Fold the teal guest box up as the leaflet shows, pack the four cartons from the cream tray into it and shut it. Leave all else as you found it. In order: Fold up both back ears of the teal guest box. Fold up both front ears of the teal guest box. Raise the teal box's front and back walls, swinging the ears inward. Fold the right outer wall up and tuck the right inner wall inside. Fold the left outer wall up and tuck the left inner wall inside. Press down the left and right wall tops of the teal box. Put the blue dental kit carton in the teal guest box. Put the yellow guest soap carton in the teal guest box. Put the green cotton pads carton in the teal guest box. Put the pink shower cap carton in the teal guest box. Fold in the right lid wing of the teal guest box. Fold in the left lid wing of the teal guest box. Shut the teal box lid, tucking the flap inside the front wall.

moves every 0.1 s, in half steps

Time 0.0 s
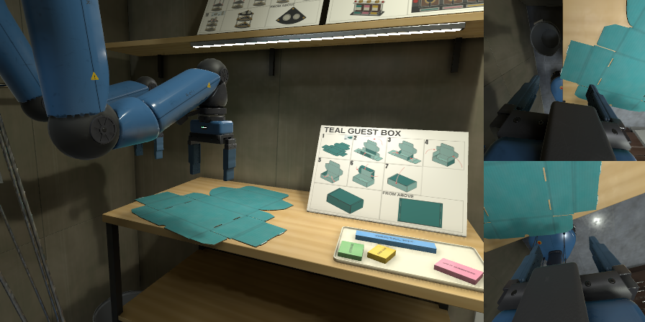C510 R481542433500600500582500442094e439509370 L419546518500600500582500442094e371501456

hold
B502496501
B508486503
B516473506
B523462508
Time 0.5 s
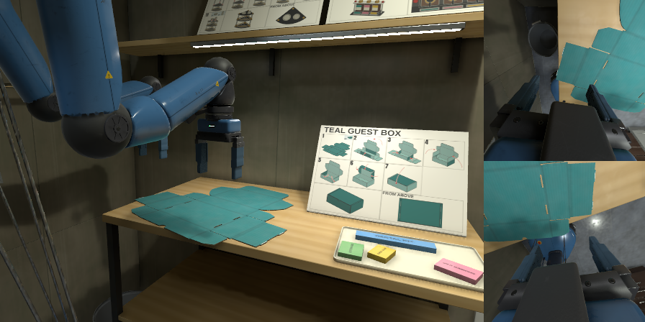C510 R488541434501600500582499443094e446509370 L425546518501600500583499443094e377501456

B527455509
B529453509
B527456509
B522463508
B515474506
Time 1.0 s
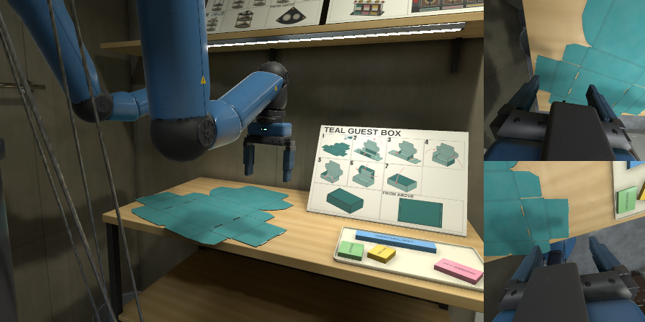C510 R515543435499600500584501446094e474509371 L449547518499600500584501446094e402501454

B507488503
hold
hold
hold
hold
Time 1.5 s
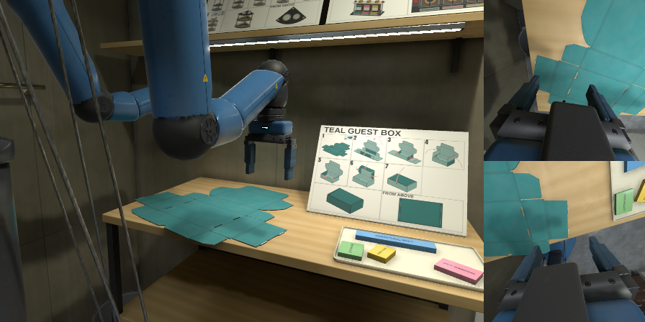C510 R516542436500600500584500446094e478509371 L449546518500600500584500446094e405501454

hold
hold
hold
hold
hold
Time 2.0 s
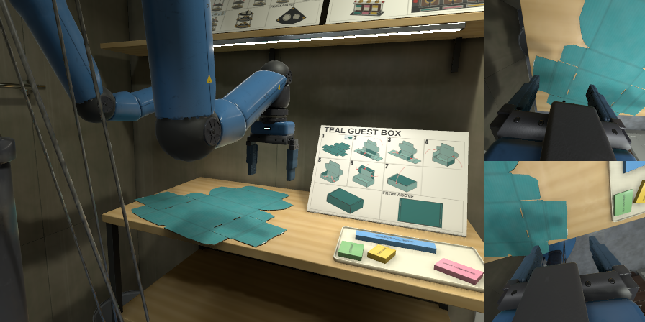C510 R517542436500600500584500446094e478509371 L451546518500600500584500446094e405501454

hold
R502506499e500506500 L502506499e500506500
R502522499e500522500 L502520499e500522500
R500536500e500536500 L502534499e500536500
R500536500e501540502 L500538500e500540500
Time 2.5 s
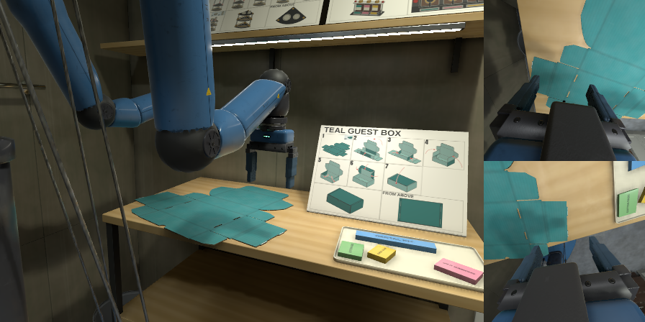C510 R517548436500600500584500446094e478513371 L451552518500600500584500446094e405505453

R500528500e501532502 L498530501e500530500
R498514501e500516500 Le500516500
hold
hold
hold
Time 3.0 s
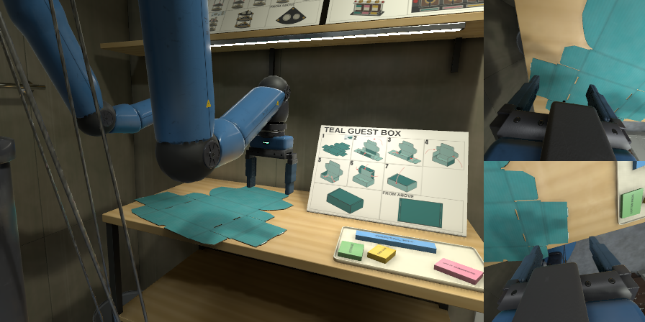C510 R517551436500600500584500446094e478517371 L450554518500600500584500446094e405509454

hold
R506516517500502500460 L498516508500502500460
R510534536499506498460 L498530515501506502460
R511540545499506498460 L497534518501506502460
R511540545499506498460 L495534519501506502500
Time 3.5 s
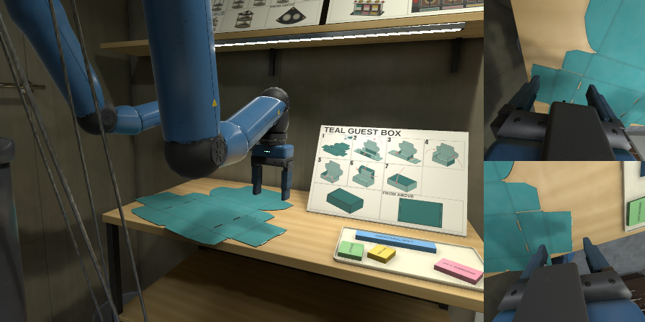C510 R519558443501600499582499443064e480517375 L450561521499600500582501443086e406509455

R512538542499506498460 L495534519503506501500
R511538540499506498460 L496532516504506502460
R509538541499506498460 L496532516502506503460
R510538543501506497464 L496532516501506502460
R511538545501506497500 L496534516503506501465
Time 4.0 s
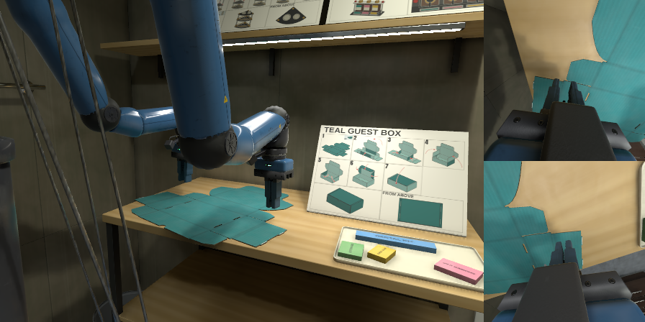C510 R522569455502600498579497438000e484515384 L449570526497600502579504439014e407507458

R512538542499506498500 L496534516503506501500
R512538542499506498500 L497532518501506502500
R510538539501506497500 L496532516501506502500
R506538525 L496536509
R502538508 L499536503
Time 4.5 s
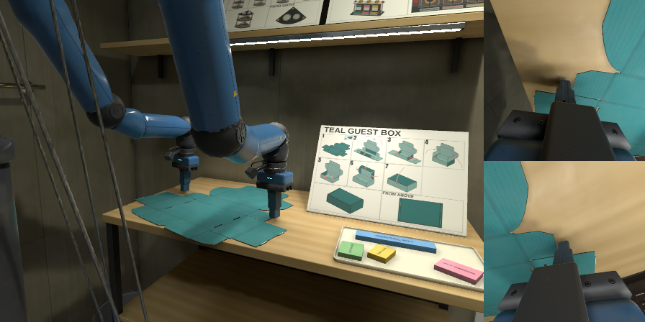C510 R524580465504600496576495435000e488511394 L448580530496600503576505435000e408505462

R500530500500500500500 L500528500
R499520498 L501520497
R499516498 L499516498
hold
hold
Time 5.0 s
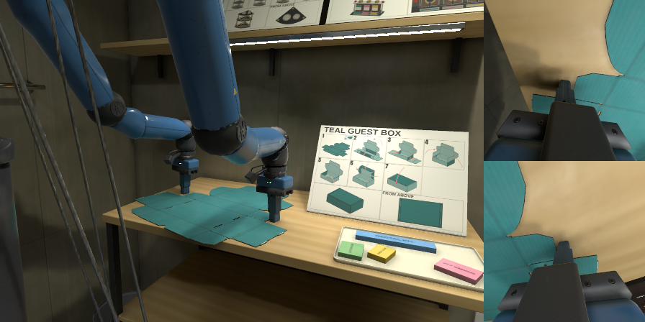C510 R524582465504600497576495435000e489511396 L448582530496600504576505435000e409504463

R490510503 L508510490
R485504509 L518504484
R483502510 L518504484
R490502506 L511502491
R491492505 L508494493
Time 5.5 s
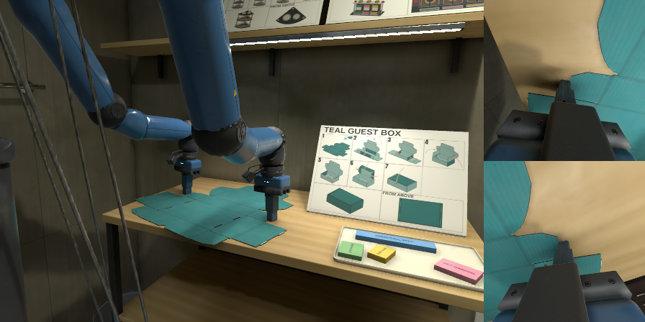C510 R523582466504600496576494435000e488511396 L450582528495600504576506435000e410504462

R491482505 L506482491498500497500
R491472508509500511500 L508472490491500489500
R489468509517500520500 L510470489484502482500
R486468511522498524500 L515468486480502475500
R482468513523498526500 L518470484477500474500
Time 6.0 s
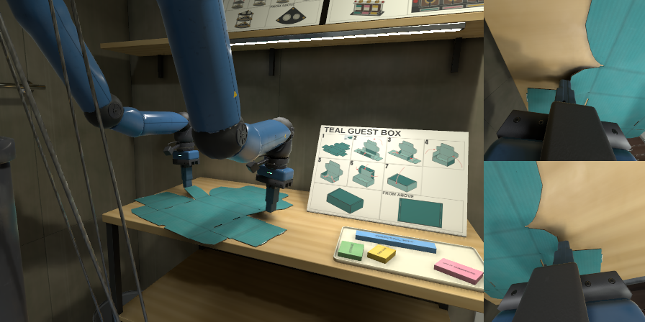C510 R521574467491599507575511435000e489512393 L452574527509599493576489435000e407505462

R478470518523500526500 L522472482477500474500
R475474520520500525500 L526474477477500474500
R470478523519500524500 L530478472479500477500
R466484528517500520500 L533486470484500482500
R459496532 L539496464490500487500
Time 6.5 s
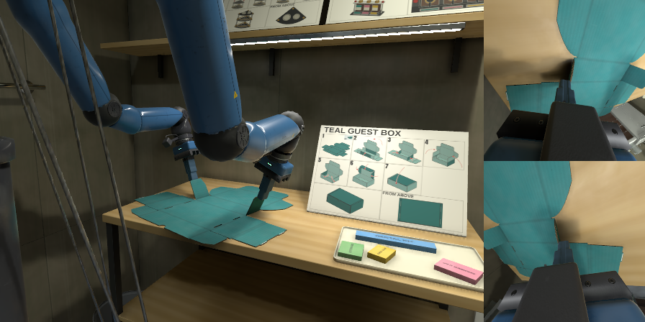C510 R514567473473593524571537439000e490512390 L459567520528593477571464439000e405504465

R453508538 L546508460496502498500
R448522541490498492500 L549514461506500510500
R447534544481498481500 L549524461516500518500
R457534538481500476500 L542536465521500523500
R466542525482500478500 L532544471521500523500
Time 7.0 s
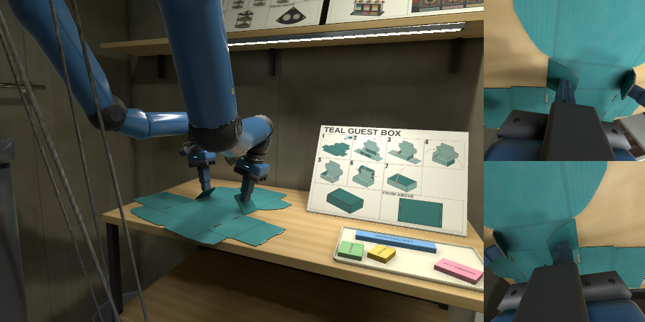C510 R502574484485598512575519436000e486510399 L471574510514598488575481436000e411506457

R479542515487500482500 L519542481514500515500
R489534509492500491500 L511534491508500509500
R497518502498500497500 L505520497
R500502500499500498500 L500502500
R506482494499500498500 L493484504501500502500
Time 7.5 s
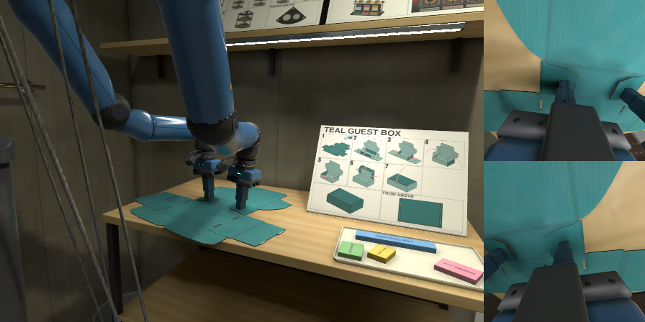C510 R500579485492600506576510435000e485507405 L473580508508599493576490435000e415505455

R515460486498500497500 L484462512502500503500
R536448467494500494500 L462448530506500506500
R551446445493500492500 L438448540507500508500
R541468426492500491500 L420466530508500509500
R521492412492500491500 L411492507508500509500
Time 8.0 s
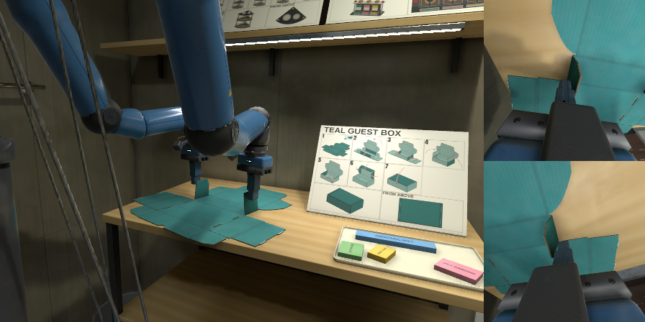C510 R509569471499600501576502435000e485511397 L458569516501600499576499435000e409508454

R494510405494500494500 L409510478504500507500
R471518406495500496500 L412518455502500503500
R462520406 L413520445502500503500
R460520407498500497500 L416520446502500503500
R460522407 L416522446502500503500
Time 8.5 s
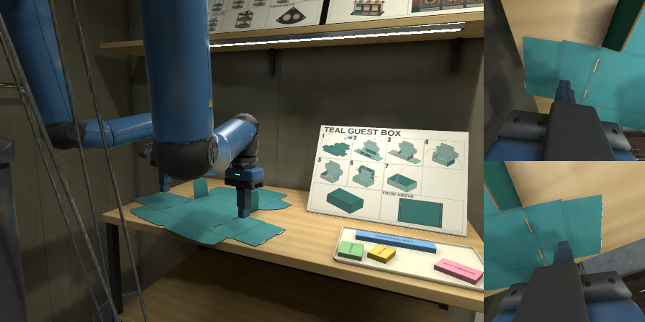C510 R501573446503600498576497435000e477517373 L434574503498600502576503435000e393516437

R461522409497500499500 L417522448502500503500
R461522409496500498500 L417522448502500503500
R464520414 L420520450
R478512448 L451512469
R492504484 L485504490
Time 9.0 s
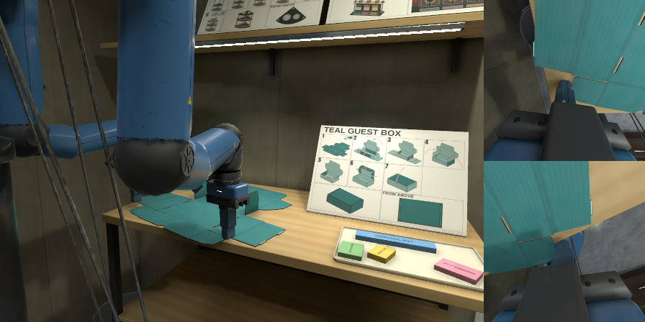C510 R492578426504600497576495435000e471516351 L415578492497600504576505435000e381517419

hold
L504502502499500503500
hold
hold
hold
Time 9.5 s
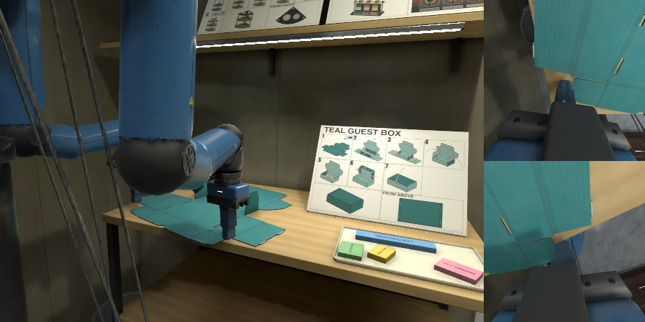C510 R493578426504600497576495435000e471516351 L416578492496600503576505435000e382517419

hold
hold
R500500500
hold
hold
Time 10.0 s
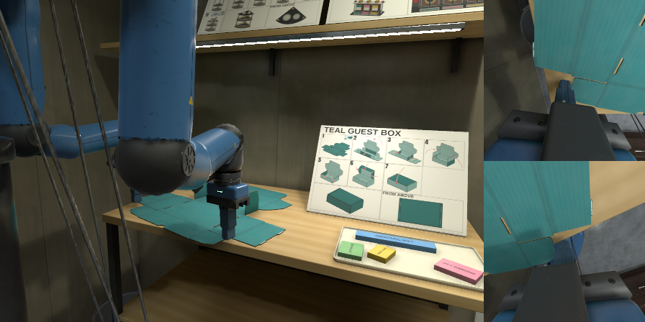C510 R492578426504600497576495435000e471516351 L416578492496600503576505435000e382517419

L499498498
hold
R498506501 L499506498
R496518505500498500500 L495520496500498500500
R494522509 L497522495
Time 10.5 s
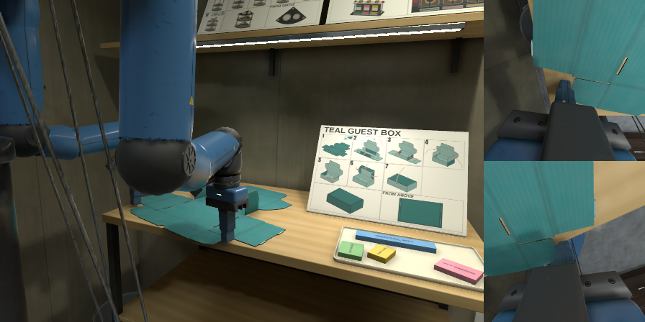C510 R492581427504600497577495436000e471516351 L415581491496600503576505436000e381517419

R494516506 L501514495
R494508506 L505508492
R491502508 L509502492
R489502509 L511500491
R492502507 L509500495
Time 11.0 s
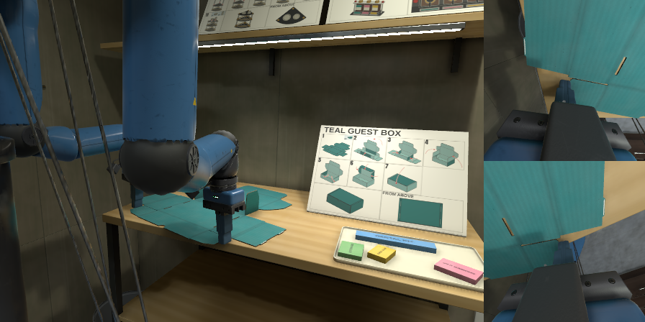C510 R490582428504600496576494436000e472517352 L417582490495600504576506436000e381517418

R494496506 L505496497
R492486507 L504486495
R492476507506500506500 L506476494495500491500
R491470508512500516500 L509472492488500484500
R488468512518500522500 L513470490482500478500
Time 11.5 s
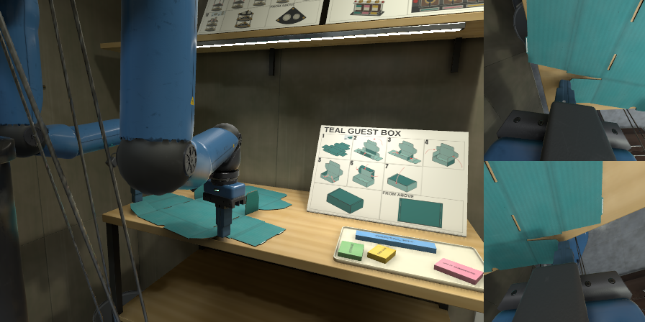C510 R489577429498600501576502436000e471516351 L418577489502600499577498436000e381517418

R487468513522500524500 L513470487480502475500
R482468516523500526500 L518470484477502474500
R477470521521500527500 L521472480477500474500
R474474523520498525500 L526476477478500476500
R469480526518500522500 L529480475480500479500
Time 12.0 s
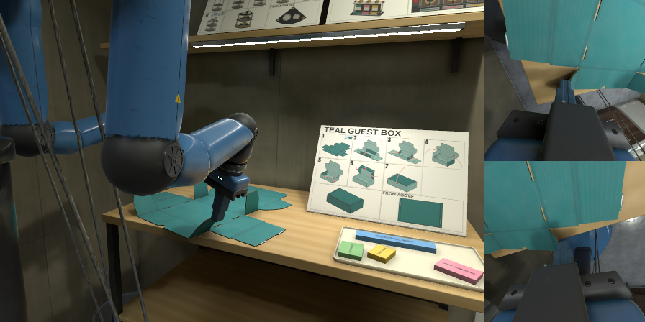C510 R484568433476595520573531439000e467516348 L423568485524595480573469439000e383517421

R465488531514500515500 L535490469486500485500
R458500535 L541500463
R452514541496500498500 L549514458502500503500
R450526545486500485500 L554528458511500514500
R455528541482500478500 L546530465518500522500
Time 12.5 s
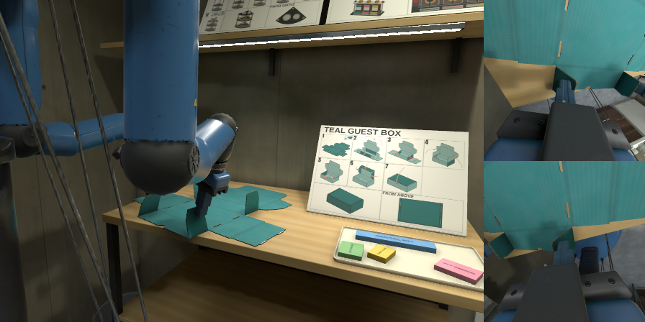C510 R472571444479596517574527438000e472517353 L435571475521596482574473438000e381517418

R461540533481500476500 L537540468521500523500
R473544521484500482500 L526544477518500517500
R483538510490500487500 L515540486510500513500
R493526504494500494500 L506526494504500507500
R498512501 L502510499
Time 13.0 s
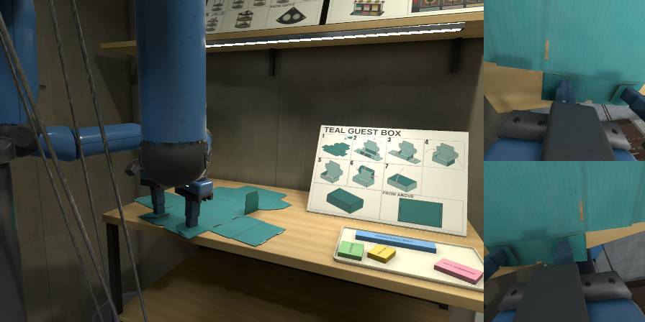C510 R467580448492599506576510436000e474517364 L440580470508599493576490436000e379517418

R503492498500500500500 L497490502
R510470494499500498500 L491470508503500501500
R519450486497500495500 L482452516505500504500
R528440476496500493500 L472442524504500507500
R528440476493500492500 L472440524505500509500
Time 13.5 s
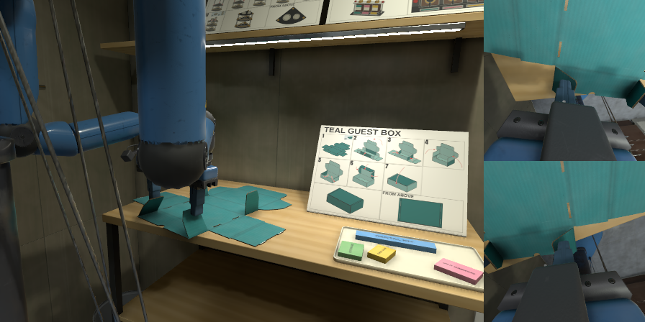C510 R472569444496600504576506436000e474517362 L435569475504600496577494436000e379517418

R520446483492500491500 L482444516508500509500
R511460491493500492500 L491460508507500508500
L497482502
R500496500
hold
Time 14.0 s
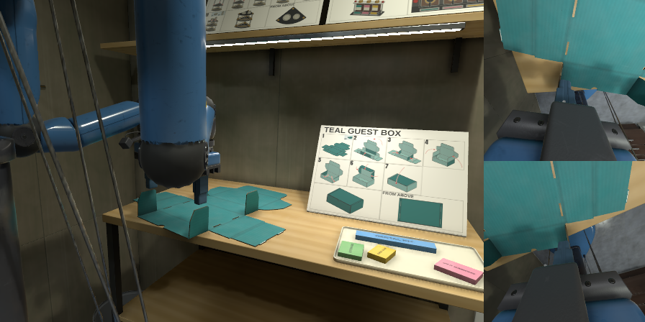C510 R474562442500600500576500435000e474517364 L433562476500600500577500436000e379517418

hold
L500500500
hold
R501500502 L501500502
hold
hold
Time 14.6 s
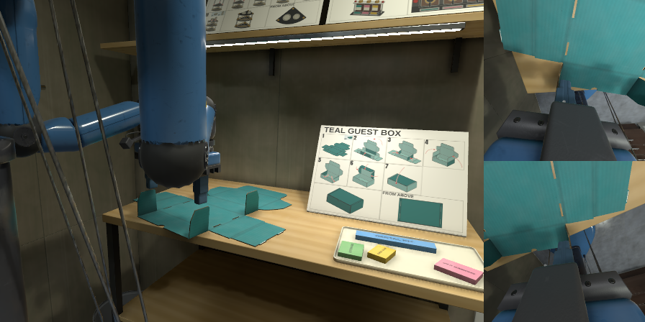C510 R474562442500600500576500435000e474517364 L433562476500600500577500436000e380517419

L500500500
hold
R500500504500494500540 L502500496500504500500
R504502526500472500540 L510502478504524500500
R509504549500450500540 L516502457508546498500
R512502558500440500540 L520502448510556497500
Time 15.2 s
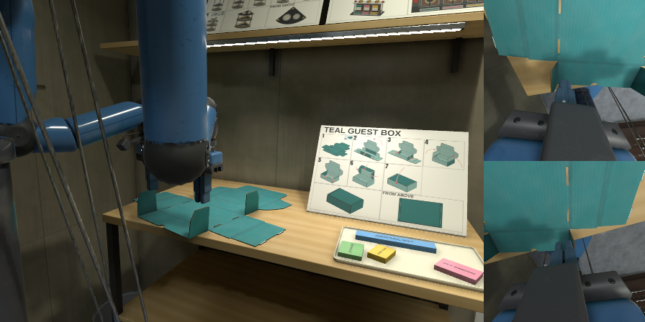C510 R475563448500600500588500452015e474517369 L435562471501600503564501423000e377517416

R513502560500438500540 L522504447510558497500
R518502560500438500540 L522508447509558495500
R523502556500438500535 L526510447509558492500
R529502555500438500500 L532516448511556487500
R535502554502438499500 L534522449511554484500
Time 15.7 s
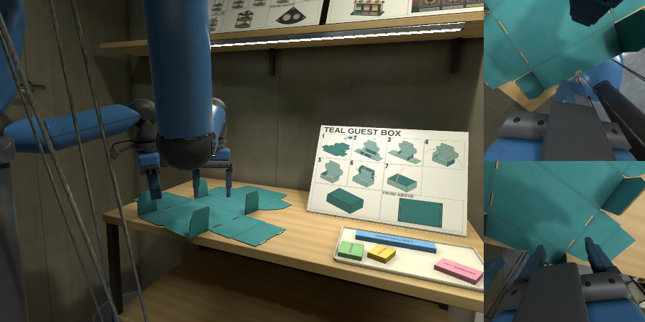C510 R480563464500600499599500510079e476515386 L442565457511599510514508401000e366515413

R537502553502438499500 L536526448512554481500
R538506552500438500500 L538526447512556481500
R544518553500442500500 L539526448510556482500
R550532556502446499500 L537526449510554482500
R555548560502450499500 L537526449512554481500
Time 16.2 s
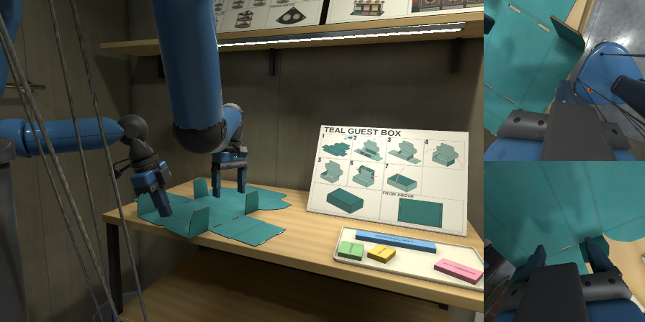C510 R492568479500600499578500562079e480510401 L452572443533594509465521409000e357513415

R555554556502458499500 L535526450510550482500
R536534532502476499500 L522516470505530490500
R513510511 L508504490502510496500
R500500500 L502500499499502498500
R499498498500500500500
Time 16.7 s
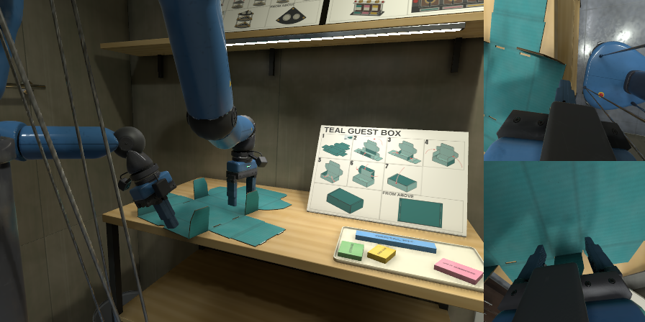C510 R500575487500600500564500577079e484505409 L457576436542591505446529421000e355513417

hold
hold
R529502475 L531498474
R554502453 L558498453
R536500459 L547498469
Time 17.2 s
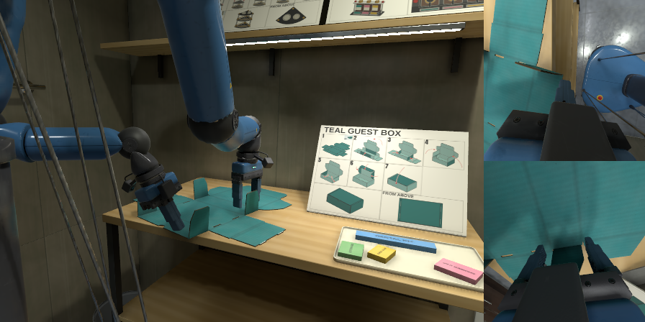C510 R506576482500600499564500577079e485507405 L463576431542590505446529421000e360514420

R505498478 L522498498
R493492488498500501500 L510490513502498499500
R489484493497500502500 L507482515504498495500
R487482489493500504500 L510476517509500492500
R487482487491500508500 L516474518514500492500
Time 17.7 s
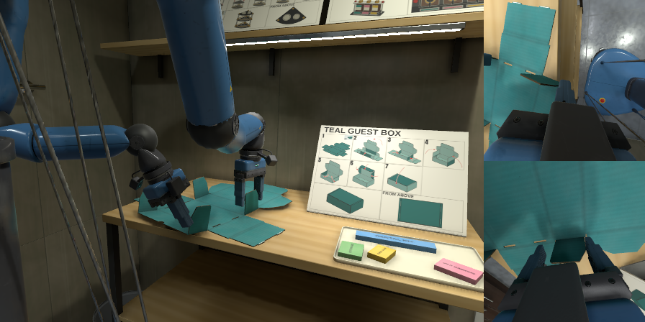C510 R506572478499600498564502577080e485509403 L467572432544589508447533422000e362515421

R489480481487500510500 L521474523519502489500
R486478478484500512500 L524474528525506487500
R481480476485500514500 L525476534530510488500
R478482476486500511500 L527480537533512489500
R476486472488500507500 L525486537533514489500
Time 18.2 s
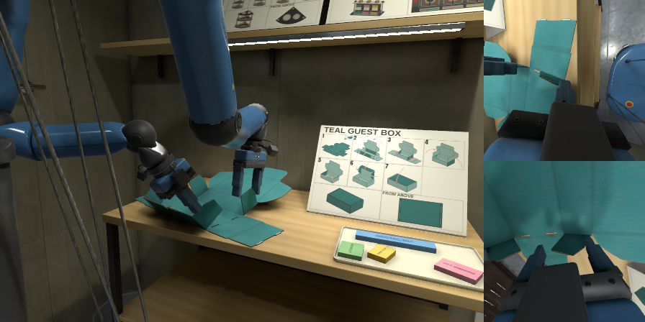C510 R503565474490599489564515576080e486507404 L473566439554581524446555436000e362515422

R475490471 L524488535533512492500
R473494467 L523494533531510493500
R473498467498500504483 L520498530529508494500
R475504471498500501500 L519502528525506494500
R477510474499500498500 L517506525520504495500
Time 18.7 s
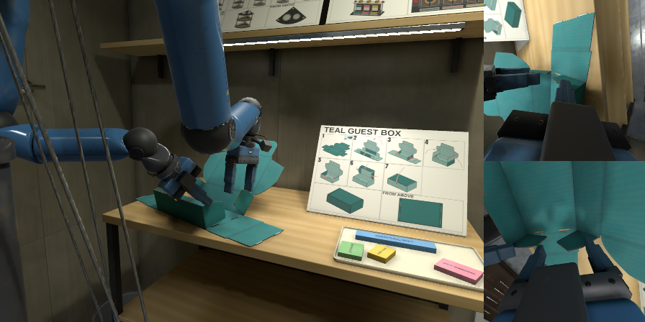C510 R497562468491599489564514576079e483511398 L479563447562568539446573458000e363515422

R476514472502500499500 L512506521514500496500
R472518470503500498500 L507508515510498497500
R475522471502500499500 L503506510
R478524476502500499500
R486522485506500494500
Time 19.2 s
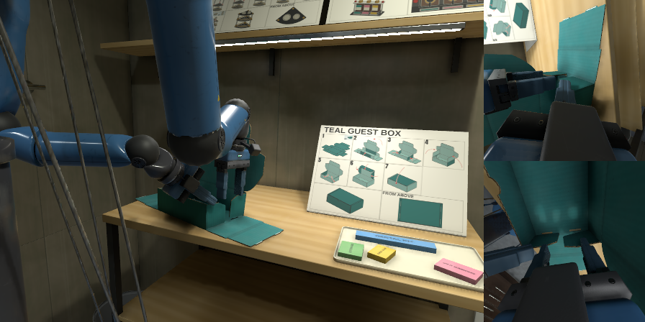C510 R491564462495600495564507576062e479514387 L481563449564563544449578464000e365516422

R491520494511500491492 L498504501
R496518500508500493500 L491490494
L484478486
L488482488
hold
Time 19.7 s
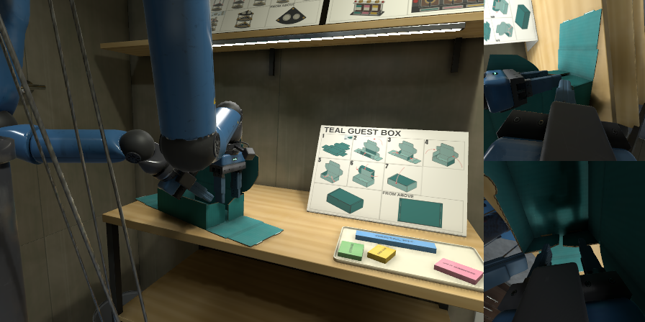C510 R490565461501600501565499576054e477516382 L479560447564563544448577464000e362515423

hold
L501500502
L495500503497496499540
L472498515484478500540
L447498528469460500540
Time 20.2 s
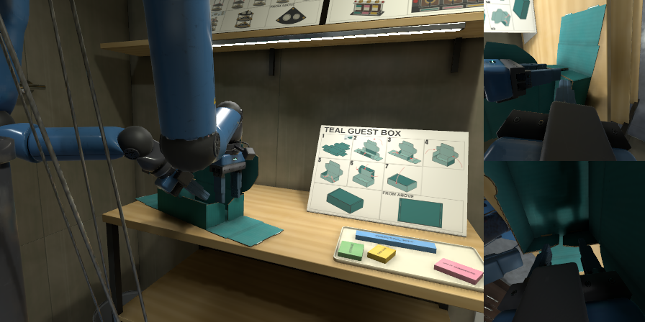C510 R490565461501600501565499576054e477516383 L476560448561566545451575456000e361515423

L435500532462450500540
L434500533461448501540
L436498537462448502537
L441498541463448501500
L450500549463450501500
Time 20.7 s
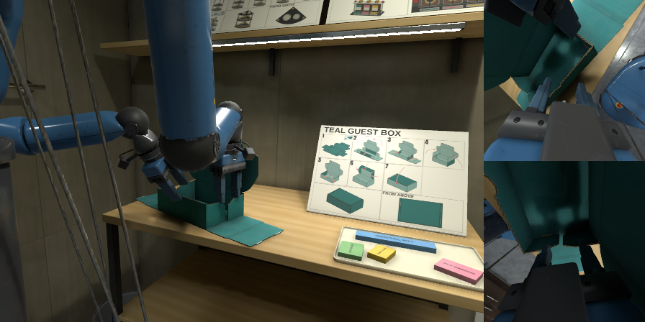C510 R490565461501600501565499576054e477516383 L457559459537584541487548413050e357514417

L459502555463450504500
L466502560462448507500
L469502564462448507500
L470502565462450507500
L475502567465450507500
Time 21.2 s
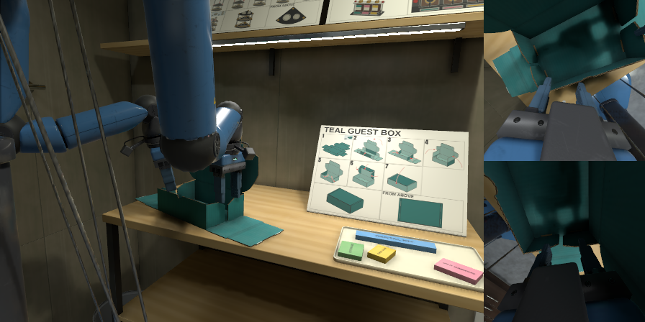C510 R490565461501600501565499576054e477516383 L447560476517596520531514406050e373517415

L485502572469446510500
L494502579472444512500
L502502581476442515500
L504502575479446515500
L503500547487468510500
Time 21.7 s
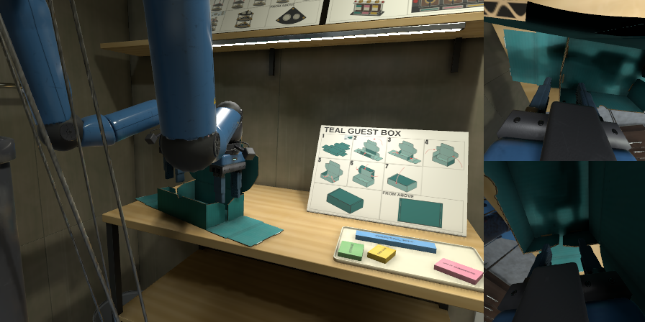C510 R490565461501600501565499576054e477516383 L446560496500600501573500432050e394516435

L500500516495490503500
hold
L502500499
hold
hold
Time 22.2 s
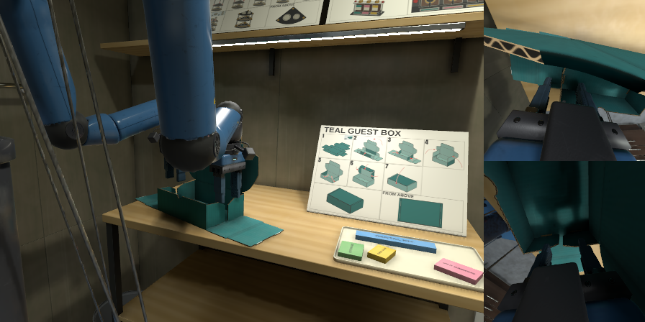C510 R490565461501600501565499576054e477516383 L446560496500600500574500433050e396515437

L502502503
hold
hold
hold
L505532504
L507568508
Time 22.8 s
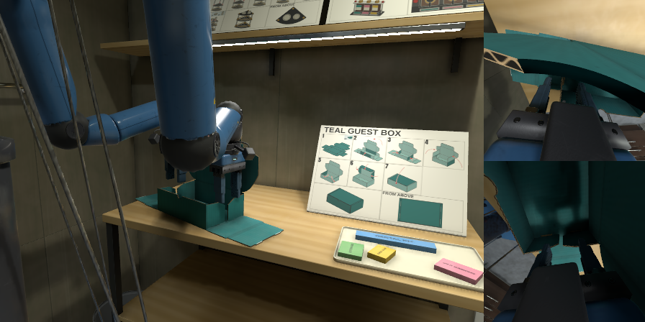C510 R490565461501600501565499576054e477516383 L447563497500600500574500433050e396515437

L506588506
L505590501
L502558499
L500518500
L500502500
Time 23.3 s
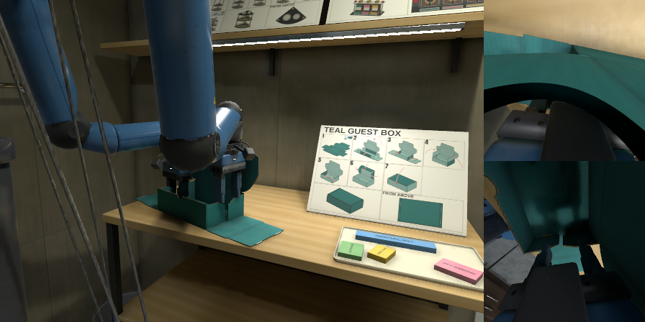C510 R490565461501600501565499576054e477516383 L448580497500600500574500433050e396515437

L500500500502500499460
L501500502500500500460
L501500502500500500460
hold
L500502500500500500460
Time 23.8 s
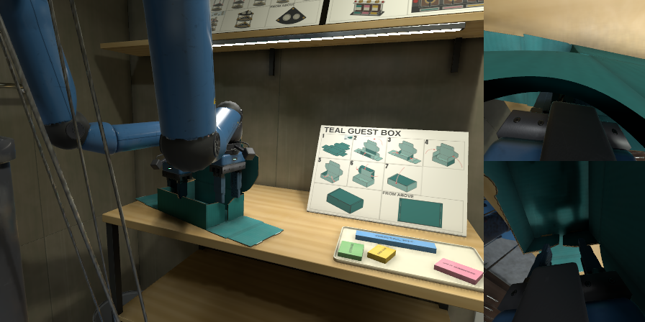C510 R490565461501600501565499576054e477516383 L448580497500600500574500433033e396515437

L501500502500500500467
L501500502
hold
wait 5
L501498502
hold
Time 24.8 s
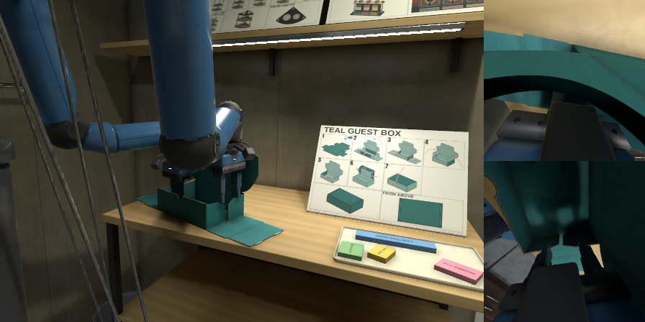C510 R490565461501600501565499576054e477516383 L448580497500600500574500433006e396515437

hold
hold
R498496501
R500486496498504504460
R510482475498528513460
R524488450498554520460
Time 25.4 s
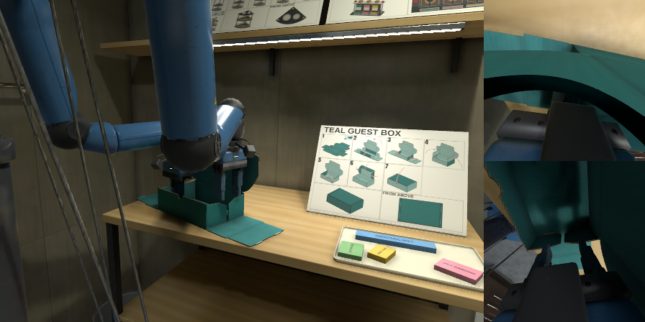C510 R491563460498600500568501574054e478516381 L448580498500600500574500433006e396515437

R529494440498566524500
R535496441498568524500
R542500449498566524460
R548504456497566525470
R552506462497566525500 L501502502495500496500
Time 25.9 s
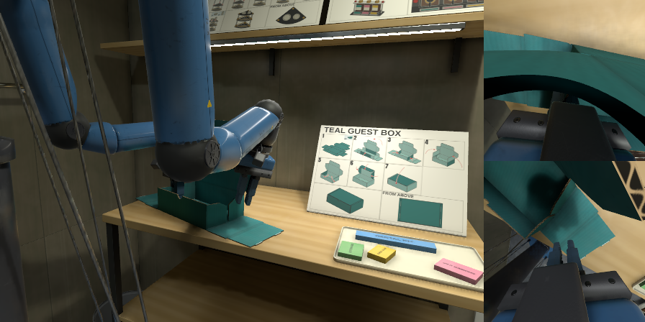C510 R502562444474596508596524514014e478517371 L448580497500600500574500433006e396515437

R554506462498566524500 L501502502492500491500
R553506461498566524500 L498500501492500491500
R553506461497566523500 L497500499492500491500
R552508462497566523500 L497502499491500489500
R546518465499562526500 L500502500491500489500
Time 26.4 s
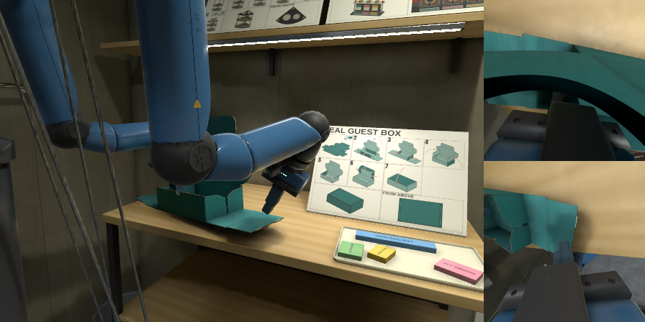C510 R517564434463589528577546455000e477517367 L448580498508599493573489433006e395515438

R534542475512538535500 L500502500
R523566484527514540500
R515554491526504531500
R507524496
R500504500503500501500
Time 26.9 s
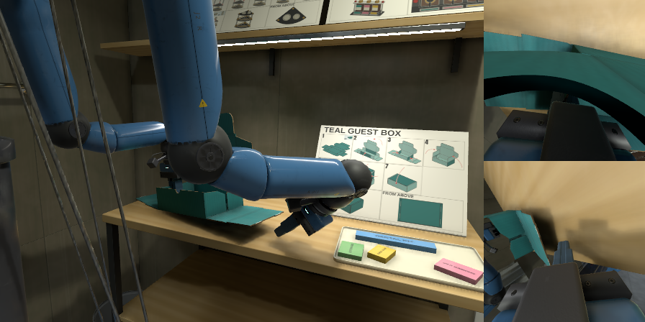C510 R523576429447570548552571453000e483517369 L448580498510599491573486433006e395515439

hold
hold
R489504509499500498500
R473510521
R460514534
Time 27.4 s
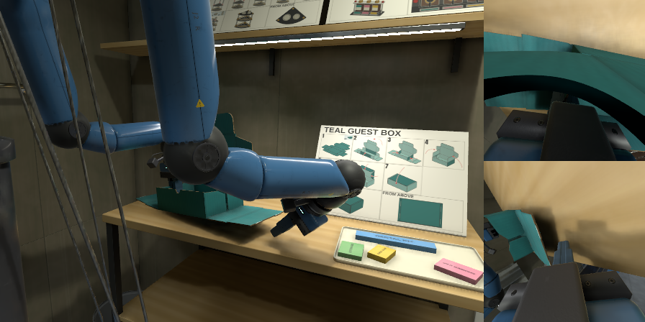C510 R520577432448571547552571452000e481517368 L448580498511599491573486433006e395515439

R453514542
R461512536 L500502500502500503500
R479504520 L501504497508500509500
R492498510 L501506497510500513500
R494498506 L501508497511500514500
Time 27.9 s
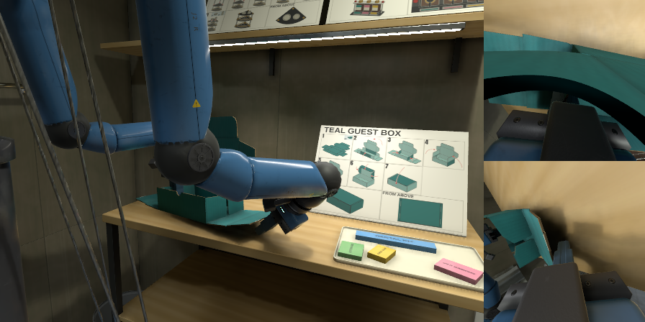C510 R511579439448571547553570452000e478517367 L448580498505600496574494433006e395515438

R492492507 L501508497509500511500
R492478510
R490470511
R488470512
R486472511
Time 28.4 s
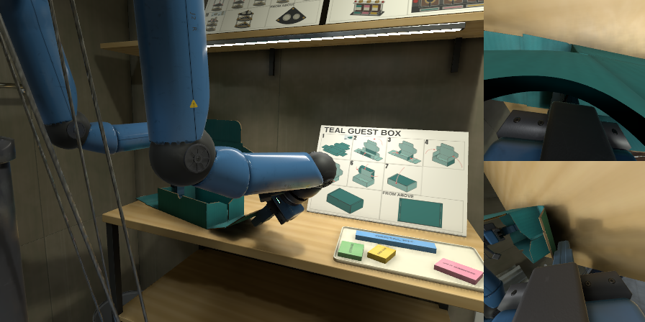C510 R509574441448571548553570452000e477517366 L448580497501600500574499432006e396515437

R485472514500500500540
R488474512500500500540
R492480510500500500540
R492486507500500500540
R494490506500500500540
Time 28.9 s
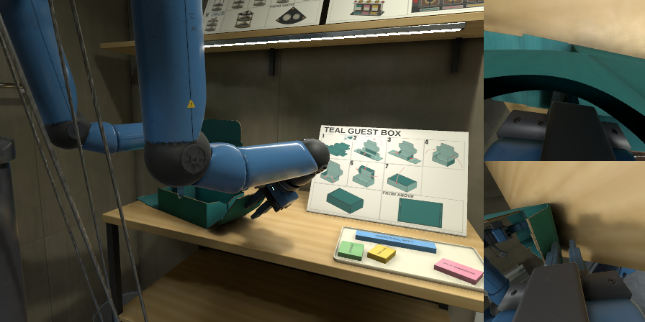C510 R506567444448571548553570452028e475517365 L448580497501600500574499432006e396515437

R492492507500500500529
R490492511
R483488518
R472482527
R462480535496500498500
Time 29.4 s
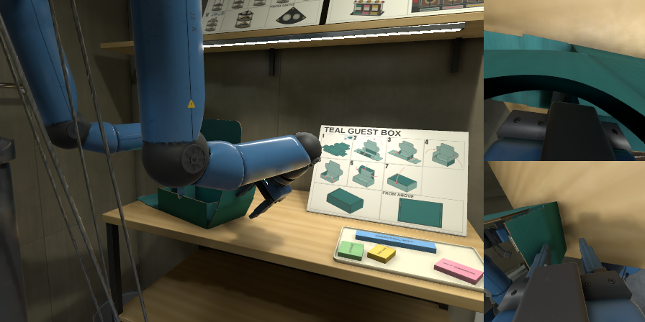C510 R502564448449571547553570452057e474517365 L448580497501600500574499432006e396515437

R453480542491500489500
R449486547485500483500
R449496547482500483492
R460506538484500482500
R473514526486498485500 L498508501
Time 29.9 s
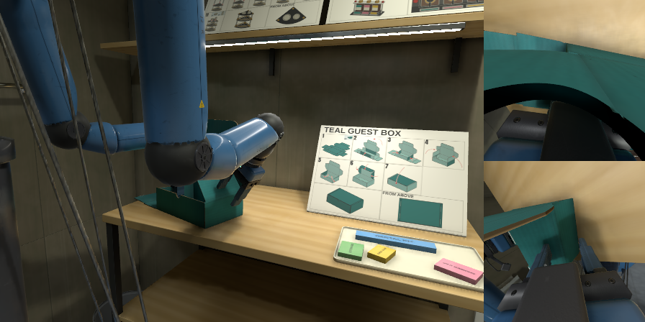C510 R489562459460584537562554443054e475517367 L448581497501600500574499432007e396515437

R481520519487498487500
R484522517486500485500
R488520512485500483500
R494518506484500482500
R498518501482500483500
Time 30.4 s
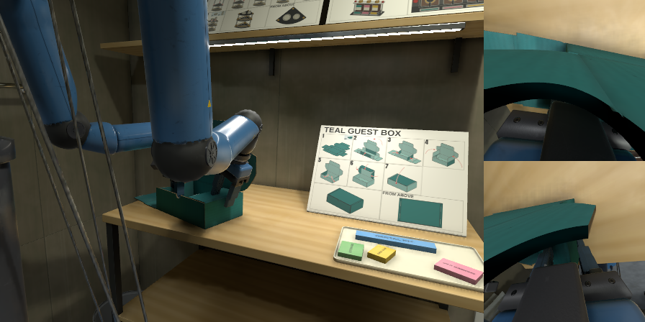C510 R486566462474593525569536437049e477517372 L448581498500600500574500432006e396515437

R500514500482500483497
R501514502483500480500
R501514502481500481500
R502516499480500479500
R505520497479500477500
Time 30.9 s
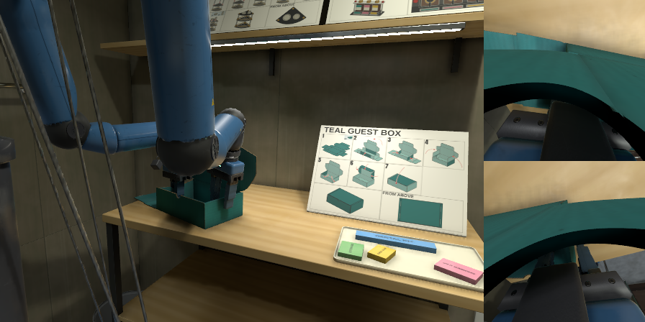C510 R486570462491599509573512433046e477516379 L448581498500600500574500432006e396515437

R505522497478500476500
R505522497477500477500
R506520494479500477500
R508516493484500482500
R509514492485500483500
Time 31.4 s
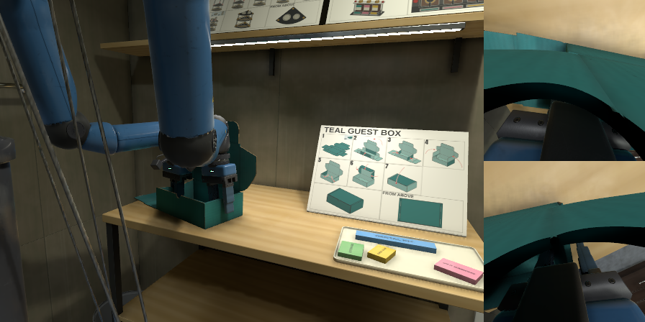C510 R487575461512599490573485433046e476515387 L448581498500600500574500432006e396515437

R510514494486500485500
R511510491489500490500
R515506486495500496497
R515504486500500500500
R511504491500500500460
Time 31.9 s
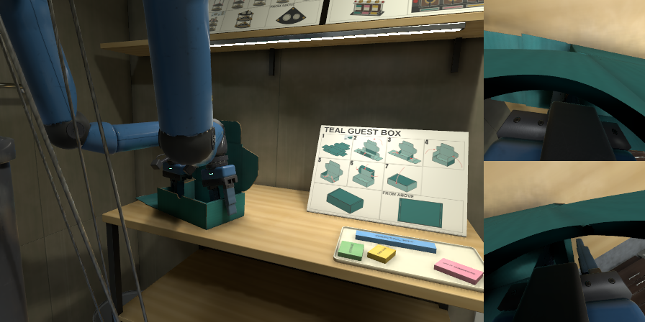C510 R489576459518597484572476435046e475514389 L448580498500600500574500432006e396515437

R506504494497500499460
R502502496497500499460
R502504499497500499490
R500506500495500496490
R500506500496500498490
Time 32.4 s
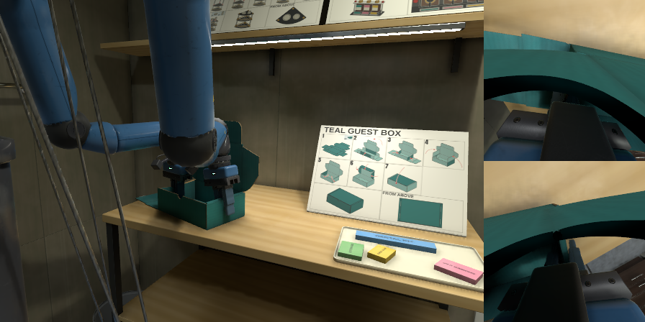C510 R490575459516598486572479434022e476514388 L448581497500600500574500432006e396515437

R498506501504500507490
R498500504515500517476
R498498504520500521500
R499498503518500517500
R501498502508500509500
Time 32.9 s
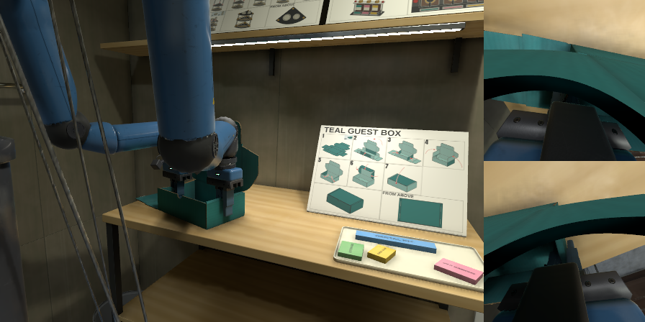C510 R489576459501600499574498433013e477516381 L448580498501600500574500432006e396515437

hold
R501498502500500500500
hold
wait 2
R501508502500500500507
R501516502
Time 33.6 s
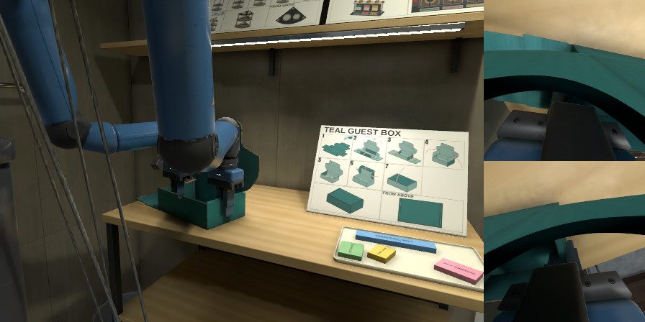C510 R489576459500600500574499433013e477516381 L448581498500600500574500433006e396515437

R501522502
R500530500500500500507
R500528500498500501507
hold
hold
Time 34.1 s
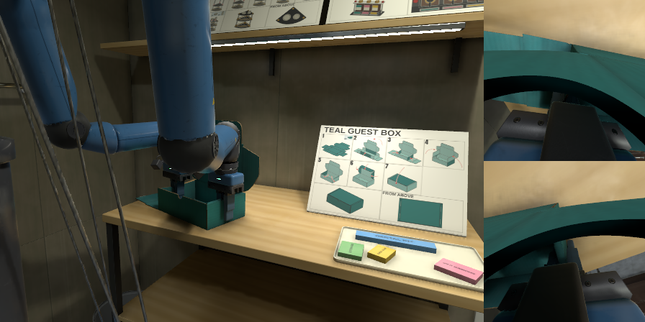C510 R489579459501600500574499433014e477516381 L448581498500600500574500432006e396515437

hold
R500510500500500500490 L500508500500498500520
hold
hold
hold
hold
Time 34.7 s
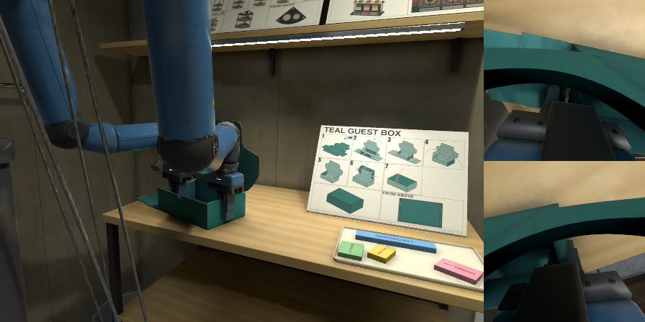C510 R489579460501600500574499433013e477516381 L448581497500600500574500433022e396515437

hold
L500480500
L500442500
L501416502
L501410502
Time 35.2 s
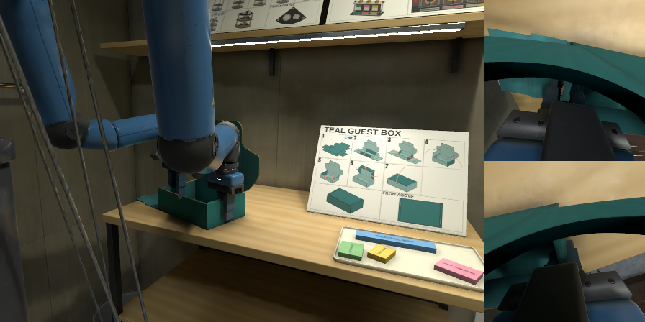C510 R489579460501600500574499433013e477516381 L448570497501600501574500433026e395516437

L481430511492500495474
L445468529483502484500
L422496550479500477500
L424506563478500476500
R500508500502500503500 L430508570477500477500
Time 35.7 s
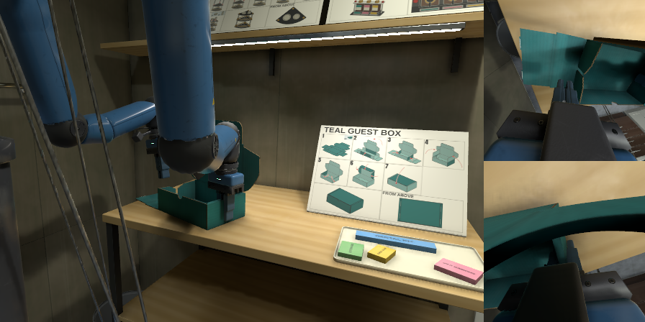C510 R489579460501600500574499433013e477516381 L434562507516598486572479434000e392515443

R500508500504500507500 L433508571478500479500
R500506500508500509500 L436510572479500477500
R502504499509500511500 L439514572478500476500
R501504497508500509500 L451520558479500477500
R499504498504500507500 L474530530484500482500
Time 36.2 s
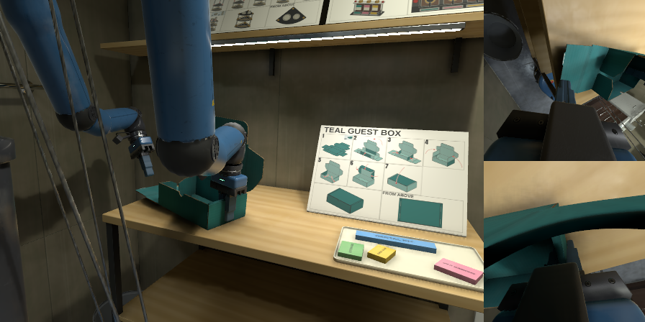C510 R489579459494600507574509433013e477517377 L417565525537586466564449442000e387506466

R499502498503500505500 L490538511486500485500
R499502498503500505500 L494538506487500487500
R501502497504500507500 L494536506487500487500
L497524502492500491500
hold
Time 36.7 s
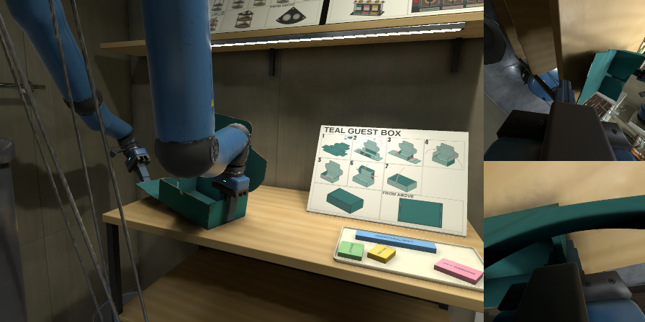C510 R489579459490599510573514433013e477517376 L415574528548576456556435449000e385496481

L499502498500500500500
hold
hold
hold
hold
hold
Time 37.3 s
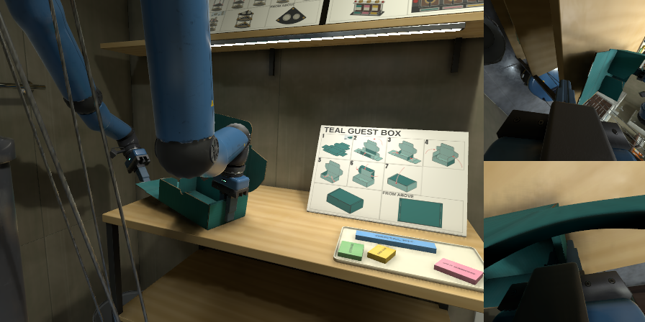C510 R489579459490599510573514433013e477517376 L415575527548576456556435449000e385496481

L501502497
hold
L499500498
hold
hold
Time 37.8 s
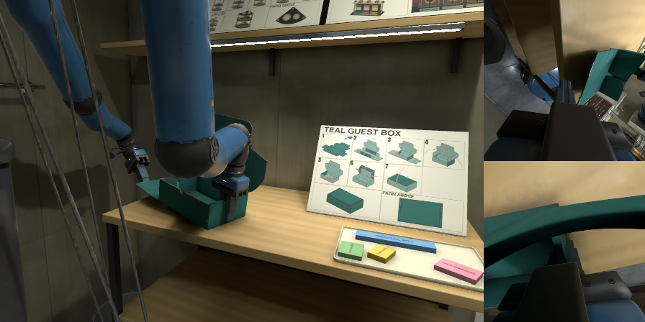C510 R489579459490599510573514433013e477517376 L415575527548576456556435449000e385497481

L514506489496498498500
L529514475494498494500
L543520462493500492500
R499502498500500500500 L545518459494500494500
R497504499494500494500 L533510470
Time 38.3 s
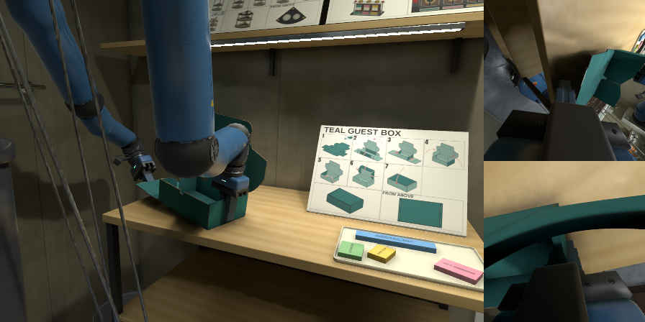C510 R489579459491599509573513433013e477517376 L424579519552571453553430453000e387499477

R498506501488500488500 L515500486499500498500
R498506501487500487500 L508498493
R498508501488500488500 L508498493
R498508501493500492500 L509486492
R497508499496500498500 L511474491
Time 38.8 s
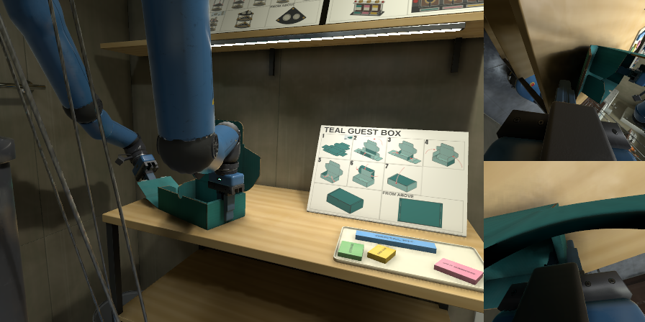C510 R489579460501600500574500433013e477516380 L426577517552571452553429453000e388502473

L511470491
L513470490
L513472490
L514474489500500500540
L511478491500500500540
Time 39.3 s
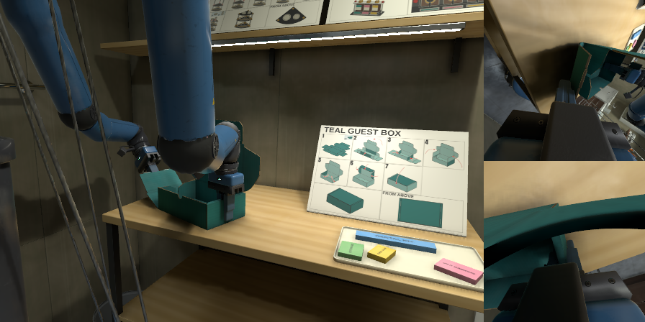C510 R489579460501600500574500432013e477516381 L430569514552571453553430452000e389507465

L509482495499500498540
L507488496499500498540
L507492496500500500540
L508492493500500500540
L513492490500500500527
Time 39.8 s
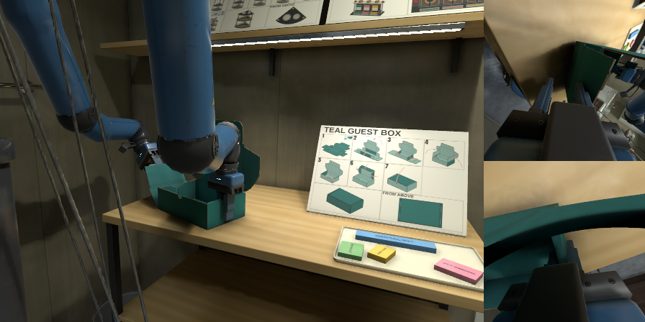C510 R489579460501600500574500432013e477516381 L431566512552571453553430452051e389508463

L524486481
L532480471
L541480463504500507500
L548482456511500514500
L554490453516500518500
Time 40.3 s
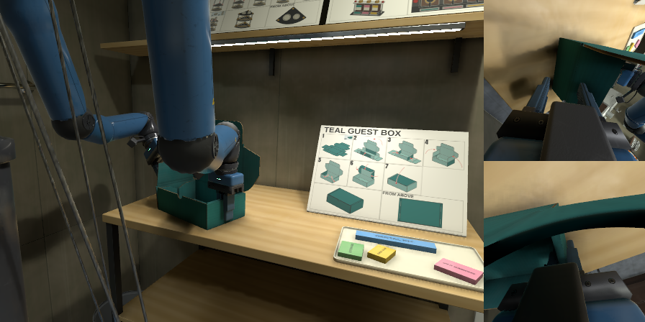C510 R489579460501600500574500432013e477516381 L442561502547578458558437448056e391512453

L550500455518500517492
L537512468517500516500
L524518481514500515500
L518522487511500514500
L516524488512500516500
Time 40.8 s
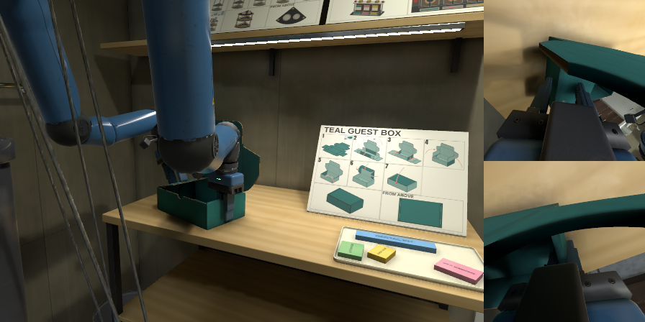C510 R489579460501600500574499432013e477516381 L450565495534589469566455440048e393515443

L509520492515500517500
L503516498518500517500
L500514500519500519500
L500514500517500520500
L500514500517500520497
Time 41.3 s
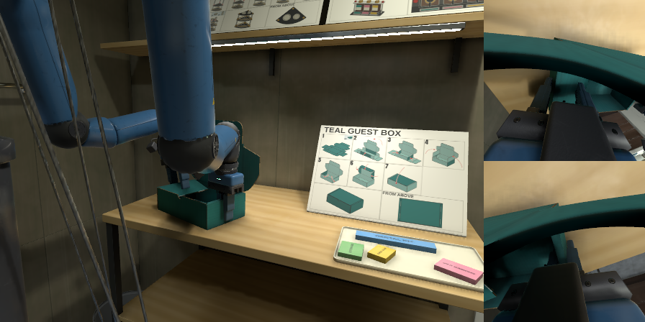C510 R489579460501600500574500432013e477516381 L451568494517597485572477435048e395515439

L501514502517500520497
L499516503518500522500
L498518504521500523500
L498520504521500523500
L496522505521500523500
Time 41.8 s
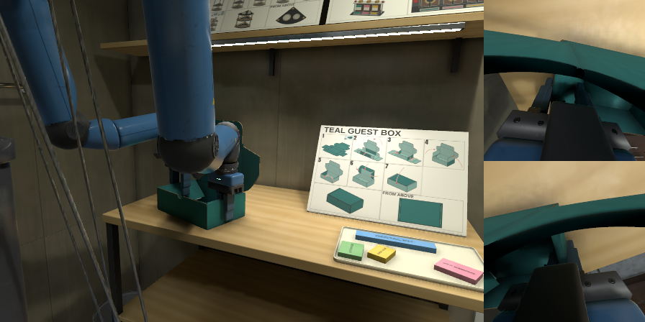C510 R489579460501600500574500432013e477516381 L450572495496600504574505433045e396515436

L495522503517500520500
L493522504513500518500
L494520506512500516500
L492520507513500513500
L491512508506500506497
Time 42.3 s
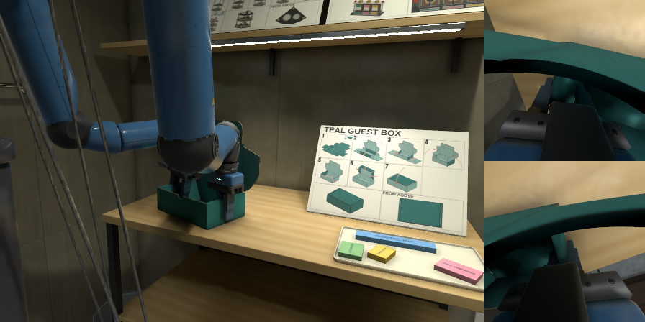C510 R489579460501600500574500432013e477516381 L448576497482597517572525435045e398515435

L487506510500500500490
L489500509499498498460
L494500506500498500460
R502508496 L498500504500500500460
L499504503500500500500
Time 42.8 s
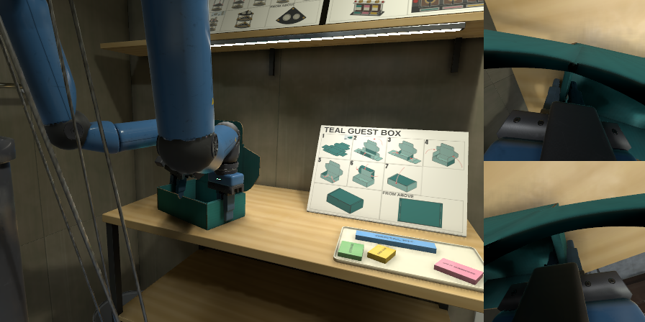C510 R489579459501600500574499432013e477516381 L446575498485598515572521434020e397515435

L503504498494500494500
L505502497487500487500
L505502497483498484500
L505502497486498485500
L504502500493500492500
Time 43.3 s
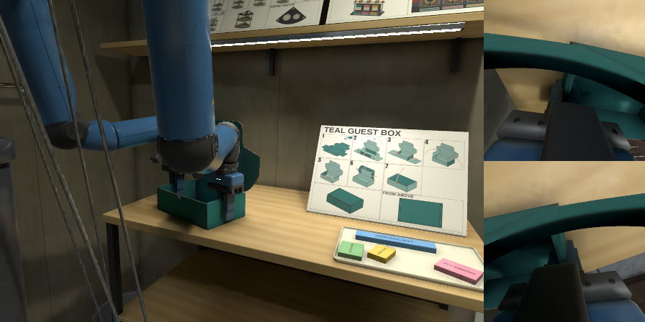C510 R489579459501600500574499433013e477516381 L447575497500600500574500433012e395516437

L503500501
hold
hold
L503510501500500500507
L503518501
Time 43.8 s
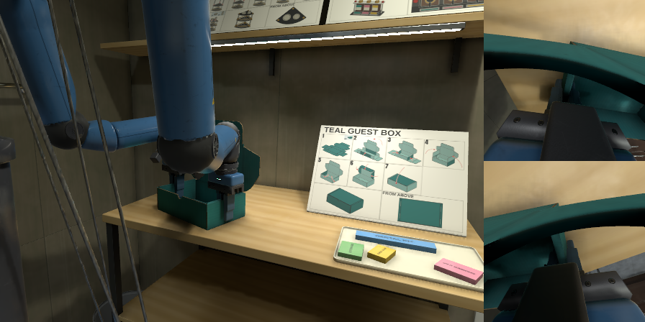C510 R489579459501600500574499432013e477516381 L447575497500600500574500433012e396515437

L503528501
L501536502
L501536502498498501507
L500520500498498501507
hold
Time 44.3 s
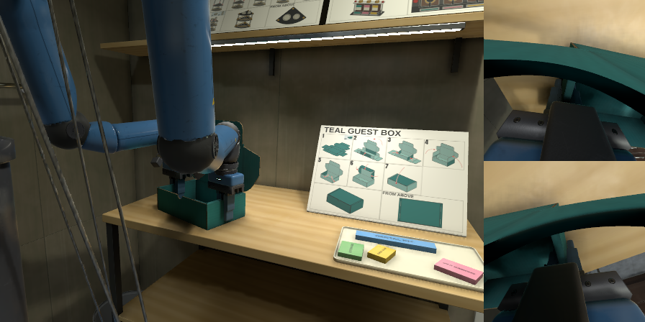C510 R489579459501600500574499432013e477516381 L448579498500600501574501433014e396515437

hold
hold
hold
R500508500500500500517 L500510500497500499516
hold
L501500502500500500500
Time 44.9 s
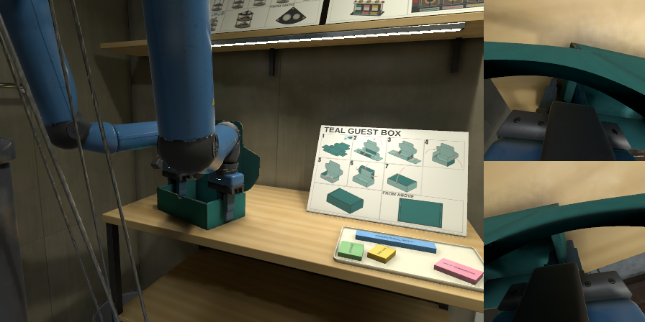C510 R489579459501600500574499432013e477516381 L448580497500600500574500433030e396515437

hold
hold
hold
R498478501 L500480500
R498444501 L500444500
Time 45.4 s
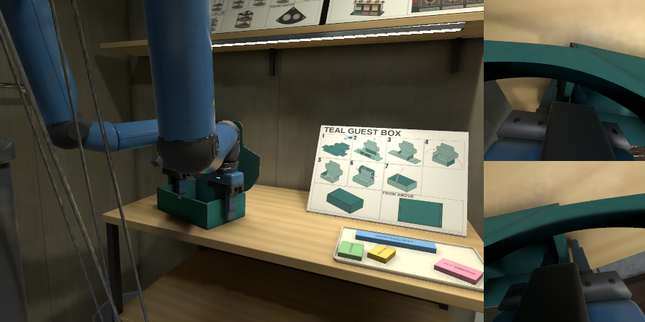C510 R489576460501600500574499432030e477516380 L448577497500600500574500433030e396515437

R500422500 L500420500
R500414500 L500414500
R506434494 L496434505
R515472486 L487472513
R517504485498500501500 L483504515
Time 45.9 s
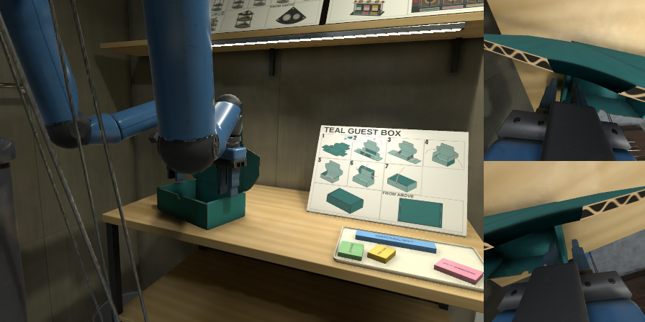C510 R491561458501600500574500432030e477516380 L446561499500600500574500433030e396515438

R509518492 L491518508
R503524498 L497522502
R499524498 L497524499
R499522498 L500522500
R501522497
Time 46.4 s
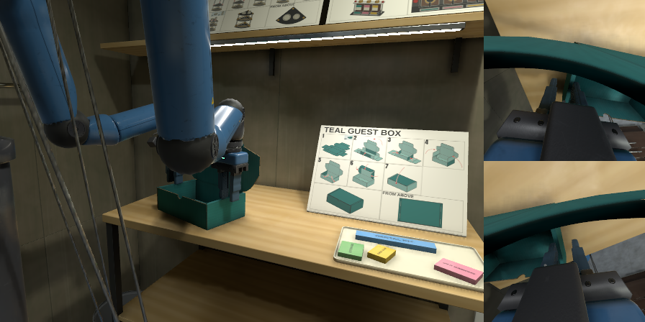C510 R491564457500600502574501432030e477516380 L445564500501600500574500433030e396515438

hold
hold
hold
R501502497 L498500501
R506482494496500498518 L492482502501500502470
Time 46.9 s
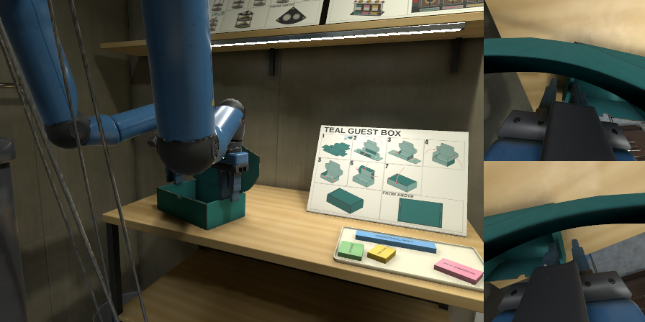C510 R492563457500600500574500432030e477516379 L445563500500600499574499433030e396515438

R534468475 L466470506507500496500
R566466451500502500500 L434468507514500489500
R591482445500518500500 L416480504517500485500
R607502456499536498500 L408490507518500484500
R616514467499544498500 L407496509519500486500
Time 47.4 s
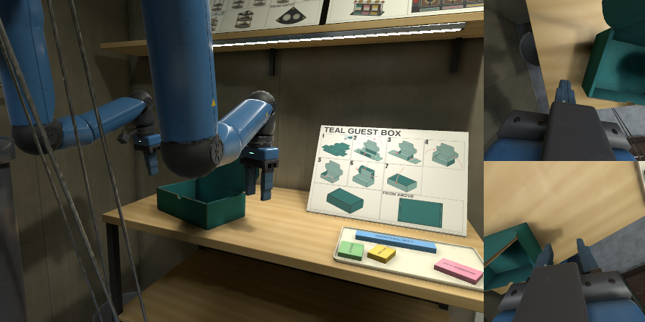C510 R514559446500600500561500420048e479517376 L425558502513598513574499433000e385517426

R620518474500546500500 L417500513518500487500
R624518476500548500500 L450500510
R623518475499548498500 L483500503503500498500
R623518475499548498500
R622516473501548497500
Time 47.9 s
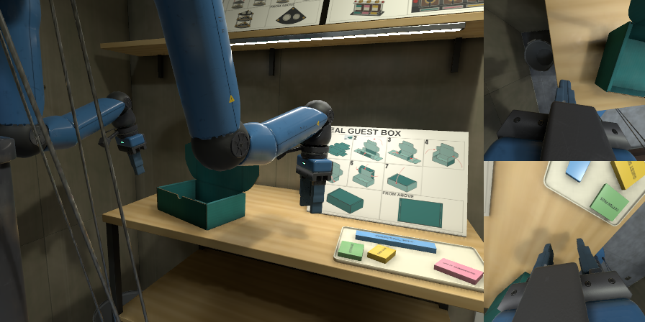C510 R547564439499600500520500402048e490515381 L416558503518596519574500433000e382517418

R620514474501546497500
R620514474499546498500
R621516476499548498500
R623516475501548497500
R622516473501546497500
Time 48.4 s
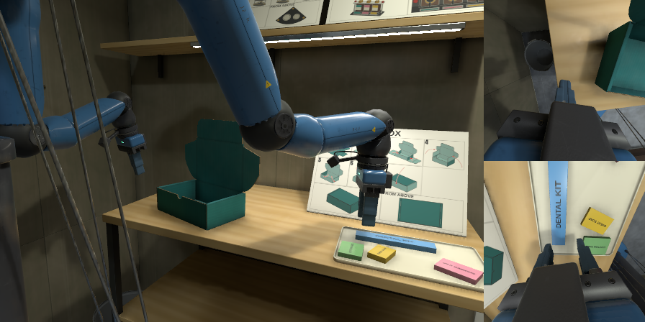C510 R580569431500600500476500403048e510507388 L416558503518597519574500433000e382517418

R612514476501544497500
R571506485501528497500
hold
hold
R498498501500500500500
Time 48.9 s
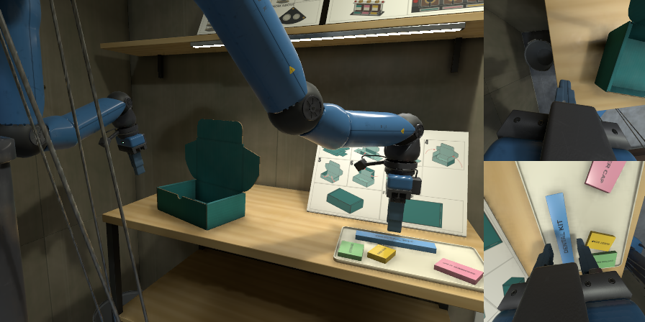C510 R592570428501600500460500408048e522500391 L416558503518597519574500433000e382517418

hold
hold
hold
hold
R503516501
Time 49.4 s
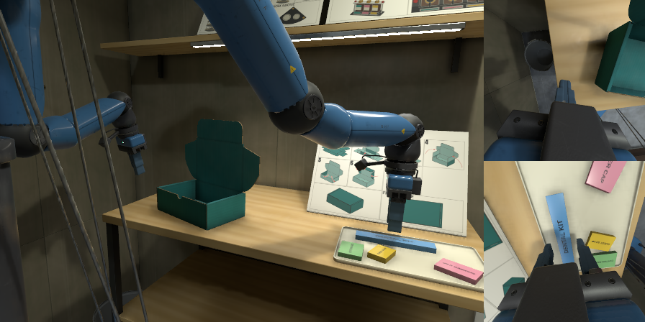C510 R592570428500600500460500408048e522499391 L416558503518597519574500433000e382517418

R507534500
R507536500
R503530501
R503524501
R500520500
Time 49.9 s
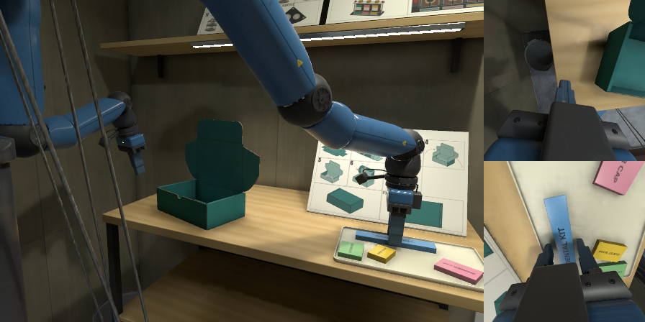C510 R593580429500600500460500408048e526496392 L416558503518597519574500433000e382517418

hold
hold
R500500500500500500495
hold
hold
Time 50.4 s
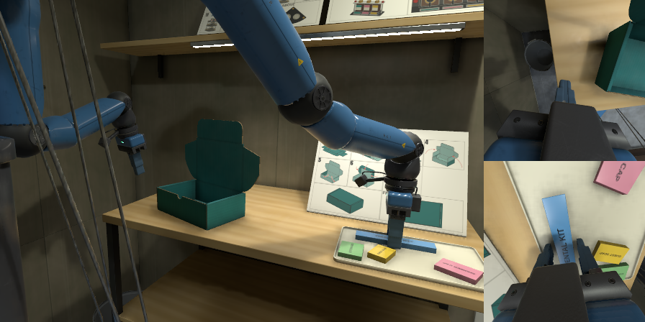C510 R593581428500600500460500408048e526496393 L416558503518597519574500433000e382517418

hold
R500498500500500500495
hold
R500500500500500500495
R500500500
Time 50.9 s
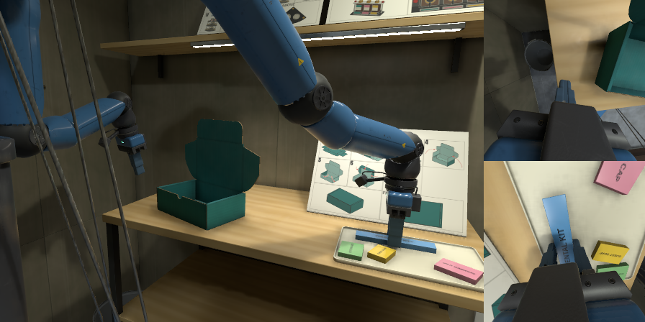C510 R593581428500600500460500408034e527495393 L416558503518597519574500433000e382517418

R500500500500500500495
hold
R500500500500500500495
hold
R500492500
R500460500
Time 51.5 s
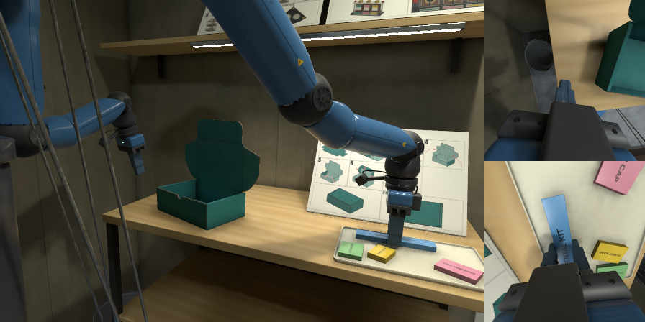C510 R593579429500600500460500408031e526496393 L416558503518597519574500433000e382517418

R500430500
R497448499
R497480499
R499498498
hold
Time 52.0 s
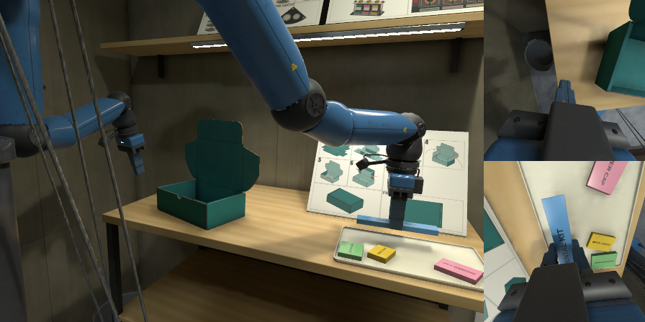C510 R593570428500600500460500408031e523498391 L416558503518597519574500433000e382517418

hold
R500500500
R474496499500504500500
R429488499500510500500
R396484498500512500500
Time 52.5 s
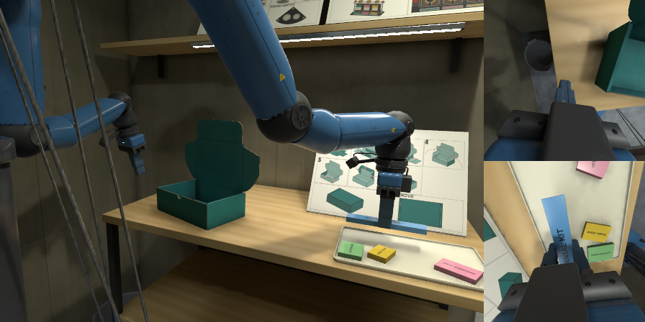C510 R583569428500600500456500410031e517503389 L416558503517597519574500433000e382517418

R381482497500512500500
R378482499500514500500
R378482499500514500500
R377482498501514502500
R377482498499514503500
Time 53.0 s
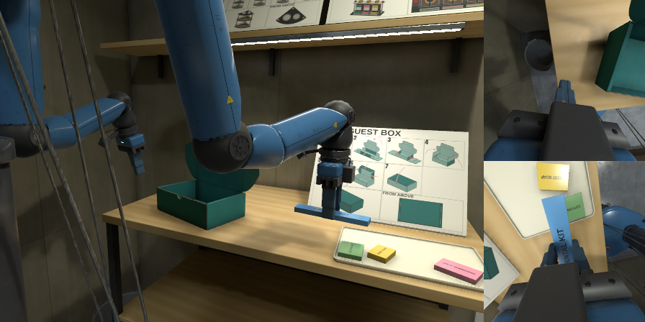C510 R550563428501600500444501417031e491515378 L416558503518597519574500433000e382517418

R377482498499514503500
R378482499501516502500
R378482499501516502500
R378484504498514501500
R382486518498512501500
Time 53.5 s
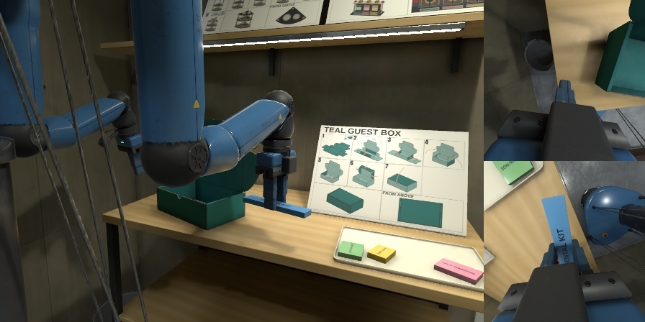C510 R520559428501600500434501424031e474517365 L416558503518597519574500433000e382517418

R393492544
R401498568
R405500579
R408500584
R409500586
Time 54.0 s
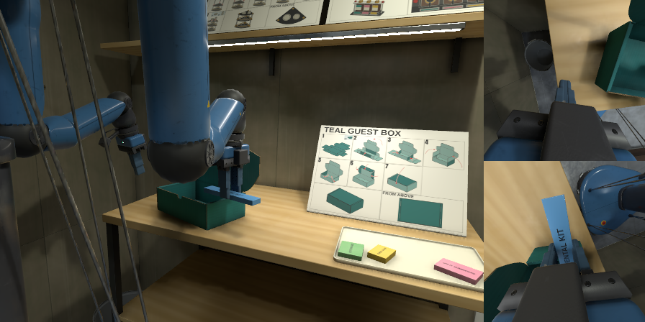C510 R490558448501600499432500426031e475517370 L416558503517597519574500433000e382517418

R408498584
R408498584
R410504583
R415520580
R430546566
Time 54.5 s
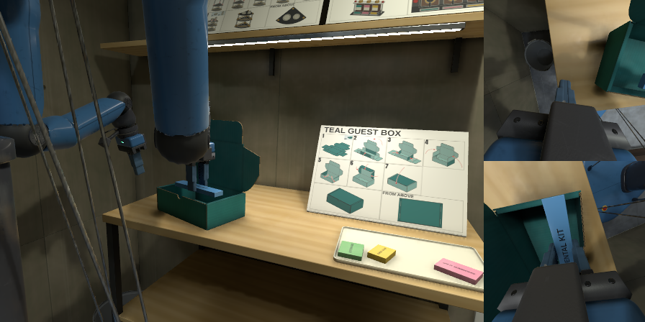C510 R468560468501600499432500426031e473514390 L416558503518597519574500433000e382517418

R461582536
R488596512
R498574501
R500542500
R500522500503500501500
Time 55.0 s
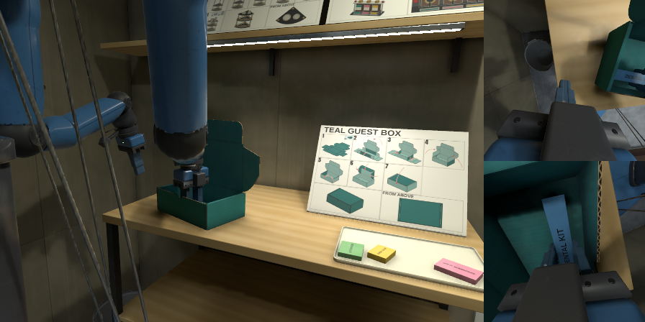C510 R463580473501600499432500426031e471513394 L416558503518597519574500433000e382517418

R500512500503500501510
R500506500500500500500
hold
hold
L500500500
R500500500
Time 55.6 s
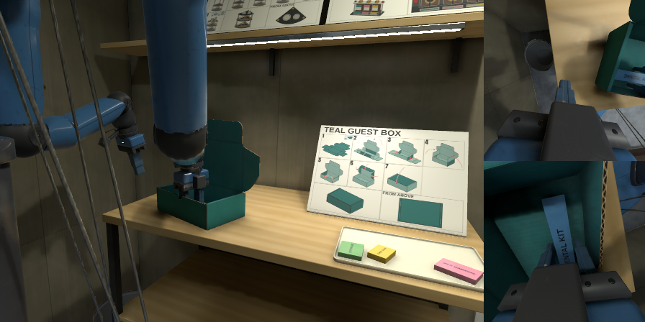C510 R463581473500600500432500426041e471513394 L416558503518597519574500433000e382517418

hold
hold
R500450500
R503402498
R517392485
R534410468
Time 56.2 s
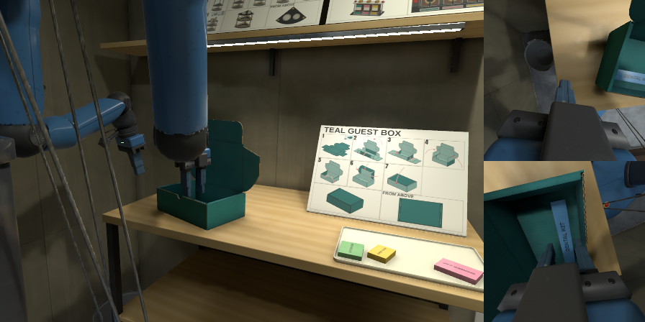C510 R466563471500600500432501426041e472513392 L416558503518597519574500433000e382517418

R557446447
R576482428
R587498419
R588500418
R587500419
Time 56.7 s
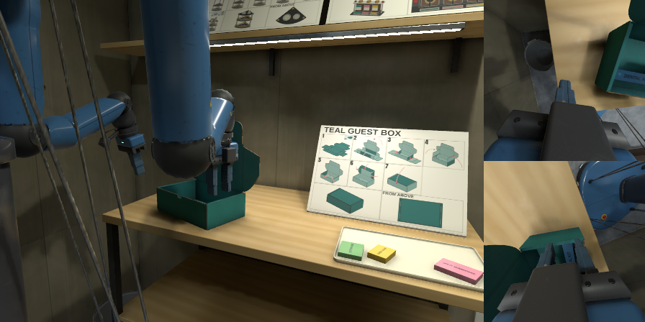C510 R487558451500600500432500426041e476517375 L416558503518597519574500433000e382517418

R588500421499498498513
R591502426499492498500
R596506435499480498500
R604512448498462497500
R609516460500446496500
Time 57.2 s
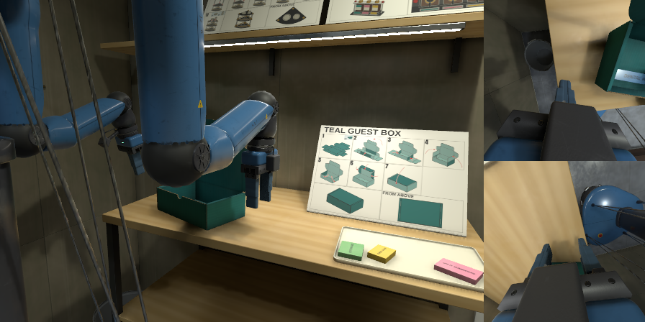C510 R513560434501600500450501414054e474517365 L416558503518597519574500433000e382517418

R612518465500440496500
R613518466499438494500
R613518466499438494500
R613518466499438494500
R613518466500438496500
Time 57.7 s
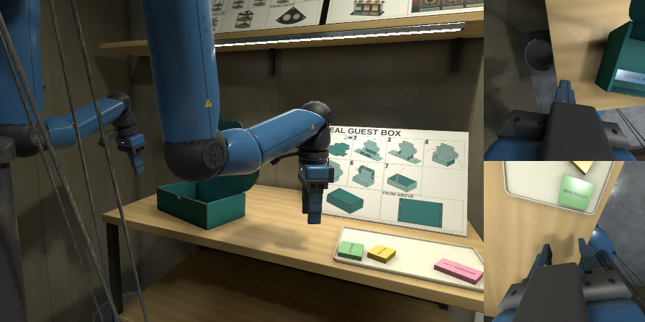C510 R544565425503600502506502400054e481517371 L416558503518597519574500433000e382517418

R613518466500438496500
R613518466499438494500
R613516466499438494500
R613516466500438496500
R605516469500442496500
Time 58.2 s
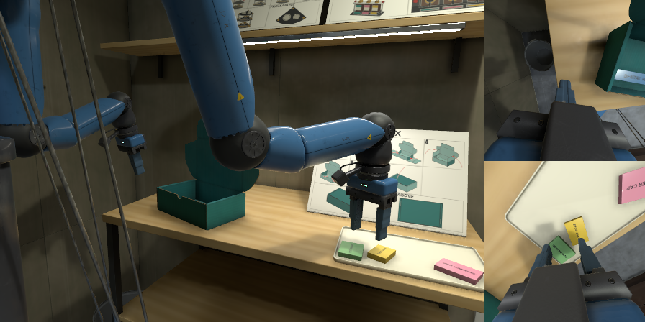C510 R574570416505600504560501420054e498513377 L416558503518597519574500433000e382517418

R565510479500464496500
R523502491
R502498499
hold
hold
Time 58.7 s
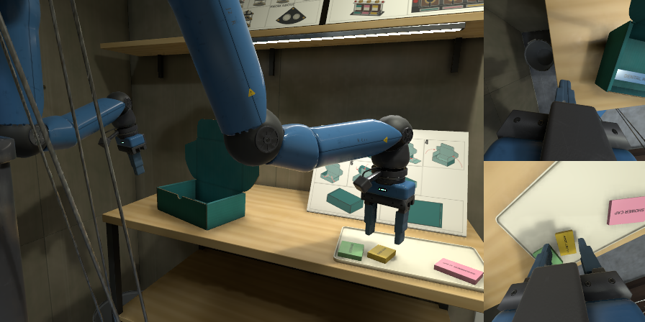C510 R580571414506600505568500426054e504512378 L416558503518597519574500433000e382517418

hold
R501516495500498500500
R500530488
R497534490
R498528497
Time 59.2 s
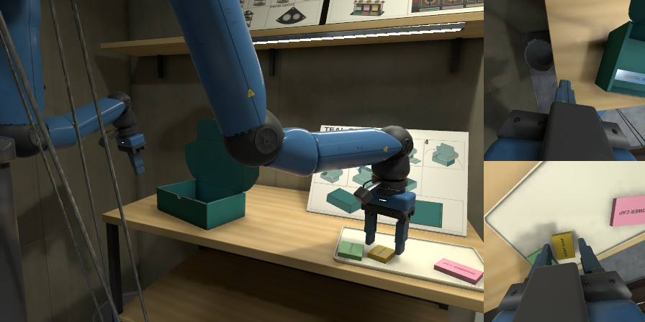C510 R579577412505600505568500427054e503512377 L416558503518597519574500433000e382517418

R500524500
R500518500
R500510500
R500504500
hold
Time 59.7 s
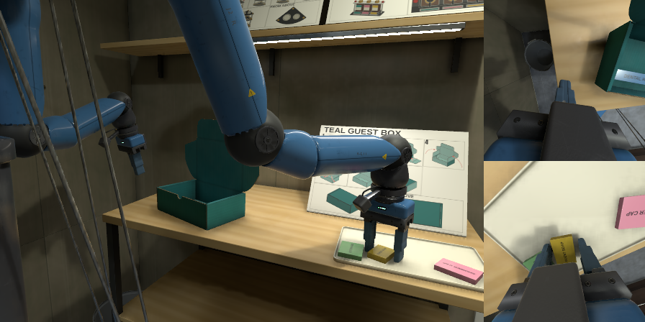C510 R580581412506600505568500427054e504512378 L416558503518597519574500433000e382517418

R500498500500500500495
hold
hold
hold
R500500500500500500495
hold
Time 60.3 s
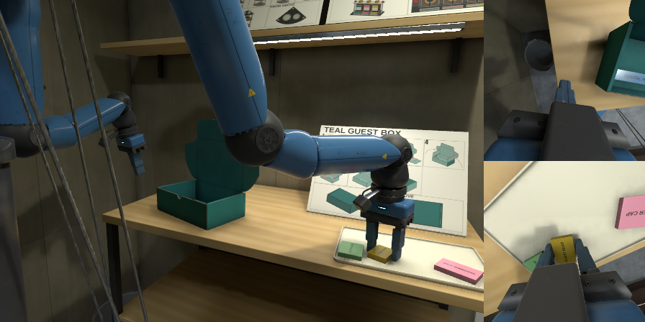C510 R580580412506600505568500427044e504512378 L416558503518597519574500433000e382517418

R500500500500500500495
hold
R499500498500500500495
hold
R500492500
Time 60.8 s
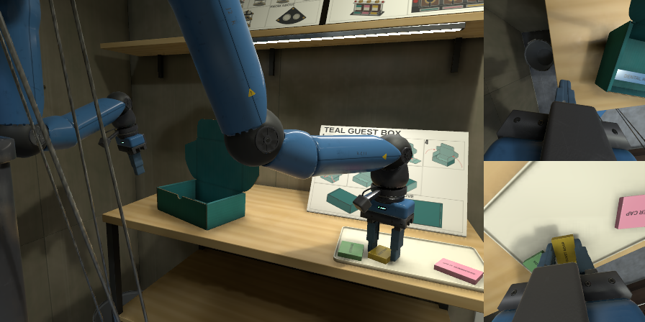C510 R579580412505600505568500427039e504512378 L416558503518597519574500433000e382517418

R500460500
R500432500
R497448499
hold
R500500500
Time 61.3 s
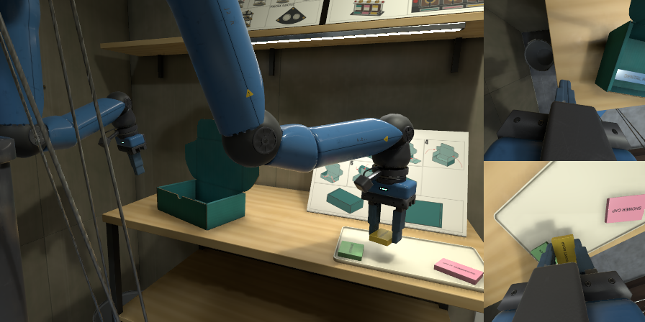C510 R579570412506600505568500427039e503512377 L416558503518597519574500433000e382517418

hold
hold
hold
R452490522500498500500
R405482544
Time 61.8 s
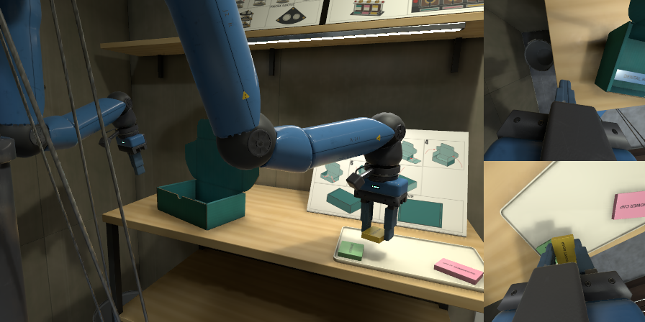C510 R573569416505600505569500427039e500513377 L416558503517597519574500433000e382517418

R387480550500496500500
R387480550
R387480550501496502500
R390482550
R390482550501496502500
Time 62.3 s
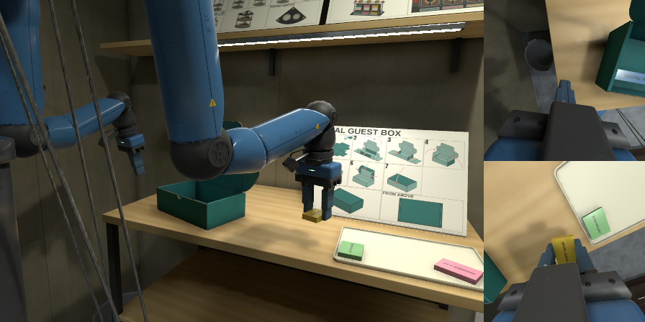C510 R542564429506600505571499430039e483517372 L416558503518597519574500433000e382517418

R388482551
R389480551501496502500
R389480551
R390482553501496502500
R392484557
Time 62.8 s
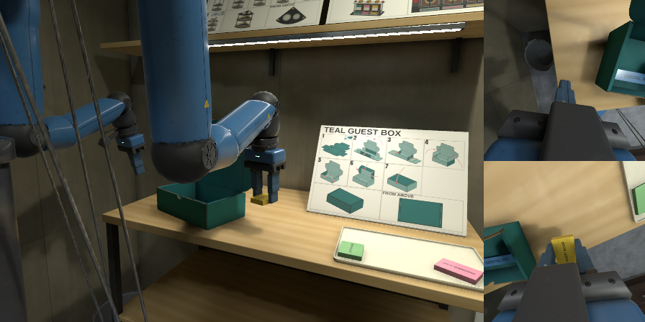C510 R512559444506600505573499432039e477517369 L416558503518597519574500433000e382517418

R400490570
R409496581
R413498588
R415498591
R415498591
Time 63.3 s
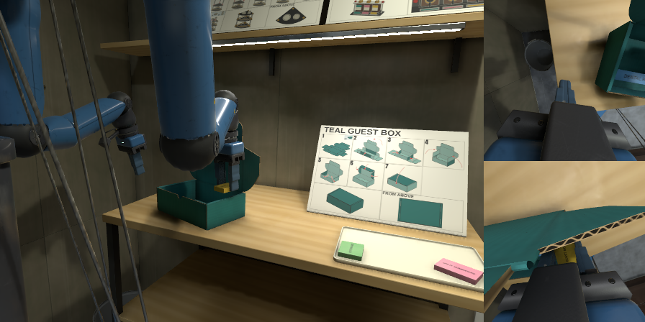C510 R488558466505600505573499432039e477515383 L416558503517597519574500433000e382517418

R414498590
R413498592
R415500591
R419512587
R427534577
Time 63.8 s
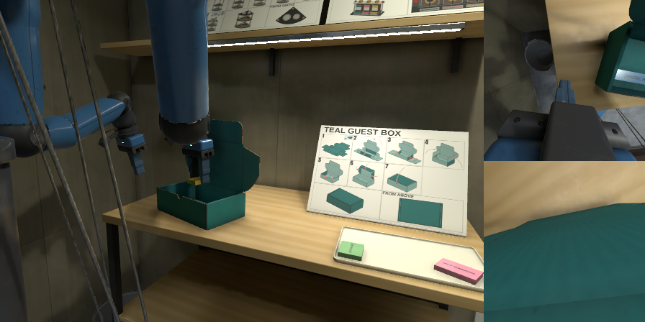C510 R465561490505600505573499432039e471507406 L416558503518597519574500433000e382517418

R455570549
R482596520
R496582505
R500548500
R499526498
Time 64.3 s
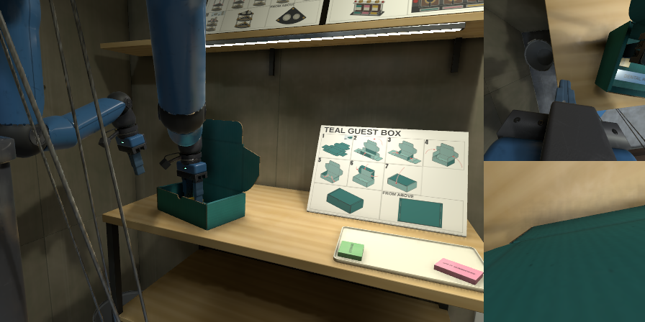C510 R462579494505600505574500432039e468503414 L416558503518597519574500433000e382517418

R500516500500500500510
R498508501500500500509
hold
hold
hold
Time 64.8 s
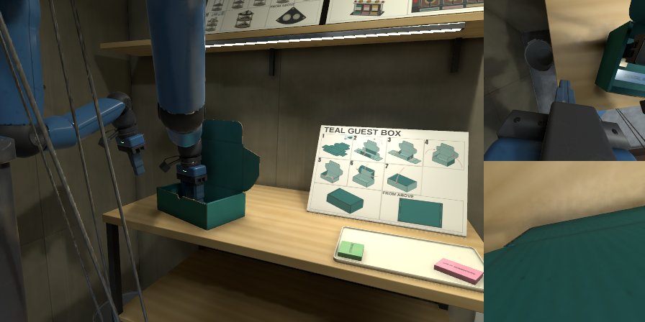C510 R461581495505600505573500432048e468502415 L416558503518597519574500433000e382517418

hold
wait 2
R500446500
R503396498
R521392478
R543414455
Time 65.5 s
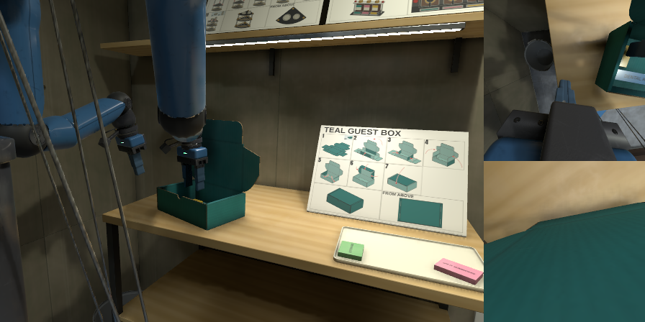C510 R463564493505600506574500432048e469505410 L416558503518597519574500433000e382517418

R564452433
R580486416
R588500409
R589500408
R588502409
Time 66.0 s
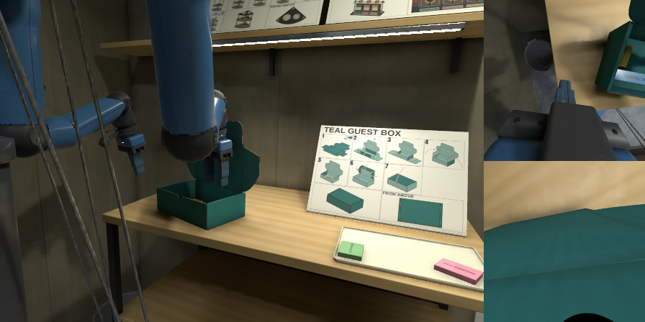C510 R484558472504600506574501432048e476514390 L416558503518597519574500433000e382517418

R587502408
R587500408
R589502408499498498514
R593508415499496498500
R598512422497492499500
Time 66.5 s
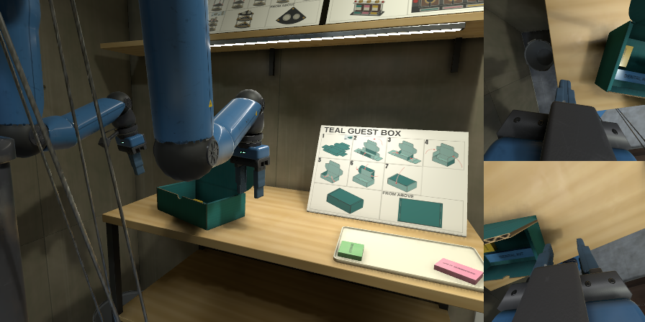C510 R508558447504600506575501433048e477517371 L416558503518597519574500433000e382517418

R603518430497488499500
R607526437499484498500
R607528442499484498500
R607526442499484498500
R608526439499482498500
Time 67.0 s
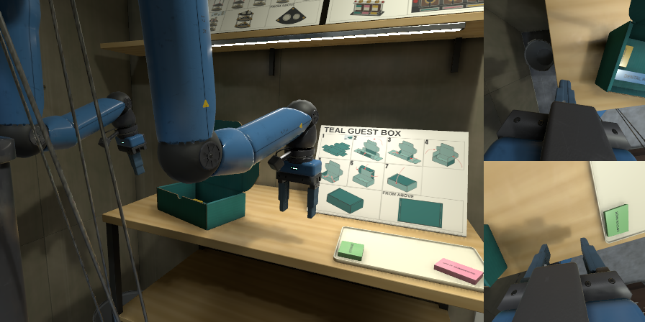C510 R537565430503600506583501445062e480517370 L416558503518597519574500433000e382517418

R609526441499482498500
R609526441499482498500
R601524443499484498500
R563516464499490498500
hold
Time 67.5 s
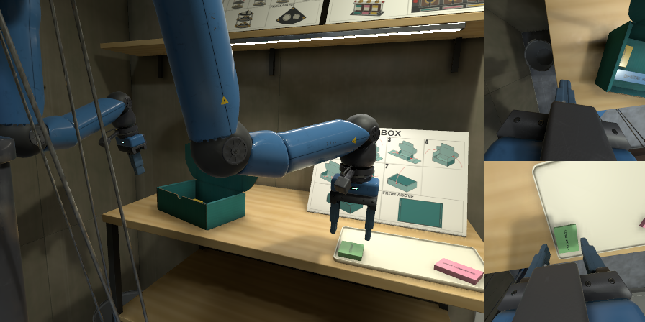C510 R562571416502600507590501457062e491515374 L416558503518597519574500433000e382517418

R502500496
R499498498
hold
hold
R502516499
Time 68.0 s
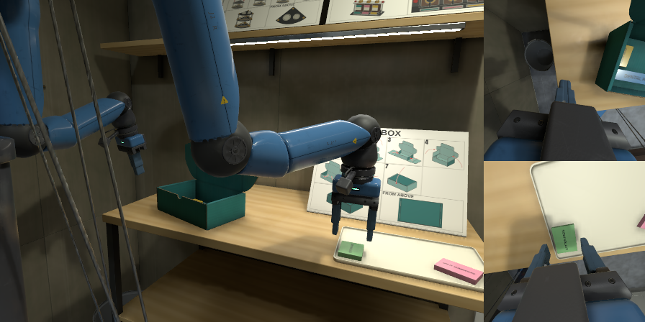C510 R562571416503600506591500457062e491515374 L416558503518597519574500433000e382517418

R503530498499502498500
R502532499
R500528500
R500522500
R500514500
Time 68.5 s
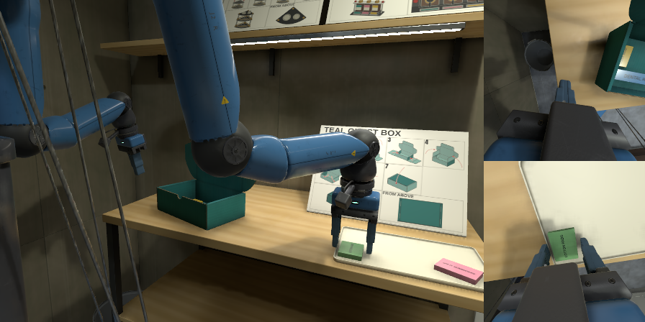C510 R563579416503600506590499457062e491515374 L416558503518597519574500433000e382517418

R500506500
hold
R500502500500500500495
hold
hold
hold
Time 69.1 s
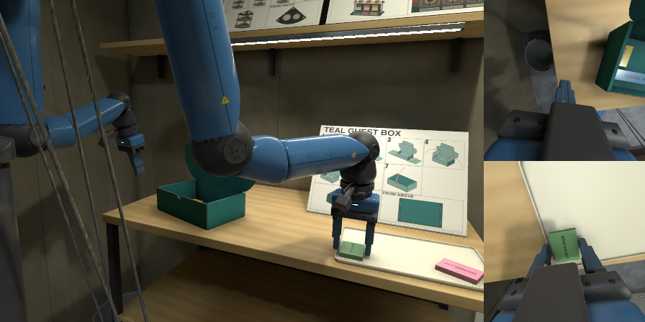C510 R563579416503600506590500457057e491515374 L416558503518597519574500433000e382517418

R500502500500500500495
hold
R500502500500500500495
hold
R500500500500500500495
hold
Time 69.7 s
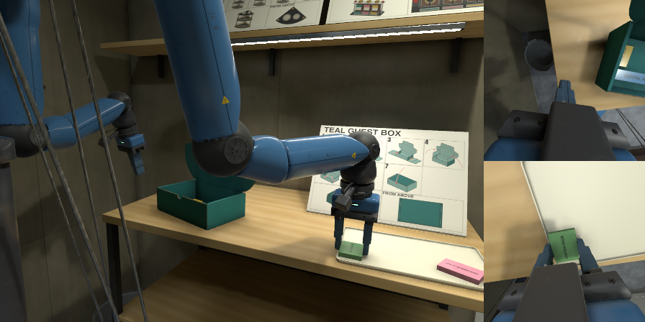C510 R563579416503600506590500457049e491515374 L416558503518597519574500433000e382517418

R500482500
R500446500502500499505
R500440500
R499470498
R499494498498500501500
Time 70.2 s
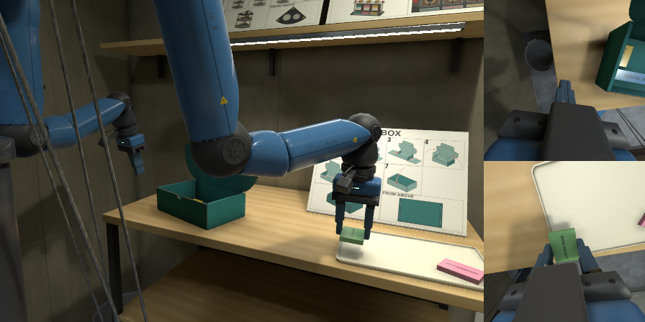C510 R563570416503600507590500457048e491516374 L416558503518597519574500433000e382517418

hold
hold
R458490523500506500500
R414480548500512500500
R395476555500516500500
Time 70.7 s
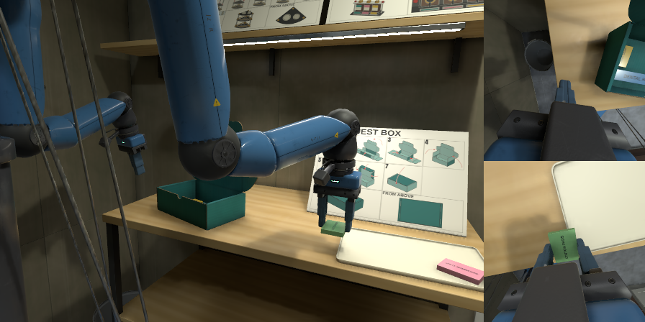C510 R551568422504600506587499451048e486516373 L416558503517597519574500433000e382517418

R394476553500516500500
R396478552501516502500
R398480552501516502500
R399478554501516502500
R398478555501514502500
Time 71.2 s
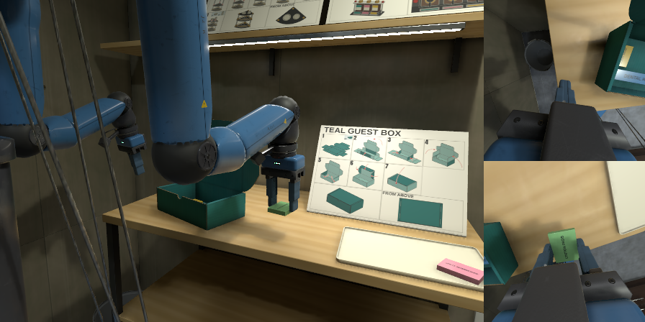C510 R523561437505600505579499439048e477517369 L416558503517597519574500433000e382517418

R399480557501514502500
R401482560501514502500
R404486570501510502500
R412494579
R418498585
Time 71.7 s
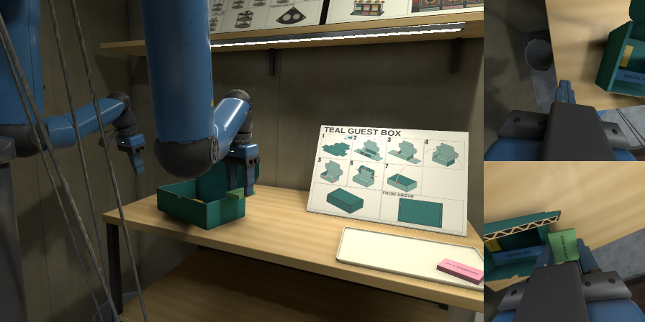C510 R497558456506600504574499432048e477517375 L416558503518597519574500433000e382517418

R419500587
R419500587
R419502587
R423514585
R431532575
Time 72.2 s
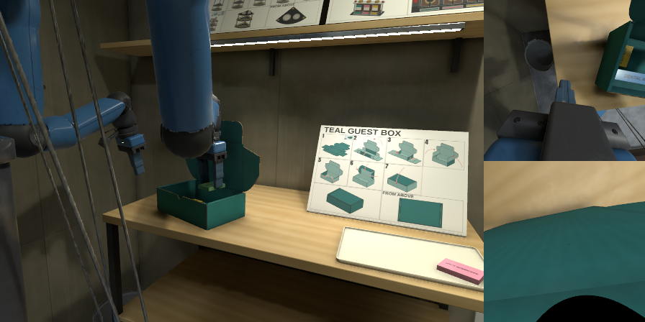C510 R476561479506600504574499432048e474512395 L416558503518597519574500433000e382517418

R456566548
R484594519
R498580504
R502550499
R502528499
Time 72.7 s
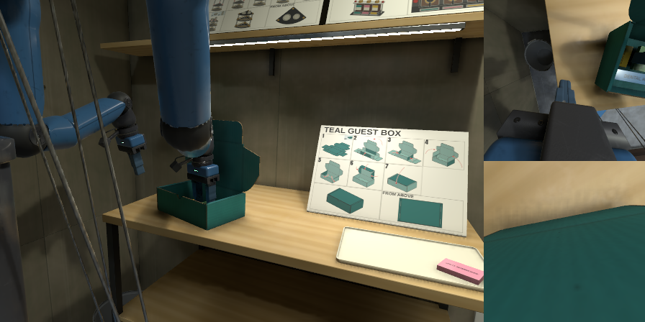C510 R472579483505600505574499432048e472510401 L416558503518597519574500433000e382517418

R500516500500500500510
hold
R500504500
hold
hold
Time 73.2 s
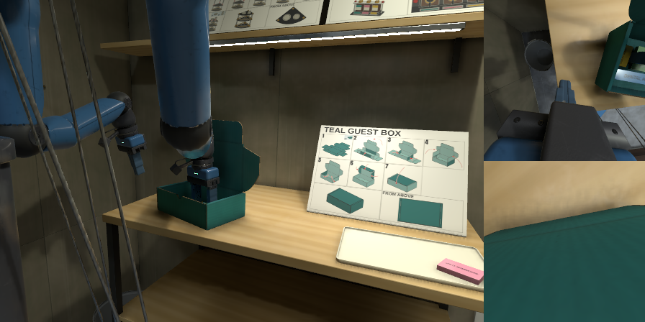C510 R472580483505600505574499432059e473510402 L416558503518597519574500433000e382517418

hold
hold
hold
hold
R500448500
R503400498
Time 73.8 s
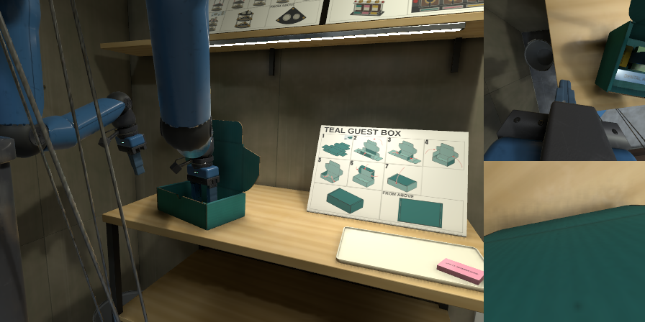C510 R472576483505600505574499432058e473510401 L416558503518597519574500433000e382517418

R520396479
R540416457500500500500
R562452436
R579484422
R585500413
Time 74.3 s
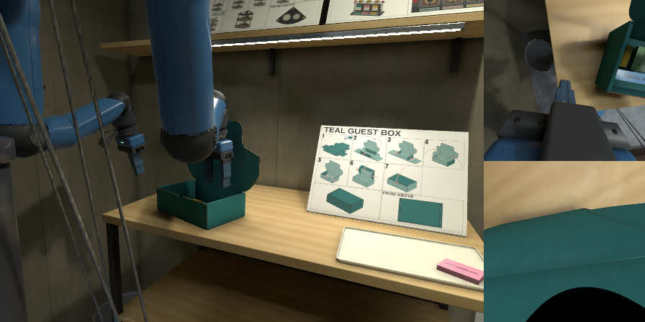C510 R485558471505600506574500432058e476514389 L416558503518597519574500433000e382517418

R586500410
R585500413
R585500416499502498506
R589502420499512498500
R595506426499524498500
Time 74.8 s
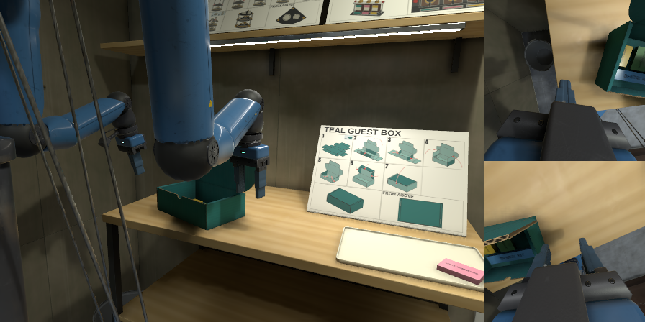C510 R508558447505600505571500430059e477517372 L416558503518597519574500433000e382517418

R603510435499536498500
R608514443498548501500
R609514448500554500500
R610514447499554498500
R610514447499554498500
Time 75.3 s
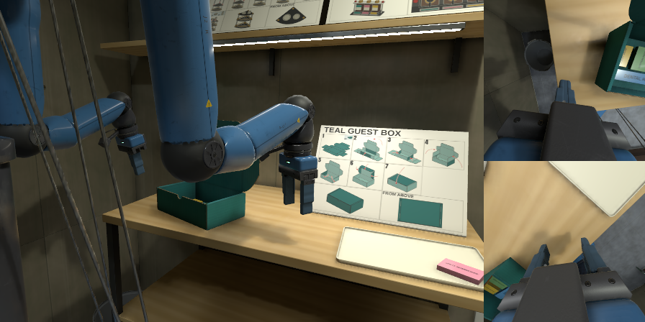C510 R537562432506600503535501406064e481517372 L416558503518597519574500433000e382517418

R609512445499554498500
R608512446499554498500
R609512448499554498500
R610514447499552498500
R610514447499552498500
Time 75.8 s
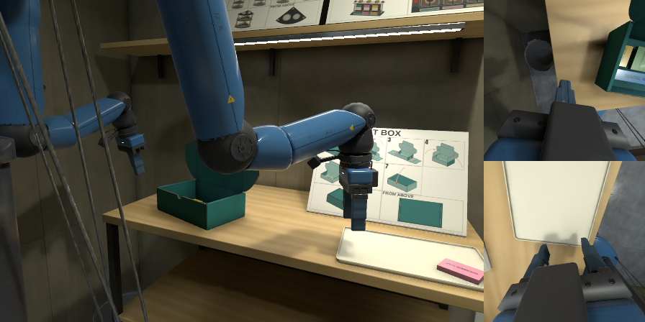C510 R567565417506600499485500401064e495514377 L416558503518597519574500433000e382517418

R610512447499554498500
R610512447499554498500
R610512447499554498500
R608510446501554497500
R604510448501552497500
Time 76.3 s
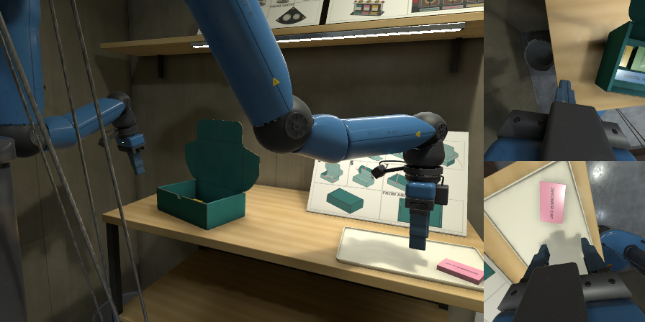C510 R596569403505600496439500421064e518505379 L416558503518597519574500433000e382517418

R597510452499548498500
R565506468499532498500
R525500487
hold
hold
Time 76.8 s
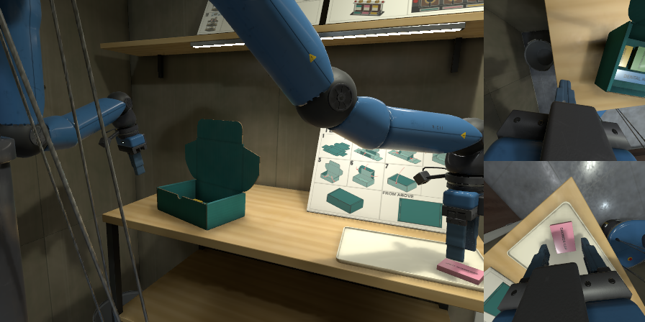C510 R610571396504600494422500437064e532495380 L416558503518597519574500433000e382517418

R500498500
hold
R503506498
R505522497
R506532499501502502500
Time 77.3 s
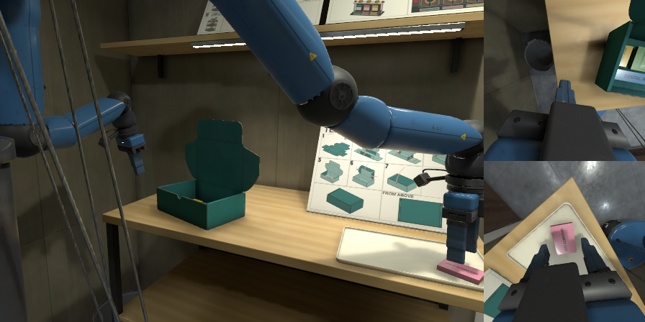C510 R611573395505600494422500437064e533494380 L416558503518597519574500433000e382517418

R504532500
R502528499
R499524498
R500516500
hold
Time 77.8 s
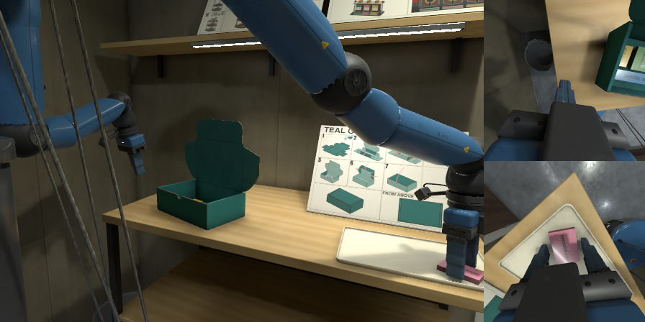C510 R611580395504600495422500438064e538489381 L416558503518597519574500433000e382517418

hold
hold
R500500500500500500495
hold
hold
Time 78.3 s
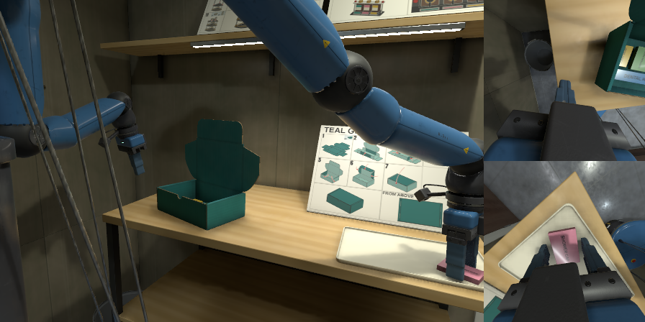C510 R611581395504600495422500438064e538489381 L416558503518597519574500433000e382517418

hold
hold
R498498501500500500495
hold
R500500500500500500495
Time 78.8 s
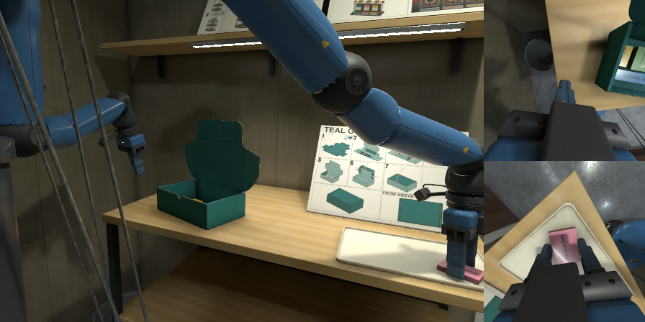C510 R611580395504600495422500438049e538489381 L416558503518597519574500433000e382517418

hold
R500500500500500500495
R499500498
R499500498500500500495
R500486500
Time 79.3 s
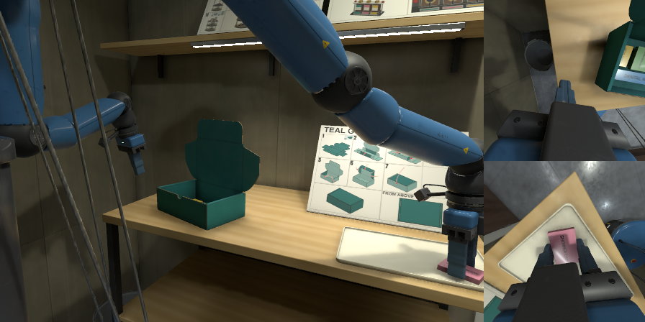C510 R611580395504600494422500438047e538489381 L416558503518597519574500433000e382517418

R500454500
R500434500
R497454499
R497484499500500500505
hold
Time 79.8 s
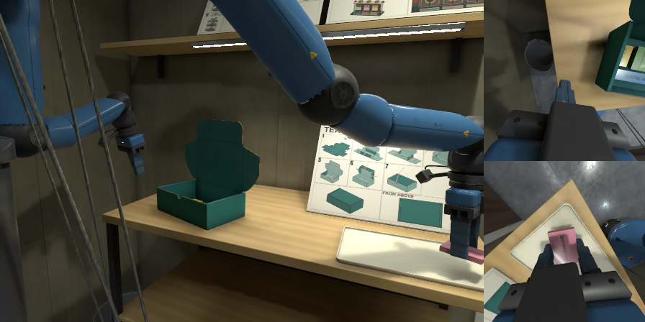C510 R611570395504600495422500438047e533494379 L416558503518597519574500433000e382517418

hold
hold
R495498503500496500500
R459494520500480500500
R421490539500462500500
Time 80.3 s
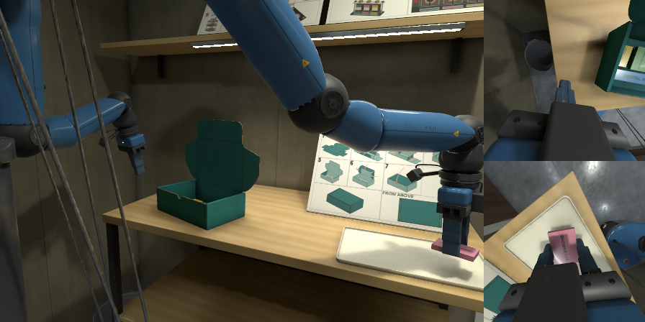C510 R605570398505600495429500430047e529498380 L416558503517597519574500433000e382517418

R397488546500454500500
R388486551500450500500
R385488554500446500500
R388488554499446503500
R390488553499446503500
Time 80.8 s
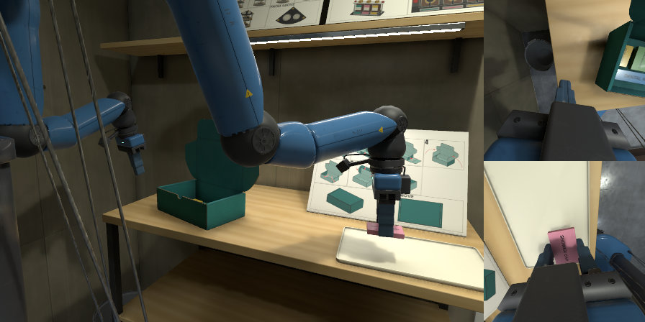C510 R575566413507600498470500404047e502512378 L416558503518597519574500433000e382517418

R388488554501446502500
R385488554500446500500
R385488554500446500500
R385488554499446503500
R388486554499446503500
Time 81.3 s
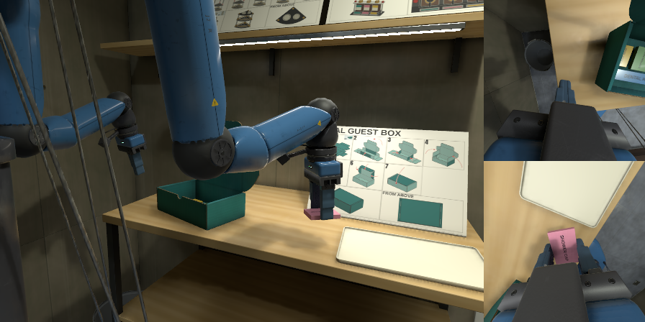C510 R544562428507600501521499402047e484517373 L416558503518597519574500433000e382517418

R388486554501446502500
R386488555501446502500
R385488554501446502500
R386486555501446502500
R390488562501456502500
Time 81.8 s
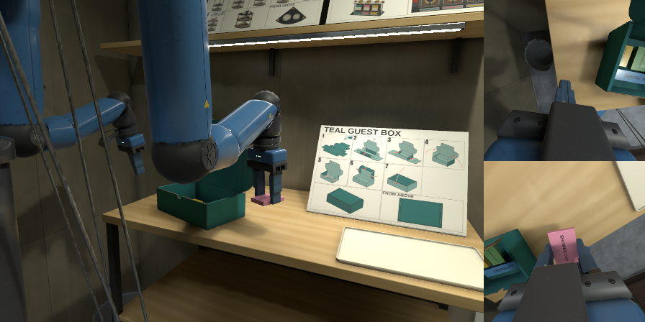C510 R513559443506600505566499424047e477517369 L416558503518597519574500433000e382517418

R398492571501468502500
R407496585499482503500
R413500592
R419510594
R425524588
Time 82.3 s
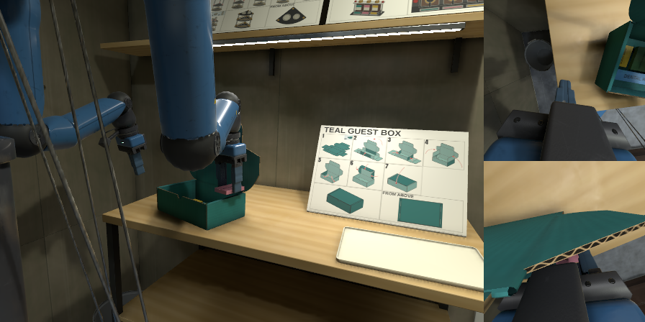C510 R489560466505600504573499432047e477515383 L416558503517597519574500433000e382517418

R447558563
R475596529
R492592507
R500560500
R500532500
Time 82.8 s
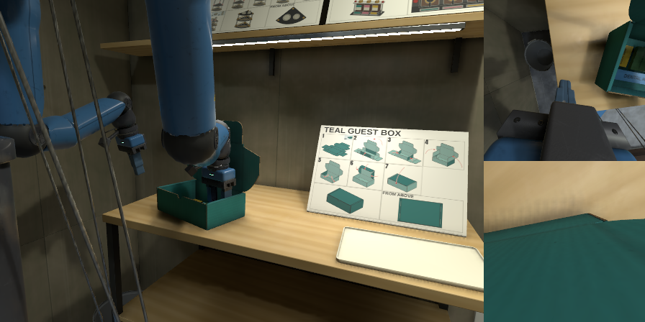C510 R484579472504600505573500432047e476514390 L416558503518597519574500433000e382517418

R500518500502500499510
R500510500
hold
hold
hold
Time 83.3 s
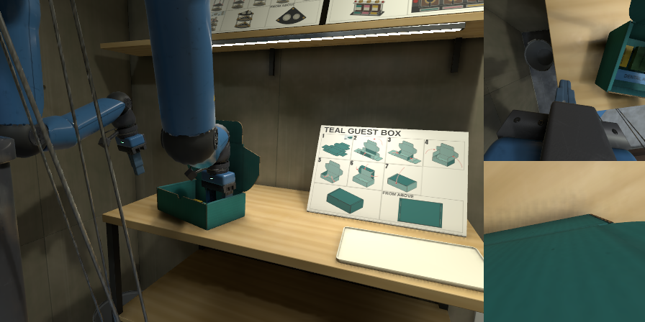C510 R484581472505600505573500432057e476514390 L416558503518597519574500433000e382517418

R500500500
hold
hold
R500450500 L533502466491498485500
R501402497500500500460 L567502433484496470500
R500394477502500499460 L579502422483496464500
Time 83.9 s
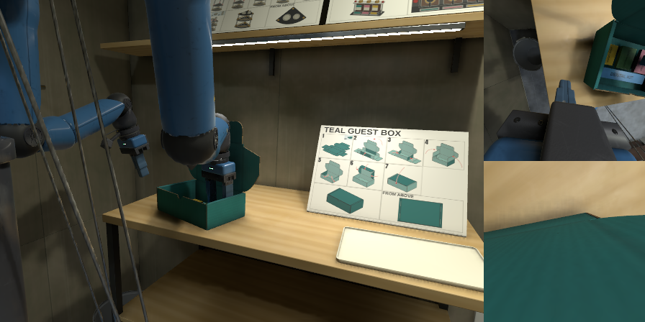C510 R484570472505600506573500432057e476514389 L423558497528595514574488434000e380517414

R500410453504498495460 L578502420482498462500
R503442432509490492500 L578500420481498460500
R513472424514480492460 L579500422481496460500
R522490440519462493461 L579502422482496462500
R528494464524446493500 L571504429484498465500
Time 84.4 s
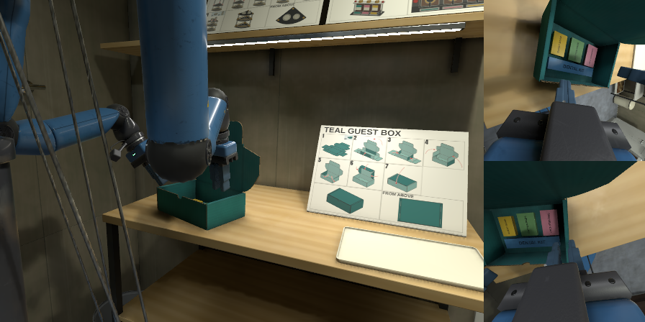C510 R487556456508598519584503446011e475517368 L444559475559581500566452442000e374515404

R530496477524440493500 L544516457488498477500
R532498480524438493500 L515528486
R534498482524438493500 L503532501
R532496480524438493500 L500528500
R532496480526438493500 L499520498
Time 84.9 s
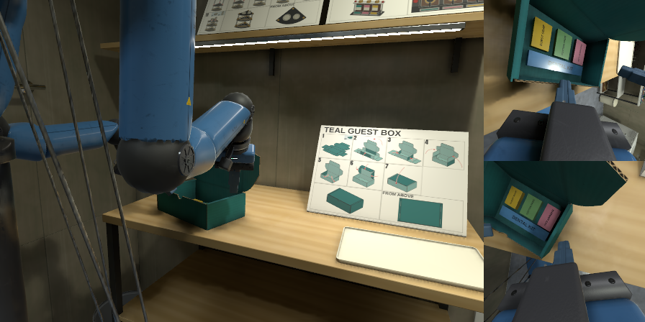C510 R495555450496591542600504502000e469516352 L450564470568574497560442445000e372514402

R534498482526438493500
R534498482524440493500
R533498485524438493500
R532498487524438493500
R536498494524442493500
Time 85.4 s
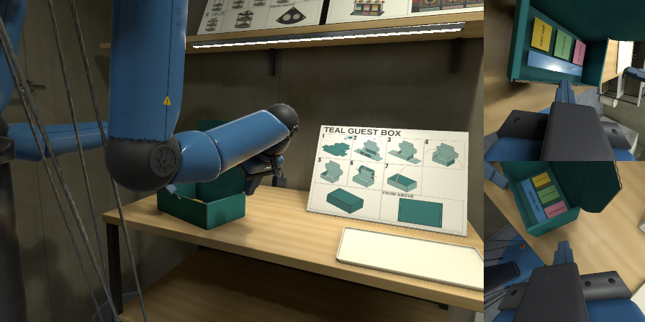C510 R504555446474580554585492552000e466517356 L450564469568573497560442445000e372514402

R549496522514458496500
R562494551502474503500
R568494573494488506500
R561494585491498508500
R515488587487500510500
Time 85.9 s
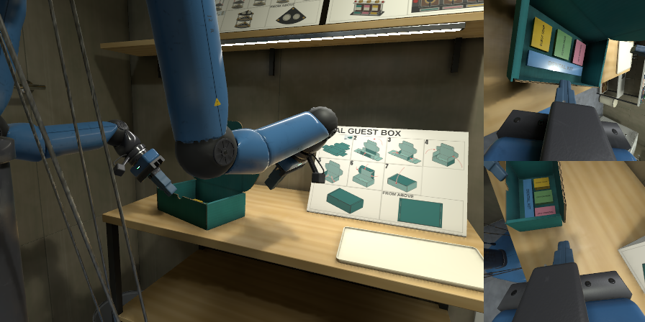C510 R520553459457576549567491573000e487516377 L450564469568573497560442445000e372514402

R472482578486500511500
R470488546491502508500
R488496514
R498500501498500501500
hold
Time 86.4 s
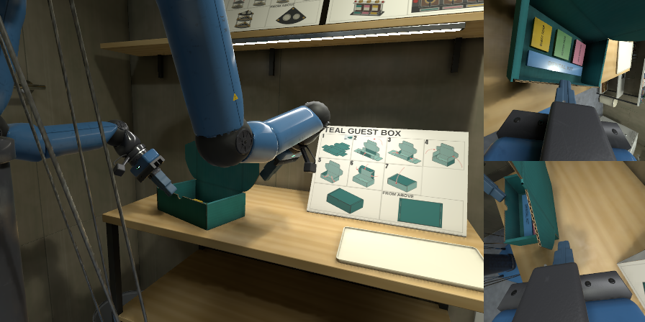C510 R516551470453577544568500574000e492514384 L450564469568573497560442445000e372514402

hold
hold
hold
hold
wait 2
R486502485500506500500
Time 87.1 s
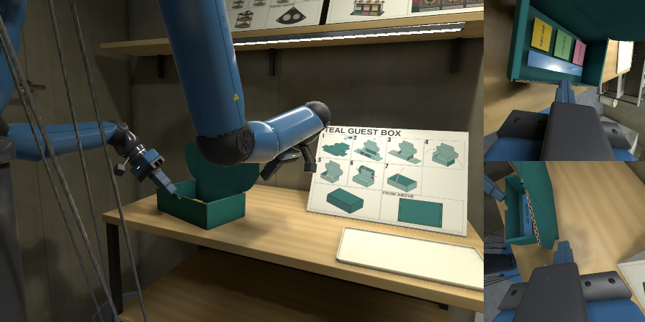C510 R516551469453577544568500573000e492514385 L450564469568573497560442445000e372514402

R471500471500512500500
R466500467500524500500
R467502473500534500500
R467504480500536500500
R467502488500536500500
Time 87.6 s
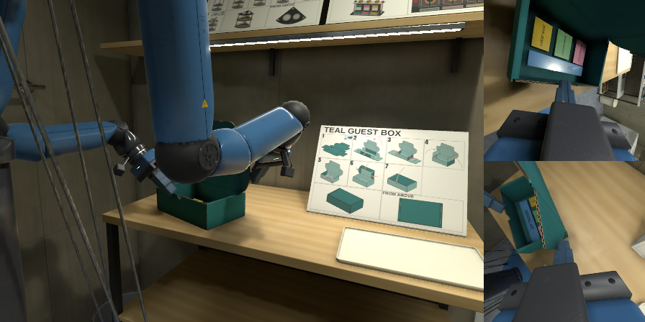C510 R507551461467577555585500552000e478517369 L450564469568573497560442445000e372514402

R464502494501536502500
R462502500501536502500
R463502504500538500500
R463502508500538500500
R466500514501536502500
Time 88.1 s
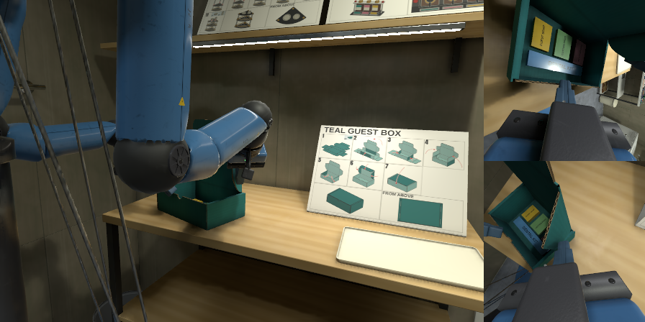C510 R497551461488577563598500518000e469517355 L450564469568573497560442445000e372514402

R468500517501536502500
R472500524500538500500
R477498528500538500500
R479496531501536502500
R483498534501536502500
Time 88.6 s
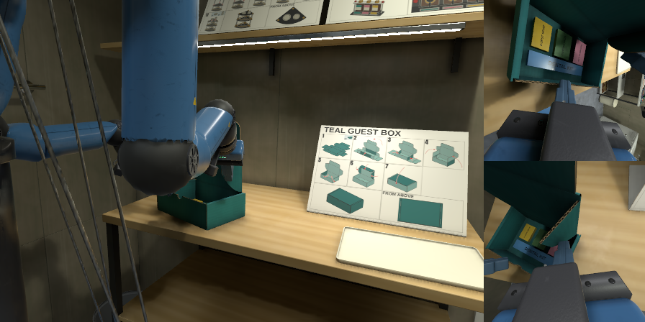C510 R491551467512576564598500483000e472516351 L450564469568573497560442445000e372514402

R489500535500536500500
R494500536500536500500
R500500538499538503500
R505500539499538503500
R512502539500534500500
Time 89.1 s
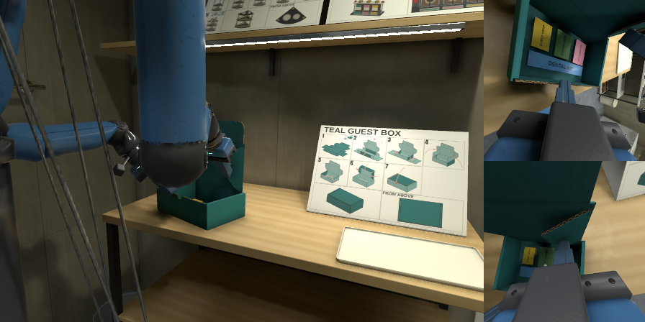C510 R490550477533576555586500449000e474517364 L450564469568573497560442445000e372514402

R518504538500528500500
R515502524500518500500
R504500507500504500500
R486500488500486500500
R473500474500472500500
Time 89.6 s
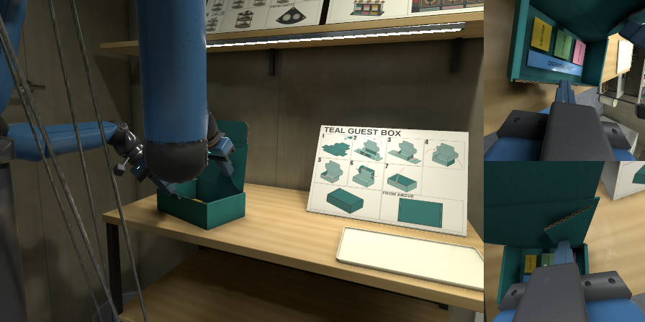C510 R490550479535576554584500446000e474517370 L450564469568573497560442445000e372514402

R472502466500468500500
R475502466500468500500 L499514498
R479504466498466501500 L499494498
R482502462498466501500 L498474504500506504500
R483500457500468500500 L487472529515526498500
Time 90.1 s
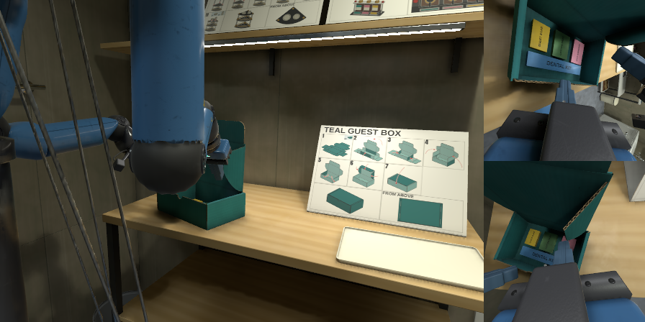C510 R484551468516577562597500475000e474517354 L450560471567574495558444441000e372515402

R483502457501472502500 L476482552528546492500
R477506470501490513500 L472490562534556491500
R471510487501512525500 L471492564536558490500
R467514496501520528500 L471492567536560490500
R467514496501522528500 L471492567535560493500
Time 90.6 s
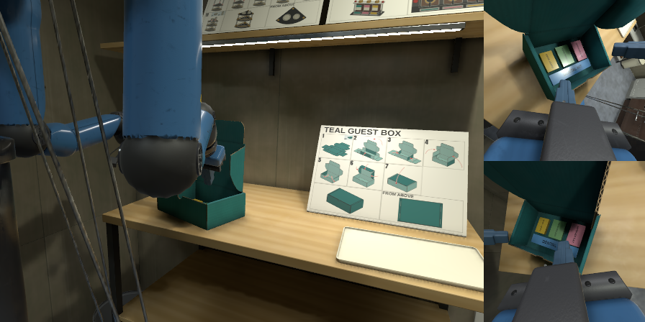C510 R477553462505577563596514476000e474516346 L443558486569571484516463408000e382517418

R468514494502522529500 L471492564535558493500
R469514491502522529500 L470492563536558490500
R467512492502522529500 L471492560536558490500
R468512494502522529500 L472490562536558490500
R468512494502520529500 L473492563537558492500
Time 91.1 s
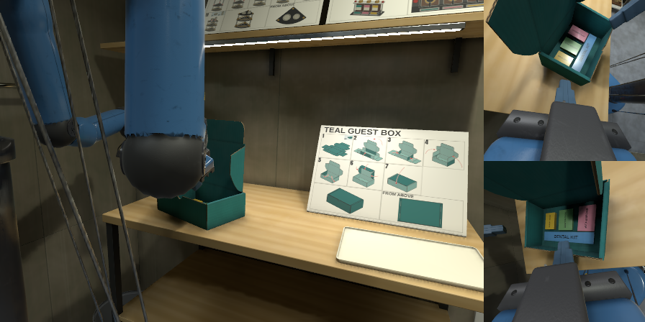C510 R468556461496576564579542455000e476515343 L434555505562573470456500410000e386515442

R468512494501520528500 L479492566535556493500
R468512494501522528500 L506492571523542495500
R471514494502520527500 L537492576510524501500
R482522497501512518500 L564492578499512505500
R495530499 L579492572494504509500
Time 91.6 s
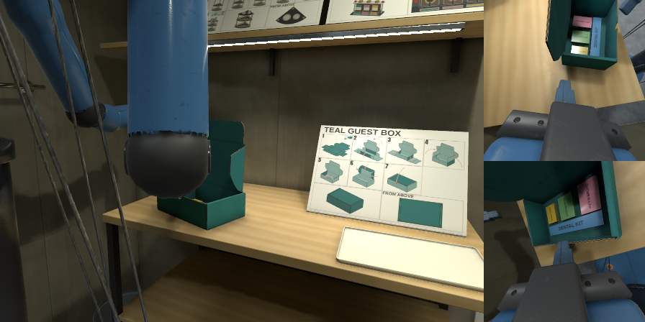C510 R461561459491574566560557444000e478514341 L442553526553576462432511427000e392505467

R500532500 L587488527489498513500
R502528499 L582484481488498514500
R501522497 L550488474492498510500
L515494491
R500518496
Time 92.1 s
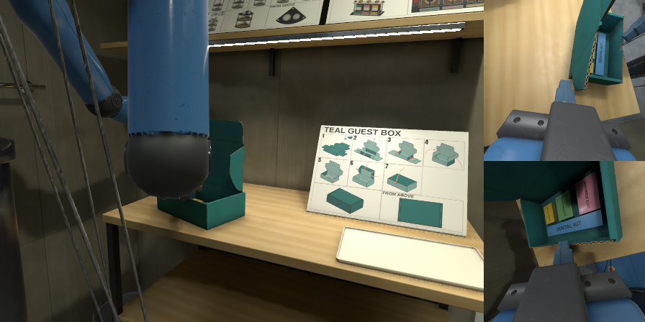C510 R461564460490573568560559446000e477514342 L456550524547577457432500426000e402498475

L499502503499500498500
hold
L500502500
L486502488500494500500
L470502474500486500500
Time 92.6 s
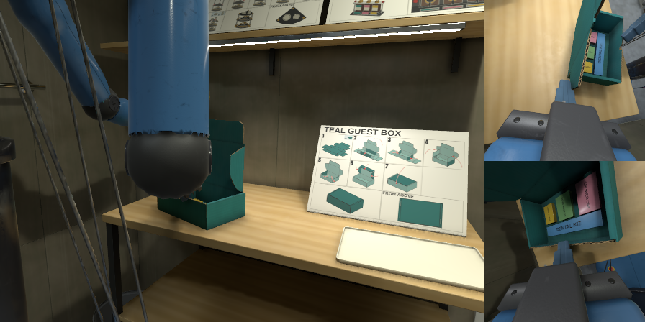C510 R461564460490573568560559446000e478514341 L454551522549577458435500424000e400500473

L466502467500476500500
L473502467500466500500
L482504467497462499500
L490504464497464499500
L497504464498464501500
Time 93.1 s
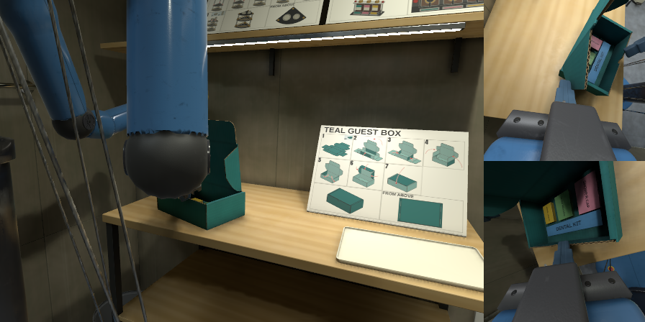C510 R461564460491573568560558446000e478514341 L447551513559577476462500407000e392512453

L503504463500464500500
L508504463499464498500
L511502465497462499500
L516502469498462501500
L520502471500464500500
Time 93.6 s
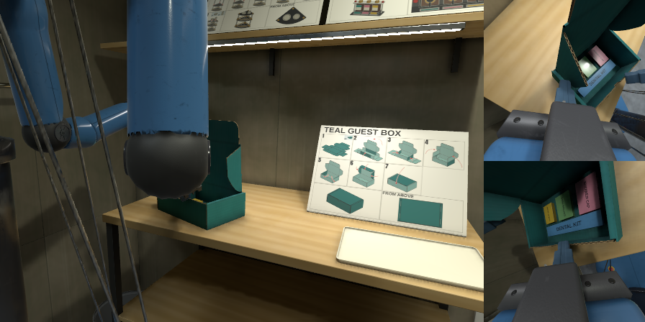C510 R461564460491573568560559446000e478514341 L450551504564577498498500400000e387517432

L523500477500464500500
L528498481499464498500
L533498485499464498500
L533498489500462500500
L534498494500462500500
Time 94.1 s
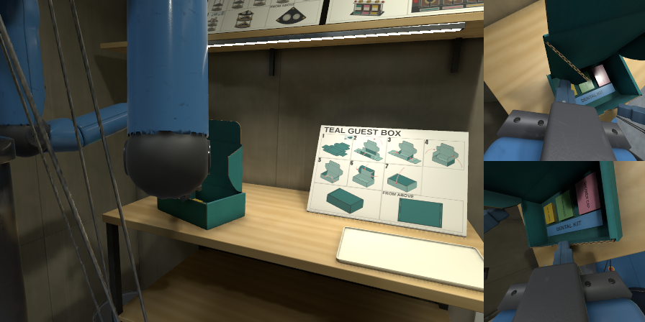C510 R461564460491573568560559446000e478514341 L457551499560577521533500406000e382517420

L536500497500464500500
L537500503500464500500
L537502510499464498500
L539504518499466498500
L537504522500472500500
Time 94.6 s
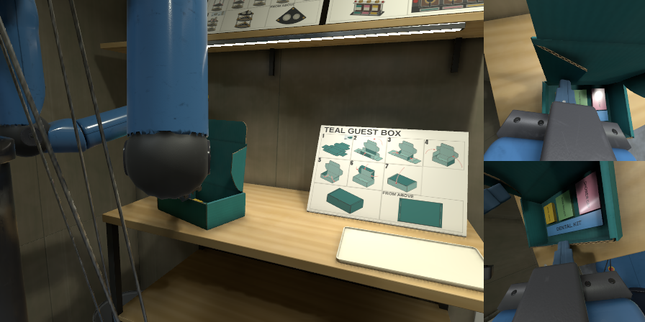C510 R461564460491573568560559446000e478514341 L467551502550577540562500422000e382517421

L524502516500484500500
L506500506
L487500487500512500500
L473500472500528500500
L467500469500534500500
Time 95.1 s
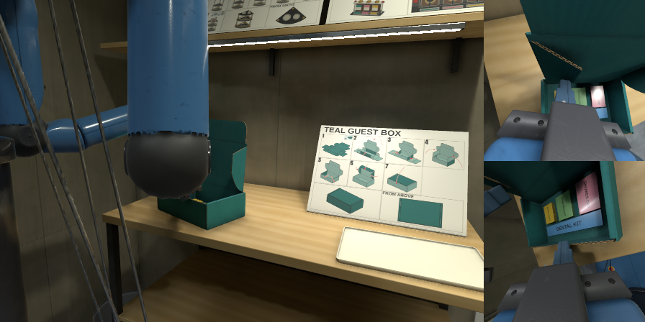C510 R461564460490573568560559446000e478514341 L465551498553577536555500417000e381517420

L467502473500534500500
L467502476500532500500
L463502478498532501500
L460502480498532501500
L459502483500530500500
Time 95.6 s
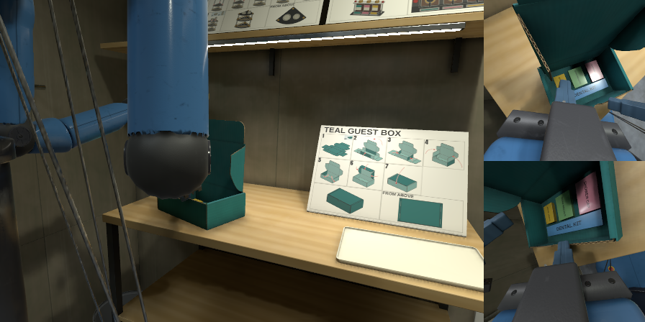C510 R461564460490573568560559446000e478514341 L454551492562577518527500404000e378517414

L475502490500520500500
hold
hold
hold
hold
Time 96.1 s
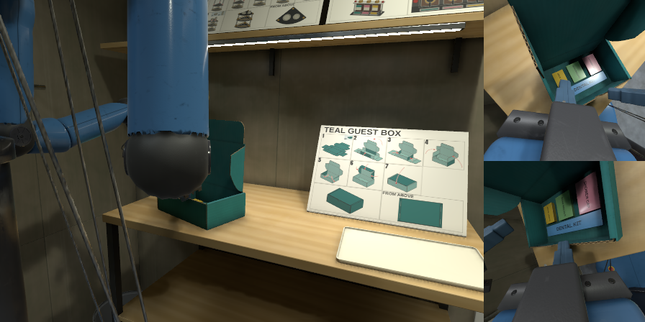C510 R461564460490573568560559446000e478514341 L452551491563577514522500402000e378517413

L500500504
hold
hold
hold
L506456475
L510410452503500501540
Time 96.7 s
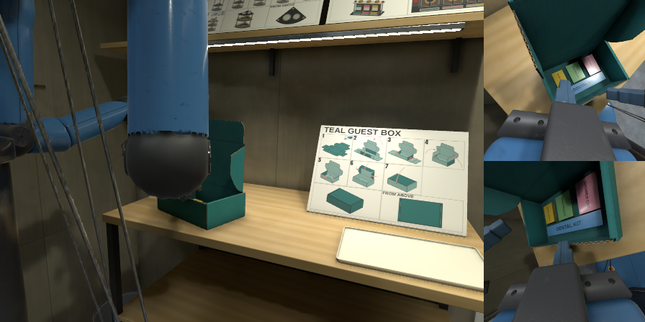C510 R461564460490573568560559446000e478514341 L452547489563577514522500402000e378517412

L514402458515504502540
L517412478532510506540
L521424499548516510540
L523434514561518512540
L522438521567520513540
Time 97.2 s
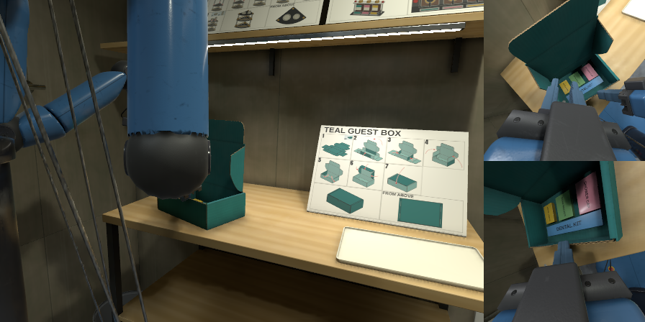C510 R461564460490573568560559446000e478514341 L457524484559572535510536407032e373516412

L522438521568520512530
L522438521568520512500
L522438521567520513500
L522438521567520513500
L525442525566518512500
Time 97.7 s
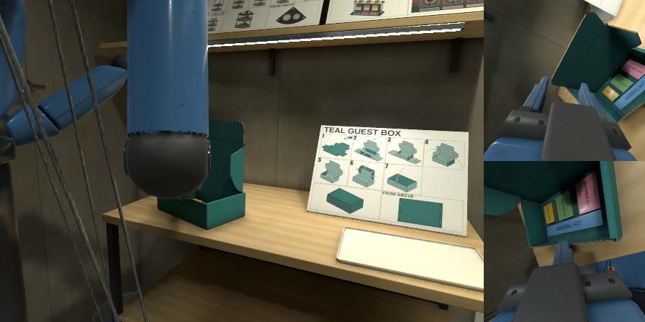C510 R461564460490573568560559446000e478514341 L463506490561547563487585449062e369516413

L538452540553514510500
L554464558537510508500
L566494574518506503500
L567520576
L544518548
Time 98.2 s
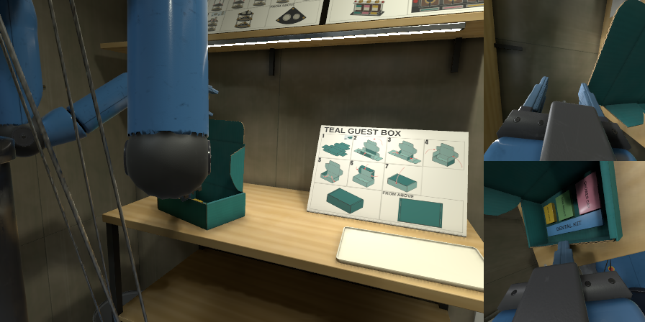C510 R461564460490573568560559446000e478514341 L478500505565531570479595478062e382517422

L515508517
hold
hold
hold
hold
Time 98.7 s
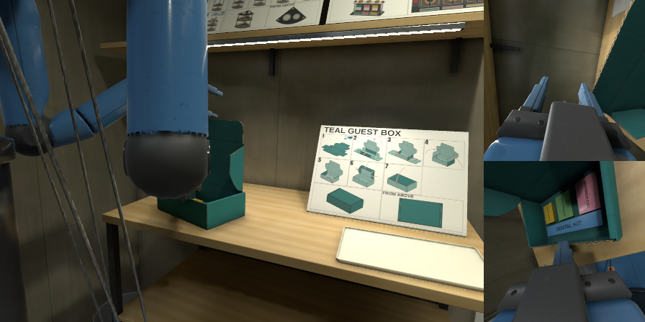C510 R461564460491573568560559446000e478514341 L479501507565531570479595477062e384517423

hold
hold
L501502502
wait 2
L498504501
L495508496501500502500
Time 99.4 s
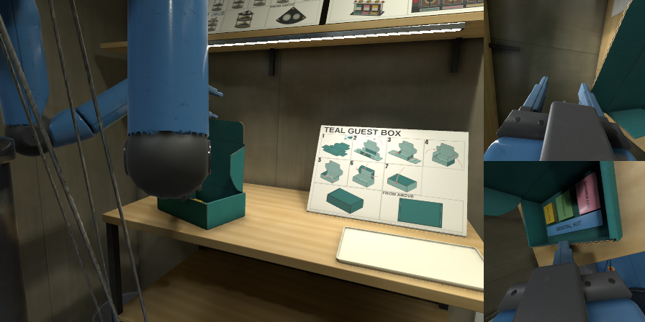C510 R461564460490573568560559446000e478514341 L479502507565531569479595477062e384517423

L487508487
L479506477
L475504475
L475508475
L475514475
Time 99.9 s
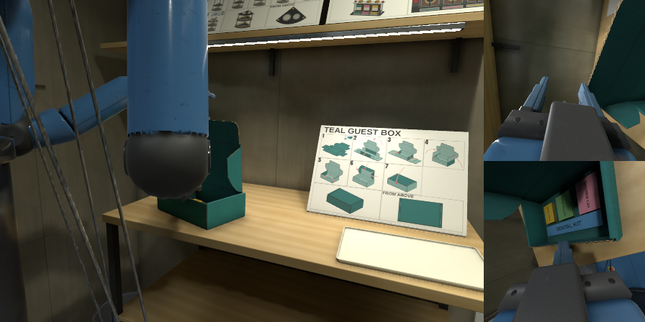C510 R461564460491573568560559446000e478514341 L473503500565530570479595478061e377517418

L478520479
L483522484
L489524490
L494530494
L496536498
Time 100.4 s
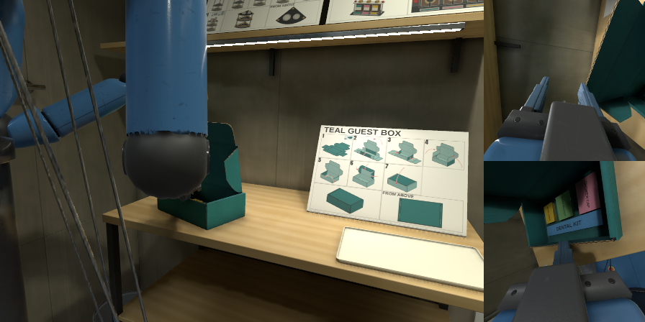C510 R460564460491573568560559446000e478514341 L469505495565529570480596479059e370516413

L495552496
L495564496
L498548501
L502520503
hold
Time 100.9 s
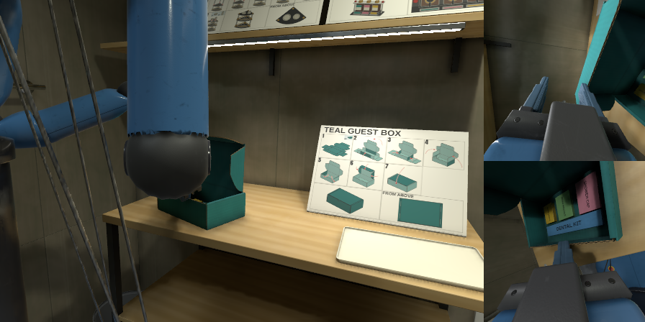C510 R461564460490573568560559446000e478514341 L468513494565531570479595478062e365515410

hold
L492524491487498510500
L483544480476498522500
L483552480472500527500
L488548484472500527500
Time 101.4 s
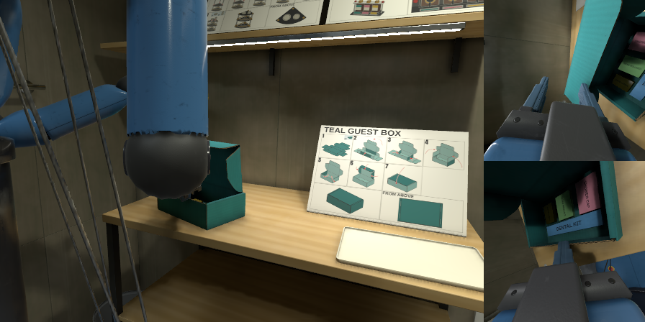C510 R461564460491573568560559446000e478514341 L464521490558551564465586463062e365515411

L490544487469500526500
L491542489469500526500
L492542491472500527500
L492544491472500527500
L492546491469500526500
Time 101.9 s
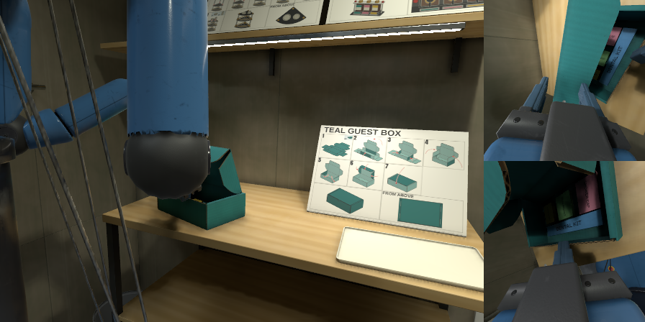C510 R461564460490573568560559446000e478514341 L461532486542578546447563443062e375517417

L492550491471500525500
L492554491471500525500
L492560491472500527500
L492564491475500525500
L490568492479500520500
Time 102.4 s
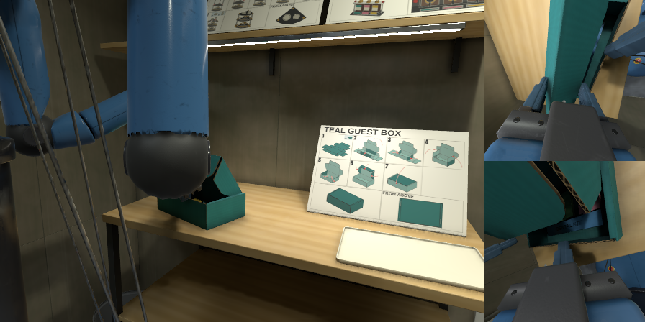C510 R461564460490573568560559446000e478514341 L458547483522594524436533431063e384517423

L489574490485500514500
L490572492492500507500
L495548496497500502500
hold
hold
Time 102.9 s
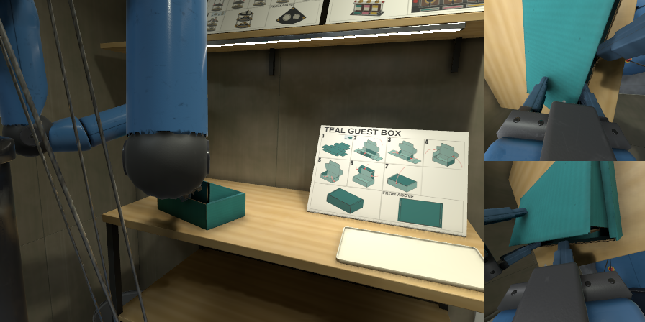C510 R461564460491573568560559446000e478514341 L456558481518596519435526429063e383517423

L503506505
R501514497
R500498496
R500478488 L500504504498500501507
R514464461 L493504497492498507500
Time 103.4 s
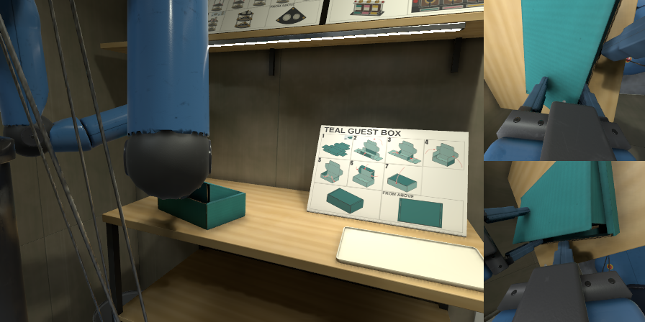C510 R461561458490574567560558445000e478514340 L456559481517597518434525429063e383518423

R529458436 L488504488487498513500
R535460423 L482504483485498514500
R532464426 L480506479485500514517
R520478455 L483510484487500513500
R506492487 L489516490489500509500
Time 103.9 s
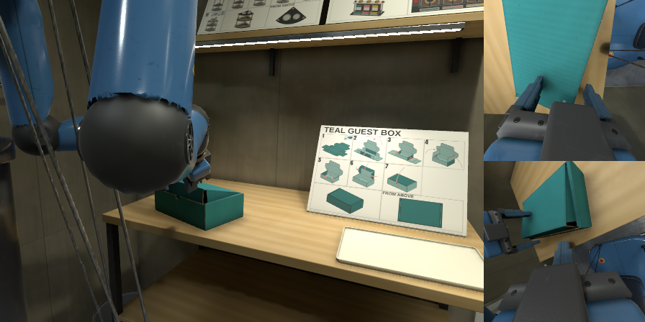C510 R468552441490574566560558445000e475507323 L452560477506600507433509426081e386517425

L492518495491500508500
L496518498492500507500
L499518498492500507500
L500516500492498507500
L500508500
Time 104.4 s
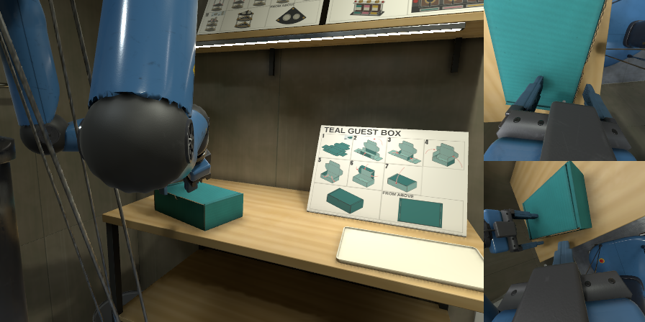C510 R468552441490574566560557444000e475507323 L451564476500600500433500426080e389517427

L500504500
hold
hold
R520488476500500500540 L484462505503500498514
R540472450500500500540 L464426510507500496500
R544466438500500500540 L439428516513500490500
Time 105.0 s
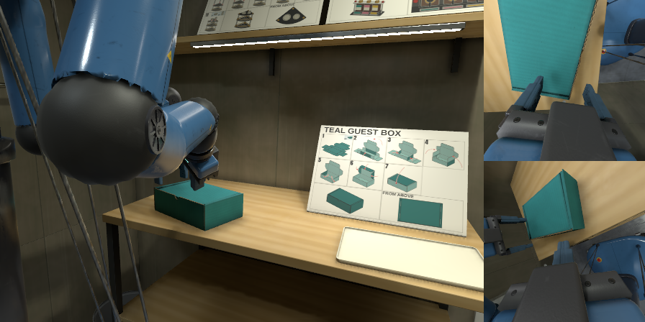C510 R474548434490574566560557444006e469504318 L446554478503600504433505426083e387517426

R542468439500500500540 L416448520518500484500
R539470446501500497540 L412462521518500484500
R535472450499500498540 L417468522517500485500
R526480466500500500540 L420466526517500485500
R513492487500500500538 L413464527518500484500
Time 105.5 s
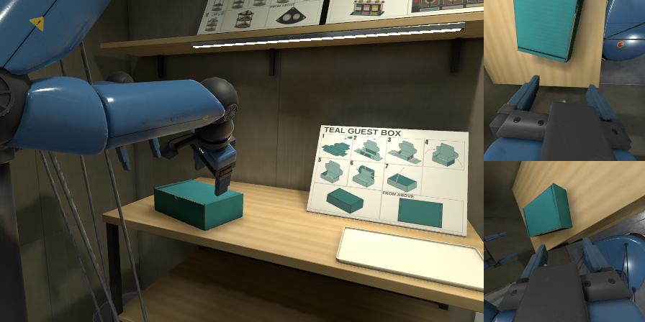C510 R482541422491574567560558445078e440497319 L423544484519596520436527429094e375516410

L433470520516500488500
L469484507
L494496501504500500500
hold
R500500500
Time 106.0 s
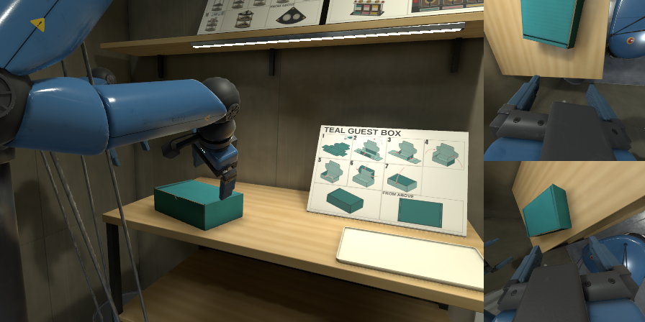C510 R483541422490574566560557445094e439497320 L416541486523594526437534431094e375515402

L498500501
hold
hold
hold
R501500497 L499498498
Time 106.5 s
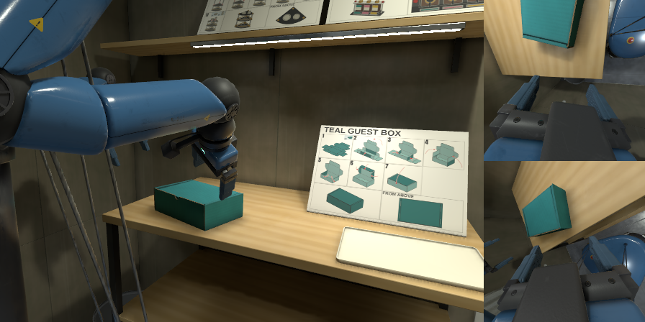C510 R483541421491574566560557445094e439497320 L416541486523594526437534431094e375515402

hold
hold
hold
hold
hold
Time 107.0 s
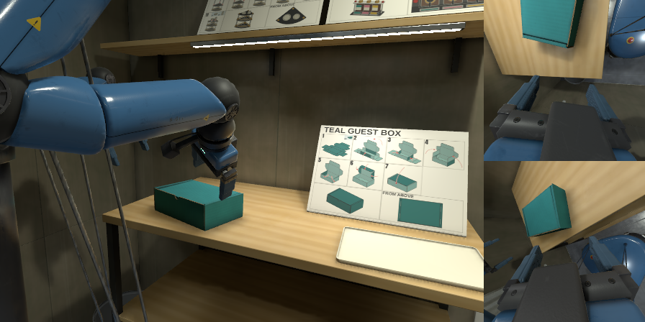C510 R483541421491574566560557444094e438497320 L416541486523594526437534431094e375515401

hold
hold
hold
hold
hold
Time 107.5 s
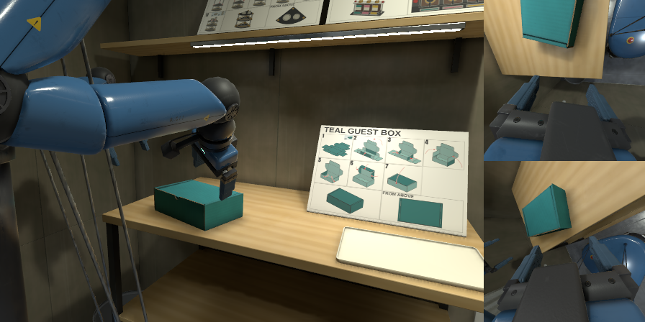C510 R483541421491574566560557444094e438497320 L416541486523594526437534431094e375515402

done
